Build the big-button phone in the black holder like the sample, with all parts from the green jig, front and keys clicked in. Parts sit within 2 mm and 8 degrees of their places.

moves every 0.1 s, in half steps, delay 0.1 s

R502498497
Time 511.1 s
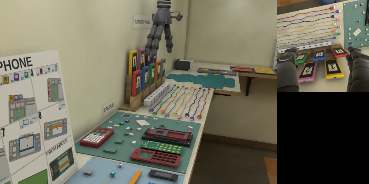C515 R527530563499600500449499414152t500408677i515590678m485590678e634426589

hold
hold
R499496497
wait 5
R501498496t500501500i500499500m500499500
R500498486t500509500i500491500m500491500
R501498469500496500500t500512500i500488500m500488500
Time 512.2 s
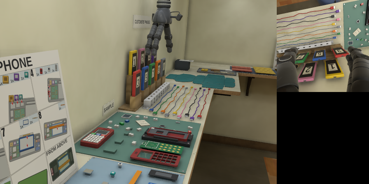C515 R527530563499600500449499414152t500409677i515589678m485589678e634426589

R501498445500482500500t500511500i500489500m500489500
R497500421500466500500t500509499i500490499m500490499
R496502401500448500500t500507499i500489499m500490499e473484458
R496504391500432500500t500506500i500489500m500489500
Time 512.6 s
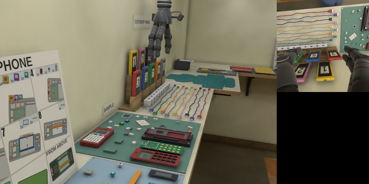C515 R526531551500600500464500407128t500423677i515574678m485574678e630423583

R494506387500418500500t500506500i500488500m500488500
R492510386500410500500t500507500i500488500m500488500e463482439
R488512388500406500500t500508500i500488500m500488500e463480432
R487512390500402500500t500508500i500488500m500488500e466480429
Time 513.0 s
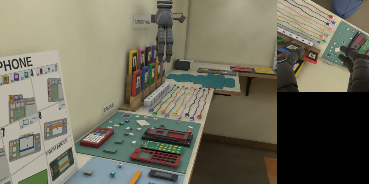C515 R524533524500600501533501406103t500432677i515558678m485558678e623418569

R484516398498398499500t500509500i500488499m500488500e466484429
R481520406497396501500t500509500i500488494m500488495e467488430
R478524418497398501500t500509500i500488489m500488489e467492430
R476532428497398501500t500509500i500487484m500487483e466496432
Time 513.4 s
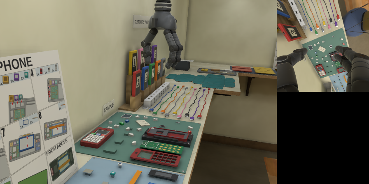C515 R520538504500600501589500454077t500443677i515542673m485543673e616414552

R470546444498398499500t500510500i500489488m500489487
R466562458499400502500t500512493i500492493m500491493
R466582479499418502500t500512488i500497498m500497498
R469596499499438502500t500512483i500497499m500497499
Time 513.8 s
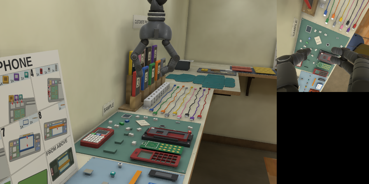C515 R514548496500600501599500517054t500455673i515531661m485531661e608417539

R473606511499464502500t500512487e442572519
R481606514499486502500t500507498i500497499m500497499e443580534
R490598515499498502500t500506503i500492497m500492497e450578539
R496584509t500496502i500501500m500501500e458576542
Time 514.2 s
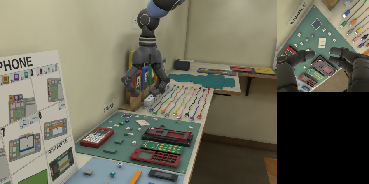C515 R509571498501600500592499539039t500468661i515529660m485529660e597431543

R499562504t500499497i500502501m500502501e469562532
R501542498t500501496e478542514
R501524498t500503497
R502518497
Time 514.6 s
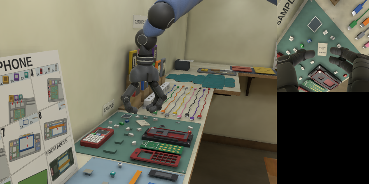C515 R508583499500600500592500538039t500468659i515529660m485529660e592440548

R501512498
R501506498
hold
hold
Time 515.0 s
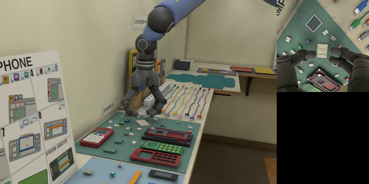C515 R509586499500600500592500538038t500469658i515529660m485529660e591441548

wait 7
R501496496
hold
hold
hold
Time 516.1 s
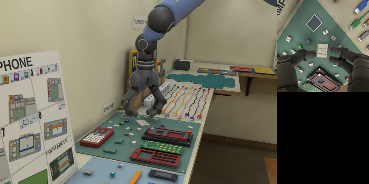C515 R509586499500600500592500538038t500469658i515529660m485529660e591441548

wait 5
R501504491
R502512487
R502518489
R501520496
R501518498
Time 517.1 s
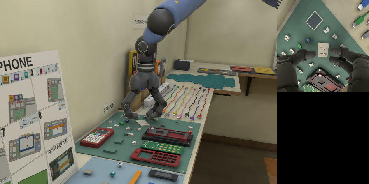C515 R509589497500600500592500538038t500469658i515529660m485529660e590443547

R501512498
R501508498
R501506498t500504500i500495500m500496500
Rt500508500i500493500m500493500
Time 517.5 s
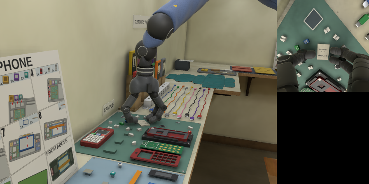C515 R509592497500600500592500538036t500470658i515529660m485529660e589445548

R501500498t500502499i500498499m500498499
Rt500501500i500497500m500497500
Rt500498500
Rt500501499i500497499m500497499
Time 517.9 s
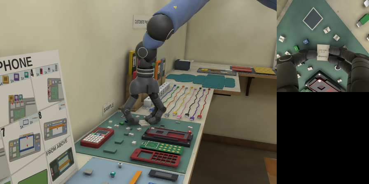C515 R509592497500600500592500538029t500473658i515524660m485524660e589445548

hold
Rt500503499i500497499m500497499
hold
Rt500504499
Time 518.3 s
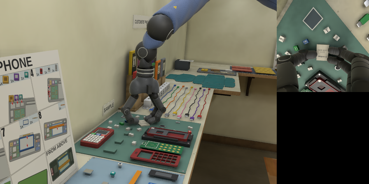C515 R509592497500600500592500538028t500473658i515523660m485523660e589445548

Ri500496499m500497499
hold
R501490498m500496499
R501480498
R503466495500506500500
R508460488500516500500
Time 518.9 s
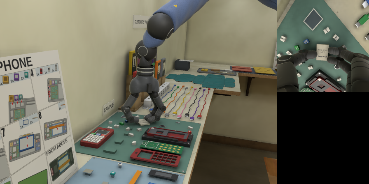C515 R509590497500600500593500538028t500472659i515523660m485523660e590443548

R517462475500542500500e506494506
R524470463501568498500e499506512
R532480456501584498500e495520518
R534488453502592501500e491528521
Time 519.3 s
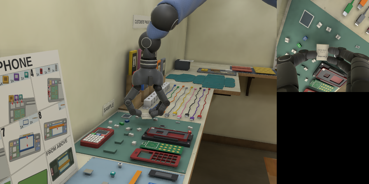C515 R513582492500600500600500502028t500472659i515523660m485523660e591443551

R536492450502592501500e489532517
R536492450500592500500e487532513
R537496448501590498500e483536511
R536496450501590498500e483536508
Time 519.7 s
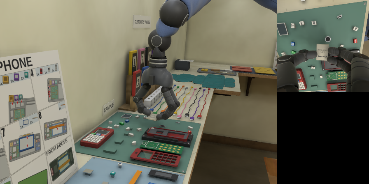C515 R520581482499600500579501439028t500472659i515523660m485523660e589449554

R537498448500590500500e482536505
R536498450500590500500e483536503
R536500450500590500500e481536499
R535504451500588500500e481538497
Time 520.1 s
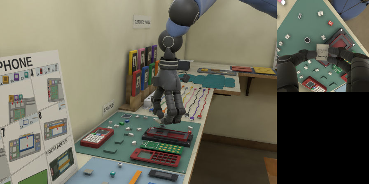C515 R529581470499600500517500401028t500472659i515523660m485523660e586456555

R532504456501580498500e482536495
R526508465499558497500e484532494
R517510475500534500500
R509512489500514500500
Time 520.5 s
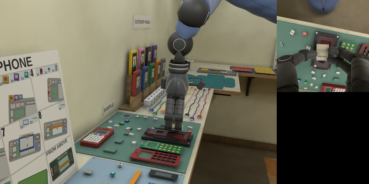C515 R534583463500600500473500404028t500472659i515523660m485523660e583461553

R503510495
R501506498
R501504498
hold
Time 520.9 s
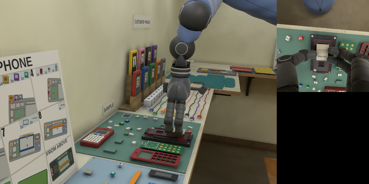C515 R534585463500600500471500404028t500472659i515523660m485523660e582463553

hold
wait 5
R501502498500504500500
R499506497500506500500
R499508497
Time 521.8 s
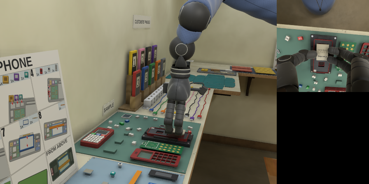C515 R535586463500600500470500405028t500472659i515523660m485523660e582464553

R499508497500502500500
R501506498
hold
R501500498
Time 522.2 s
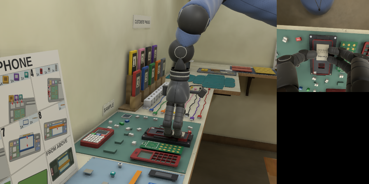C515 R534588463500600500469500405028t500472659i515523660m485523660e581465554

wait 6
Rt500502499i500498500m500499500
Rt500500499i500499500m500499500
Rt500498500i500502500m500502500
Rt500497500i500503500m500503500
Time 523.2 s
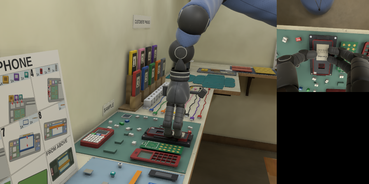C515 R534588463500600500469500405028t500472658i515523660m485523660e581465554

Rt500496500i500504500m500504500
Rt500497500i500504500m500504500
hold
Rt500500501i500503500m500503500
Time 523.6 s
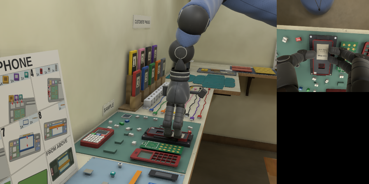C515 R534588463500600500469500405035t500469658i515526660m485526660e581465554

R501496498t500501500
R501492498
R501488498
R501484498t500501500
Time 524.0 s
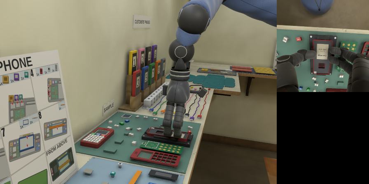C515 R534586463500600500469500405037t500469658i515528660m485528660e582465554

R501482498
R501482498
R501486498
hold
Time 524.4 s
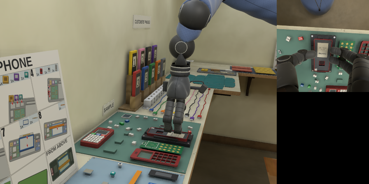C515 R534583463500600500469500405036t500470659i515529660m485528660e582463554

hold
hold
R499492504502494501500i500499500
R497484515502484501500t500502499i500498499m500498499
R492484540500464500500t500503500i500497500m500497500e520476523
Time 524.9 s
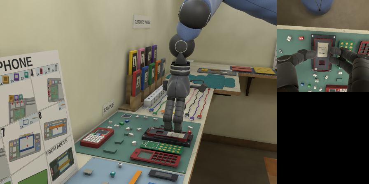C515 R534582465500600500474500404035t500470658i515528660m485528660e583461554

R487492566500444500500t500501500i500499500m500499500e527474535
R483498587500430500500t500502499i500498499m500498499e534474547
R480502595498424499500t500499500i500499500m500500501e535478548
R483510587500430500500t500501500i500498500m500499500
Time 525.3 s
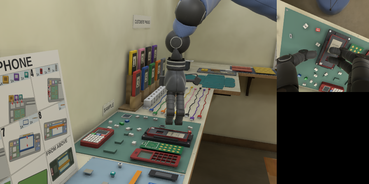C515 R531581479500600500514500401031t500472658i515526660m485526659e590455563

R487520566500444500500t500502501i500498501m500498501
R493524536500468500500t500501500i500499500m500499500
R497526515502488501500t500503499i500498499m500497499
R499520502t500500499i500499500m500499500
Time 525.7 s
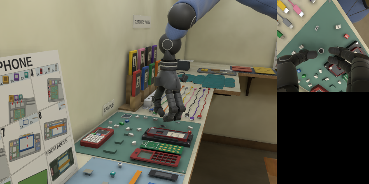C515 R528587491500600500546500411028t500474658i515524660m485525660e592456568

R499514497t500502499i500498499m500498499
R502508497t500500501i500500501m500500501
R502506497t500502500i500499500m500498500
Rt500500501m500500501
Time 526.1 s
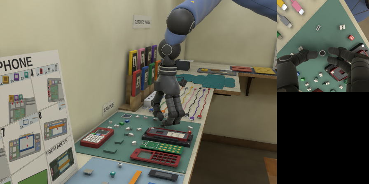C515 R528589491500600500546500411026t500475658i515523660m485524660e592458568

Ri500501500
Ri500501500
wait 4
R501504498
R500510500
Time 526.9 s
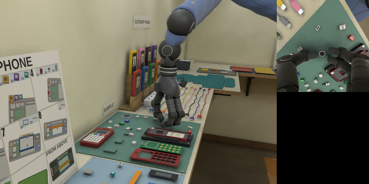C515 R528589491500600500546500411026t500475658i515524660m485523660e591458568

R498512499
R499510497t500504500i500496500m500495500
Rt500505500i500490500
R501502498m500495500
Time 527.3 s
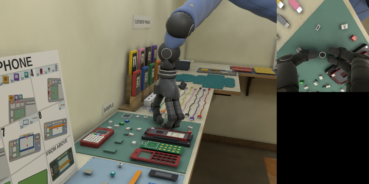C515 R528592492500600500546500411023t500477658i515522660m485522660e591460568

R501500498t500503500i500495500m500495500
Rt500503500i500497500m500495500
Rt500503500
Rt500499499i500499500m500499499
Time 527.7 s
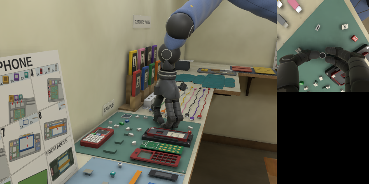C515 R528592492500600500546500411012t500481659i515514660m485517661e591460568

Rt500501498i500499499m500497498
Ri500499499
Rt500503499i500497499m500496499
hold
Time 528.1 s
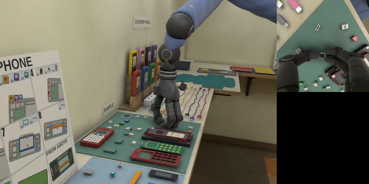C515 R528592492500600500546500411012t500480658i515513659m485516661e591460568

R501496498
R501488498t500504499m500496498e501492496
R501480496m500495498
R498466484500508500500
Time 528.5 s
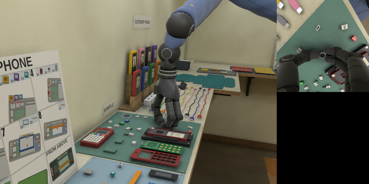C515 R528590491500600500546500411011t500481659i515511659m485517661e591458568

R496460471500518500500
R490466443500534500500
R487478419501548498500
R487492412501552498500e461520440
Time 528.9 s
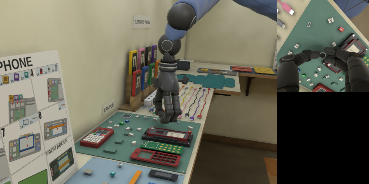C515 R526584479500600500519500402010t500481659i515511659m485517661e588458561

R487498419502548501500
R491502438501536503500
R493504459500524500500
R497508479
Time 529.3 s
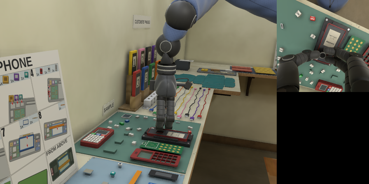C515 R524585467501600501495501400010t500481659i515511659m485517662e582461552

R499510490
R502508497499500502500
R501504498
hold
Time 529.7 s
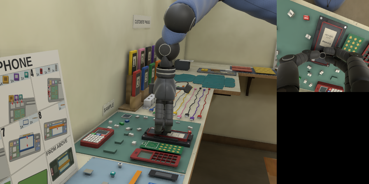C515 R524587467500600500495500400010t500481659i515511659m485517662e581463551

hold
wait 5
R503500499m500494496
R503502499
R503504499
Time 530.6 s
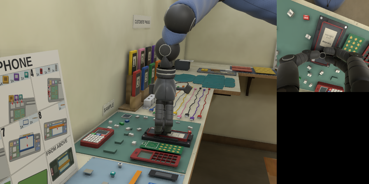C515 R524587467500600500495500400011t500481659i515511659m485517661e581464552

hold
R501502498
hold
hold
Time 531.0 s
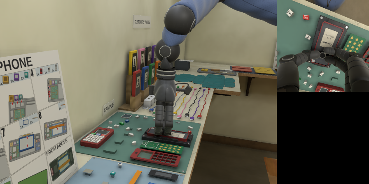C515 R524588467500600500495500400011t500481659i515511659m485517661e581464552

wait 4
Rt500502499m500497499
R501500498t500501500m500499500
Rt500498500i500502500m500502500
Rt500497500i500503500m500503500
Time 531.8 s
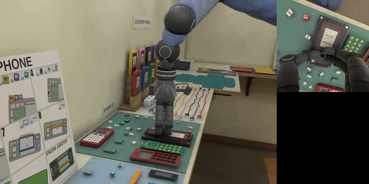C515 R524588467500600500495500400012t500480659i515512659m485517661e581464552

Rt500495500i500505500m500505500
Rt500495500m500505500
Rt500495500i500503500m500505500
Rt500496501m500505501
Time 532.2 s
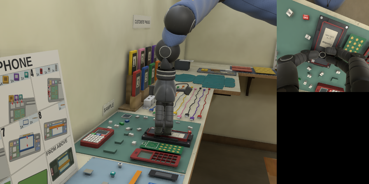C515 R524588467500600500495500400019t500477658i515516659m485520660e581464552

Rt500496501
hold
R502498497t500497502m500504501
R502494497t500497502
R501488498m500503501
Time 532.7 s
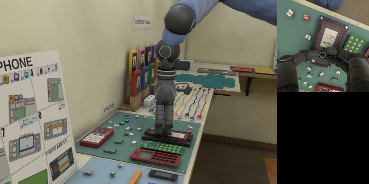C515 R524587467500600500495500400024t500473659i515516659m485524660e581464552

R501484498t500499501m500500501
R501480498t500503500i500504501m500498500
R501482498t500504499m500497499
R501486498t500504499m500497499
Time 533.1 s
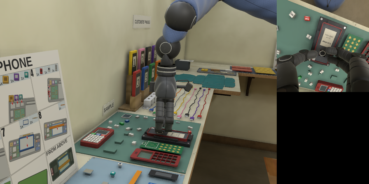C515 R524584467500600500495500400023t500475659i515519660m485523661e582462552

Rt500503499
hold
hold
R499494494500494500500t500492500i500510501m500508500
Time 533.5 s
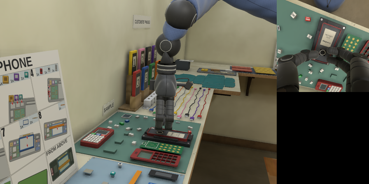C515 R524584467500600500496500400021t500477659i515520660m485521660e582462552

R495488489500482500500t500487500i500514500m500513500e499486483
R488488478500458500500e498478467
R482492466499434497500e492478451
R477496456499416497500e491476438
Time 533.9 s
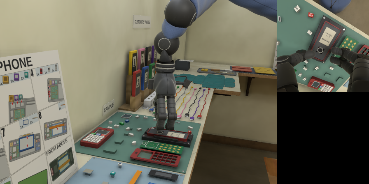C515 R522582463501600500524500403046t500465659i515533660m485533660e582457546

R475498452498408499500e491476431
R474500449498406499500e492478430
R475500452497408498500e493480428
R478504457496418499500e495484436
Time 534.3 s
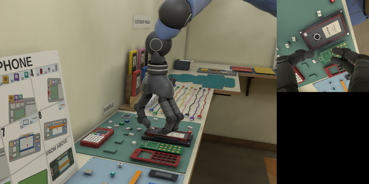C515 R516582453503600500580498440047t500464659i515534660m485534660e580452530

R482510466497434501500
R490514479497458501500
R496518488497482501500
R499516497499496502500
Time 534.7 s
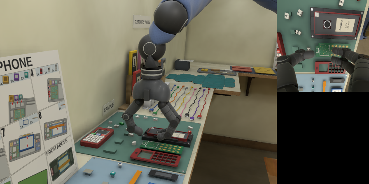C515 R513585448504600499595496470047t500464659i515534660m485534660e579451522

R500512500
R503506499
R503502499
R503500499
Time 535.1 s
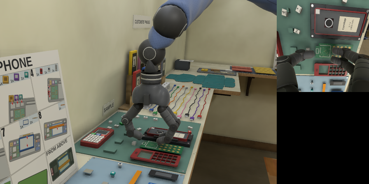C515 R513588447503600499595497470047t500464659i515534660m485534660e578453522

hold
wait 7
R502498501
hold
hold
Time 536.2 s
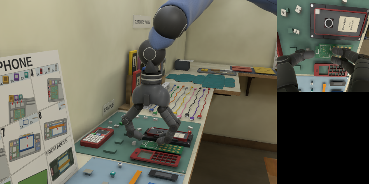C515 R513588448503600499595497470047t500464659i515534660m485534660e578453522

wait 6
R501504498
R501510498
R501512498
R501510498t500503500i500496500m500496500
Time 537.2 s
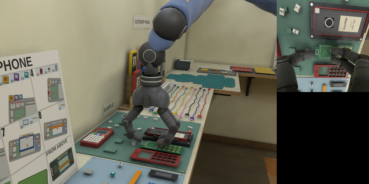C515 R513590448503600499595497470047t500464659i515534660m485534660e578454522

Rt500510500i500495500m500490500
R503500499500498500500m500495500
Rt500501500i500495500m500495500
Rt500502498i500498499m500498498
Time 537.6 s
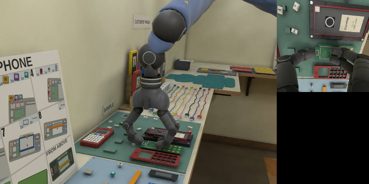C515 R513590447503600499595497470041t500468660i515531660m485531661e577455522

Rt500503498i500497499m500496498
Rt500504498m500497498
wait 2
R503492499
R502482501
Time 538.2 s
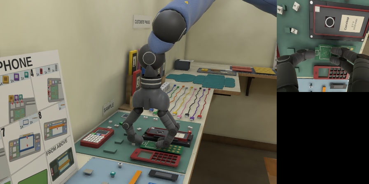C515 R513590447503600499595497470041t500467659i515531660m485531660e577454522

R503470509
R509462523
R517468547
R525480567e523478556
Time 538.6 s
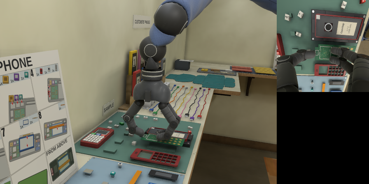C515 R515584453503600499595497470041t500468659i515531660m485531660e581450527

R524492572e522484558
R521498562e516492552
R516502544e510500538
R512504529501502498500e505502525
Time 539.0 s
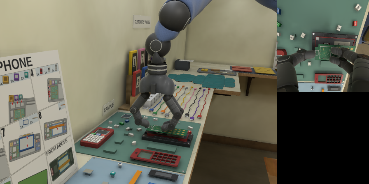C515 R519584466503600499595497470041t500467659i515531660m485531660e585447538

R507508514
R502508504
R501508498
R501504498
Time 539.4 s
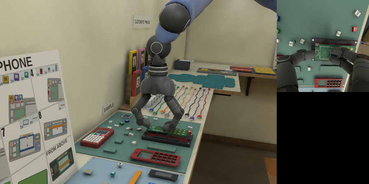C515 R519586468503600499595496470041t500467659i515531660m485531660e585448540

hold
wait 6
R501500498
hold
R502502497
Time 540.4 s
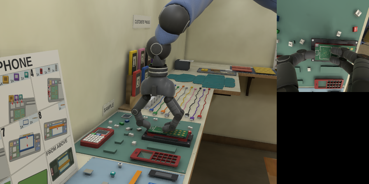C515 R520586468503600499595496470041t500467659i515531660m485531660e584448540

hold
R501502498
R501502498
R501502498
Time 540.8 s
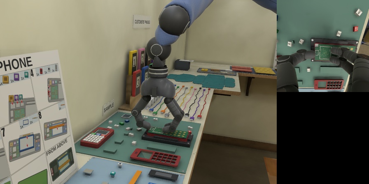C515 R520587468503600499595496470041t500467659i515531660m485531660e584449540

hold
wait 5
Rt500502499i500499499m500499499
R501500498t500500501i500499500m500499500
Rt500498500i500502500m500502500
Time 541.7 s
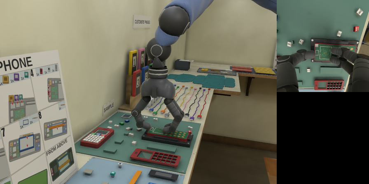C515 R520587468503600499595497470041t500468659i515531660m485531660e584449540

Rt500497500i500503500m500503500
hold
Ri500501500
R501496498t500498501
R501492498
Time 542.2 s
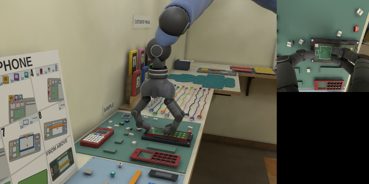C515 R520587468503600499595497470046t500466658i515534660m485534660e584449540

R501488498
R501482498
R501480498
R501482498
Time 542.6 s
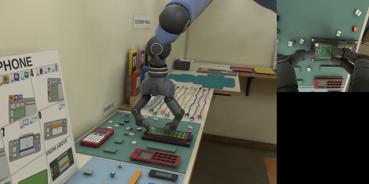C515 R520585468503600499595497470047t500464659i515534660m485534660e585447540

R501488498t500501500m500499500
hold
hold
hold
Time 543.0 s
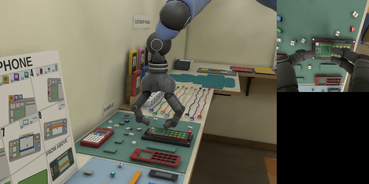C515 R520583468503600499595496470046t500465659i515534660m485533660e585446540

hold
hold
hold
R502498497
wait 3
R504490505t500507500i500491500m500491500
R510482514500498500500t500510500i500488500m500488500
R524482536499494502500t500508500i500489500
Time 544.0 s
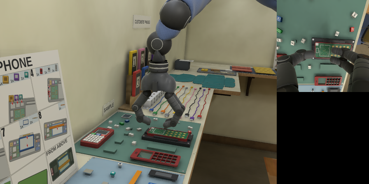C515 R520582469504600499595496470034t500470659i515527660m485527660e586445541

R539488557501492503500t500502499i500500499m500500499e532478553
R551492578501490503500i500497500m500498500e542474567
R558494587501488503500t500501500i500498500m500498500e548478576
R561500589499488502500t500503500e550484579
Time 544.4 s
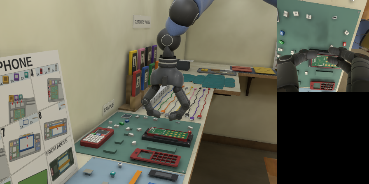C515 R532580487501600499598499478026t500474659i515522660m485522660e595440555

R560506586500488500500t500501500i500499500m500499500
R551514575502490501500t500503499i500498499m500498499
R538524554502492501500t500500499i500499500m500499500
R522528529t500502499i500498499m500498499
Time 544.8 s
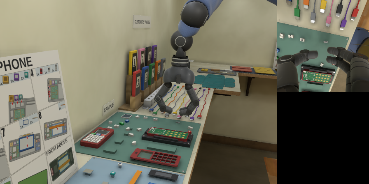C515 R541584501499600499599500485022t500476658i515521660m485521660e604438569

R509528511t500502500i500501500m500501500
R503522499i500501500m500501500
R499514497t500501501
R501508498
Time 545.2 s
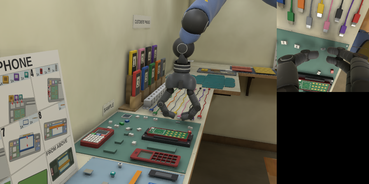C515 R541589502500600500599500485021t500478658i515521660m485521660e603442571

R502504497
hold
hold
hold
hold
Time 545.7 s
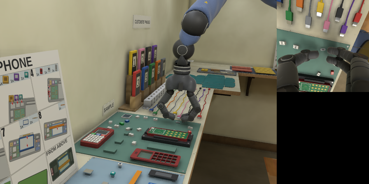C515 R542589502500600500599500485021t500478659i515521660m485521660e602442571

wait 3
R501504498e496502495
R499512497
R499512497
R501510498t500504500i500496500m500496500
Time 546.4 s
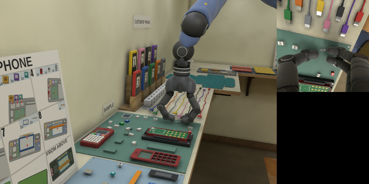C515 R542592502500600500599500485021t500478659i515521660m485521660e601443570

R501506498t500505500m500495500
Rt500505500i500495500
Rt500504500i500495500m500495500
Rt500503500i500495500m500495500
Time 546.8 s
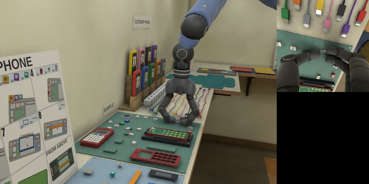C515 R542592502500600500599500485010t500483659i515515660m485515660e601443570

Rt500503500i500495500m500495500
Rt500504500i500495500m500495500
Rt500499499i500501500m500495500
Ri500500499m500495500
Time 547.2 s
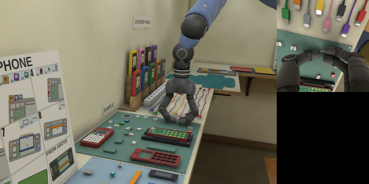C515 R542592502500600500599500485005t500484660i515514661m485510660e601443570

Rt500502498i500498498m500500499
Rt500504498i500496498m500500499
Ri500496499
hold
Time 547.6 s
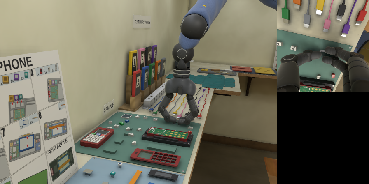C515 R542592502500600500599500485005t500484659i515514660m485509659e601443570

R501490498
R501480496
R497468493500506500500
R492460487500516500500
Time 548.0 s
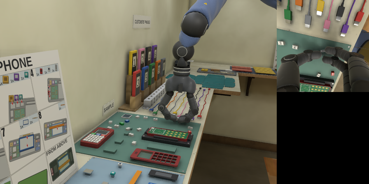C515 R541588501500600500598500482004t500485658i515515661m485509659e602442570

R481460475501542498500
R467468459501568498500e478510478
R457480449502586501500e466524472
R450488442502594501500e458536469
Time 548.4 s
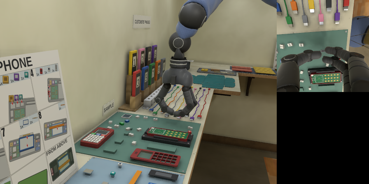C515 R535582495500600500582500443004t500485658i515515661m485509659e599443566

R447492438500598500500e453546466
R447494438502600501500e452548463
R447498438502600501500e452550461
R449500437502598501500t500503499i500494497e453552459
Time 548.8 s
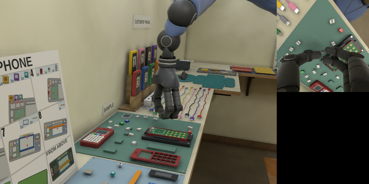C515 R522581480500600500514500401004t500485658i515515661m485509659e589452558

R452502442502592501500e457550459
R460504449502582501500e462546463
R470508463501560503500e471538471
R479510474499536502500
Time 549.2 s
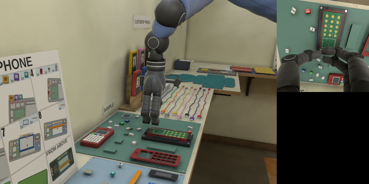C515 R515583472500600500465500406004t500485659i515514661m485509659e582461550

R492512487
R498510496
R501506498501500503500
R501504498
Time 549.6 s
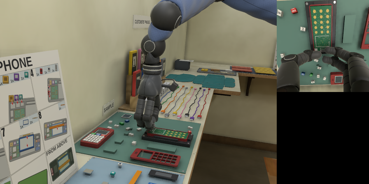C515 R513585470500600500459500409004t500485659i515514661m485509659e580464549

hold
hold
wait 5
R503500499500502500500
R502502501
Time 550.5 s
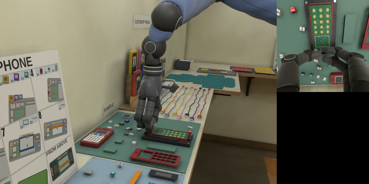C515 R513585470499600500459500409004t500485659i515514661m485509659e580464549

R502504501
R501504498
R501504498
R501502498
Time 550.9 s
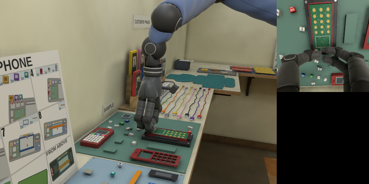C515 R513587470500600500459500409004t500485659i515514661m485509659e580465550

R501500498
R501500498
hold
hold
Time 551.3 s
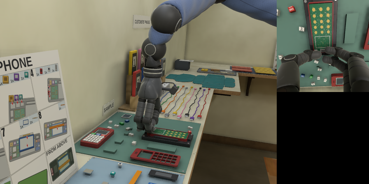C515 R513587470500600500459500409004t500484659i515514661m485509659e580465550

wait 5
Rt500502499i500497498
Rt500501500i500499500
Rt500498500i500502500m500502500
Rt500497500i500503500m500503500
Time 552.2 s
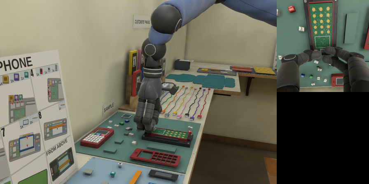C515 R513587470500600500459500409005t500484659i515514661m485509659e580465550

Rt500495500i500505500m500505500
Rt500497500i500503500m500507501
hold
hold
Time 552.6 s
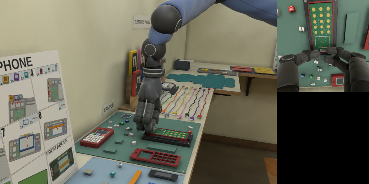C515 R513587470500600500459500409014t500480659i515518661m485515659e580465550

hold
R501494498
R501488498
R501482498t500501500
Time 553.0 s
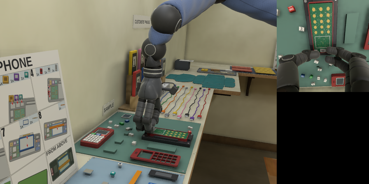C515 R513587470500600500459500409015t500480659i515518661m485517660e580465550

R501480498i500500499
R501482498
R501486498
hold
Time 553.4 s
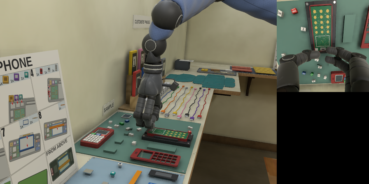C515 R513583470499600500459500409014t500481659i515518660m485517660e581463550

hold
hold
R498490503t500492499i500508500m500509500
R494482513t500484501i500515500m500516500
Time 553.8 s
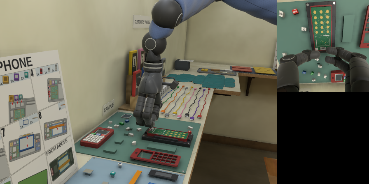C515 R513582471500600500459500409016t500480659i515519660m485518660e581462550

R484482535e509488511
R476488558501500498500
R465492578
R460496589t500499499
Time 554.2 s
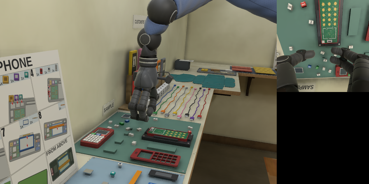C515 R508580482500600500459500409045t500465660i515533660m485532660e583460554

R458498595500502500500
R459500593e509504526
R458502592
R458508588
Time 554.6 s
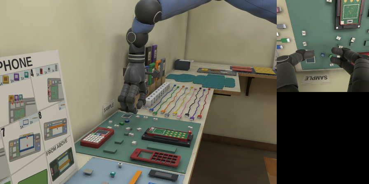C515 R499580502501600499458500409045t500465659i515533660m485533660e586461560

R467518574
R475524555
R487526530
R494524508
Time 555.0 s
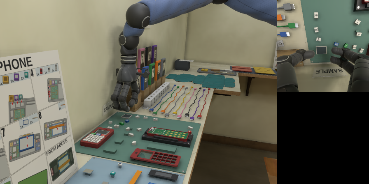C515 R493586515501600499458500409045t500465659i515533660m485533660e586465564

R501520498
R502514497
R501506498
R501504498
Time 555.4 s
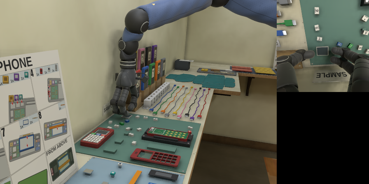C515 R493589515500600500458500409045t500465659i515533660m485533660e585468564

hold
hold
hold
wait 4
R499502497e496502492
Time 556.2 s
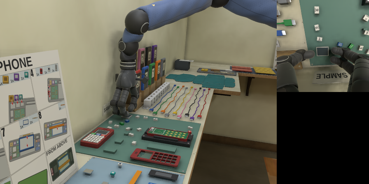C515 R493589515500600500458500409045t500465659i515533660m485533660e585468564

R499508497
R502510497
R501510498t500503500i500496500m500496500
R501506498t500510500i500488500m500488500
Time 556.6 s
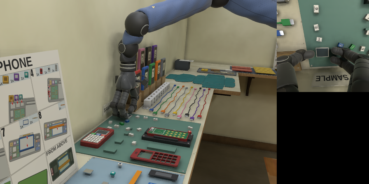C515 R493592515500600500458500409044t500466659i515532660m485532660e585468564

Rt500511500i500488500
Rt500502500i500500499m500500499
Rt500503498i500500499m500500499
hold
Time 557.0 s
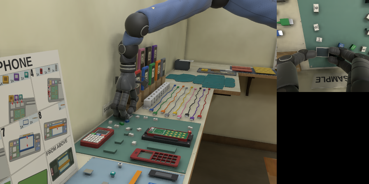C515 R493592515500600500458500409032t500472659i515527660m485527660e584469564

Rt500503498m500498499
Ri500498499
Rt500503499
hold
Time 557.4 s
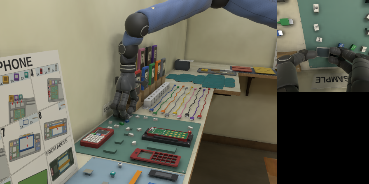C515 R493592515500600500458500409032t500472658i515527660m485527660e584469564

hold
R501490498
R502480497
R505466489
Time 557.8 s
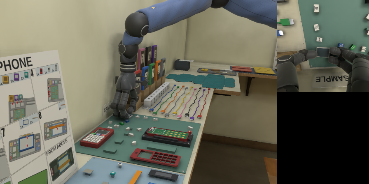C515 R493590515500600500458500409032t500472659i515527660m485527660e585468564

R512458479
R523460458502496501500
R536470435500494500500e501478484
R548480417500494500500
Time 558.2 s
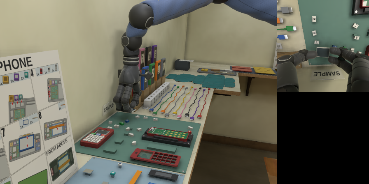C515 R498583507500600500460500408032t500472659i515527660m485527660e586462562

R553486410500494500500
R556492405501492498500
R555496407499492497500e488496471
R555498404498492499500e487496469
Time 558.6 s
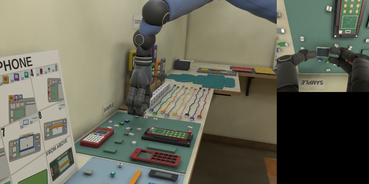C515 R511581486500600500465500406032t500472659i515527660m485527660e585460558

R555498407498494499500e487500469
R547500419500494500500
R539506435
R526506455498496499500
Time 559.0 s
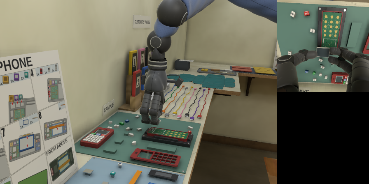C515 R519582471499600501469501405032t500472659i515527660m485527660e583459552

R517510471
R510510485
R504512493
R501508498
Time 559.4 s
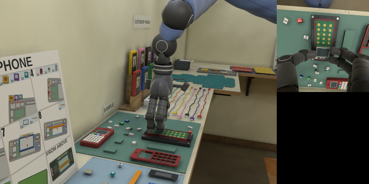C515 R521585467500600500470500405032t500472659i515527660m485527660e582461550

R501504498
R501500498
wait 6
R500500500
R499502502500502500500
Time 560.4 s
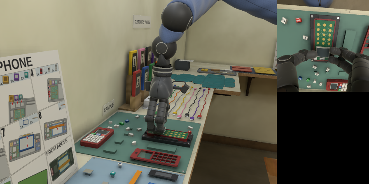C515 R521586467500600500470500405032t500472659i515527660m485527660e581462551

R499504502
R500504500
R501502498
R501502498
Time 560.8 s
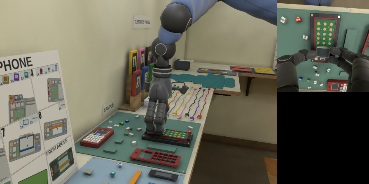C515 R521587468500600500469500405032t500472659i515527660m485527660e581463551

hold
R501500498
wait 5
Rt500501500m500498500
Rt500499500i500499500m500499500
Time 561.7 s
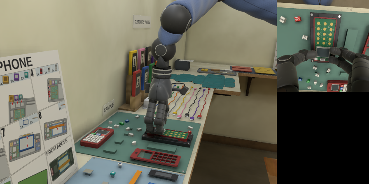C515 R521587468500600500469500405032t500472659i515527660m485527660e581463551

Rt500498500i500502500m500502500
Rt500497500i500503500m500503500
Rt500497500
hold
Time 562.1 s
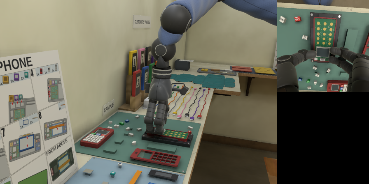C515 R521587468500600500469500405038t500469659i515529660m485529660e581463551

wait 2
R501496498
R501492498
R501488498
R501484498
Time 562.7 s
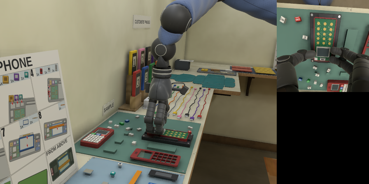C515 R521586468500600500469500405038t500469659i515530660m485530660e581463551

R499480497
R499480497e503486492
R502486497
hold
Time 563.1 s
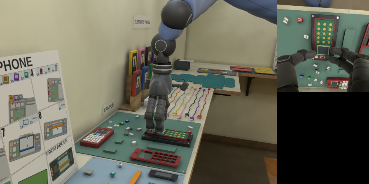C515 R521583468500600500469500405038t500469659i515530660m485530660e582460550

R501498498
hold
hold
hold
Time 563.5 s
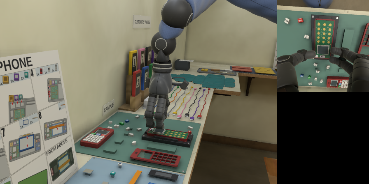C515 R521583468500600500469500405038t500469659i515530660m485530660e582460550

R501490491t500494502i500508504m500508504
R499482480t500491506i500509507m500509507
R497482455m500508506
R493488431
R489494408i500501501
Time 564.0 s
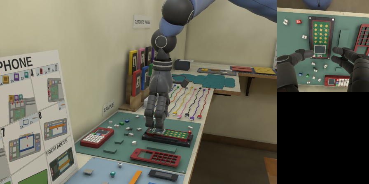C515 R520580459500600500469500405056t500460664i515539667m485539667e580459544

R488496396e471506406
R490500390502498501500
R489502394
R492508408
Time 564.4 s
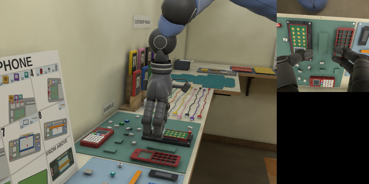C515 R518580437500600501470501405056t500460665i515539667m485539667e575461523

R493514428
R496520456t500500501
R500522478e486532488
R502518494e491528503
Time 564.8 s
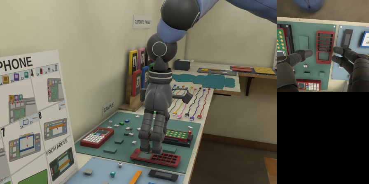C515 R516584427500600501469501405056t500460665i515539667m485539667e572466514

R503512499e494520506
R502506501
R503502499
R503502499
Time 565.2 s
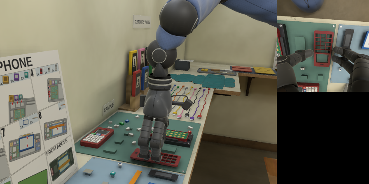C515 R516587426500600500470500405056t500460666i515539667m485539667e571468514

hold
hold
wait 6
R503496502
hold
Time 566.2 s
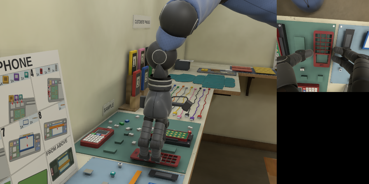C515 R516587426500600500470500405056t500460666i515539667m485539667e571468515

hold
hold
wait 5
R501504498
R501508498
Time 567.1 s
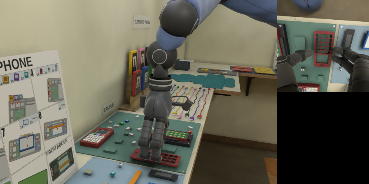C515 R516588426500600500470500405056t500460666i515539667m485539667e571469515

R503510499
R502508501t500502497i500496494m500496494
R502506501t500505493i500495493m500495493
Ri500498497m500498497
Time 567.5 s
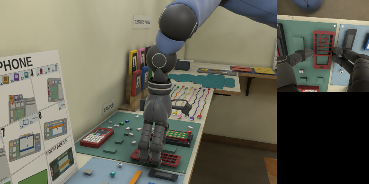C515 R516590426500600500470500405049t500463661i515535661m485535661e570470515

Rt500502499i500500501m500500501
R503498499t500502501i500499502m500499502
hold
Ri500498500m500498500
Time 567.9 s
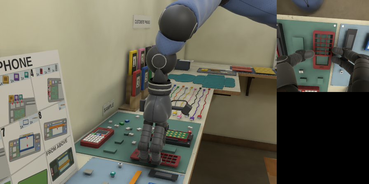C515 R516589426500600500470500405049t500463662i515535663m485535663e570470515

Rt500503499i500498499m500498499
Rt500504498
hold
hold
R502492501
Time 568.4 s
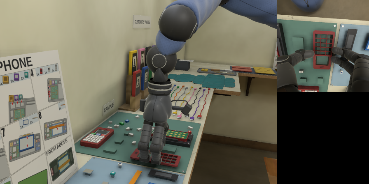C515 R516589426500600500470500405049t500464661i515535662m485535662e570470515

R502482501
R504468508
R508458517
R514460541
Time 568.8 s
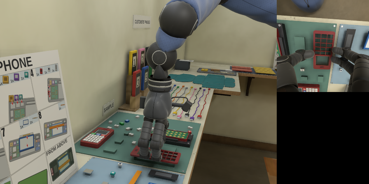C515 R517585427500600500470500405049t500464661i515535663m485535662e572467517

R522470565e517476564
R530482585e521480584
R533488594e524486593
R534496597e526492594
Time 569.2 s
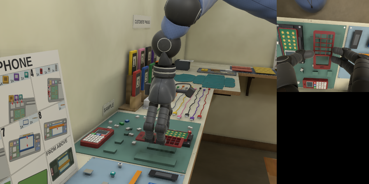C515 R521580442499600500470500405049t500464661i515535663m485535662e576462534

R533498594e528494588
R529500579e525498574
R522502560e520500557
R515508539
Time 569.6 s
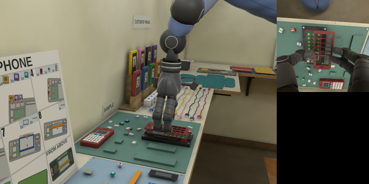C515 R528580462499600500470500405049t500464661i515535663m485535662e582461550

R509510523
R505512511
R501510503
R501506498
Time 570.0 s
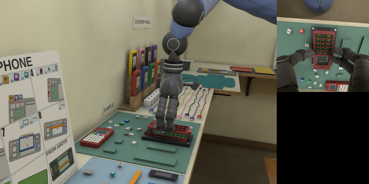C515 R529583465500600500470500405049t500464661i515535663m485535662e582462553

R501504498
hold
hold
hold
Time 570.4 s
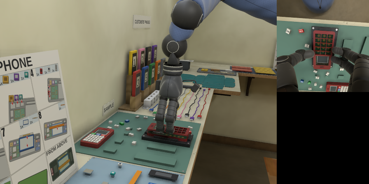C515 R529584465500600500470500405049t500464661i515535663m485535662e582463553

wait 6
R501498496
hold
hold
hold
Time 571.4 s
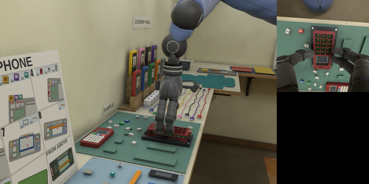C515 R529584465500600500470500405049t500464661i515535663m485535662e582463553

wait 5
R501502498
R501506498
R501506498
R501506498
hold
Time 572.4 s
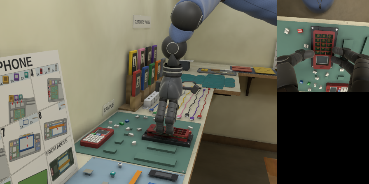C515 R529585465500600500470500405049t500464661i515535663m485535662e581464553

R501502498
hold
Rt500504497
hold
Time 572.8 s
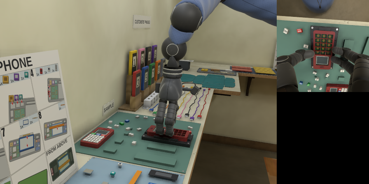C515 R529586465500600500470500405049t500464661i515535663m485535662e581464553

hold
hold
hold
hold
R501502498
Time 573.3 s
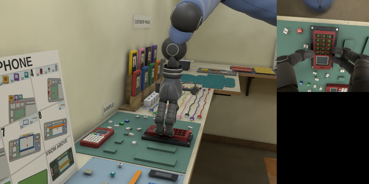C515 R529586465500600500470500405049t500464660i515536663m485536663e581464553

R501506498
R501508498
R501512498500500500500
R501514498
R501518498t500504500i500498500m500498500
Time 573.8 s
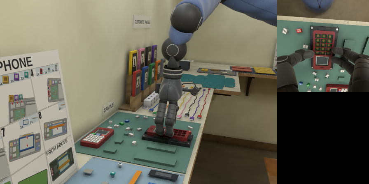C515 R529587465499600500469499405050t500463659i515536662m485536662e581465554

R501520498
R501522498
hold
hold
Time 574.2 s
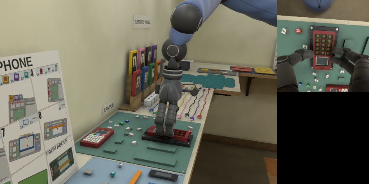C515 R528587465499600499469499405050t500462659i515535660m485535660e581466554

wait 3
R501514498
R501508498
R501500498
R501494498t500503500
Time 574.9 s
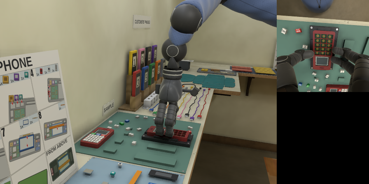C515 R528587465500600499470499405050t500463660i515535661m485535661e581466554

R501494498t500501500i500499500m500499500
R501494498t500498500i500501500m500501500
R501492498t500498501i500502502m500502502
R501488498t500495505i500504505m500504505e503490499
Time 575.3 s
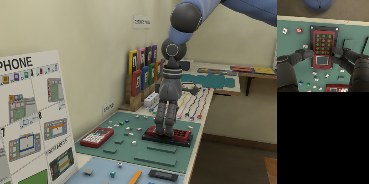C515 R528586465500600500470500405051t500462661i515536662m485536662e581465553

R501484498t500497505i500504506m500504506e504488501
R501480498i500502504m500502504e504490501
R501480498t500501501e505492503
R501484498
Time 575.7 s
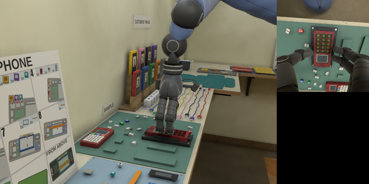C515 R529582465500600500470500405058t500459666i515540668m485540668e582462553

R501490498
Rt500499501
Rt500499501
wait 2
R496490502500496500500t500507493i500492492m500492492
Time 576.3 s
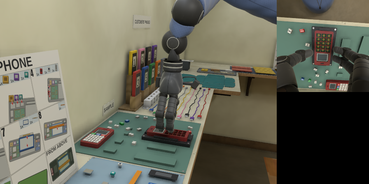C515 R529581465500600500470500405058t500459667i515540668m485540668e583461553

R487482508500490500500t500512492i500488492m500488492
R471482522500470500500i500489494m500489494
R452490535500450500500t500506497i500491498m500491498
R432494551500438500500e507478493
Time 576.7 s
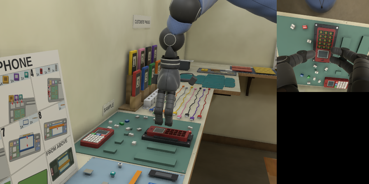C515 R524579469500600500485500401036t500470659i515529660m485529660e584458553

R422496559500430500500t500502500i500495500m500495500e504478486
R418496561500428500500t500503500i500496500m500496500e501482481
R418500561499428502500i500500499m500501500e497488476
R418506561499428502500t500504499i500500499m500500499
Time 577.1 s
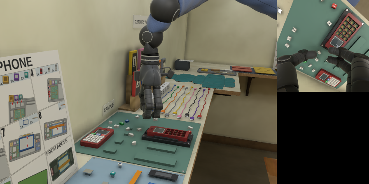C515 R507578481501600500534499406027t500473658i515523660m485523660e585454549

R422512559501430503500t500503500i500499500m500498500
R438522545501444503500t500501500i500499500m500498500
R458528530501462503500t500501500i500497500m500497500
R480532516502482501500t500502500i500499500m500499500
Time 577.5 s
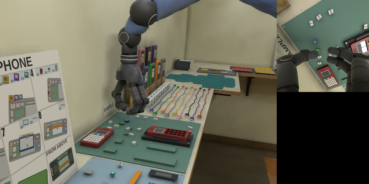C515 R492583493501600499574499433024t500475658i515522660m485522660e582455544

R494526506t500501500
R501520498t500502501
R501512498t500501500i500499500m500499500
R502508497t500501500i500500501m500500501
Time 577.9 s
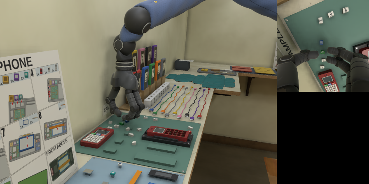C515 R491588494501600500575500434021t500477659i515521660m485521660e581458544

R502504497
hold
R501500498
Rm500500499
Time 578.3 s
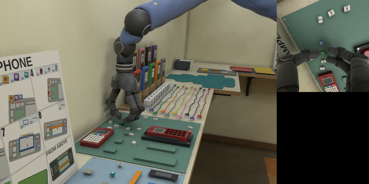C515 R491588494500600500575500434021t500478658i515521660m485521661e580459544

hold
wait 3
R501504498500498500500
R501508498
R501510498
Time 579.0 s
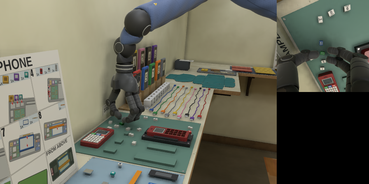C515 R491590494501600500576500435021t500478658i515521660m485521660e580459544

R501510498t500504500i500495499m500496500
R501506498t500505500
R501502498i500495499m500495500
Rt500503500i500495500m500495500
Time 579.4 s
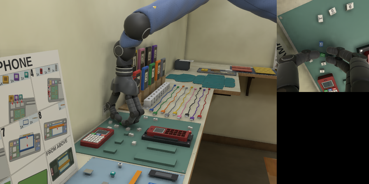C515 R491591494501600500576500435014t500481658i515517660m485518660e580461544

Rt500503500i500496500m500495500
Rt500503500i500496500m500495500
Rt500503500i500495500m500495500
Rt500499500m500501500
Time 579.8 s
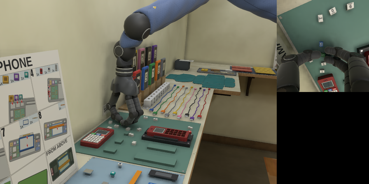C515 R491591494500600500576500435007t500484659i515513660m485514660e580461544

Ri500496500m500500499
Rt500501499i500501500m500498499
Rt500504499i500500499m500497499
Rt500504498i500500499m500496499
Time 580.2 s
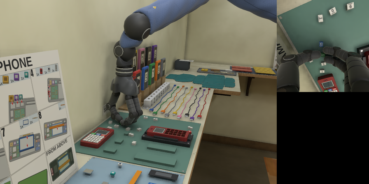C515 R491592494500600500576500435006t500483659i515510660m485514660e580461544

R501496498
R501488498i500499500e501494496
R504478498e503488495
R510464492502506501500e508482498
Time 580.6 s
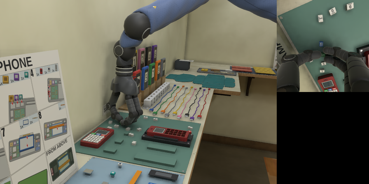C515 R490590494500600500576500435005t500484659i515509659m485514661e580458544

R519456482502516501500m500495497e511482505
R540456462500534500500e511484512
R564468444500550500500e508496520
R580482431500562500500e504508522
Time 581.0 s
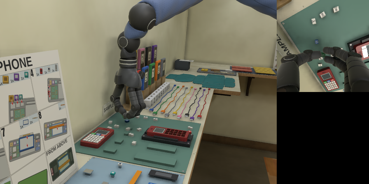C515 R497582489500600500563500422005t500484659i515509659m485514661e583454547

R584490424500566500500e499516519
R586494422499564497500e496520514
R584498424499564497500e492524509
R578502430501560498500e489526502
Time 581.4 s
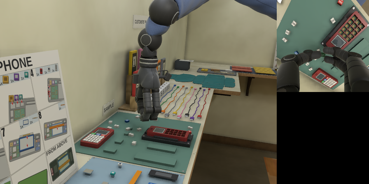C515 R514580473499600500521500402005t500484659i515509659m485514661e583457550

R568504437501552498500e487526498
R550506454498536499500e489522498
R533510469498522499500
R517512485499510497500
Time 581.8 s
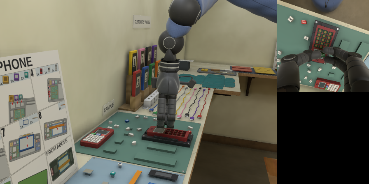C515 R527582462499600500488500401005t500484659i515509659m485514661e581461549

R507512493
R503510499
R501506498
hold
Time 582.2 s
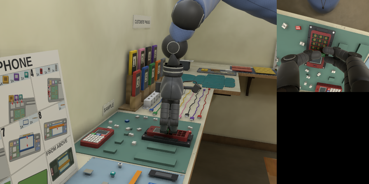C515 R529585461500600500485500401005t500484659i515509659m485514661e581463549

R501498498
hold
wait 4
R501500498t500502500m500494497
R500502500
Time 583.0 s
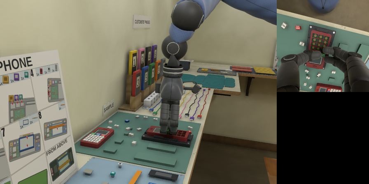C515 R529585461500600500485500401005t500484659i515509659m485514661e580463549

R501502498
R501502498t500504498i500499500
hold
R501500498
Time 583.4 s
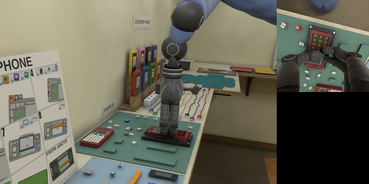C515 R528585461500600500485500401005t500484660i515508659m485513660e580463549

hold
R501500498
hold
hold
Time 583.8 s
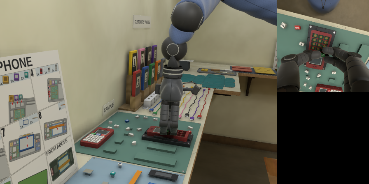C515 R528585461500600500485500401004t500484659i515508659m485513661e580463549

hold
R501500498t500502499m500497499
R501502498t500499500m500499500
Rt500498500i500502500m500502500
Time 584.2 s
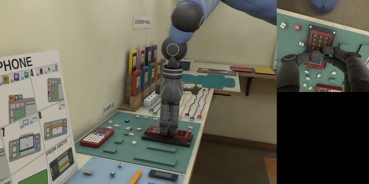C515 R528586461500600500485500401005t500484659i515508659m485514661e580463549

Rt500497500i500503500m500503500
R501492498t500496500i500505500m500505500
R499486497499502502500t500498500i500507501m500503500
R495486489493502503500t500500499i500506501
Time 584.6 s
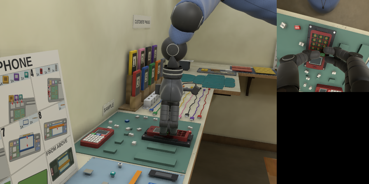C515 R528584460500600499485499401013t500480659i515514659m485517661e580463549

R492492480488500504500i500505501m500500499
R490498479486500503500
R492502483487500501500
R496504488
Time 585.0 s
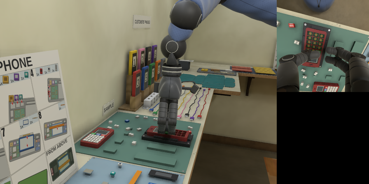C515 R526584457498599490485490402014t500481658i515517660m485517660e581467554

R499508494
R502516497
R501520498
R501518498
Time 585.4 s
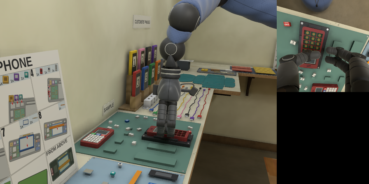C515 R526587457498600490485490402012t500483655i515517660m485517660e580469554

Rt500498503
Rt500497505
Rt500496506
R501508496t500496507
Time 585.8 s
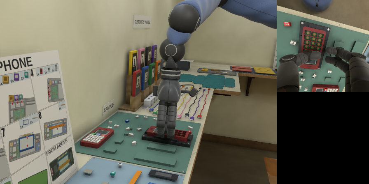C515 R526587457498600491485490402011t500483655i515517660m485517660e580469554

R501498496t500495507e502500504
R498486499t500491507i500504500m500504500e506492506
R489474512498508499500t500490506e509488511
R476466532501516498500t500491503i500503500
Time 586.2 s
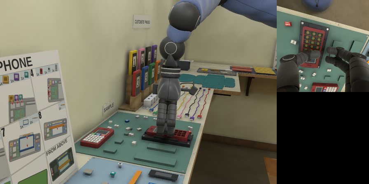C515 R525584458498600490483490402021t500476662i515520660m485520660e581466555

R459472557504524498500t500499498
R447484573505532496500t500503496
R440494583505536496500
R437498583507534497500e504506515
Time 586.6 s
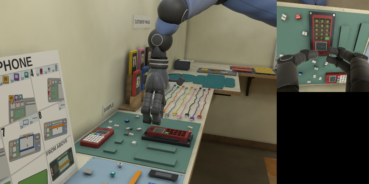C515 R514580472499600493462493408022t500476659i515521660m485521660e583466559

R440498583506534499500e502504508
R439500580506534499500e501492496
R441504581507534500500t500501500e498484484
R442506576507532500500e496494485
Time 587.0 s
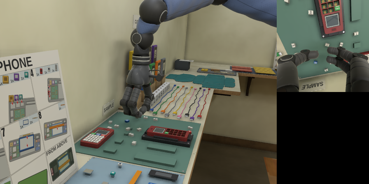C515 R501581490500600497440497420022t500477659i515521660m485521660e584464559

R451512566507526500500
R464520550504520501500
R479524527
R492522509502504501500
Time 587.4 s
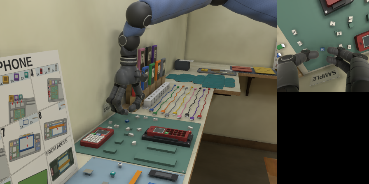C515 R493585502500600499429499430021t500477659i515521660m485521660e582468558

R500516500
R501512498
R501508498
R502506497
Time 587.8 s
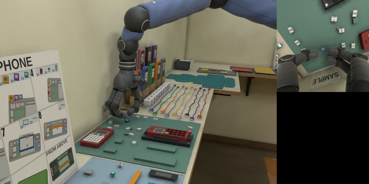C515 R493588502500600500428500430021t500478659i515521660m485521660e581470558

hold
hold
hold
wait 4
R501504498
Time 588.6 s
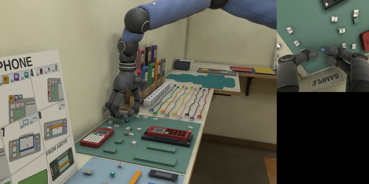C515 R493588502500600500429500430021t500478659i515521660m485521660e581470558

R500510500502498501500
R501514498
R499510497t500504500i500496500m500496500
R499506497t500505500i500495500m500495500
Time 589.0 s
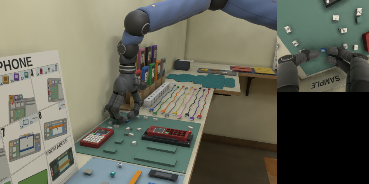C515 R492591502499600500429500429018t500479659i515519660m485520660e581472558

Ri500495500m500495500
Rt500504500i500495500m500495500
R502498497t500503500i500495500m500495500
Rt500503500i500495500m500495500
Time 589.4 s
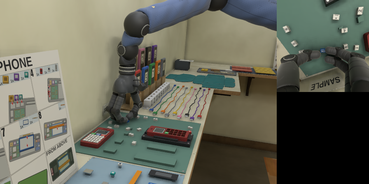C515 R492592502499600500429500429008t500484659i515514660m485514660e581472558

Rt500504500i500495500m500495500
Rt500499499i500500499m500495500
Rm500495500
Rt500502498i500497498m500500499
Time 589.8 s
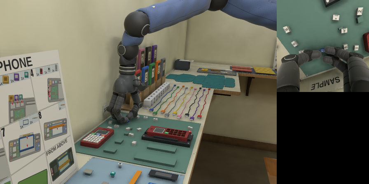C515 R493592502499600500429500429005t500483659i515513660m485508660e581472558

Rt500505498i500496499m500500499
R501496498i500496499
R501488498
R502478497i500495497
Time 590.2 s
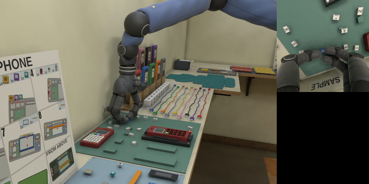C515 R493591502499600500429500429004t500485659i515514661m485509659e581472558

R508464491500498500500t500503498i500494497e503480492
R518454481501494498500e508470491
R537456460500488500500e509470494
R556468439500482500500e508474496
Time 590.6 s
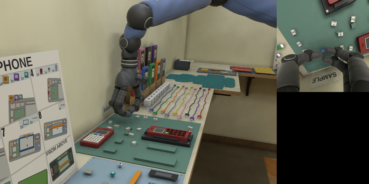C515 R496583498499600500432500426004t500484659i515514661m485509659e583465558

R570480424500478500500e504478493
R574490417499478497500e501486488
R577494414499478497500e498490484
R576498416498478499500e497492483
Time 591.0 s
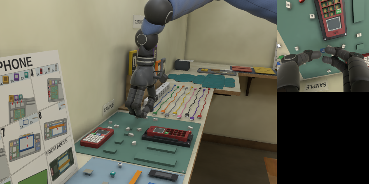C515 R514580479499600501447500415004t500484659i515514661m485509659e584460556

R570500424498478499500
R561504435499480497500
R545506451501486498500
R528510468500494500500
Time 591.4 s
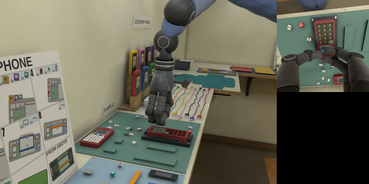C515 R525582467499600501458501409004t500484659i515514661m485509659e583459552

R514512483498498499500
R504512493
R501508498
R501506498
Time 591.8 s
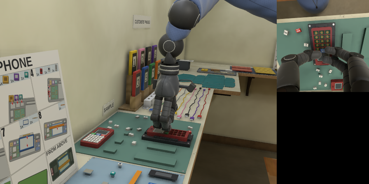C515 R526584466500600500458500409004t500484659i515514661m485509659e582461552

hold
hold
hold
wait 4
R501500498500504500500
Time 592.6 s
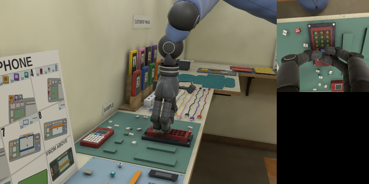C515 R526585466500600500458500409004t500484659i515514661m485509659e582461552

R501502498500506500500
hold
R501500498502502501500
R501500498
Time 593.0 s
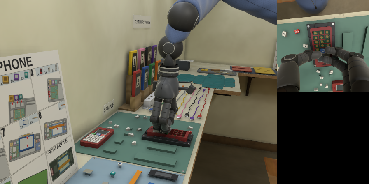C515 R526585466500600500455500411004t500484659i515514661m485509659e582462552

R501502498
hold
hold
hold
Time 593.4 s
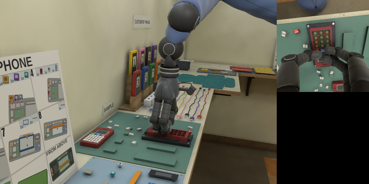C515 R526586466500600500455500411004t500484659i515514661m485509659e582462552

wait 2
Rt500501500i500497499
Rt500501500i500499500
Rt500498500i500502500m500502500
Rt500497500i500503500m500503500
Rt500495500i500505500m500505500
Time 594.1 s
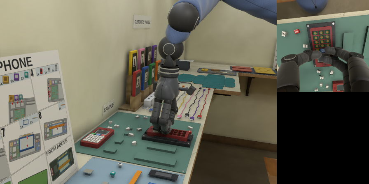C515 R526586466500600500455500411007t500483659i515515661m485510659e582462552

Rt500497500
Ri500504500
Ri500503500
Ri500503500
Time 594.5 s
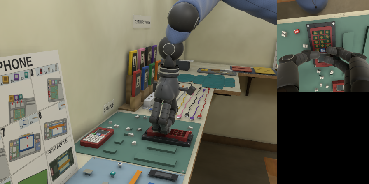C515 R526586466500600500455500411015t500480659i515520661m485514659e582462552

Ri500501500
R501496498
R501490498i500499500
R500486493496500502500i500498500m500503500e504496508
R501488481489500505500t500501500e507504522
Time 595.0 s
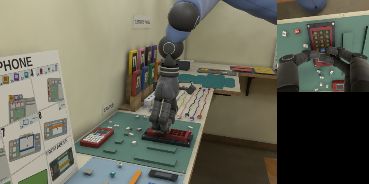C515 R526584466499600499455499411014t500480659i515520661m485514659e582462552

R501494477487500506500m500503501
R501500477488500507500i500499500
R501502484492500504500
R502506489
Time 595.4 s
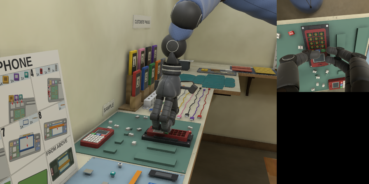C515 R526584461495600492455490411014t500481659i515518661m485517660e583464557

R501512496
R501520498
R501520498
Rt500499501
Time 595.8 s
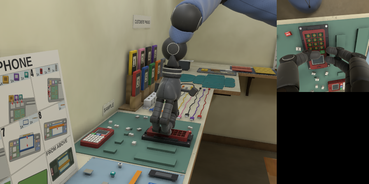C515 R526586461495600492455490411012t500483656i515518661m485517660e582466557

Rt500498503
Rt500497504
R501510496497500501500t500497505
Rt500497506
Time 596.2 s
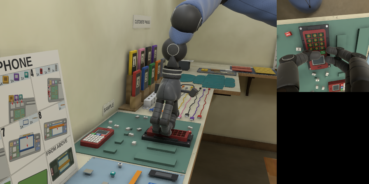C515 R526586461495600491455490411012t500483655i515518661m485517660e582466557

Rt500496506
R499504494t500496507
R499492494t500495507
R503482499500494500500t500493506i500501499m500502500
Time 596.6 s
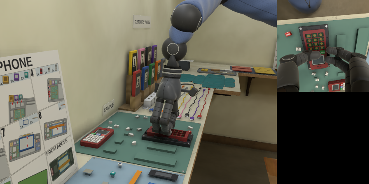C515 R526585461495599491456490411014t500481660i515518661m485517660e583466557

R509474504502484501500t500494504
R518474509502462504500t500497501e518462505
R528482516504434505500t500502497
R537490524507414504500t500503496
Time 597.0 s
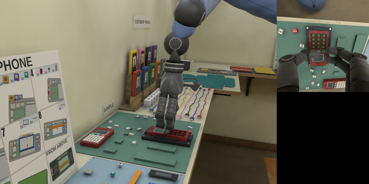C515 R529581463495600492482491402020t500477662i515519660m485519660e586458558

R540496527508404503500e522456500
R542498528509402501500e524452497
R544498527509402501500e524454497
R546502528507402500500e523458498
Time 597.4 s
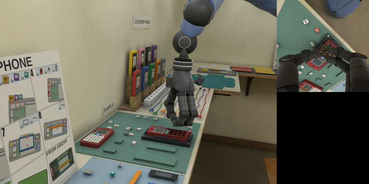C515 R538581470498600496550498414017t500479659i515519660m485519660e591448558

R545502530507400500500e523460498
R540506527506408499500e519466496
R534512521504422498500e513476494
R524516514504446498500
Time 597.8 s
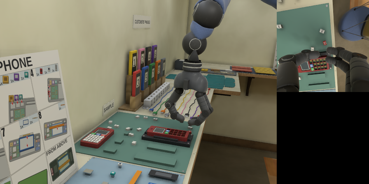C515 R547583476499600499593500463017t500479659i515519660m485519660e596440557

R513522506503472499500
R506522502
R503518499
R501510498
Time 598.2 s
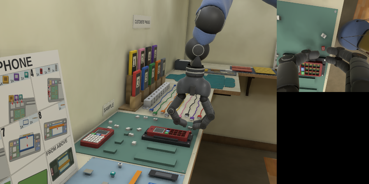C515 R548587477500600500597500475017t500479659i515519660m485519660e595442557

R501506498500500500500
hold
hold
hold
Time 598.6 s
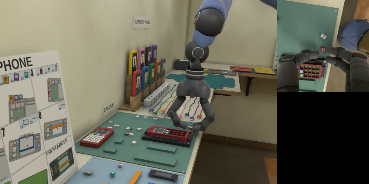C515 R548588477500600500597500475017t500479659i515519660m485519660e594442557

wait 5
R501508496
R501514496
R501514496
R501510496t500504500i500496501m500496500
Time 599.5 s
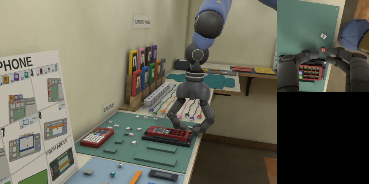C515 R548591477500600500597500475017t500479659i515519660m485519660e593444556

R502506497t500505500m500495500
R501504498i500495500m500495500
Rt500504500i500494500m500495500
Rt500504500i500494500m500495500
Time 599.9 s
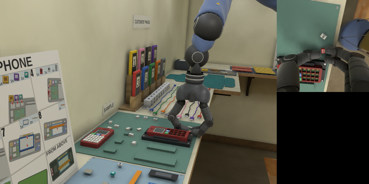C515 R548592477500600500597500475006t500485659i515513660m485513660e592445556

Rt500504500i500495500m500495500
Rt500504500i500495500m500495500
Rt500501498i500498498m500500499
Rt500502497i500496497m500500498
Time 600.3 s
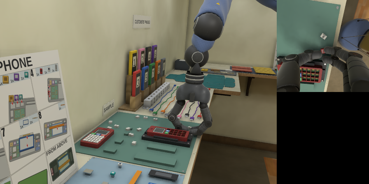C515 R548592477500600500597500475002t500486659i515512661m485509660e593445556

Rm500500499
Rt500504498i500495498m500498500
R501496496m500498500
R502488497
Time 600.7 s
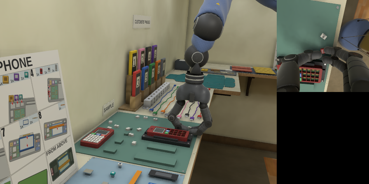C515 R548592477500600500597500475001t500486659i515512661m485508659e592445556

R499480497
R495466497500502500500
R485454490501504498500e511476491
R461458479501512498500e498484474
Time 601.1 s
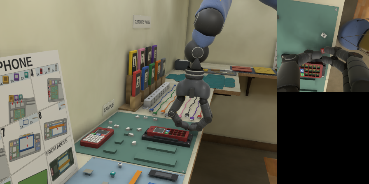C515 R546584476500600500596500473001t500486659i515512661m485507659e595441556

R436470467500520500500e482502462
R426486463500522500500
R433496467500520500500
R452502475502516501500
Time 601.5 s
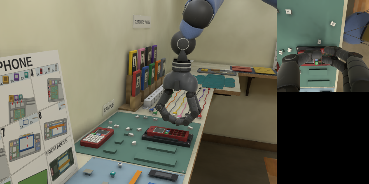C515 R533582470501600500592499460001t500486659i515512661m485507659e590443548

R468504483501510503500
R485506490
R495508497499502502500
R499508497
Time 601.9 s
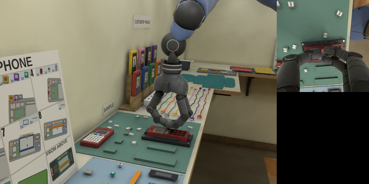C515 R529584468500600500589500455001t500486659i515512661m485507659e588446545

R501506498
hold
hold
hold
hold
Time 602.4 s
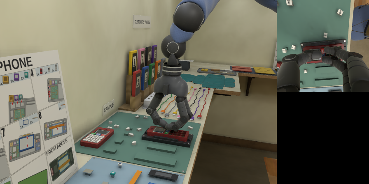C515 R528585467500600500589500455001t500486659i515512661m485507659e587446545

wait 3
R501498498500512500500
R503500499500522500500
R503500499500516500500
R501500498
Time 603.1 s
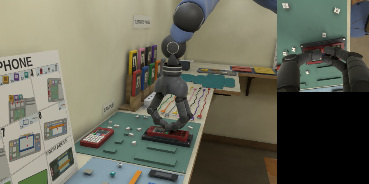C515 R529585468500600499585500447001t500486659i515512661m485507659e587448547

R501500498
R501502498
R501502498
Ri500494497
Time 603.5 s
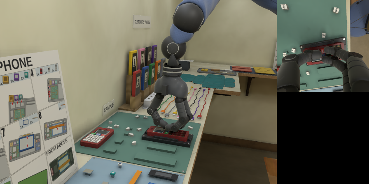C515 R529585467500600499584500446001t500486659i515512661m485507659e587448546

R501500498
hold
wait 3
Rt500502499i500497498
Rt500500499i500499500
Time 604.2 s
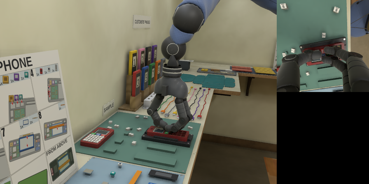C515 R529586467500600499584500447001t500486659i515512661m485507659e586448546

R501500498t500498500i500502500m500502500
Rt500497500i500503500m500503500
Rt500496500i500505500m500505500
Ri500505500m500507501
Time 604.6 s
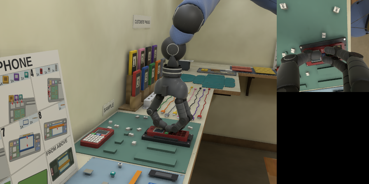C515 R529586468500600499584500446008t500482659i515515661m485511659e586449546

Ri500503500m500506501
Ri500501499
Rm500502500
hold
Rt500501500m500501500
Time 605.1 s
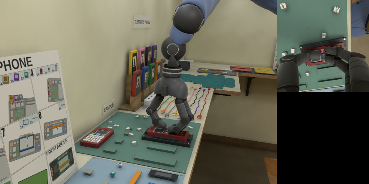C515 R529586468500600499584500447012t500482659i515517660m485516660e586449546

hold
R501494498e500494493
R501490498e501490491
R507486497499500497500e502496501
R515488496497500491500
R519492496493500488500
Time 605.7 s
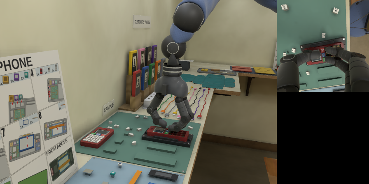C515 R530584467502600499584498447012t500482659i515517660m485516660e587447546

R521500497493500488500
R517504497494500491500
R508508496
R502512497
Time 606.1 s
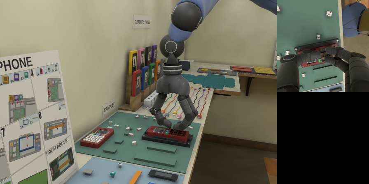C515 R533585467509599494584490447012t500482659i515517660m485516660e587450550

R501520498
R501520498t500499501
hold
Rt500497504
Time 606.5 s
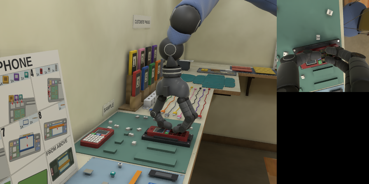C515 R533587467508600495584490447009t500485655i515517660m485516660e586451550

Rt500496505
Rt500495506
R505504496
R505490496t500494507
R501478503501506498500t500489506i500504500m500505500
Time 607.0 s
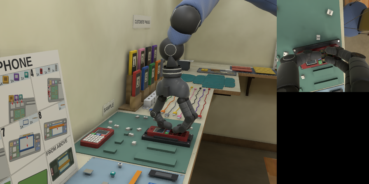C515 R533586467508600495584490447011t500483658i515517660m485516660e586450550

R490470515503516499500t500489504
R477470535504538501500t500496500m500504500e511496519
R461478558507564500500t500502497i500502500e508512534
R451488578509584501500e505524542
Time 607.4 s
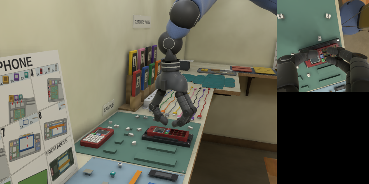C515 R528580474507600496566492426024t500475661i515520660m485521660e589450554

R445496586509590501500e503532545
R443498589509590501500e503534543
R443500589508590503500e502536540
R441500588509590504500e501536534
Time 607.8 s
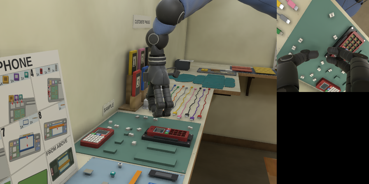C515 R516580494504600497506497400022t500477659i515521660m485521660e590456564

R442504586509590504500e498542532
R447508580507584504500e497538527
R454514568504570505500
R468520548505548503500
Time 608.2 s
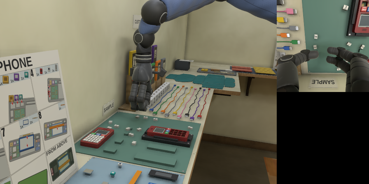C515 R505582509502600499453500412022t500477659i515521660m485521660e590464571

R483524525503524502500
R495522504
R498516499
R501510498
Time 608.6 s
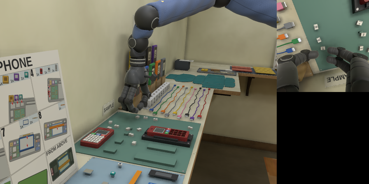C515 R502587515500600500439500421022t500477659i515521660m485521660e589468572

R501508498
hold
hold
hold
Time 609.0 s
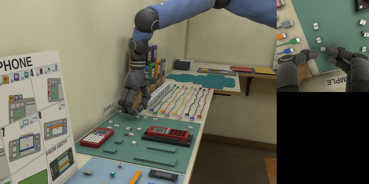C515 R502588515500600500439500420022t500477659i515521660m485521660e589469572

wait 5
R502506497
R502512497
R499512497500502500500
R499508497t500505500i500496500m500496500
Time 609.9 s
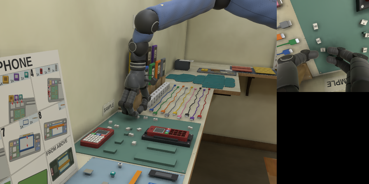C515 R502590515500600500439500420022t500477659i515521660m485521660e588470572

R501506498t500506500i500495500m500495500
Ri500495500
Rt500504500i500495500m500495500
Rt500503500i500495500m500495500
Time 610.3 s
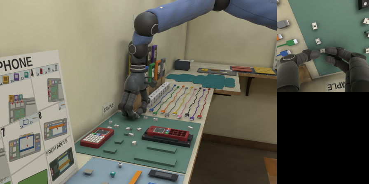C515 R502592515500600500439500421012t500482659i515516660m485517660e588471572

Rt500503500i500495500m500495500
Rt500504500i500495500m500495500
Rt500499499i500500499m500495500
Rm500495500
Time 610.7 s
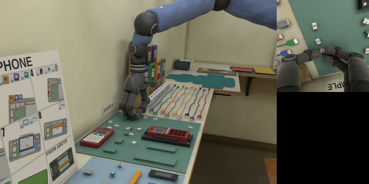C515 R502591515500600500439500421005t500484660i515514661m485510660e588471572

Rt500502498i500497498m500500499
Rt500505498i500496499m500500499
Ri500496499
R501490496t500504498
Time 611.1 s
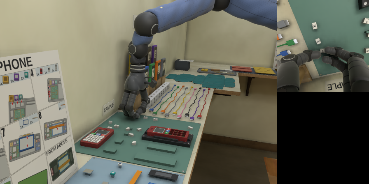C515 R502592515500600500439500421004t500484659i515514661m485509659e588471572

R501482496i500495497
R503468492502494501500
R507460486500482500500i500494497e505470489
R513464473500456500500e503462481
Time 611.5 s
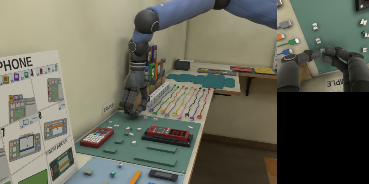C515 R502587514500600500441500419004t500485659i515514661m485509659e589467572

R521472461500430500500e502460475
R525480452500412500500e501460469
R527486448498404499500e502458465
R529490445498400499500
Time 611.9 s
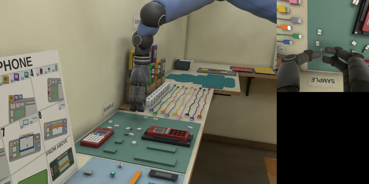C515 R507582506500600500491500400004t500485659i515514661m485509659e591457565

R531492443500400500500
R529492442500400500500
R530494441500400500500e498460453
R530494441498400499500e500458450
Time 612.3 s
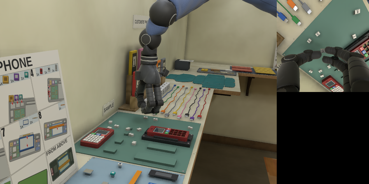C515 R514581493499600500567501426004t500485659i515514661m485509659e591448557

R533496440498402499500e500462450
R532498442498402499500e501466448
R530496441500400500500
R530496441500400500500
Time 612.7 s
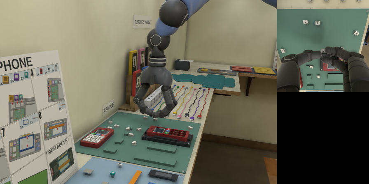C515 R519581482500600500598500481004t500485659i515514661m485509659e592439545

R533498440498402499500
R532500442498402499500e504468440
R532500442498402499500e506466434
R529500445498404499500e501480448
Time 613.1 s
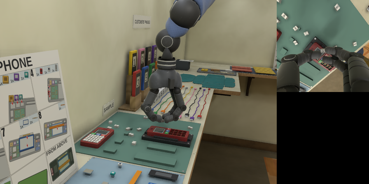C515 R526581470500600500586500551004t500485659i515514661m485509659e593431531

R526502450498412499500e492502476
R519506460498436499500e490510486
R515510474500462500500
R511510483499482502500
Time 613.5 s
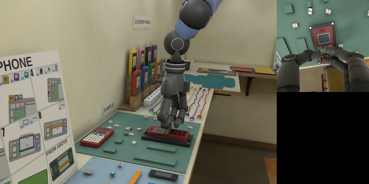C515 R531583460500600501544499590004t500485659i515514661m485509659e593430526

R506510492
R502508497e489518509
R501506498e487522516
Re491516513
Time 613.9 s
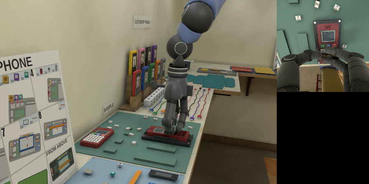C515 R532584459500600500542500591004t500485659i515514661m485509659e591432527

hold
hold
hold
hold
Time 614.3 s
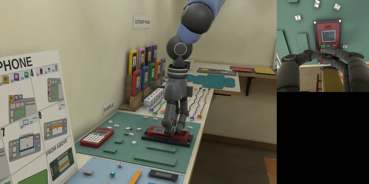C515 R532585459500600500542500591004t500485659i515514661m485509659e591433528

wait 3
R503500499
R503502499t500503499
hold
R501502498
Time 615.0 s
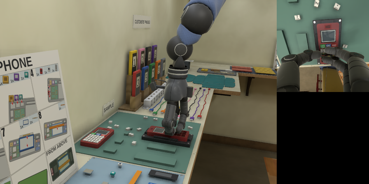C515 R532585459500600500542500591004t500484659i515514661m485509659e591433528

hold
hold
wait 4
Rt500501499i500497498
Rt500499500i500499500
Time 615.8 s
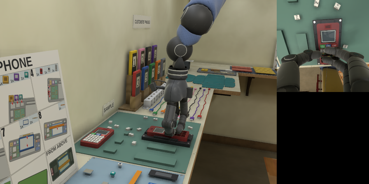C515 R532586459500600500542500591004t500484660i515514661m485509659e591433528

Rt500498500i500502500m500502500
Rt500497500i500503500m500503500
Rt500496500i500505500m500506500
Rt500498500i500503500m500507501
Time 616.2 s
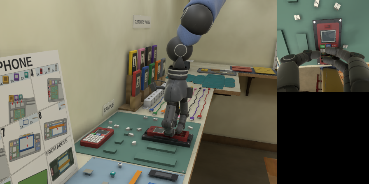C515 R532586459500600500542500591012t500481660i515517661m485513659e591433528

Rt500499499
Ri500500499
hold
Rm500501500
R501496498
R501490498
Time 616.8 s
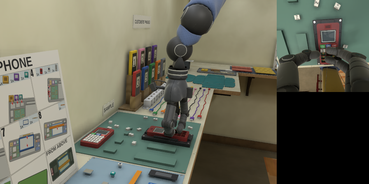C515 R532586459500600500542500591014t500480659i515517660m485517660e591433528

R501488506504500498500t500501500
R502488516511500495500e497500483
R501494520513500494500e489510483
R501498520513500494500e486516488
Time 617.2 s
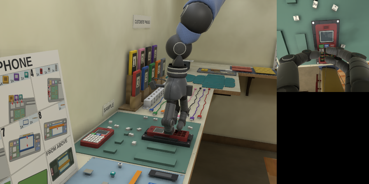C515 R532584461502600504542495591014t500481658i515518660m485517660e590433526

R500504514509500497500e487516491
R501508506504500498500
R503512499
R503518499
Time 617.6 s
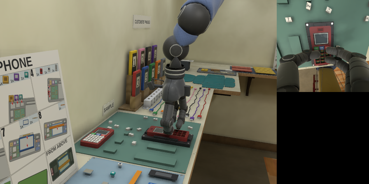C515 R532585464505599509542490590013t500481658i515518660m485517660e588435525

R503518499t500499501
hold
Rt500497504
hold
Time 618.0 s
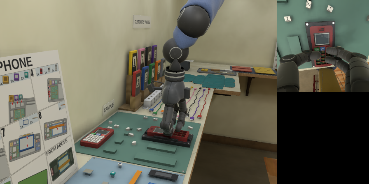C515 R532586464504600509542490590012t500483656i515518659m485517660e588436525

Rt500496505
R504504501t500495506i500500501
R504490501
R500478500503506499500t500490506i500503501m500504500
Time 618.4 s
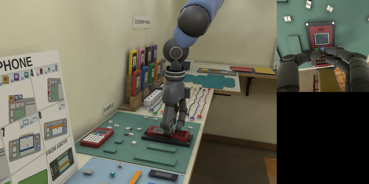C515 R532586464504600509542490590013t500482658i515518660m485517660e588436525

R494472498502518501500t500491504i500503500
R486472500501540506500t500496500
R476482503500568507500t500502497
R469492503499588509500
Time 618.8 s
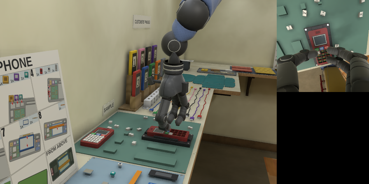C515 R528581465504600507572492569023t500475660i515521660m485521660e588437529

R466496504499596509500e480546537
R463496504499600509500e481546535
R464496503497600508500e479550534
R462498503498600506500e479554532
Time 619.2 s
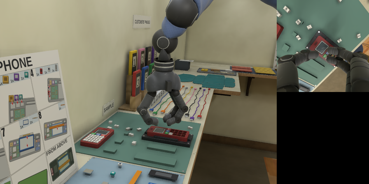C515 R520580466502600503600498503022t500477659i515521660m485521660e585446537

R460498502498600506500e480554530
R462500503497602505500e481556528
R462500503495602504500e482554527
R461500505496600502500
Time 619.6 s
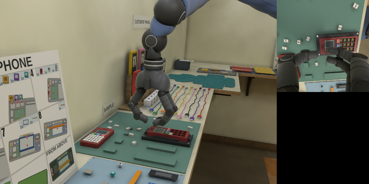C515 R511581467501600499575499434022t500477659i515521660m485521660e581457543

R461498505496600502500
R460500502494600501500
R460502502496600499500
R464506503496596499500e490530501
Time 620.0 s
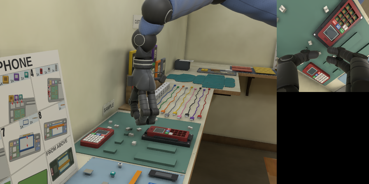C515 R503581468499600495521496402022t500477659i515521660m485521660e578469548

R467508502496588499500e495514497
R474510502496568499500e493520500
R483516501497538498500
R493518500498516499500
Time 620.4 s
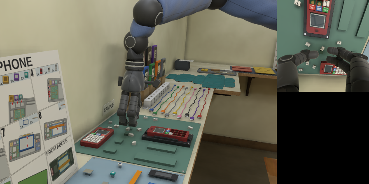C515 R498584468498600493472493404022t500477659i515521660m485521660e576472547

R498516499
R501510498
R501504498
R501502498
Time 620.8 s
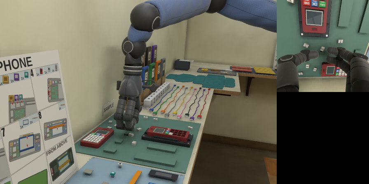C515 R497587468498600493470493405022t500477659i515521660m485521660e576475547

hold
hold
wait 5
R501500488
R501502481500498500500
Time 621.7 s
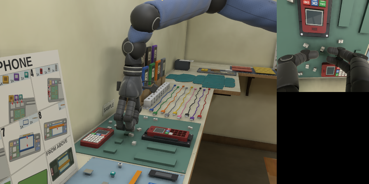C515 R497587468498600493470492405022t500477659i515521660m485521660e575475547

R499506476
R499508476
R501510481
R502510489
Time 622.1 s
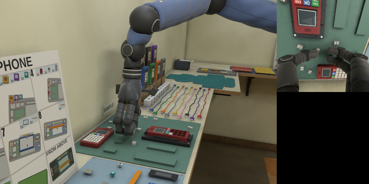C515 R497589463498600493471493405022t500477659i515521660m485521660e574477544

R502508497
R501506498
R502502497
R503500492
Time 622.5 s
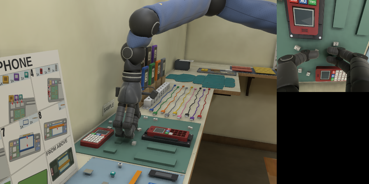C515 R497591463498600493471493405021t500477658i515521660m485521660e573478543

R503500488
R506500484
R505500482
R505500482
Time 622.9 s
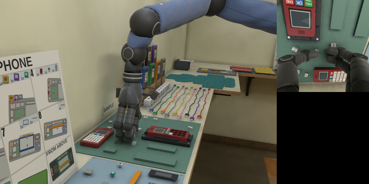C515 R497591460498600493471493405021t500477658i515521660m485521660e573478542

R504500486t500500501
R504498491
R502494494
R502488497
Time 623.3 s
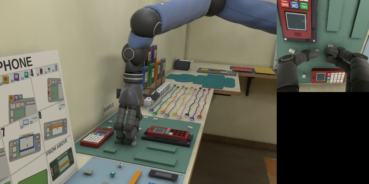C515 R498590458498600493471493405021t500478659i515521660m485521660e573478541

R503484507
R503482517
R503486524e509488516
R502490526
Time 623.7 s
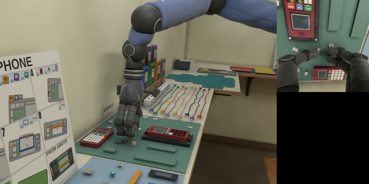C515 R498588462498600493471492405021t500477659i515521660m485521660e574476543

R501492517
R501494506
hold
hold
hold
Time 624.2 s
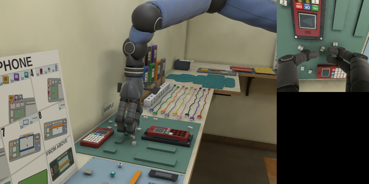C515 R498587463498600493471492405021t500477659i515521660m485521660e575475545

R501496498503516499500
R502494501507532497500e496490478
R502496501509548497500e495480465
R501498503511556495500e495480461
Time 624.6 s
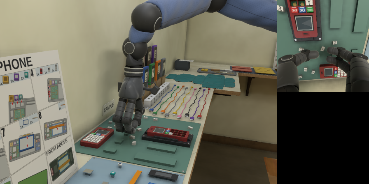C515 R498586464499600498447497415021t500477659i515521660m485521660e574472541

R502506501508540496500t500502498i500498499m500498499
R500508500504518498500t500502500i500498500m500498500
R502508501t500502499i500498499
R502504501t500503499i500498499m500498499
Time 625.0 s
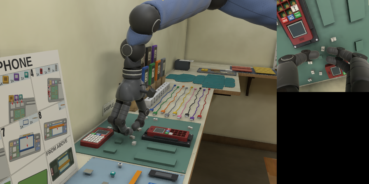C515 R498588464501600500436500423018t500479658i515519660m485520660e573472537

R503500499t500499500i500500501m500501500
Rt500500501i500500501m500499500
Rt500499501m500500501
hold
hold
R501498498
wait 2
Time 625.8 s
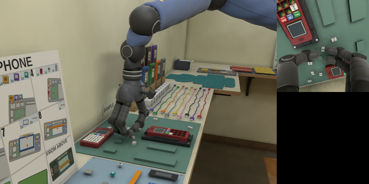C515 R498589464500600500436500423017t500479659i515519660m485519660e573473537

hold
R501504498
R501510498
R501512498
R501510498501502503500t500504500i500495500m500496500
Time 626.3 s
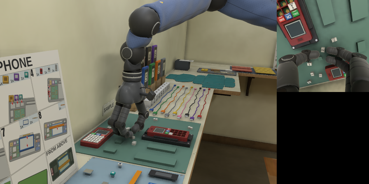C515 R498591464500600500436500423017t500479659i515519660m485519660e573474537

R501506498t500505500m500495500
R503502499500500500500t500505500i500494500m500495500e499500497
Rt500504500i500494500m500495500
Rt500504500i500494500m500495500
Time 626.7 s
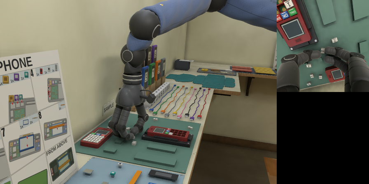C515 R498592464500600500436500424006t500485659i515513661m485514660e573474537

Ri500494500m500495500
Rt500499499i500499499m500495499
Rt500501498i500498498m500499499
Rt500503497i500497497m500499498
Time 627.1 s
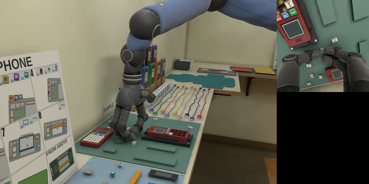C515 R498592464500600500436500424003t500485659i515511661m485509660e573474537

Rm500500499
hold
Ri500496498
Rt500503499
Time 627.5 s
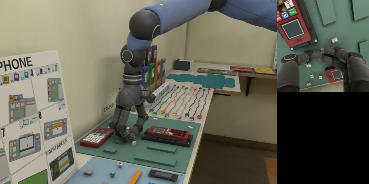C515 R498592464500600500436500424002t500485658i515511661m485509659e573474537

hold
R501490498
R503478499500498500500
R508464498500490500500
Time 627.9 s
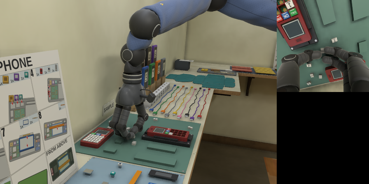C515 R498589464500600500437500423002t500485659i515511661m485509659e573473537

R516456498500476500500
R532460499500448500500
R547472498500420500500e522448510
R560482497500402500500e525442509
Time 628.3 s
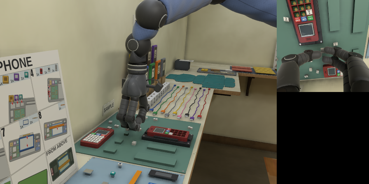C515 R504583464499600500467500405002t500485659i515511661m485509659e577463539

R565488496501396498500e526444508
R568492495499396497500e526450508
R568496495499396497500e527450506
R568498495498394499500e527450503
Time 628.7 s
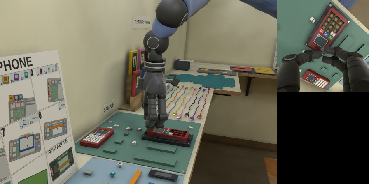C515 R518581463500600500542501409002t500485659i515511661m485509659e583451540

R564500495498398499500e524454499
R554502495499416497500
R540506498501440498500
R523510498500468500500
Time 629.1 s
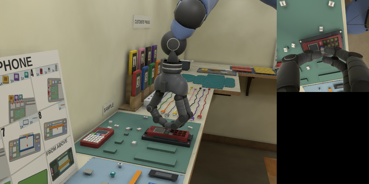C515 R529582462499600501587501451002t500485659i515511661m485509659e587443539

R511512498498488499500
R501508498
R499504497
hold
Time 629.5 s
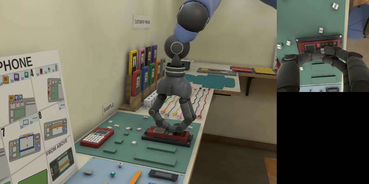C515 R530584462500600500589500455002t500485659i515511661m485509659e587444540

R501500498
hold
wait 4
R502498497
R503500495500498500500
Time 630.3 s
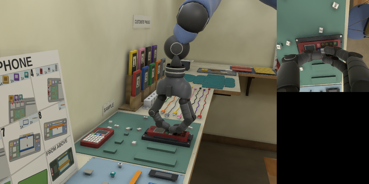C515 R530585462500600500589500455002t500485659i515511661m485509659e587444540

R502502497
R501502498
R501502498
hold
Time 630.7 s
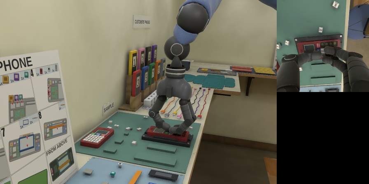C515 R531586462500600500590500456002t500485659i515511661m485509659e587444540

hold
hold
hold
hold
hold
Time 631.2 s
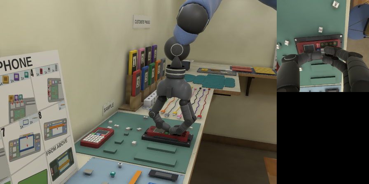C515 R531586462500600500590500456002t500485659i515511661m485509659e587444540

Rt500501499i500498499
Rt500501500i500499500
Rt500498500i500502500m500502500
Rt500497500i500503500m500503500
Rt500495500i500505500m500505500
Rt500498500m500506501
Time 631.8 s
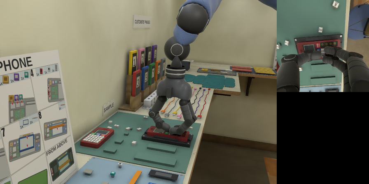C515 R531586462500600500590500456006t500483659i515513661m485510659e587444540

hold
hold
Rm500502501
hold
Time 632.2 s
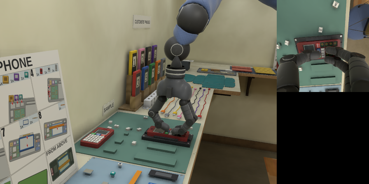C515 R531586462500600500590500456012t500482659i515517661m485516660e586444540

R501496498i500500499
R501490498
R507488500499500497500
R517488499497500491500
R523492498494500487500
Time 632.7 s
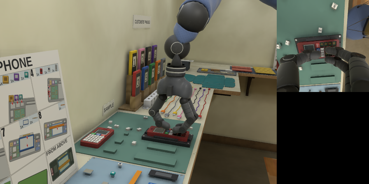C515 R532584462503600499590497456012t500482659i515516660m485516660e587444541

R520498499493500488500
R516504498496500492500
R509508497
R502514497
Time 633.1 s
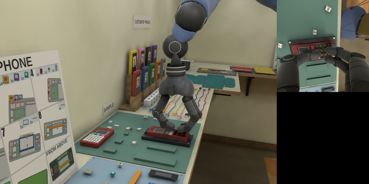C515 R535585462509600496589490456012t500482659i515516660m485516660e587446544

R501520498
R501518498
hold
R505512496t500497504
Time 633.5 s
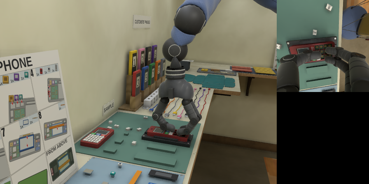C515 R535587462508600496589491456010t500484655i515516660m485516660e586448544

Re496506495
Rt500496505
Rt500496506
R505502496t500496506
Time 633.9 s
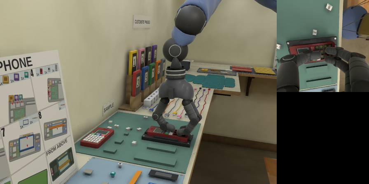C515 R535587462508600496589491456010t500484656i515516660m485516660e586447543

R504488498t500495507
R503480499499492497500t500492506i500503500m500503500
R502476504498476499500
R502480508495450504500t500498499
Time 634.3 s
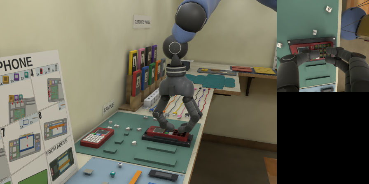C515 R535583463509599496592490463019t500477663i515518660m485518660e588444543

R503488514492422504500t500502497i500501500m500501500e519462489
R502494518491404506500t500503496e521458483
R502496518491398506500e521460483
R504498519491398506500e520464484
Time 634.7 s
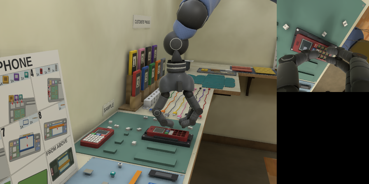C515 R536582467508600496593494536018t500479659i515519660m485519660e593435540

R503498521491400506500e519464482
R503496521493400507500e519464482
R503498521493400507500e519468479
R503500521493398507500e519470479
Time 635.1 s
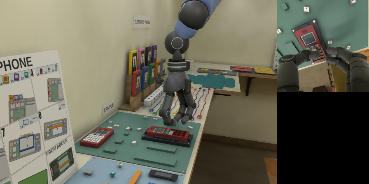C515 R536582472506600495545501589017t500479659i515519660m485519660e597427535

R503500521493398507500e518470476
R503500521493400507500e518470473
R503500521493400507500
R504502519494400508500
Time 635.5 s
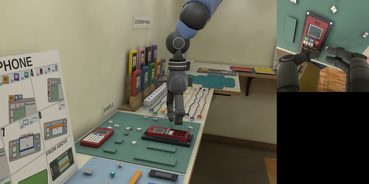C515 R536582476505600494481506598017t500479659i515519660m485519660e601420529

R504504519494404508500
R502508518496412507500e506486470
R501514513497438505500e495500482
R501520506499466502500e487516506
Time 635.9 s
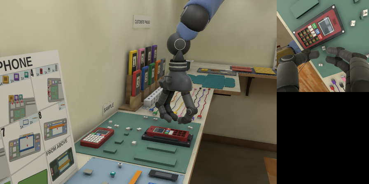C515 R537584480503600494428506569017t500479659i515519660m485519660e603417524

R502520501e483524522
R502516501500498500500e483524525
R503510499e488520525
R502506497e489520524
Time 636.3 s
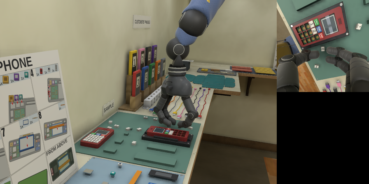C515 R537588480503600494424507565017t500479659i515519660m485519660e600421529

R502502497502500501500e492514516
hold
hold
hold
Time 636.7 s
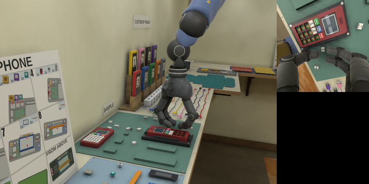C515 R537589480503600494424506565017t500479659i515519660m485519660e600423531

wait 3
R499504497e492514512
R499510497500498500500e486524522
R501512498e485526526
R501510498t500504500i500496500m500496500e486524524
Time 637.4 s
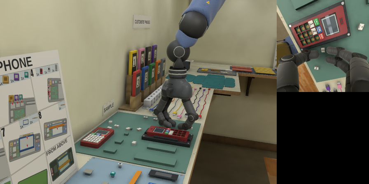C515 R537590480503600494424506564017t500479659i515519660m485519660e598426534

R501506498500500500500t500505500i500495500m500495500e489522524
R501504498m500495500e490520522
R501500498t500504500i500495500m500495500e494514516
Rt500503500i500495500m500495500e496508507
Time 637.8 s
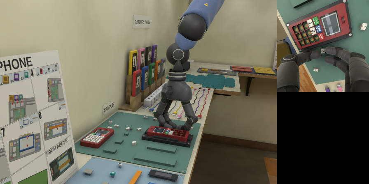C515 R537592480503600494424506564008t500484659i515515660m485514660e597429538

Rt500503500i500495500m500495500
Rt500504500i500495500m500495500
Rt500500499i500499499m500500499
Rt500502498i500498498m500500499
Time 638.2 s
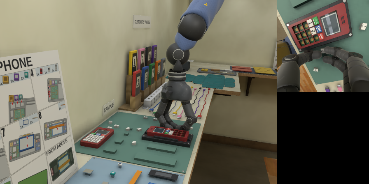C515 R537592480503600494424506564002t500486660i515512661m485509660e597429538

Rm500500499
Rt500504498i500496498m500498499
hold
R501490498
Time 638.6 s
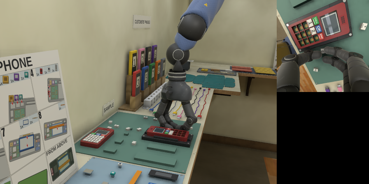C515 R537592480503600494424506564002t500486659i515512660m485509659e597429538

R501480498500502500500
R501470496500510500500
R500466493501524498500
R497468491504550498500
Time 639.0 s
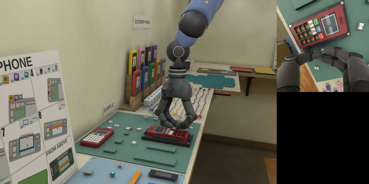C515 R537587480503600494427507568001t500486659i515512661m485508659e599426540

R496476488505576496500
R497486483505592496500e489522519
R495490482505598496500
R494492479507600497500
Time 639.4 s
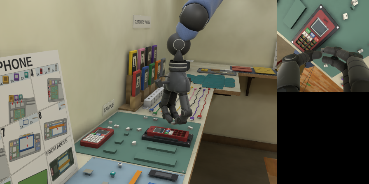C515 R536583478502600495475506597001t500486659i515512661m485508659e598430544

R494494479507600497500
R496496481504600498500e481534514
R495496482504600498500
R495496482506600499500
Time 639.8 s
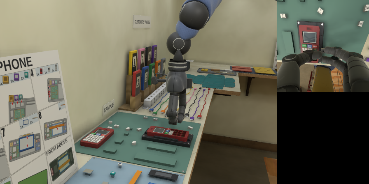C515 R534582474502600497555502584001t500486659i515512661m485508659e594436548

R494498479506600499500
R494498479504600498500
R496498481503600499500e480538508
R495500482504600501500e481534504
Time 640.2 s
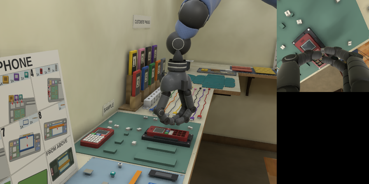C515 R533582470501600498594500534001t500486659i515512661m485508659e590445550

R496500481504598501500e480536501
R495500482504588501500e480536501
R494502487504572501500e484530502
R498506489502542501500t500502499i500495497e488522499
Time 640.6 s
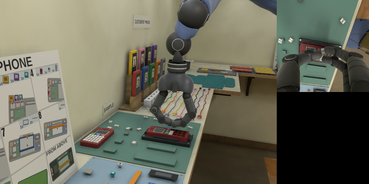C515 R532583467500600500593500462001t500486659i515512661m485508659e586451550

R502508494500516500500
R502506497500504500500
R501504498
R501502498
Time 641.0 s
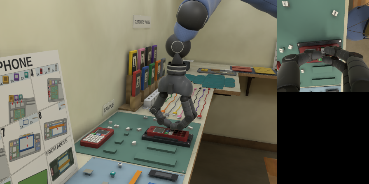C515 R532584466500600500589500455001t500486659i515512661m485508659e586453550

hold
hold
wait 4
R501500498
R500502500500498500500
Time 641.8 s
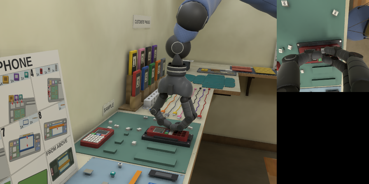C515 R532585466500600500590500455001t500486659i515512661m485508659e585453550

R500504500
R501502498
hold
R501500498
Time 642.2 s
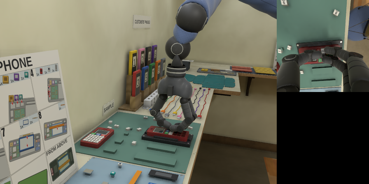C515 R532585467500600500590500456001t500486659i515512661m485508659e585454550

R501500498
hold
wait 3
Rt500501499i500497498
Rt500499500i500499500
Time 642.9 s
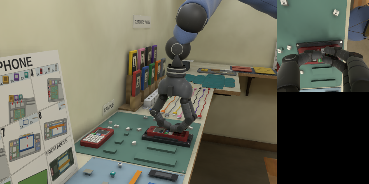C515 R532586467500600500590500456001t500486659i515512660m485508659e585454550

Rt500498500i500502500m500502500
Rt500497500i500504500m500503500
Rt500496500i500505500m500507500
Rm500507501
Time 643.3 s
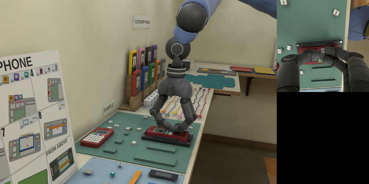C515 R532586467500600500590500456007t500483659i515515660m485511659e585454550

Rt500499500
hold
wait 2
R501496498
R501490498
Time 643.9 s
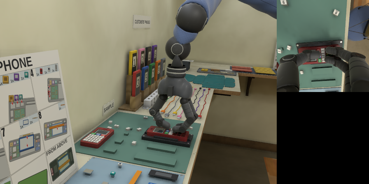C515 R532586467500600500590500456012t500482659i515517660m485516659e585454550

R507488497499500497500
R517490497497500491500
R523494498494500487500
R520498499493500488500
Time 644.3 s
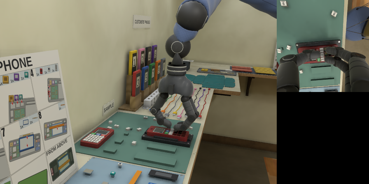C515 R534584466504600498590496456012t500482659i515517660m485516660e586454552

R514502497496500492500
R508506496
R503512495499500497500
R502520497
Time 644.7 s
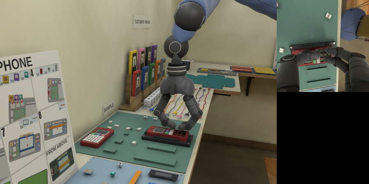C515 R537585466509599496589490457011t500482658i515517660m485516660e585456554

R501518498
R501514498t500498502
Rt500497504
Rt500496505
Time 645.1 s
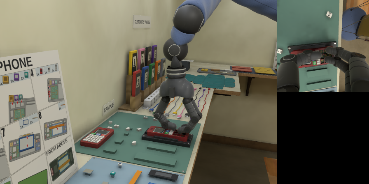C515 R536587466509600496589490456009t500485655i515517660m485516660e585457554

R504510498t500495506
R504502498t500494506
R504490498t500494507
R497478501501506498500t500488506i500504500m500505501
R488468504503518499500t500488504e507484500
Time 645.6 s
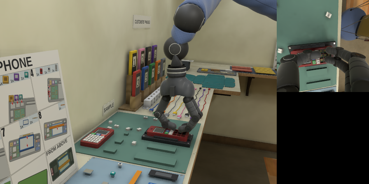C515 R536584466509599496589490455015t500479661i515517660m485516660e585456554

R470470509504540501500t500495499
R451480515506566502500t500502497m500502500
R434492523509586501500
R425496527511596502500t500503498e482534495
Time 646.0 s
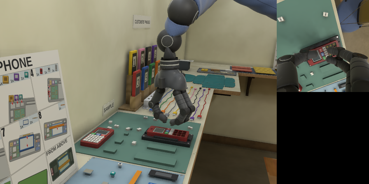C515 R526580470507600496561493421022t500476660i515521661m485521660e585458555

R420498526511600502500t500502499e481534489
R417498526509600504500e484516477
R418502529508600506500e485512473
R416502528507602507500e481524478
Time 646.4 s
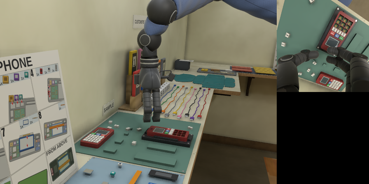C515 R507580477503600499483499401021t500477659i515521661m485521660e581462551

R426508525506594506500e481526478
R438514521504578505500e485516476
R457520514504554505500e486520481
R478524507502526504500e487526491
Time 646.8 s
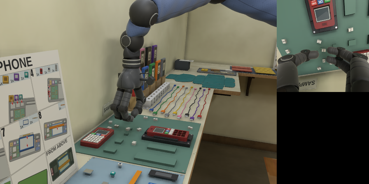C515 R495584481500600500437500422021t500477659i515521661m485521660e578466546

R493524503e491522499
R500518500
R501510498
R501506498
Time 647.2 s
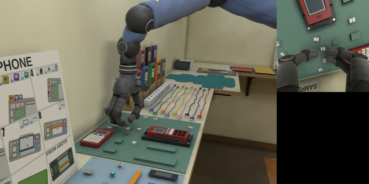C515 R494588482500600500437500423021t500477659i515521661m485521660e577469546

hold
hold
hold
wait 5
R501506498
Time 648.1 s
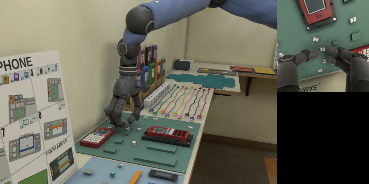C515 R494588482500600500437500422021t500477659i515521661m485521660e577470546

R501512498
R503514499
R501510498t500504500i500495500m500496500
R501504498t500505500i500494500m500495500
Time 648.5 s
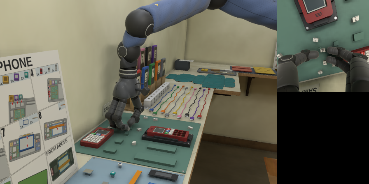C515 R494591482500600500437500422019t500478659i515520661m485520660e576472546

R501500498m500495500
Rt500504500i500494500m500495500
Rt500503500i500494500m500495500
R501498498t500503500i500494500m500495500
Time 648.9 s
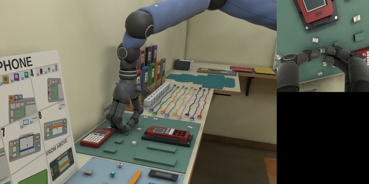C515 R494592482500600500437500422008t500483659i515513661m485514660e576472546

Rt500499500i500499499m500495500
Rm500495500
Rt500501498i500497498m500500499
Rt500504498i500496498m500500499
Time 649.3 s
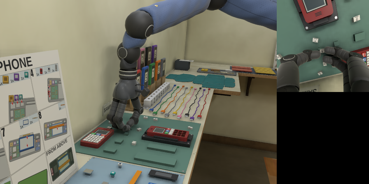C515 R494592482500600500437500422006t500482659i515512661m485509660e576472546

Rm500500499
R501496498i500495498
R501490498
R501480498
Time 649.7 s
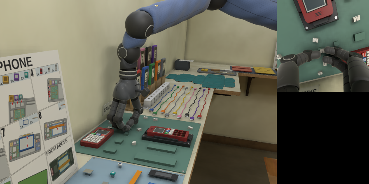C515 R494591482500600500437500422005t500483659i515513661m485509659e576472546

R508466496
R517456489500498500500
R540456476501492498500
R561466463501486498500e514470507
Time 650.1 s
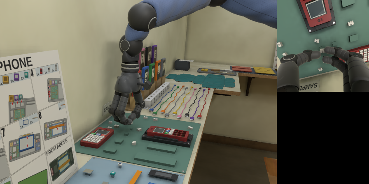C515 R498583480500600500439500421005t500483659i515513661m485509659e578466547

R580478452500484500500e515472510
R589488446500482500500e512480511
R593494444499482497500e507488507
R590496445499482497500e506492506
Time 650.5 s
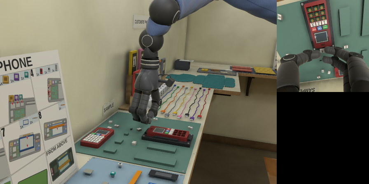C515 R516581469499600500449500414005t500483659i515513661m485509659e581461549

R580500452499486497500e502498501
R564504461499488497500e500502500
R543508471498492499500
R528512483500496500500
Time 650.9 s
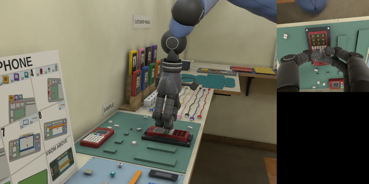C515 R529581461499600500457500410005t500483659i515513661m485509659e582460549

R516512491
R506510494
R501508498
R500506500
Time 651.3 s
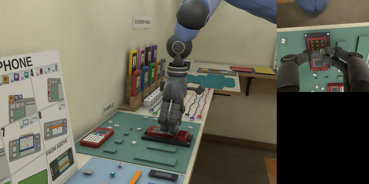C515 R531584460500600500458500409005t500483659i515513661m485509659e581462549

hold
hold
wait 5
R501500496500504500500
R501502496500508500500
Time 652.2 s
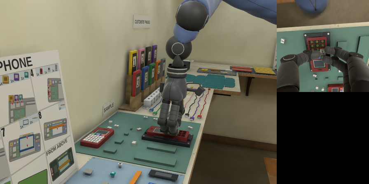C515 R531585460500600500457500409005t500483659i515513661m485509659e581462549

R501502496
R501502498
R501502498
hold
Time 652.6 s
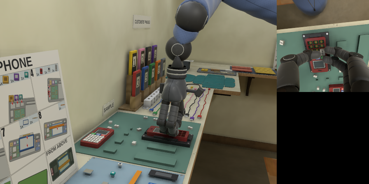C515 R531586460500600500455500411005t500483659i515513661m485509659e580463549

hold
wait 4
Rt500501500i500497499
Rt500501500i500499500
Rt500498500i500502500m500502500
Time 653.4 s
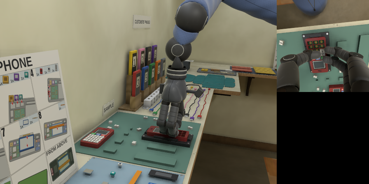C515 R531586460500600500455500411006t500483659i515513661m485509659e580463549

Rt500497500i500504500m500503500
Rt500496500i500506500m500506500
Rt500499499i500504499m500507500
hold
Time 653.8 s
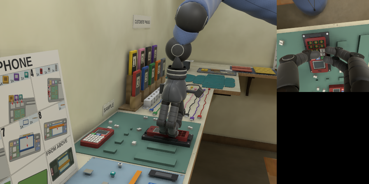C515 R531586460500600500455500411013t500480659i515517661m485513659e580463549

Rm500503501
Rt500501500
hold
R501496498
R501490498
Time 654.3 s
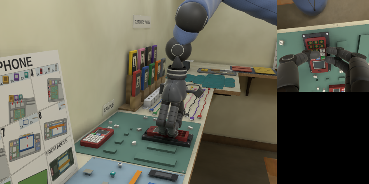C515 R531585460500600500455500411014t500481659i515518660m485517660e580463549

R502488494497502501500
R501490484491502503500
R501494477487500506500
R501498477488500507500
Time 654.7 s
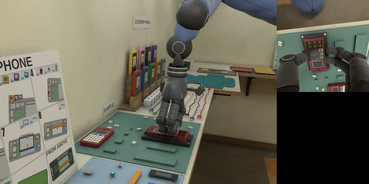C515 R531584457498600495454494411014t500481659i515518660m485517660e581464553

R501504484491500506500
R501506491
R501512498
R501520498e496510499
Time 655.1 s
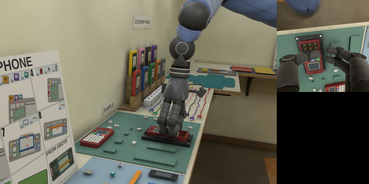C515 R531585455495599491454490412014t500481658i515518660m485517660e581467555

R501518498
R501514496t500499502
Rt500498504
Rt500497505
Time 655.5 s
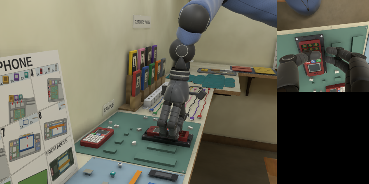C515 R531587455495600491454490412012t500483655i515518660m485517660e581467555

hold
R499504494t500496506
R501492496t500496506
R491478503t500494506i500501500m500502500
R474468517500502500500t500494504
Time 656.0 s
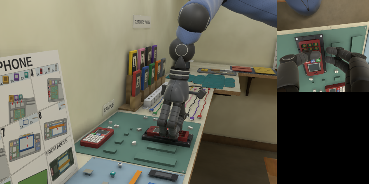C515 R530585455495599491454490412015t500480661i515518660m485517660e582466555

R452466533502504501500t500498500
R431478545502504501500t500501498e504490501
R417492555503506499500t500503497e499498497
R414498556504506501500e496502492
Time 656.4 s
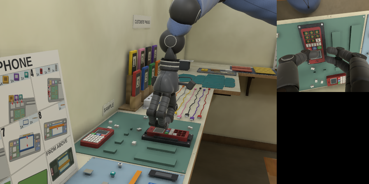C515 R519580463495600492452491413018t500478660i515519660m485519660e583463555

R414500556503506502500e492506490
R414498556503506502500
R415500559503506502500
R416504557503504502500
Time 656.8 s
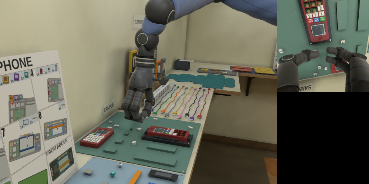C515 R500580476495600494448492415017t500480659i515519660m485519660e581465553

R425512551505504503500e483518474
R438516538503504502500e483518472
R459520525503504502500
R479522513
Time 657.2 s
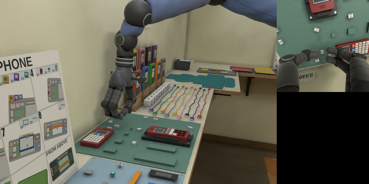C515 R485584487495600496445494417017t500480659i515519660m485519660e578468548

R496520502
R501516498
R501510498
R501506498
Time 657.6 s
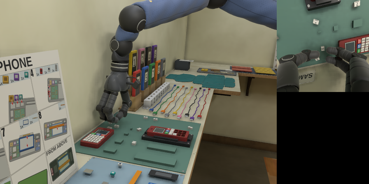C515 R484588487494600497445494417017t500480659i515519660m485519660e577471548

R501502498
hold
hold
hold
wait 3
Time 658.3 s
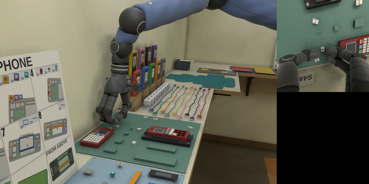C515 R484588487494600497445494417017t500480659i515519660m485519660e577471548

hold
R501504498
R501510498
R501512498
R501510498t500504500i500496500m500496500
R501506498t500505500i500495500m500495500
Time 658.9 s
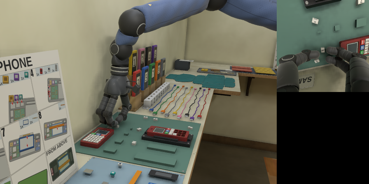C515 R484591487494600497445494417017t500480659i515519660m485519660e576473548

R503502499i500495500m500495500
Rt500504500i500495500m500495500
Rt500504500i500495500m500495500
Ri500495500m500495500
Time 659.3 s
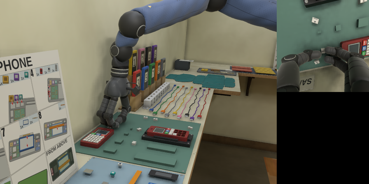C515 R484591487494600497445494417004t500486659i515512660m485512660e576473548

Rt500499500i500499500m500495500
Rt500501498i500498498m500500499
Rt500503498i500497498m500500499
Rt500503498m500500499
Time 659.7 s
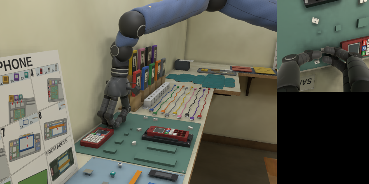C515 R484591487494600497445494417002t500486659i515512661m485509660e576473548

Rt500504498
R501496498i500496498m500499499
R501490498
R502480497500498500500
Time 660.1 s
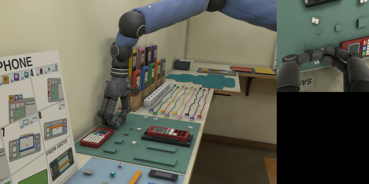C515 R484591487494600497445494417002t500486659i515512661m485509659e576473548

R508466496500494500500
R518456491502484501500
R542458480503458499500e517452497
R566468470504434498500e521442494
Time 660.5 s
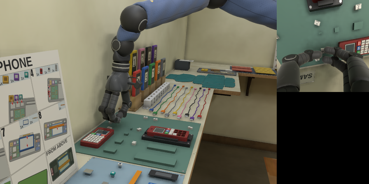C515 R488584485494600497458495409002t500486659i515512661m485509659e579466549

R583478462506416499500e522442496
R594486460506408499500e524444497
R598492457505406496500e524444492
R601494457505406496500e522448488
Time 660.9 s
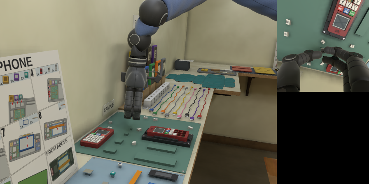C515 R504581478496600498513499401002t500486659i515512661m485509659e585452548

R600498454503406495500e521450483
R598500457503408495500e521454480
R585502463501418496500e516462480
R572504468501432496500
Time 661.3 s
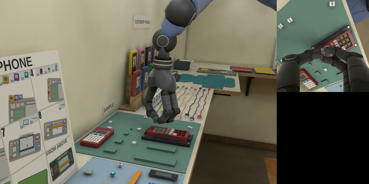C515 R527581469498600500577501436002t500486659i515512661m485509659e590441544

R551506478501454496500
R532508485499476497500
R516512491498490499500
R506512494
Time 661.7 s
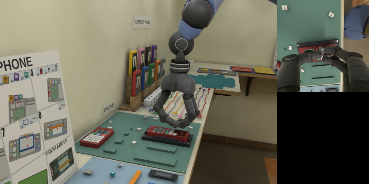C515 R535583466500600500589500455002t500486659i515512661m485509659e590439542

R501508498
R501504498
hold
hold
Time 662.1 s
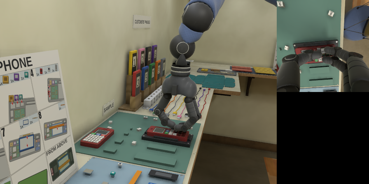C515 R535585465500600500590500455002t500486659i515512661m485509659e590440542

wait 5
R501500498
R501502498500502500500
R501502498
R501502498t500503499i500495497
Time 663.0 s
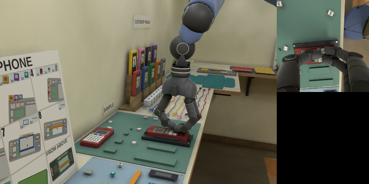C515 R535585466500600499589500455002t500486659i515512661m485509659e590441543

hold
R501500498
R501500498
hold
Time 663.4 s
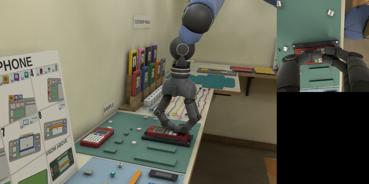C515 R535586466500600499589500455002t500486659i515512661m485509659e589441543

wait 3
Rt500501499i500497499
R501500498t500501500i500499500
Rt500498500i500502500m500502500
Rt500497500i500503500m500503500
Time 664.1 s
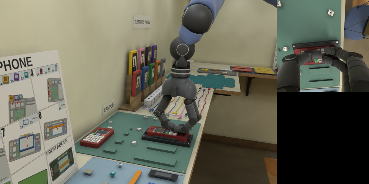C515 R535586466500600499589500455002t500486659i515512661m485509659e589441543

R501494498t500495500i500505500m500505500
R502488497501500498500i500504500
R511486498499500494500m500504501
R519490496495500489500m500503501
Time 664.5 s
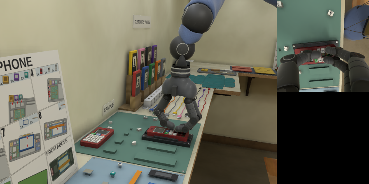C515 R535584465501600500589499455011t500482659i515516661m485513659e590441543

R523496498494500487500t500500499
R518502498493500488500m500502501
R511506498
R504510498499500497500
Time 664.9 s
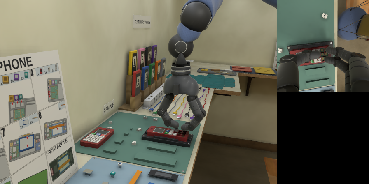C515 R539584465509600495589490455012t500481658i515517661m485516660e590443547

R502516497
R502520497e490512493
R503518499t500499502
Rt500498504
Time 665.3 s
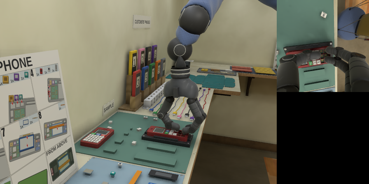C515 R539587465509600496589490455010t500484655i515517661m485516660e589444545

Rt500497505
Rt500497506
R504508498t500496507i500499499
R504496498
R501482498499502497500t500490507i500504499m500505500
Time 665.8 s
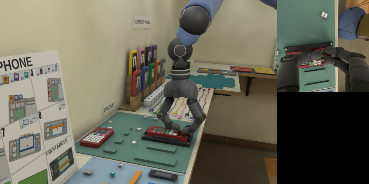C515 R539586465509600496589490455010t500484657i515517660m485516660e589443545

R482472509500512500500t500489506
R456466523502526501500t500492502i500504500
R428474536504542505500t500499497e499508509
R410488545506552506500t500503496e490520508
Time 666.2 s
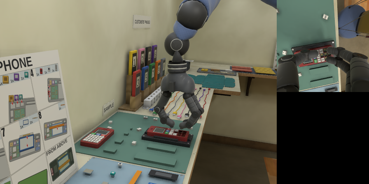C515 R531580470507600495579492440024t500474662i515521660m485521660e590443548

R401496551504554505500e484530506
R399498550503554507500e482534505
R399500550503554507500e479538503
R400500549503552507500
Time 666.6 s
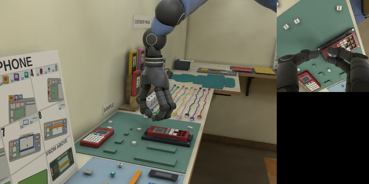C515 R509580481502600495550495413021t500477659i515521660m485521660e587449549

R399502550502552508500
R403506548502552508500
R411510546502548508500e476544489
R424514538502542508500
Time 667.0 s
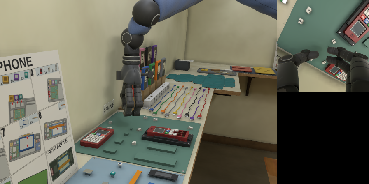C515 R491581491497600496519496402021t500477659i515521660m485521660e582458548

R448520523501526506500
R474524509501510503500
R492522502
R498516499
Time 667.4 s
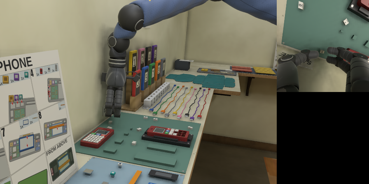C515 R481586495495600496503497400021t500477659i515521660m485521660e579464547

R501508498
R502504497
R501502498
R501500498
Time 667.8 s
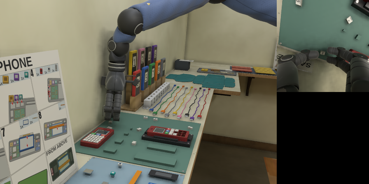C515 R481588495494600497503497400021t500477659i515521660m485521660e579466547

hold
hold
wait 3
R501504498500502500500
R501510498
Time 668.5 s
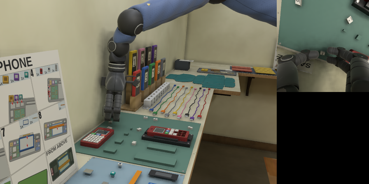C515 R481589496494600497503497400021t500477659i515521660m485521660e579466547

R501512498
R501510498t500504500i500496500m500496500
R501506498t500505500m500495500
R502502497i500495500m500495500
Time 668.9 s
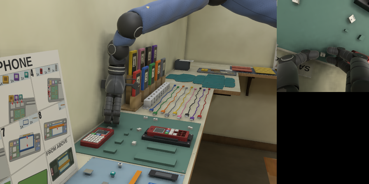C515 R481592496494600497502497400016t500480659i515518660m485519660e578468547

Rt500504500i500495500m500495500
R501498498t500503500i500496500m500495500
Rt500503500i500495500m500495500
Rt500504499i500495500m500495500
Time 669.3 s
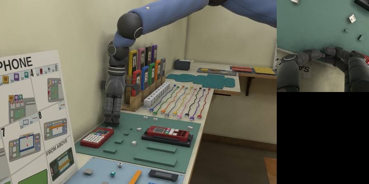C515 R481592495494600497502497400007t500484659i515513660m485514661e578468547

Rt500499499m500500499
Ri500495500m500500499
Rt500502499i500501500m500497499
Rt500504498i500500499m500496498
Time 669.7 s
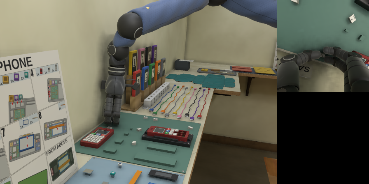C515 R481592495494600497502497400005t500483659i515509660m485513660e578468547

R501496498i500500499m500496499
R501490498t500504498
R502480497
R507466493
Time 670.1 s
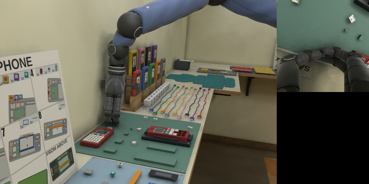C515 R481590495494600497503497400005t500484659i515509659m485514661e578467547

R517458489500502500500m500495497
R539460478501504498500e512472503
R561468463502506497500e514470504
R577478450502508497500e513478509
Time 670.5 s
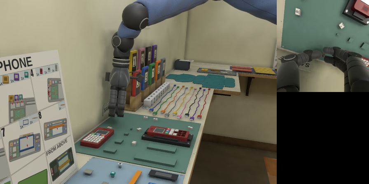C515 R488582491494600497500497400005t500484659i515509659m485514661e582460549

R586486447501508496500e513484513
R589490446501508496500
R592494446501508496500
R593496444501508496500
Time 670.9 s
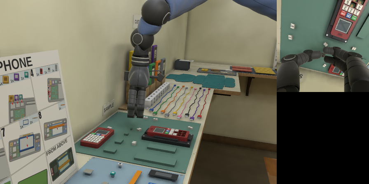C515 R507580480496600499494498400005t500484659i515509659m485514661e585456552

R593498444502508494500e503494502
R590500445502508494500e501494496
R587502445502508494500e497500493
R574502454501506496500e496504495
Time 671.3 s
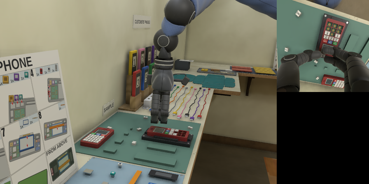C515 R528581467499600500487500401005t500484659i515509659m485514661e585455552

R561504463501504496500
R541506475499504497500
R527510482
R516510491
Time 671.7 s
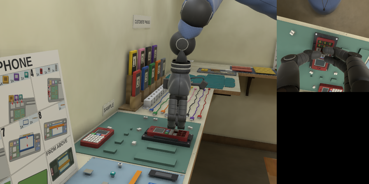C515 R536583463500600500485500401005t500484659i515509659m485514661e585456552

R505510496
R501508498
R501506498
hold
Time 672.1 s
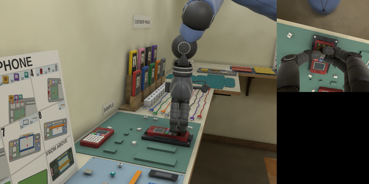C515 R536584463500600500485500401005t500484659i515509659m485514661e584457552

hold
hold
Rt500503499m500494496
hold
hold
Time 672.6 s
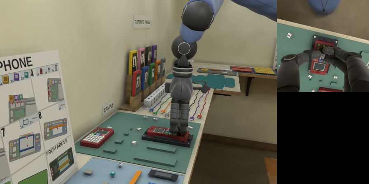C515 R536585463500600500485500401005t500484659i515509659m485514661e584457552

hold
R501500498499498502500
R503500499498498503500
R503502499498498503500
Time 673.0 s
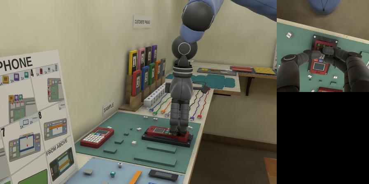C515 R536585463499600499486499401005t500484659i515509659m485513660e584458553

hold
R502502497
hold
hold
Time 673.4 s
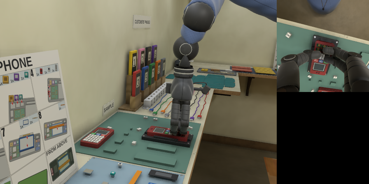C515 R536585463498600498486498401005t500484659i515509659m485513660e584458554

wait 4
Rt500502499m500497499
R501500498t500499500m500499500
Rt500498500i500502500m500502500
Rt500497500i500503500m500503500
Rt500496500i500505500m500505500
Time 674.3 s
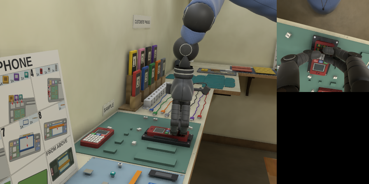C515 R536586463498600498486498401007t500483659i515509659m485514660e584458554

Rt500498500i500506501m500503500
hold
hold
Ri500502500
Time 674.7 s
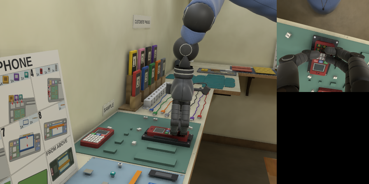C515 R536586463498600498486498401014t500480659i515515660m485517661e584458554

Rt500501499
R499496497503500499500
R499490497504500498500i500501500
R498488492499500497500
R494488484491500499500
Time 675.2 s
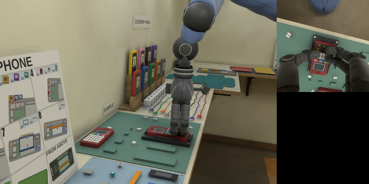C515 R536585463500600500486500401014t500481659i515517660m485517660e584457552

R489494481487500501500
R489498481486500503500
R494504484491500503500
R498508492e499510509
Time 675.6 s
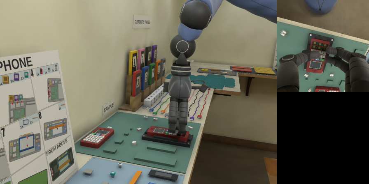C515 R534584459499600491486491401014t500481659i515517660m485517660e584461557

R501512496e497508501
R501518498e494514501
R501518498e495516504
R501514498498500499500e496514502
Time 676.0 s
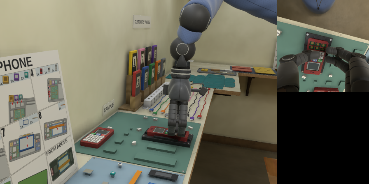C515 R534586459498600491487490401012t500483656i515517660m485517661e584462556

Rt500497504e496512502
hold
Rt500496506
R501502496t500495506
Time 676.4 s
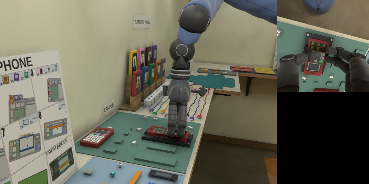C515 R534587459499600490486490401011t500483655i515517660m485517661e584462556

R501490496t500495507
R489478495500502500500t500490506i500504500m500504499
R468468493503508499500t500491504
R441470487506514499500t500496500m500503500
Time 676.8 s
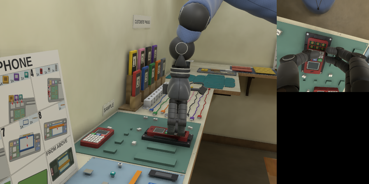C515 R531583458499600491484491402022t500475662i515520660m485520660e584460554

R417482480508518498500t500502497
R400496477509520497500e467508413
R396502476508520498500e465514405
R407508481509520501500e468520411
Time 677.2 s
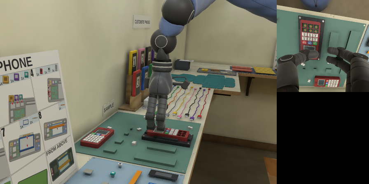C515 R511581454500600497470497405022t500477659i515521660m485521660e578461537

R426516484509516501500e473524425
R452522489506510502500
R477524494
R494522498
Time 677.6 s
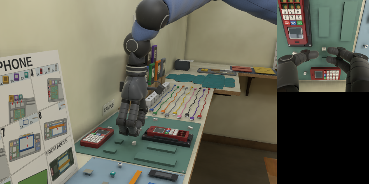C515 R499585452501600501463501407022t500477659i515521660m485521660e573466526

R502516501
R503510499
R503506499
R503504499
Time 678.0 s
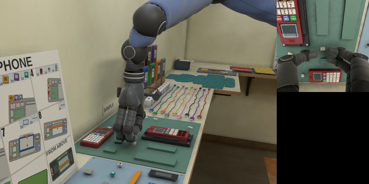C515 R499588452500600501463501407022t500477659i515521660m485521660e573467526

hold
hold
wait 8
R502496501
hold
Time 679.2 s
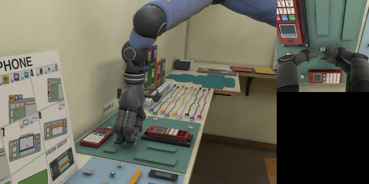C515 R499589452500600501463500407022t500477659i515521660m485521660e573468526

hold
R503498499
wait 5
R501504498
R501510498
R501512498498498499500
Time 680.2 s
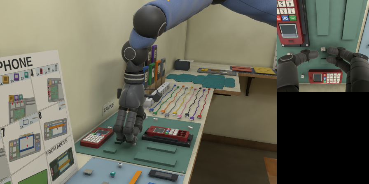C515 R499590452500600501463501407022t500477659i515521660m485521660e572468526

R503510499t500505500i500496501m500496500
R503506499m500495500
Rt500505500i500495500m500495500
Rt500504500i500494500m500495500
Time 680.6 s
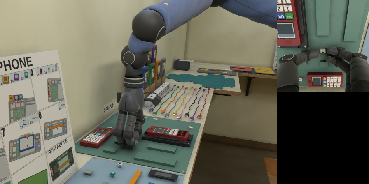C515 R499592452501600500464500407014t500481659i515518661m485518660e572470526

Ri500494500m500495500
Rt500503500i500495500m500495500
Rt500504500i500494500m500495500
Rt500499499i500499499m500495500
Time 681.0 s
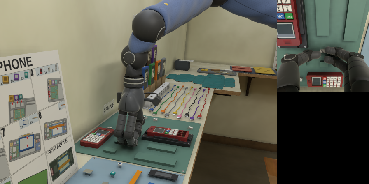C515 R499592452500600500464500407007t500484660i515514661m485512660e572470526

Rt500501498i500498498m500500499
Rt500503497i500497497m500500499
Rt500504498i500497498m500500499
hold
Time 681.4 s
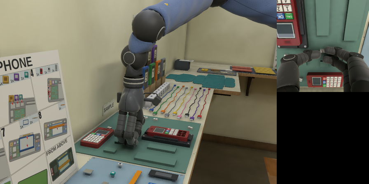C515 R499592452500600500464500407006t500484659i515514661m485510659e572470526

R503488499i500496498
R503478499
R509462501
R522454503502502501500e514468512
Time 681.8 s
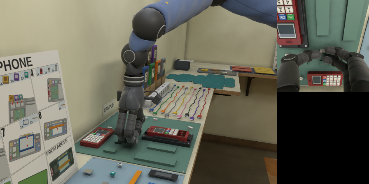C515 R500589452500600500464500407005t500484659i515514661m485510659e573467527

R551458510e519466532
R579468515500504500500e524472554
R598480520e525480570
R605490522498504499500
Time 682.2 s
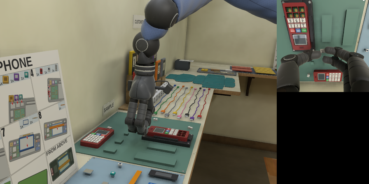C515 R512581454499600500461500408005t500484659i515514661m485510659e578460537

R599496518499506497500
R585502513
R561506510501502498500
R542510506501502498500
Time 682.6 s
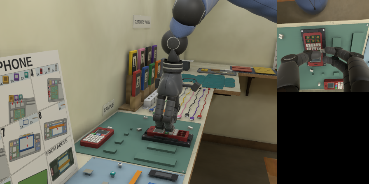C515 R531581458499600500459500409005t500484659i515514661m485510659e582460548

R521510502
R508512498
R501510498
R501506498
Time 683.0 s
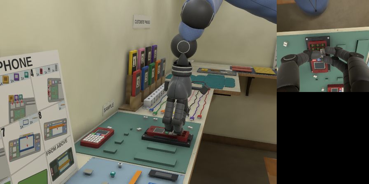C515 R535584459500600500458500409005t500484659i515514661m485510659e581461550

hold
hold
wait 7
R499498497
hold
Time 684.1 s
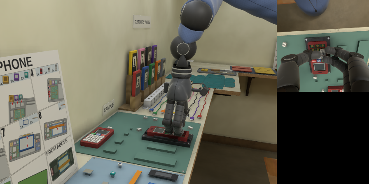C515 R535584459500600500458500409005t500484659i515514661m485510659e581462550

hold
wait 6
R502502497500502500500e500500500
R504504498500504500500
hold
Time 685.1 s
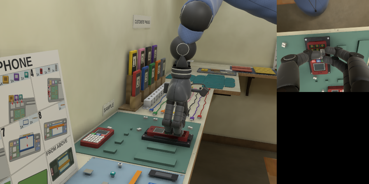C515 R535585459500600500457500410005t500484659i515514661m485510659e581461549

R501502498
hold
R501502498
hold
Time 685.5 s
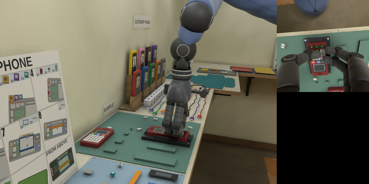C515 R535586459500600500457500410005t500484659i515514661m485510659e581462549

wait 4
Rt500502499i500498499
Rt500499500i500499500
Rt500498500i500502500m500502500
Rt500497500i500503500m500503500
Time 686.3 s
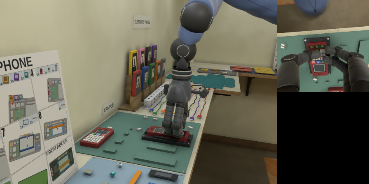C515 R535586459500600500457500410006t500483659i515514661m485510659e581462549

Rt500497500i500504500m500507500
hold
Rm500505501
Rt500500499
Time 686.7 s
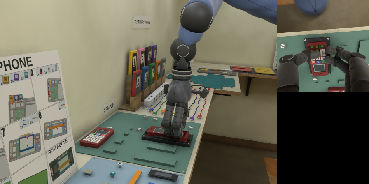C515 R535586459500600500457500410014t500480659i515517661m485517660e581462549

hold
Ri500500499
R501496498
R501490498
R500488493496500502500
R499488483489500505500t500500501
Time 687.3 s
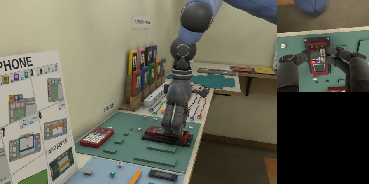C515 R535585459500600500457500410014t500481658i515517660m485517660e581462550

R501494477488500507500
R501498477488500507500
R499504483491500503500
R500508493
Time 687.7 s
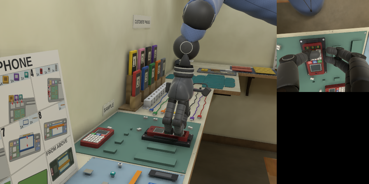C515 R534584454496600491457490410014t500481659i515517660m485517660e582465555

R501512496
R502518497
R501520498
hold
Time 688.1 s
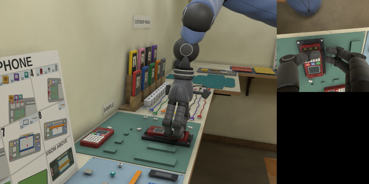C515 R534586454496599491457490410013t500482656i515517660m485517660e581467555

hold
Rt500498504
Rt500497505
R501504496t500497506
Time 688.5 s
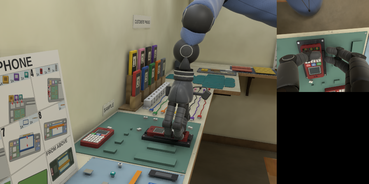C515 R534587454496600491457490410012t500483655i515517660m485517660e581467555

R499490494t500496506
R503478502499492502500t500492506i500504500m500504500e512480508
R509470518502480501500t500492504e519468515
R522468543505458503500t500496499e529460529
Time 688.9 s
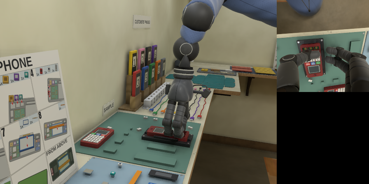C515 R534584455496600491460490409019t500478661i515519660m485519660e583462556

R536480572508430503500t500501497e538456540
R543492594509412501500e547452548
R546500600510408499500e549456549
R545506595508412498500e545464544
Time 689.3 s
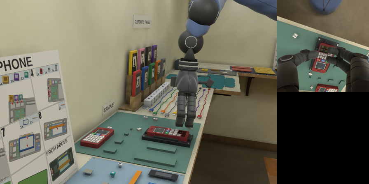C515 R543581474498600496520496402022t500477659i515521660m485521660e593452566

R541512583508420498500e539472536
R529520561507442497500
R515526532504470498500
R505526511503490499500
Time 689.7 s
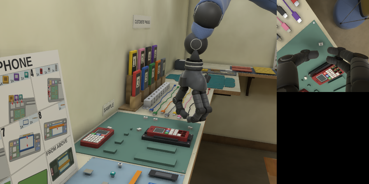C515 R549584487499600499558500418022t500477659i515521660m485521660e599449572

R502520501503498499500
R501512498
R502506497
R502504497
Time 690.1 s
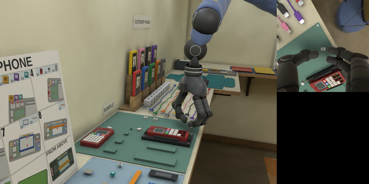C515 R550589488500600500560500420022t500477659i515521660m485521660e597451572

hold
R499498497
hold
hold
hold
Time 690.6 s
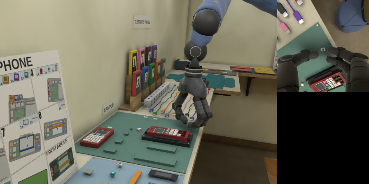C515 R550589488500600500559500420022t500477659i515521660m485521660e597451571

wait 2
R501504498
R502510497
R502512497
R501510498t500505500i500496500m500496500
R501506498t500506500i500495500m500495500
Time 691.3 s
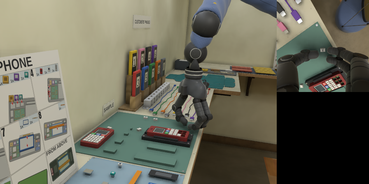C515 R550591488500600500559500420021t500477659i515521660m485521660e596453571

R501502498m500495500
Rt500504500i500495500m500495500
Rt500503500i500495500m500495500
Rt500503500i500495500m500495500
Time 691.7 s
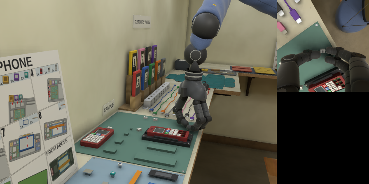C515 R550592488500600500559500420008t500484659i515515660m485514660e596454572

Rt500504499i500495500m500495500
Rt500499499i500500499m500495500
Rt500501499i500499499m500500499
R499500497t500503498i500497498m500500499
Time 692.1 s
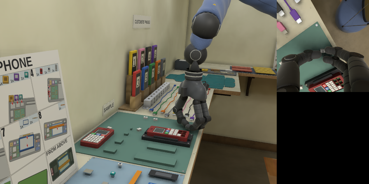C515 R550592488500600500559500420005t500484659i515514660m485509660e596453572

Rt500504498m500500499
hold
Ri500496498
R501494498
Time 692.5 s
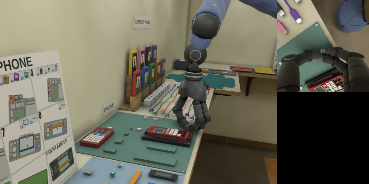C515 R550592488500600500559500420005t500484659i515514661m485510659e596454571

R501486498
R499474494500504500500
R497460491500508500500e509478497
R489458476500526500500e502482487
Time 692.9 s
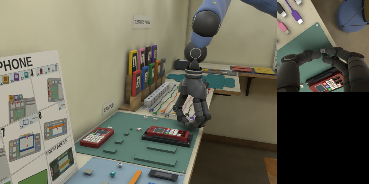C515 R549588488500600500558500418005t500484659i515514661m485509659e597451571

R477464456500554500500e485498473
R466478436501578498500e466518458
R459486422501590498500e453530447
R459494422502590501500e452536446
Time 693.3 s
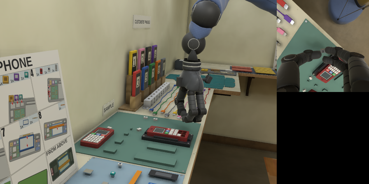C515 R544582478500600500518500402005t500484659i515514661m485509659e591452563

R465498431502582501500e457536452
R475502444502564501500e467532463
R482506462499544502500e476528474
R488508478499524502500
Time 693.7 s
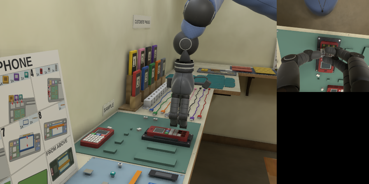C515 R537582465501600500465501406005t500484659i515514661m485509659e584458554

R495510489499510502500
R501510496
R501506498
R501502498
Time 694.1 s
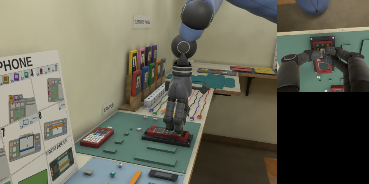C515 R536584463500600500458500409005t500484659i515514661m485509659e583460553

R501500498
hold
hold
hold
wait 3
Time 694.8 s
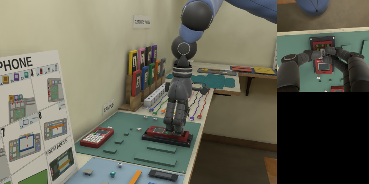C515 R536585463500600500458500409005t500484659i515514661m485509659e583461553

R501500498
R501502498500498500500
R501502498
R501502498
hold
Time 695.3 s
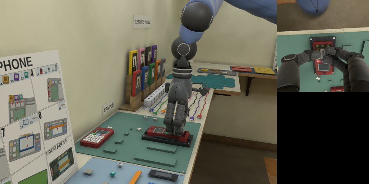C515 R536586463500600500459500409005t500484659i515514661m485509659e583461553

R501500498
hold
hold
hold
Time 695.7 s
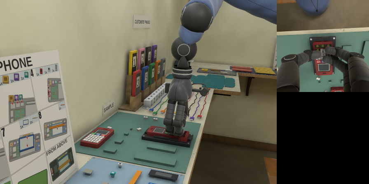C515 R536586463500600500459500409005t500485659i515514661m485509659e583461553

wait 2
Rt500501500i500497499
R501500498t500500499i500499500
Rt500498500i500502500m500502500
Rt500497500i500503500m500503500
Rt500496500i500505500m500505500
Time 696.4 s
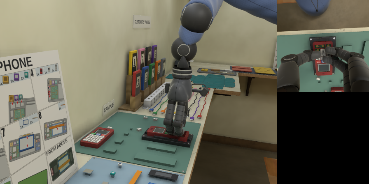C515 R536586463500600500459500409009t500482659i515516661m485511659e583461553

hold
Rm500502500
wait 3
R501496498
R501490498
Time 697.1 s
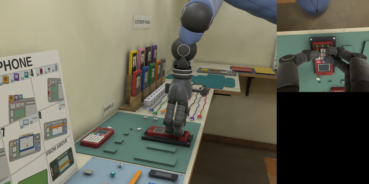C515 R536586463500600500459500409014t500480659i515519661m485514659e583461554

R501486491499500502500i500499500m500503500
R501488481492500504500
R501494474487500506500t500501500m500503501
R501500477487500506500
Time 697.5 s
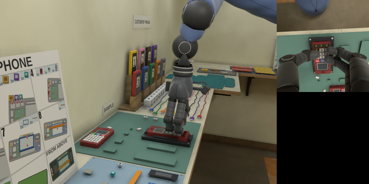C515 R536584461498600496459496409015t500480659i515518661m485516659e584462556

R499504483491500503500i500499500
R501508491
R501512496
R501518498
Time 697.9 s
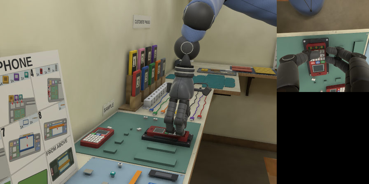C515 R536585458496599490459490409014t500481658i515518660m485517660e583465559

R501518498
R501516496
Rt500497504
Rt500497505
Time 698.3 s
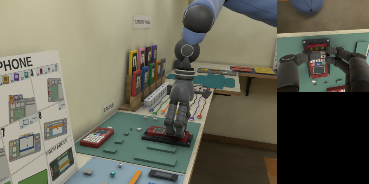C515 R536587458496600491459490409012t500483655i515518660m485517660e583466558

Rt500496506
R501504496e502498501
R501490496t500496507e505492503
R491478503500502500500t500491507i500503500m500504500
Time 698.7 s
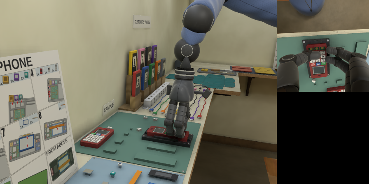C515 R536586458496600491459490409013t500482659i515518660m485517660e583464558

R473468518503508499500t500491504
R451468534504512498500t500496500m500503500
R432482548505516496500t500501497
R418496558508520496500t500503497e493500486
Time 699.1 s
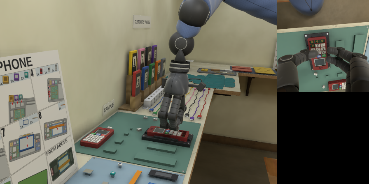C515 R526581465498600494452493413023t500475661i515520661m485521660e584462558

R414502560509520497500e488502475
R423506554509518497500t500502499e486508474
R437514544508514498500t500501499e484516477
R457522529504510501500e485518483
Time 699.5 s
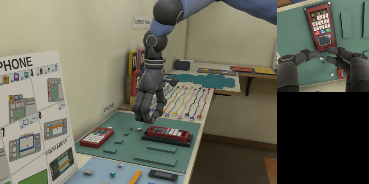C515 R511582476500600498442499419021t500477659i515520661m485521660e582464553

R478526514
R495524504
R501516498502500501500
R502510497
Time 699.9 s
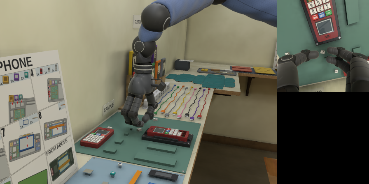C515 R507587479500600500439500421020t500478659i515520661m485521660e580467552

R502506497
hold
R501500498
hold
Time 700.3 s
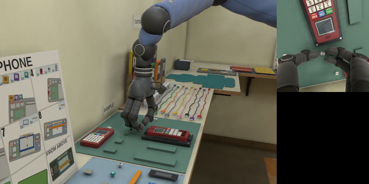C515 R507589479500600500439500421020t500478659i515520661m485521660e580467552

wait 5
R501504498
R501510498500498500500
R501512498
R501510498t500504500i500495500m500495500
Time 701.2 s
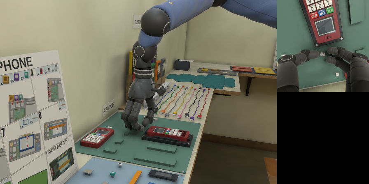C515 R507590479500600500440500420020t500478659i515520661m485521660e579468552

R501506498t500505500
R501502498i500494500m500495500
Rt500504500i500494500m500495500
Rt500503500i500494500m500495500
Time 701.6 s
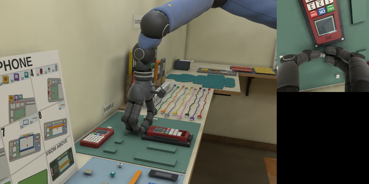C515 R507592479500600500440500420010t500483659i515514661m485515660e579469552

Rt500503500i500494500m500495500
Rt500499500i500494500m500499500
Rt500501499i500499499m500498499
Rt500503497i500500498m500497497
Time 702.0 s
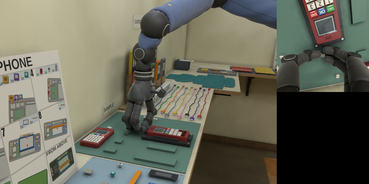C515 R507592479500600500440500420005t500483659i515508660m485513661e579469552

Rt500503498m500497498
Rt500504498i500499499m500496498
Rm500495498
R499490497
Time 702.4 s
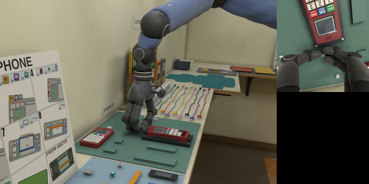C515 R507591479500600500440500420004t500484658i515508659m485514661e579469552

R501480498
R506466494500498500500
R514458490500494500500
R536458476500486500500e512466496
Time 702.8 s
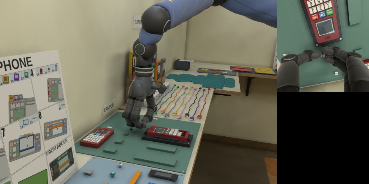C515 R508586478500600500441500419004t500484658i515508659m485514661e581466552

R557466461500476500500
R575476449500468500500
R583486445501464498500
R587494442501464498500e505480489
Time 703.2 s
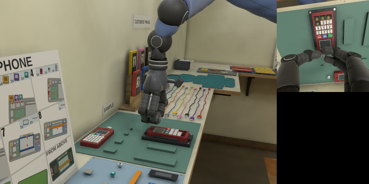C515 R525581467500600500463500407004t500484658i515508659m485514661e583459552

R586498444501466498500e503482488
R576500452499470497500e501490488
R560504461498476499500e497498491
R539508473498484499500
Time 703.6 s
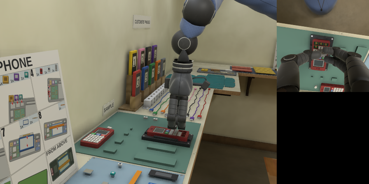C515 R539581458499600500482500402004t500484658i515508659m485514661e584455549

R524510482499490497500
R511512491
R505510496
R501508498
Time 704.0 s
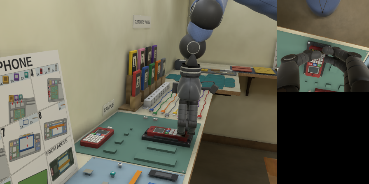C515 R541584457501600500485500401004t500484658i515508659m485514661e583457548

R501504498
R501502498
hold
hold
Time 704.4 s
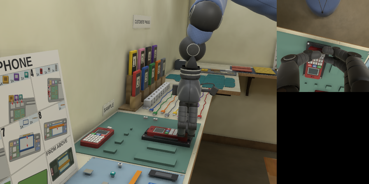C515 R541585457501600500485500401004t500484658i515508659m485514661e582458548

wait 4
R500498500500502500500
R502500501
R503502499
R501502498t500502499m500494497
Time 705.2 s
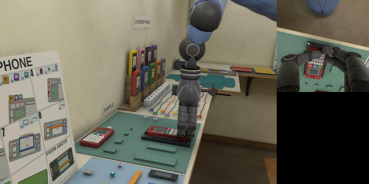C515 R541585457501600500484500401004t500484658i515508659m485514661e582458548

R501502498
hold
hold
hold
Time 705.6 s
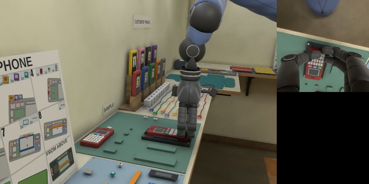C515 R541585457501600500484500401004t500484659i515508659m485514661e582458548

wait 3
Rt500501499m500497498
Rt500499500m500499500
R501500498t500498500i500502500m500502500
Rt500497500i500503500m500503500
Rt500496500i500508500m500505500
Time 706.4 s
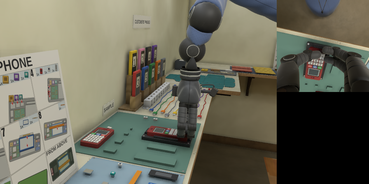C515 R541586457501600500484500401007t500482659i515509659m485515661e582458548

Rt500499500i500508501m500503500
hold
Rm500500499
hold
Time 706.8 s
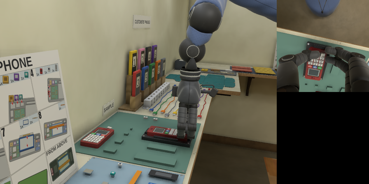C515 R541586457501600500484500401014t500481659i515516659m485518661e582458548

hold
R501494498
R501490498
R498488492496502502500
R492490483491502503500
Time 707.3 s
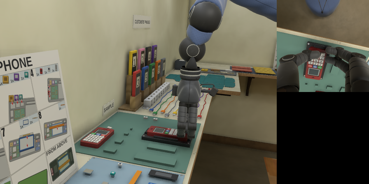C515 R541585457501600500484500401013t500481659i515517659m485517660e582458549

R489494481486500503500
R491500482486500503500
R494504487491500503500
R498506492
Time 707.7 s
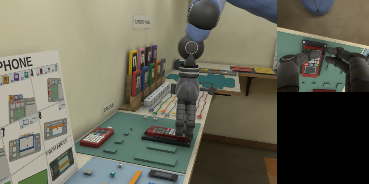C515 R539584453498600491484491402013t500481659i515517659m485517660e583462554

R501510496
R502518497e496512499
R501518498498500499500e496514502
R501514496
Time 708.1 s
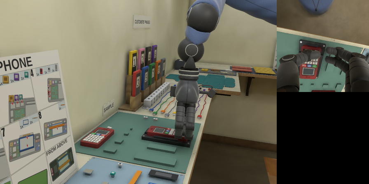C515 R539586453498600490484490402012t500482657i515517659m485517660e582463554

R501512496t500498503
Rt500497504
Rt500497505
R501504496
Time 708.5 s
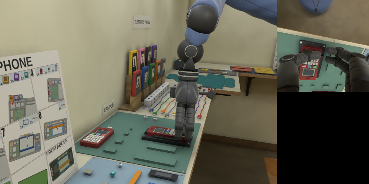C515 R539586453498599490484490402012t500483656i515517659m485517660e582463554

R501490496t500496506
R493474500500496500500t500486505i500510500m500509500
R477458509500492500500t500475505i500518501m500518501
R451456520500484500500t500478507i500525514m500525514e511470498
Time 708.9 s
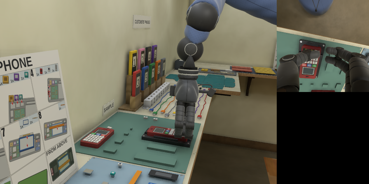C515 R537583453498600490486490402024t500475661i515521660m485521660e584460554

R427470530500472500500t500477515i500525518m500525518e506476487
R408484537502466501500m500517514e498486477
R401492540502466501500t500492508i500509506m500509506e491492470
R401494540502468501500t500499502i500503502e488494463
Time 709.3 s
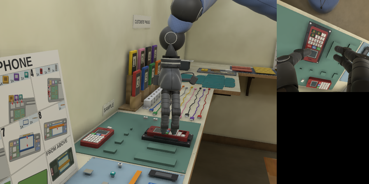C515 R521578460500600490506490401078t500448676i515549677m485549677e584456550

R402496538502468501500e486498457
R404498539502468501500e483502450
R402498538501468503500e479506445
R412502535501470503500
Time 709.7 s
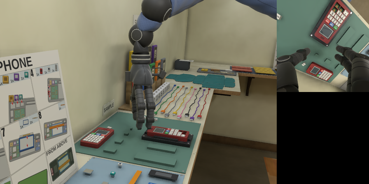C515 R497577470504600491532490406080t500448677i515551678m485551678e581456539

R427504530501474503500
R447506522501482503500
R467510514503490502500
R484512506503496502500
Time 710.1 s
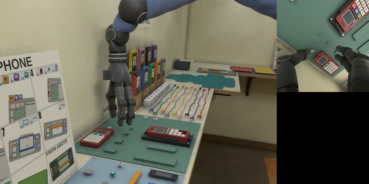C515 R485579475504600492545491411080t500448677i515551678m485551678e577458531

R494512501
R500510500
R503506499
R503502499
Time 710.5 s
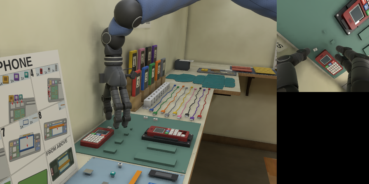C515 R484581475504600493546492411080t500448677i515551678m485551678e576460531

hold
hold
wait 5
R503500488
R504502476500498500500
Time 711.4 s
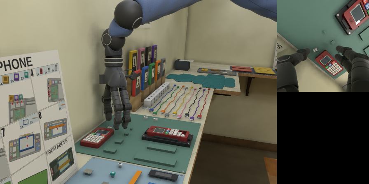C515 R484582474504600493546492411080t500448677i515551678m485551678e576460531

R506506470
R504508472
R503508481
R502508489
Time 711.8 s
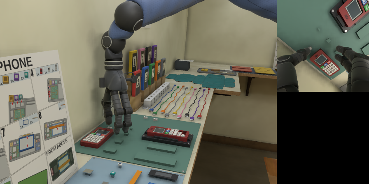C515 R485584469504600493546492412080t500448677i515551678m485551678e575462528

R502508497
R503506499
R504502501
R509502501t500499500
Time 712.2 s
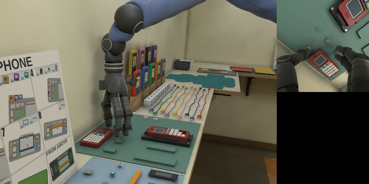C515 R485585469503600493546492412080t500449676i515551678m485551678e575462528

R513500502
R518500502
R522500503
R524500504
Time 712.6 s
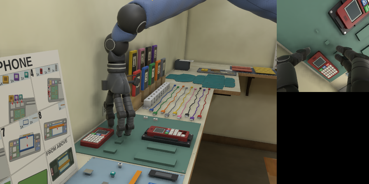C515 R488585470503600493546493412080t500448676i515551678m485551678e576461530

R522500503
R519500503e504498512
R515500503
R512500501
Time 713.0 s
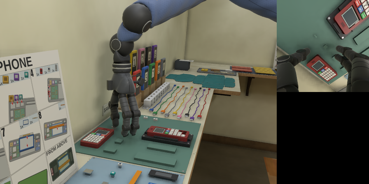C515 R491585471503600493546493412080t500448676i515551678m485551678e577460533

R507496500t500500501
R504490501
R502484508
R501482517
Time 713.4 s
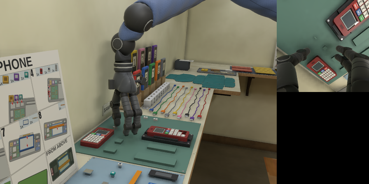C515 R492584471504600493546492412081t500448677i515551678m485551678e578459534

R498484528t500500499
R497488529
R498492521
hold
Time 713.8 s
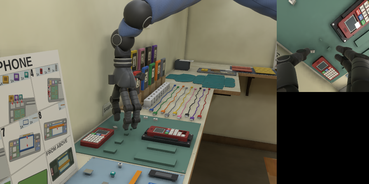C515 R491581477504600493546492412080t500448676i515551678m485551678e579457537

hold
R502498497500500500500
hold
hold
R501482498
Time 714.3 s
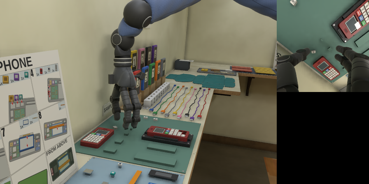C515 R491581477504600492546492412080t500448676i515551678m485551678e579457538

R501462498t500504500i500496500m500496500
R504436498t500511491i500488488m500488488
R509420497t500512488m500488488e520456492
R516406494t500512484i500487484m500487484e526444491
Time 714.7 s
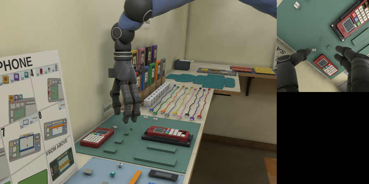C515 R492570477503600492546492412060t500458670i515540670m485540669e583450537

R522398493t500510489i500489491m500489491e530442491
R529396493500498500500i500489494m500489494e534442496
R532404495500494500500t500504498i500491498m500490498e533444493
R518434502505476503500t500503499m500494499
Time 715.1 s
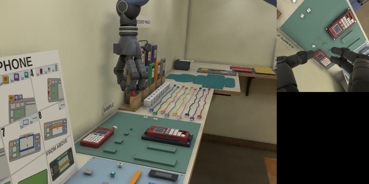C515 R497551476503600493547492412039t500467659i515529661m485529660e591437537

R497472512511460505500t500504500i500495500m500495500
R471524519511464505500t500506500i500495500m500496500
R454564522508478503500t500506501
R454590522503490502500
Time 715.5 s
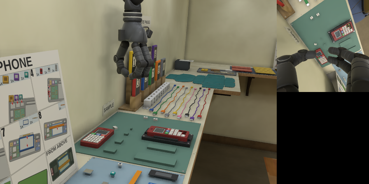C515 R494549479501600499566499425027t500472658i515522660m485523660e590435530

R464598517t500504500
R478600512t500499500i500499500m500499500e462566503
R486598507t500501498i500498499m500497499e463566504
R493588503t500500499i500499500m500499500e465574520
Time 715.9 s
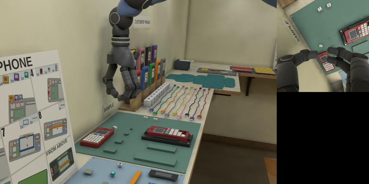C515 R487570483501600500568499427023t500475659i515521660m485521660e582448530

R497572501t500502500i500501500m500501500e470572523
R499552502m500501501
R500534500
R503520499
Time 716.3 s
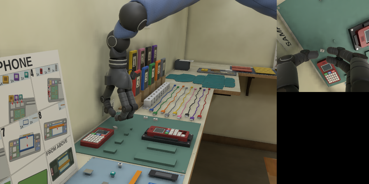C515 R486586483500600500568500427021t500477658i515521660m485521660e578459533

R502514497
R501508498
R501506498
hold
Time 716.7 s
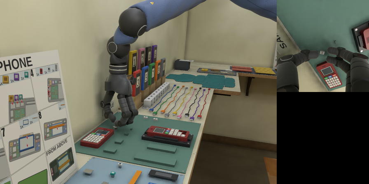C515 R486588483500600500568500427021t500477658i515521660m485521660e577460533

hold
hold
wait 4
R502504501
R503510502
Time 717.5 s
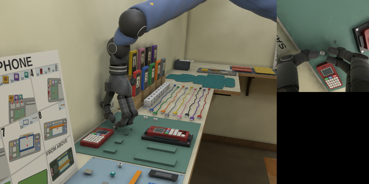C515 R486589483500600500568500427021t500477658i515521660m485521660e577461533

R502512501
R500508500t500504500i500496500m500495500
R501504498t500505500i500495500
Rt500505500i500495500m500495500
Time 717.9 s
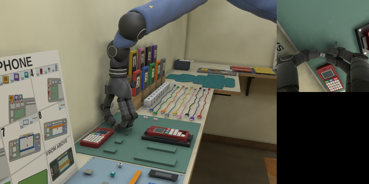C515 R486591483500600500568500427018t500479658i515520660m485519660e576462534

R503498499t500504500i500495500m500495500
Rt500503500i500495500m500495500
R501498498t500503500i500495500m500495500
Rt500500501i500495500m500499500
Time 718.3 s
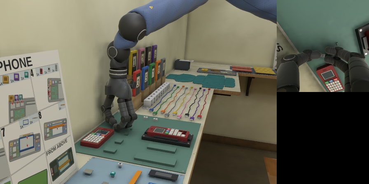C515 R486591483500600500568500427007t500483659i515513660m485514661e576462534

Rt500499500i500495500
Ri500495500
Rt500502498i500500499m500497498
Rt500505498i500500499m500496498
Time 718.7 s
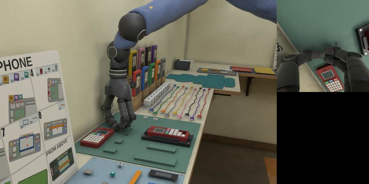C515 R486592483500600500568500427005t500483659i515508660m485513661e576462534

hold
R503488499
R504478498m500495498
R511464495500504500500
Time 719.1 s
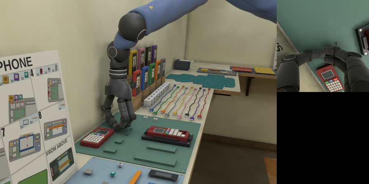C515 R486590483500600500568500427005t500484659i515509659m485514661e577461534

R526456491500510500500
R553460482500524500500
R579468476501538498500e519480539
R597480471501546498500e519486547
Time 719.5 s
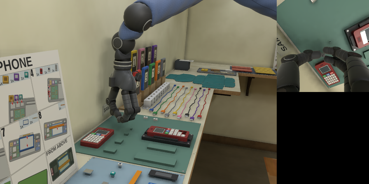C515 R496582480500600500555500416005t500484659i515509659m485514661e581455540

R605486465501548498500e519496551
R609494462498548499500e514506550
R609496462499548497500
R608498464499546497500
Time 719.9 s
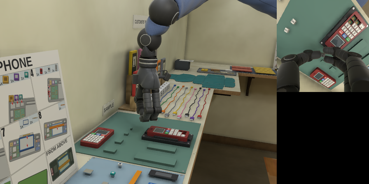C515 R515580474499600500527500404005t500484659i515509659m485514661e585454551

R607500463499546497500
R596502468499542497500e505514525
R584506472499536497500e502512516
R562508479501526498500
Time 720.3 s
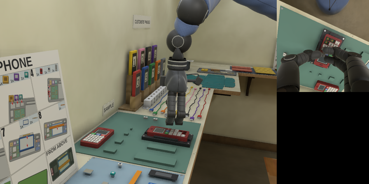C515 R536581467499600500495500400005t500484659i515509659m485514661e586456557

R540510483501516498500
R520512492
R508512496
R502508497
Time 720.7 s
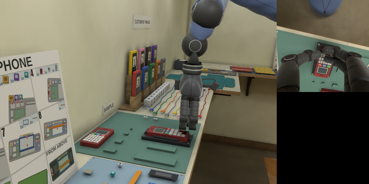C515 R544583465500600500485500401005t500484659i515509659m485514661e586459557

R502506497
R501502498
hold
Rt500503499m500494497
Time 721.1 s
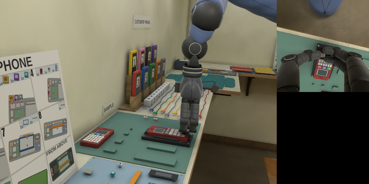C515 R544584465500600500485500401005t500484659i515509659m485514661e585459557

hold
hold
hold
hold
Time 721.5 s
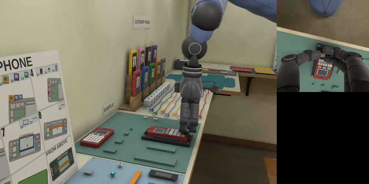C515 R544584465500600500485500401005t500484660i515509659m485513661e585459557

R499500497500502500500
R501502496500504500500
R501504496
hold
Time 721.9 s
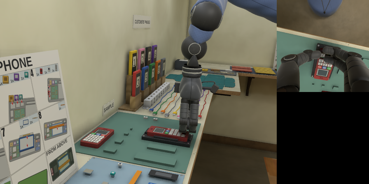C515 R544585465500600500484500401005t500484660i515509659m485513661e585460557

R501500498
R501500498
hold
hold
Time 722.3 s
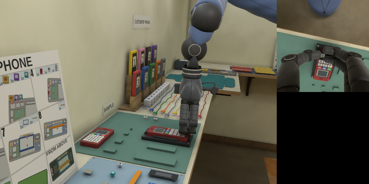C515 R544586465500600500484500401005t500484660i515509659m485513661e585460557

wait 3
Rt500502499m500497499
R501500498t500501500m500499500
Rt500498500i500502500m500502500
Rt500497500i500503500m500503500
Rt500495500i500505500m500505500
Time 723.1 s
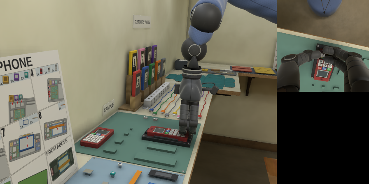C515 R544586465500600500484500401006t500483660i515509659m485514661e585460557

Rt500497500
Ri500503500m500504500
Rm500503500
Rm500503500
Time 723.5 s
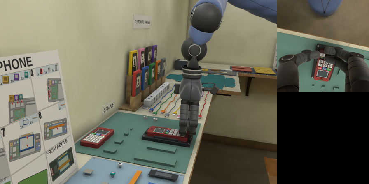C515 R544586465500600500484500401014t500479660i515514659m485519661e585460557

Rm500501500
hold
Rm500499500
R501496498
R501490498
R498488492496500502500i500503501
R492490483489500502500t500501499
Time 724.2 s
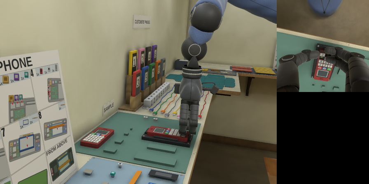C515 R544584464500600499484499401015t500479660i515515659m485519661e585460558

R490494479486500503500m500499499
R491498482486500503500
R494504487490500501500t500501500
R498508492t500501500m500499500
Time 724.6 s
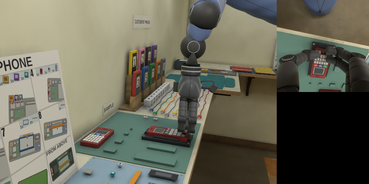C515 R542584461498600490484490402015t500480659i515517660m485518660e586464563

R499512494
R501518496
R501518498e497510501
R501516496
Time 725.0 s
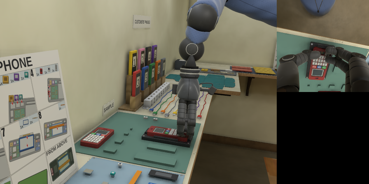C515 R542586461499599490484490402013t500482656i515517660m485518660e585465563

hold
R501512496t500498504
hold
R501504496t500498505
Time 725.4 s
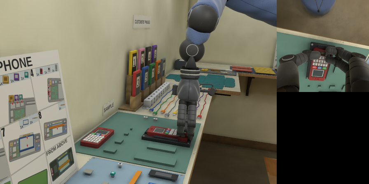C515 R542586461498600490484490402012t500482656i515517660m485518660e585465562

R501490496t500497506
R496478502498506499500t500493505i500504500m500504500
R489468519498518499500t500493503
R477470545502540497500t500497499m500503500
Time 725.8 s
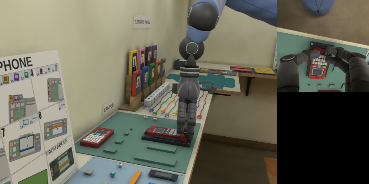C515 R540583462499599490478490403020t500477661i515519660m485520660e587464564

R463480569504564493500t500501498e515504534
R451490588504580493500t500502497e517512540
R447496594504582493500e515518539
R445500596506580494500e517496526
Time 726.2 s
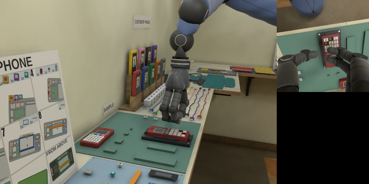C515 R532580477499600492437493423021t500477659i515521660m485521660e591465573

R447500594506580494500e517482514
R447498594507580497500e514496519
R448502595507580497500e507516522
R452508590507574497500e506498506
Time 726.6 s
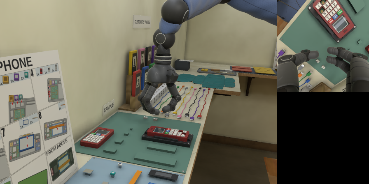C515 R521580498500600496404499471021t500478658i515521660m485521660e594464577

R456514576506566499500e502498501
R469518554506548502500e496512502
R483524529504524501500e492524504
R493526510e492522502
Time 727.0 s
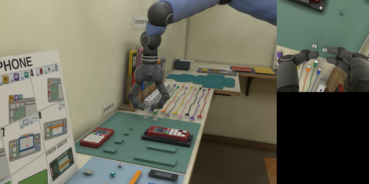C515 R512584513500600499401501513021t500478658i515521660m485521660e594466578

R499518502502500501500
R501510498
R502506497
R501504498
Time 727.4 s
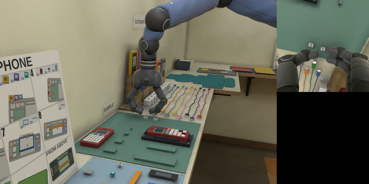C515 R512588514500600500401500514021t500478658i515521660m485521660e593467578

hold
hold
R501498496
hold
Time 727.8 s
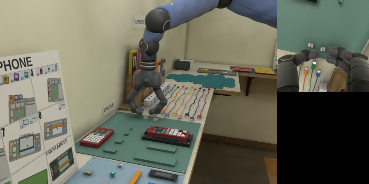C515 R512589514500600500401500514021t500478658i515521660m485521660e593468578

hold
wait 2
R501504498
R501510498
R501512498
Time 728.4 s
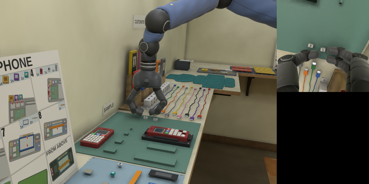C515 R512590514500600500401500513021t500478658i515521660m485521660e593469578

R501510498t500504500i500496500m500496500
R499506497t500505500i500495500m500495500
Ri500495500m500495500
Rt500503500i500495500m500495500
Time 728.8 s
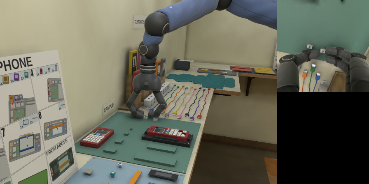C515 R512592514500600500401500513012t500482658i515517660m485517660e592470578

R502498497t500503500i500495500m500495500
Rt500503500i500495500m500495500
R501498498t500504500i500495500m500495500
Rt500499500i500500499m500495500
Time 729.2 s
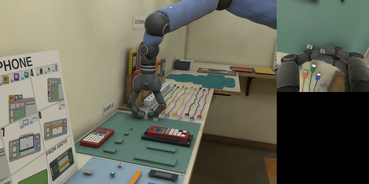C515 R512592514500600500401500513006t500484659i515513661m485511660e592470578

Rt500500499i500498499m500499500
Rt500502498i500497498m500500499
Rt500504498i500497499m500500499
hold
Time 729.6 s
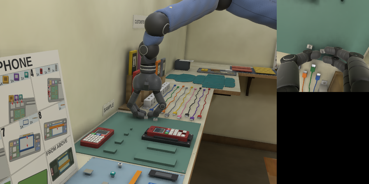C515 R512592514500600500401500513005t500483659i515513661m485509659e592470578

Ri500496498
Ri500496498
R499490497
R501478496
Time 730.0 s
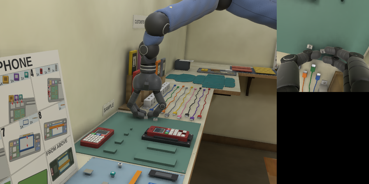C515 R512591514500600500401500513005t500484659i515513661m485509659e592470578

R505464489500494500500
R513456477500486500500e507470490
R524458453500468500500e503460478
R536468428500448500500
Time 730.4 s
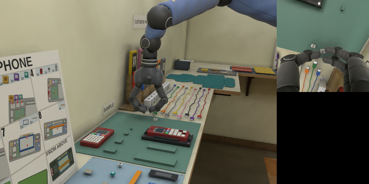C515 R514583510500600500400500502005t500484659i515513661m485509659e594463576

R546480410500434500500
R550488401500430500500
R551492399500432500500e485474451
R552494400499432497500e483472446
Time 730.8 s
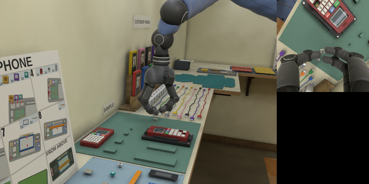C515 R524581490499600500411499454005t500484659i515513661m485509659e592456567

R552496400499432497500e482476445
R551500402498434499500e482482445
R545502412498440499500
R537504426498450499500
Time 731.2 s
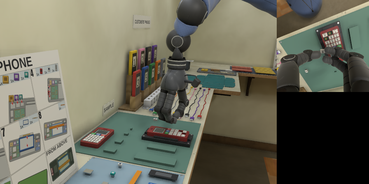C515 R535581470500600500443500418005t500484659i515513661m485509659e588451555

R527506446498466499500
R518508466500480500500
R508510484
R503510492
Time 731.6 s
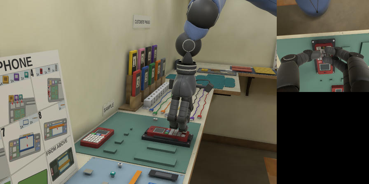C515 R539583462500600500458500409005t500484659i515513661m485509659e586451549

R502510497
R501506498
hold
hold
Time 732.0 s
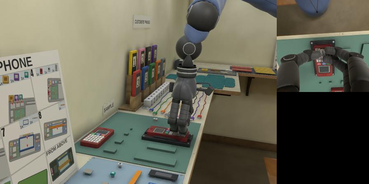C515 R539584462500600500458500409005t500484659i515513661m485509659e585452549

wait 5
R502500497500498500500
R505500496
R505500496500498500500
R502500497
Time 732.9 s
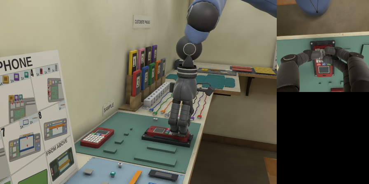C515 R539585462500600500459500409005t500484659i515513661m485509659e585452549

R501502498
R501502498e499500497
R501502498
hold
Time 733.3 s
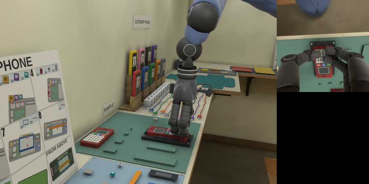C515 R539586462500600500459500409005t500484659i515513661m485509659e585452549

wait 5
Rt500502499i500498499
R501500498t500501500i500499500
Rt500498500i500502500m500502500
Rt500497500i500503500m500503500
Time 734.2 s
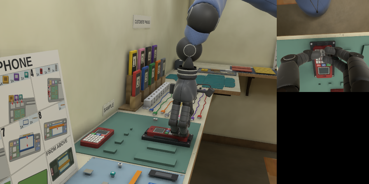C515 R539586462500600500459500409005t500484659i515514661m485509659e585452549

Rt500495500i500505500m500505500
Rt500498500
Rt500499500
hold
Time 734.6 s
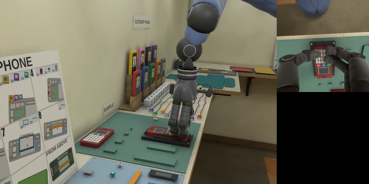C515 R539586462500600500459500409014t500480659i515518661m485514659e585452549

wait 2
R501496498
R501490498
R501488491496500502500m500502500
R501488481489500505500t500501500i500500499m500503501
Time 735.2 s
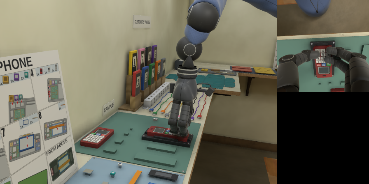C515 R539584461499600499459499409014t500480659i515518661m485515659e586452549

R498494477487500506500
R499498480489500505500i500499500
R498504484492500504500i500499500m500501500
R499506490
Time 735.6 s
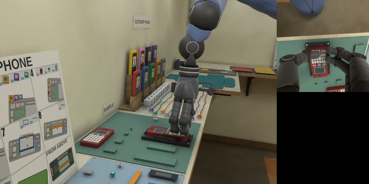C515 R539585457496599491459490409014t500481659i515518660m485517660e586455554

R501512496
R501518498
R501520498
hold
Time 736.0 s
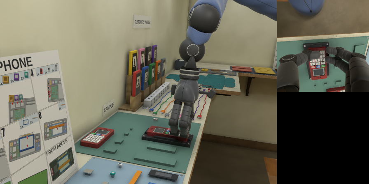C515 R539586457496599491459490409012t500483656i515518660m485517660e585457555

hold
Rt500497504
Rt500497505
R501504496t500496506
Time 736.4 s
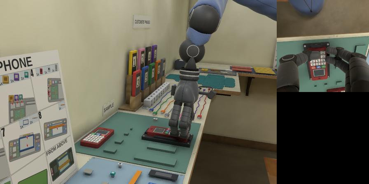C515 R539587457496600491459490409012t500483655i515518660m485517660e585457554

R501492496e504496505
R499480502497494501500t500492506i500503500m500504500e512484508
R496470514500486500500t500492504e516478513
R488468535503468502500t500496500i500503500m500503500e522472517
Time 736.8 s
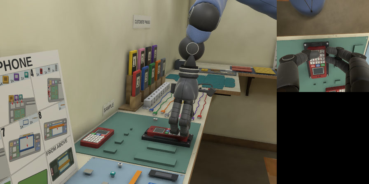C515 R538582459496600491466490406022t500475662i515520660m485520660e587453555

R478478562505442503500t500501497e527464518
R469488583507424504500e530464520
R464494589508418503500t500502498e528464516
R465498592508418503500e525468509
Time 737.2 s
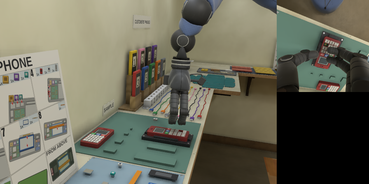C515 R532580474497600494513494401021t500477659i515521660m485521660e593445559

R465498595506418502500e524468507
R465500595507418500500e521472502
R465504595507418500500e513476494
R467510586507424500500e508482491
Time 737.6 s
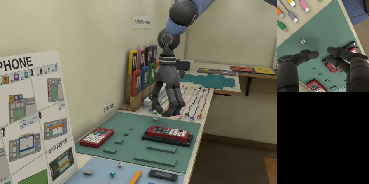C515 R524581497500600498572498430021t500477659i515521660m485521660e598439559

R472516570504438501500e501490491
R482522548504458501500e496502492
R492522523503480502500
R499522504502494501500
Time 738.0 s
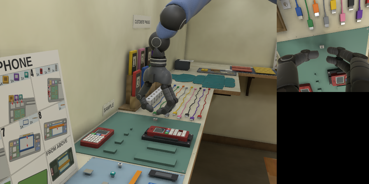C515 R520586506500600500587500451021t500477659i515521660m485521660e598438558

R501516498
R499510497
R499506497
R502504497
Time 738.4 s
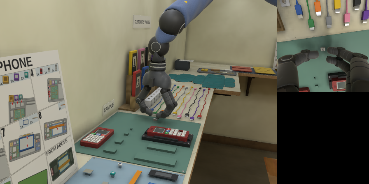C515 R520588507500600500587500451021t500477659i515521660m485521660e597440559

hold
hold
hold
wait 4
R499504497
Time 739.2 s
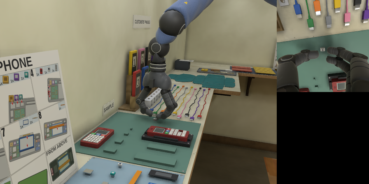C515 R520589507500600500587500451021t500477659i515521660m485521660e597440559

R498510496500498500500
R499512497
R499510497t500504500i500495500m500496500
R501506498t500505500m500495500
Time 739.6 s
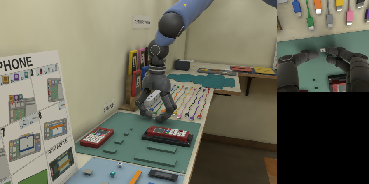C515 R520591506500600500588500452017t500479659i515519660m485519660e596442559

Ri500495500m500495500
Rt500504500i500495500m500495500
Rt500503500i500495500m500495500
Rt500503500i500495500m500495500
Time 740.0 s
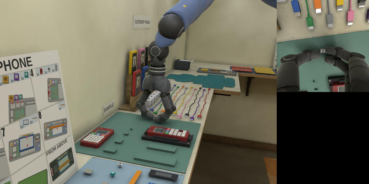C515 R520592506500600500588500452008t500483659i515514661m485513660e596442559

Rt500499500i500499500m500495500
Rm500495500
R499500497t500501499i500498499m500500499
Rt500504498i500497498m500499499
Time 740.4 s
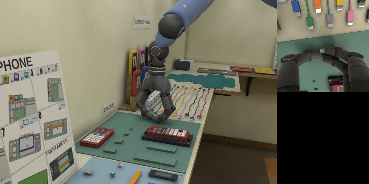C515 R520592506500600500588500452006t500483659i515513661m485509660e596442559

Ri500496498
R501496498t500504498
R501490498
R502480497
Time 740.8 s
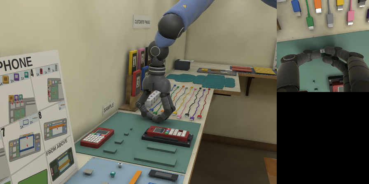C515 R520591506500600500588500452005t500483659i515513661m485509659e596442559

R504464491500506500500
R508454481500518500500e511480495
R517458461501544498500e503488495
R525468437501570498500e492512504
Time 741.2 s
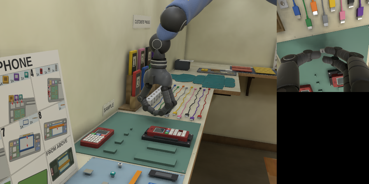C515 R522583503500600500579500439005t500483659i515513661m485509659e598438558

R531480425502582501500e480550523
R533490421502584501500
R533494421500586500500
R533494419501586498500
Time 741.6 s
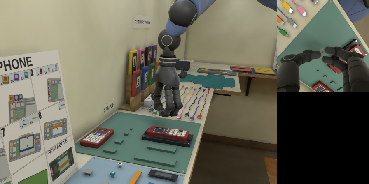C515 R528580487499600500529500404005t500483659i515513661m485509659e594446561

R536498418501584498500e468534479
R533502421500582500500e471532478
R531504432500572500500e473532482
R522508450498552499500e478528486
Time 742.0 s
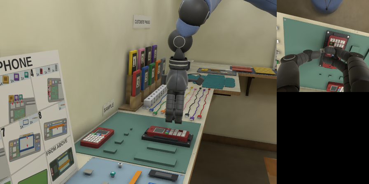C515 R536581471500600500471500404005t500483659i515513661m485509659e588452556

R514512468498530499500e483522489
R506512484500512500500e489518495
R502510494e493514500
R502508497e496510502
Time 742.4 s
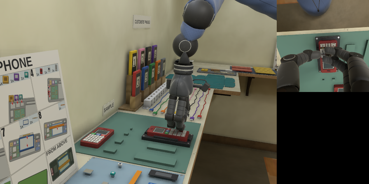C515 R537584467500600500459500409005t500483659i515513661m485509659e586456555

R501504498
R501502498500500500500
hold
hold
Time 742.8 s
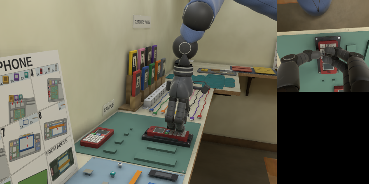C515 R537585467500600500459500409005t500483659i515513661m485509659e586456555

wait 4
R501498498500506500500
R501498498500510500500
R501500498500508500500
R501502498
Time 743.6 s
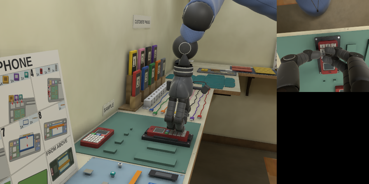C515 R537585467500600500454500411005t500483659i515513661m485509659e585457555

hold
R501500498
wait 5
R501500496t500502499i500497499
Rt500500501i500499500
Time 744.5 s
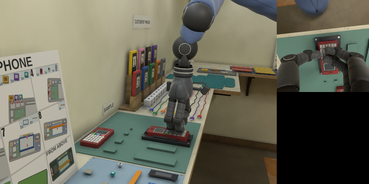C515 R537585467500600500454500411005t500483659i515513661m485509659e585457555

Rt500498500i500502500m500502500
Rt500497500i500503500m500503500
Rt500496499i500505500m500506500
Rt500499500m500507501
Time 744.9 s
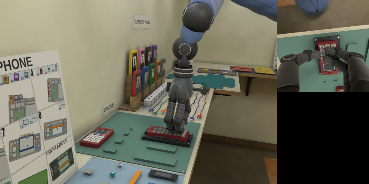C515 R537586467500600500454500411009t500481659i515515661m485511659e585457555

hold
Rt500501500
Ri500500499
hold
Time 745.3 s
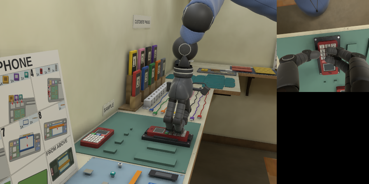C515 R537585467500600500454500411014t500481659i515518660m485517660e585457555

R501496498
R501490498
R500488493496500502500
R499488483492500504500
R500494478488500507500
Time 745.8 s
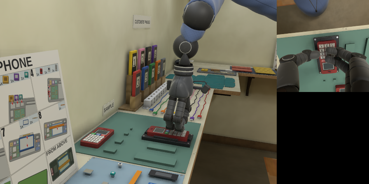C515 R537584465498600496454496411014t500481659i515518660m485517660e586458557

R500498478488500507500
R501504484491500503500
R501508491
R501514496
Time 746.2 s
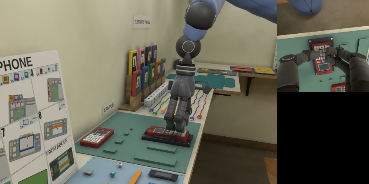C515 R537585462496599491454490412014t500481659i515518660m485517660e586461561

R499518497
R501516498e496510499
R501514498e497506501
R499510497499500502500t500497503
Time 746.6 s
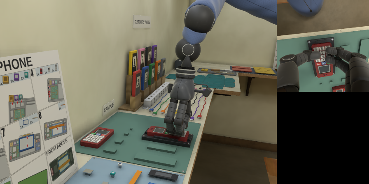C515 R537586462496599491454490412012t500483656i515518660m485518660e586461560

R499510497t500497504
hold
R499502497t500496505
R499488497
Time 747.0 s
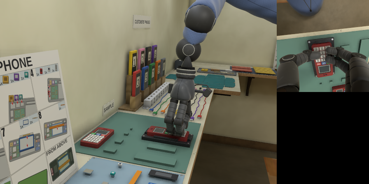C515 R537586462495599491454490412012t500483657i515518660m485517660e586461561

R498466506500500500500t500485505i500509500m500509500
R494442523t500477502i500515500m500515500
R490428547t500486499e539458536
R485432572t500495498e548458547
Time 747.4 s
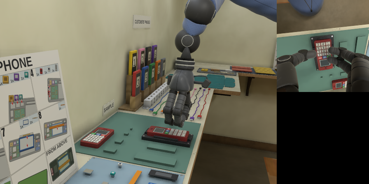C515 R536576467495599491454490412043t500464661i515529660m485529660e591455565

R482436589t500502498
R478440594
R479446589
R483454580t500501500
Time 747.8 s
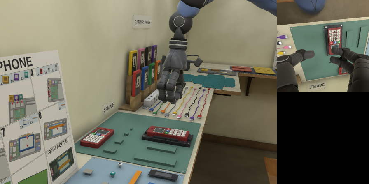C515 R531564487495599490454489412044t500465659i515532660m485532660e602448577

R485464562e533480527
R490476544
R494486527
R496496517
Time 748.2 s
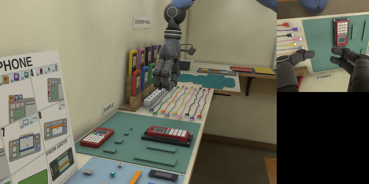C515 R529558498495599490454489412044t500466659i515532660m485532660e608445581

R497502508
R499504502
R499504497
hold
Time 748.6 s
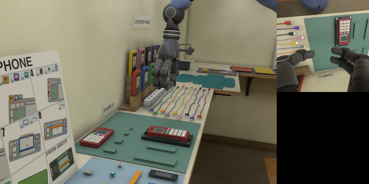C515 R528559499495599491454489412044t500466659i515532660m485532660e608446582

hold
hold
hold
hold
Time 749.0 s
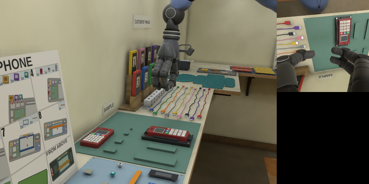C515 R528559499495599491454490412044t500466659i515532660m485532660e608446582

hold
hold
hold
hold
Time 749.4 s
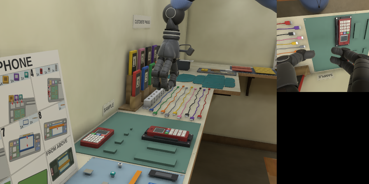C515 R528559499495599491454490412044t500466659i515532660m485532660e608446582

done
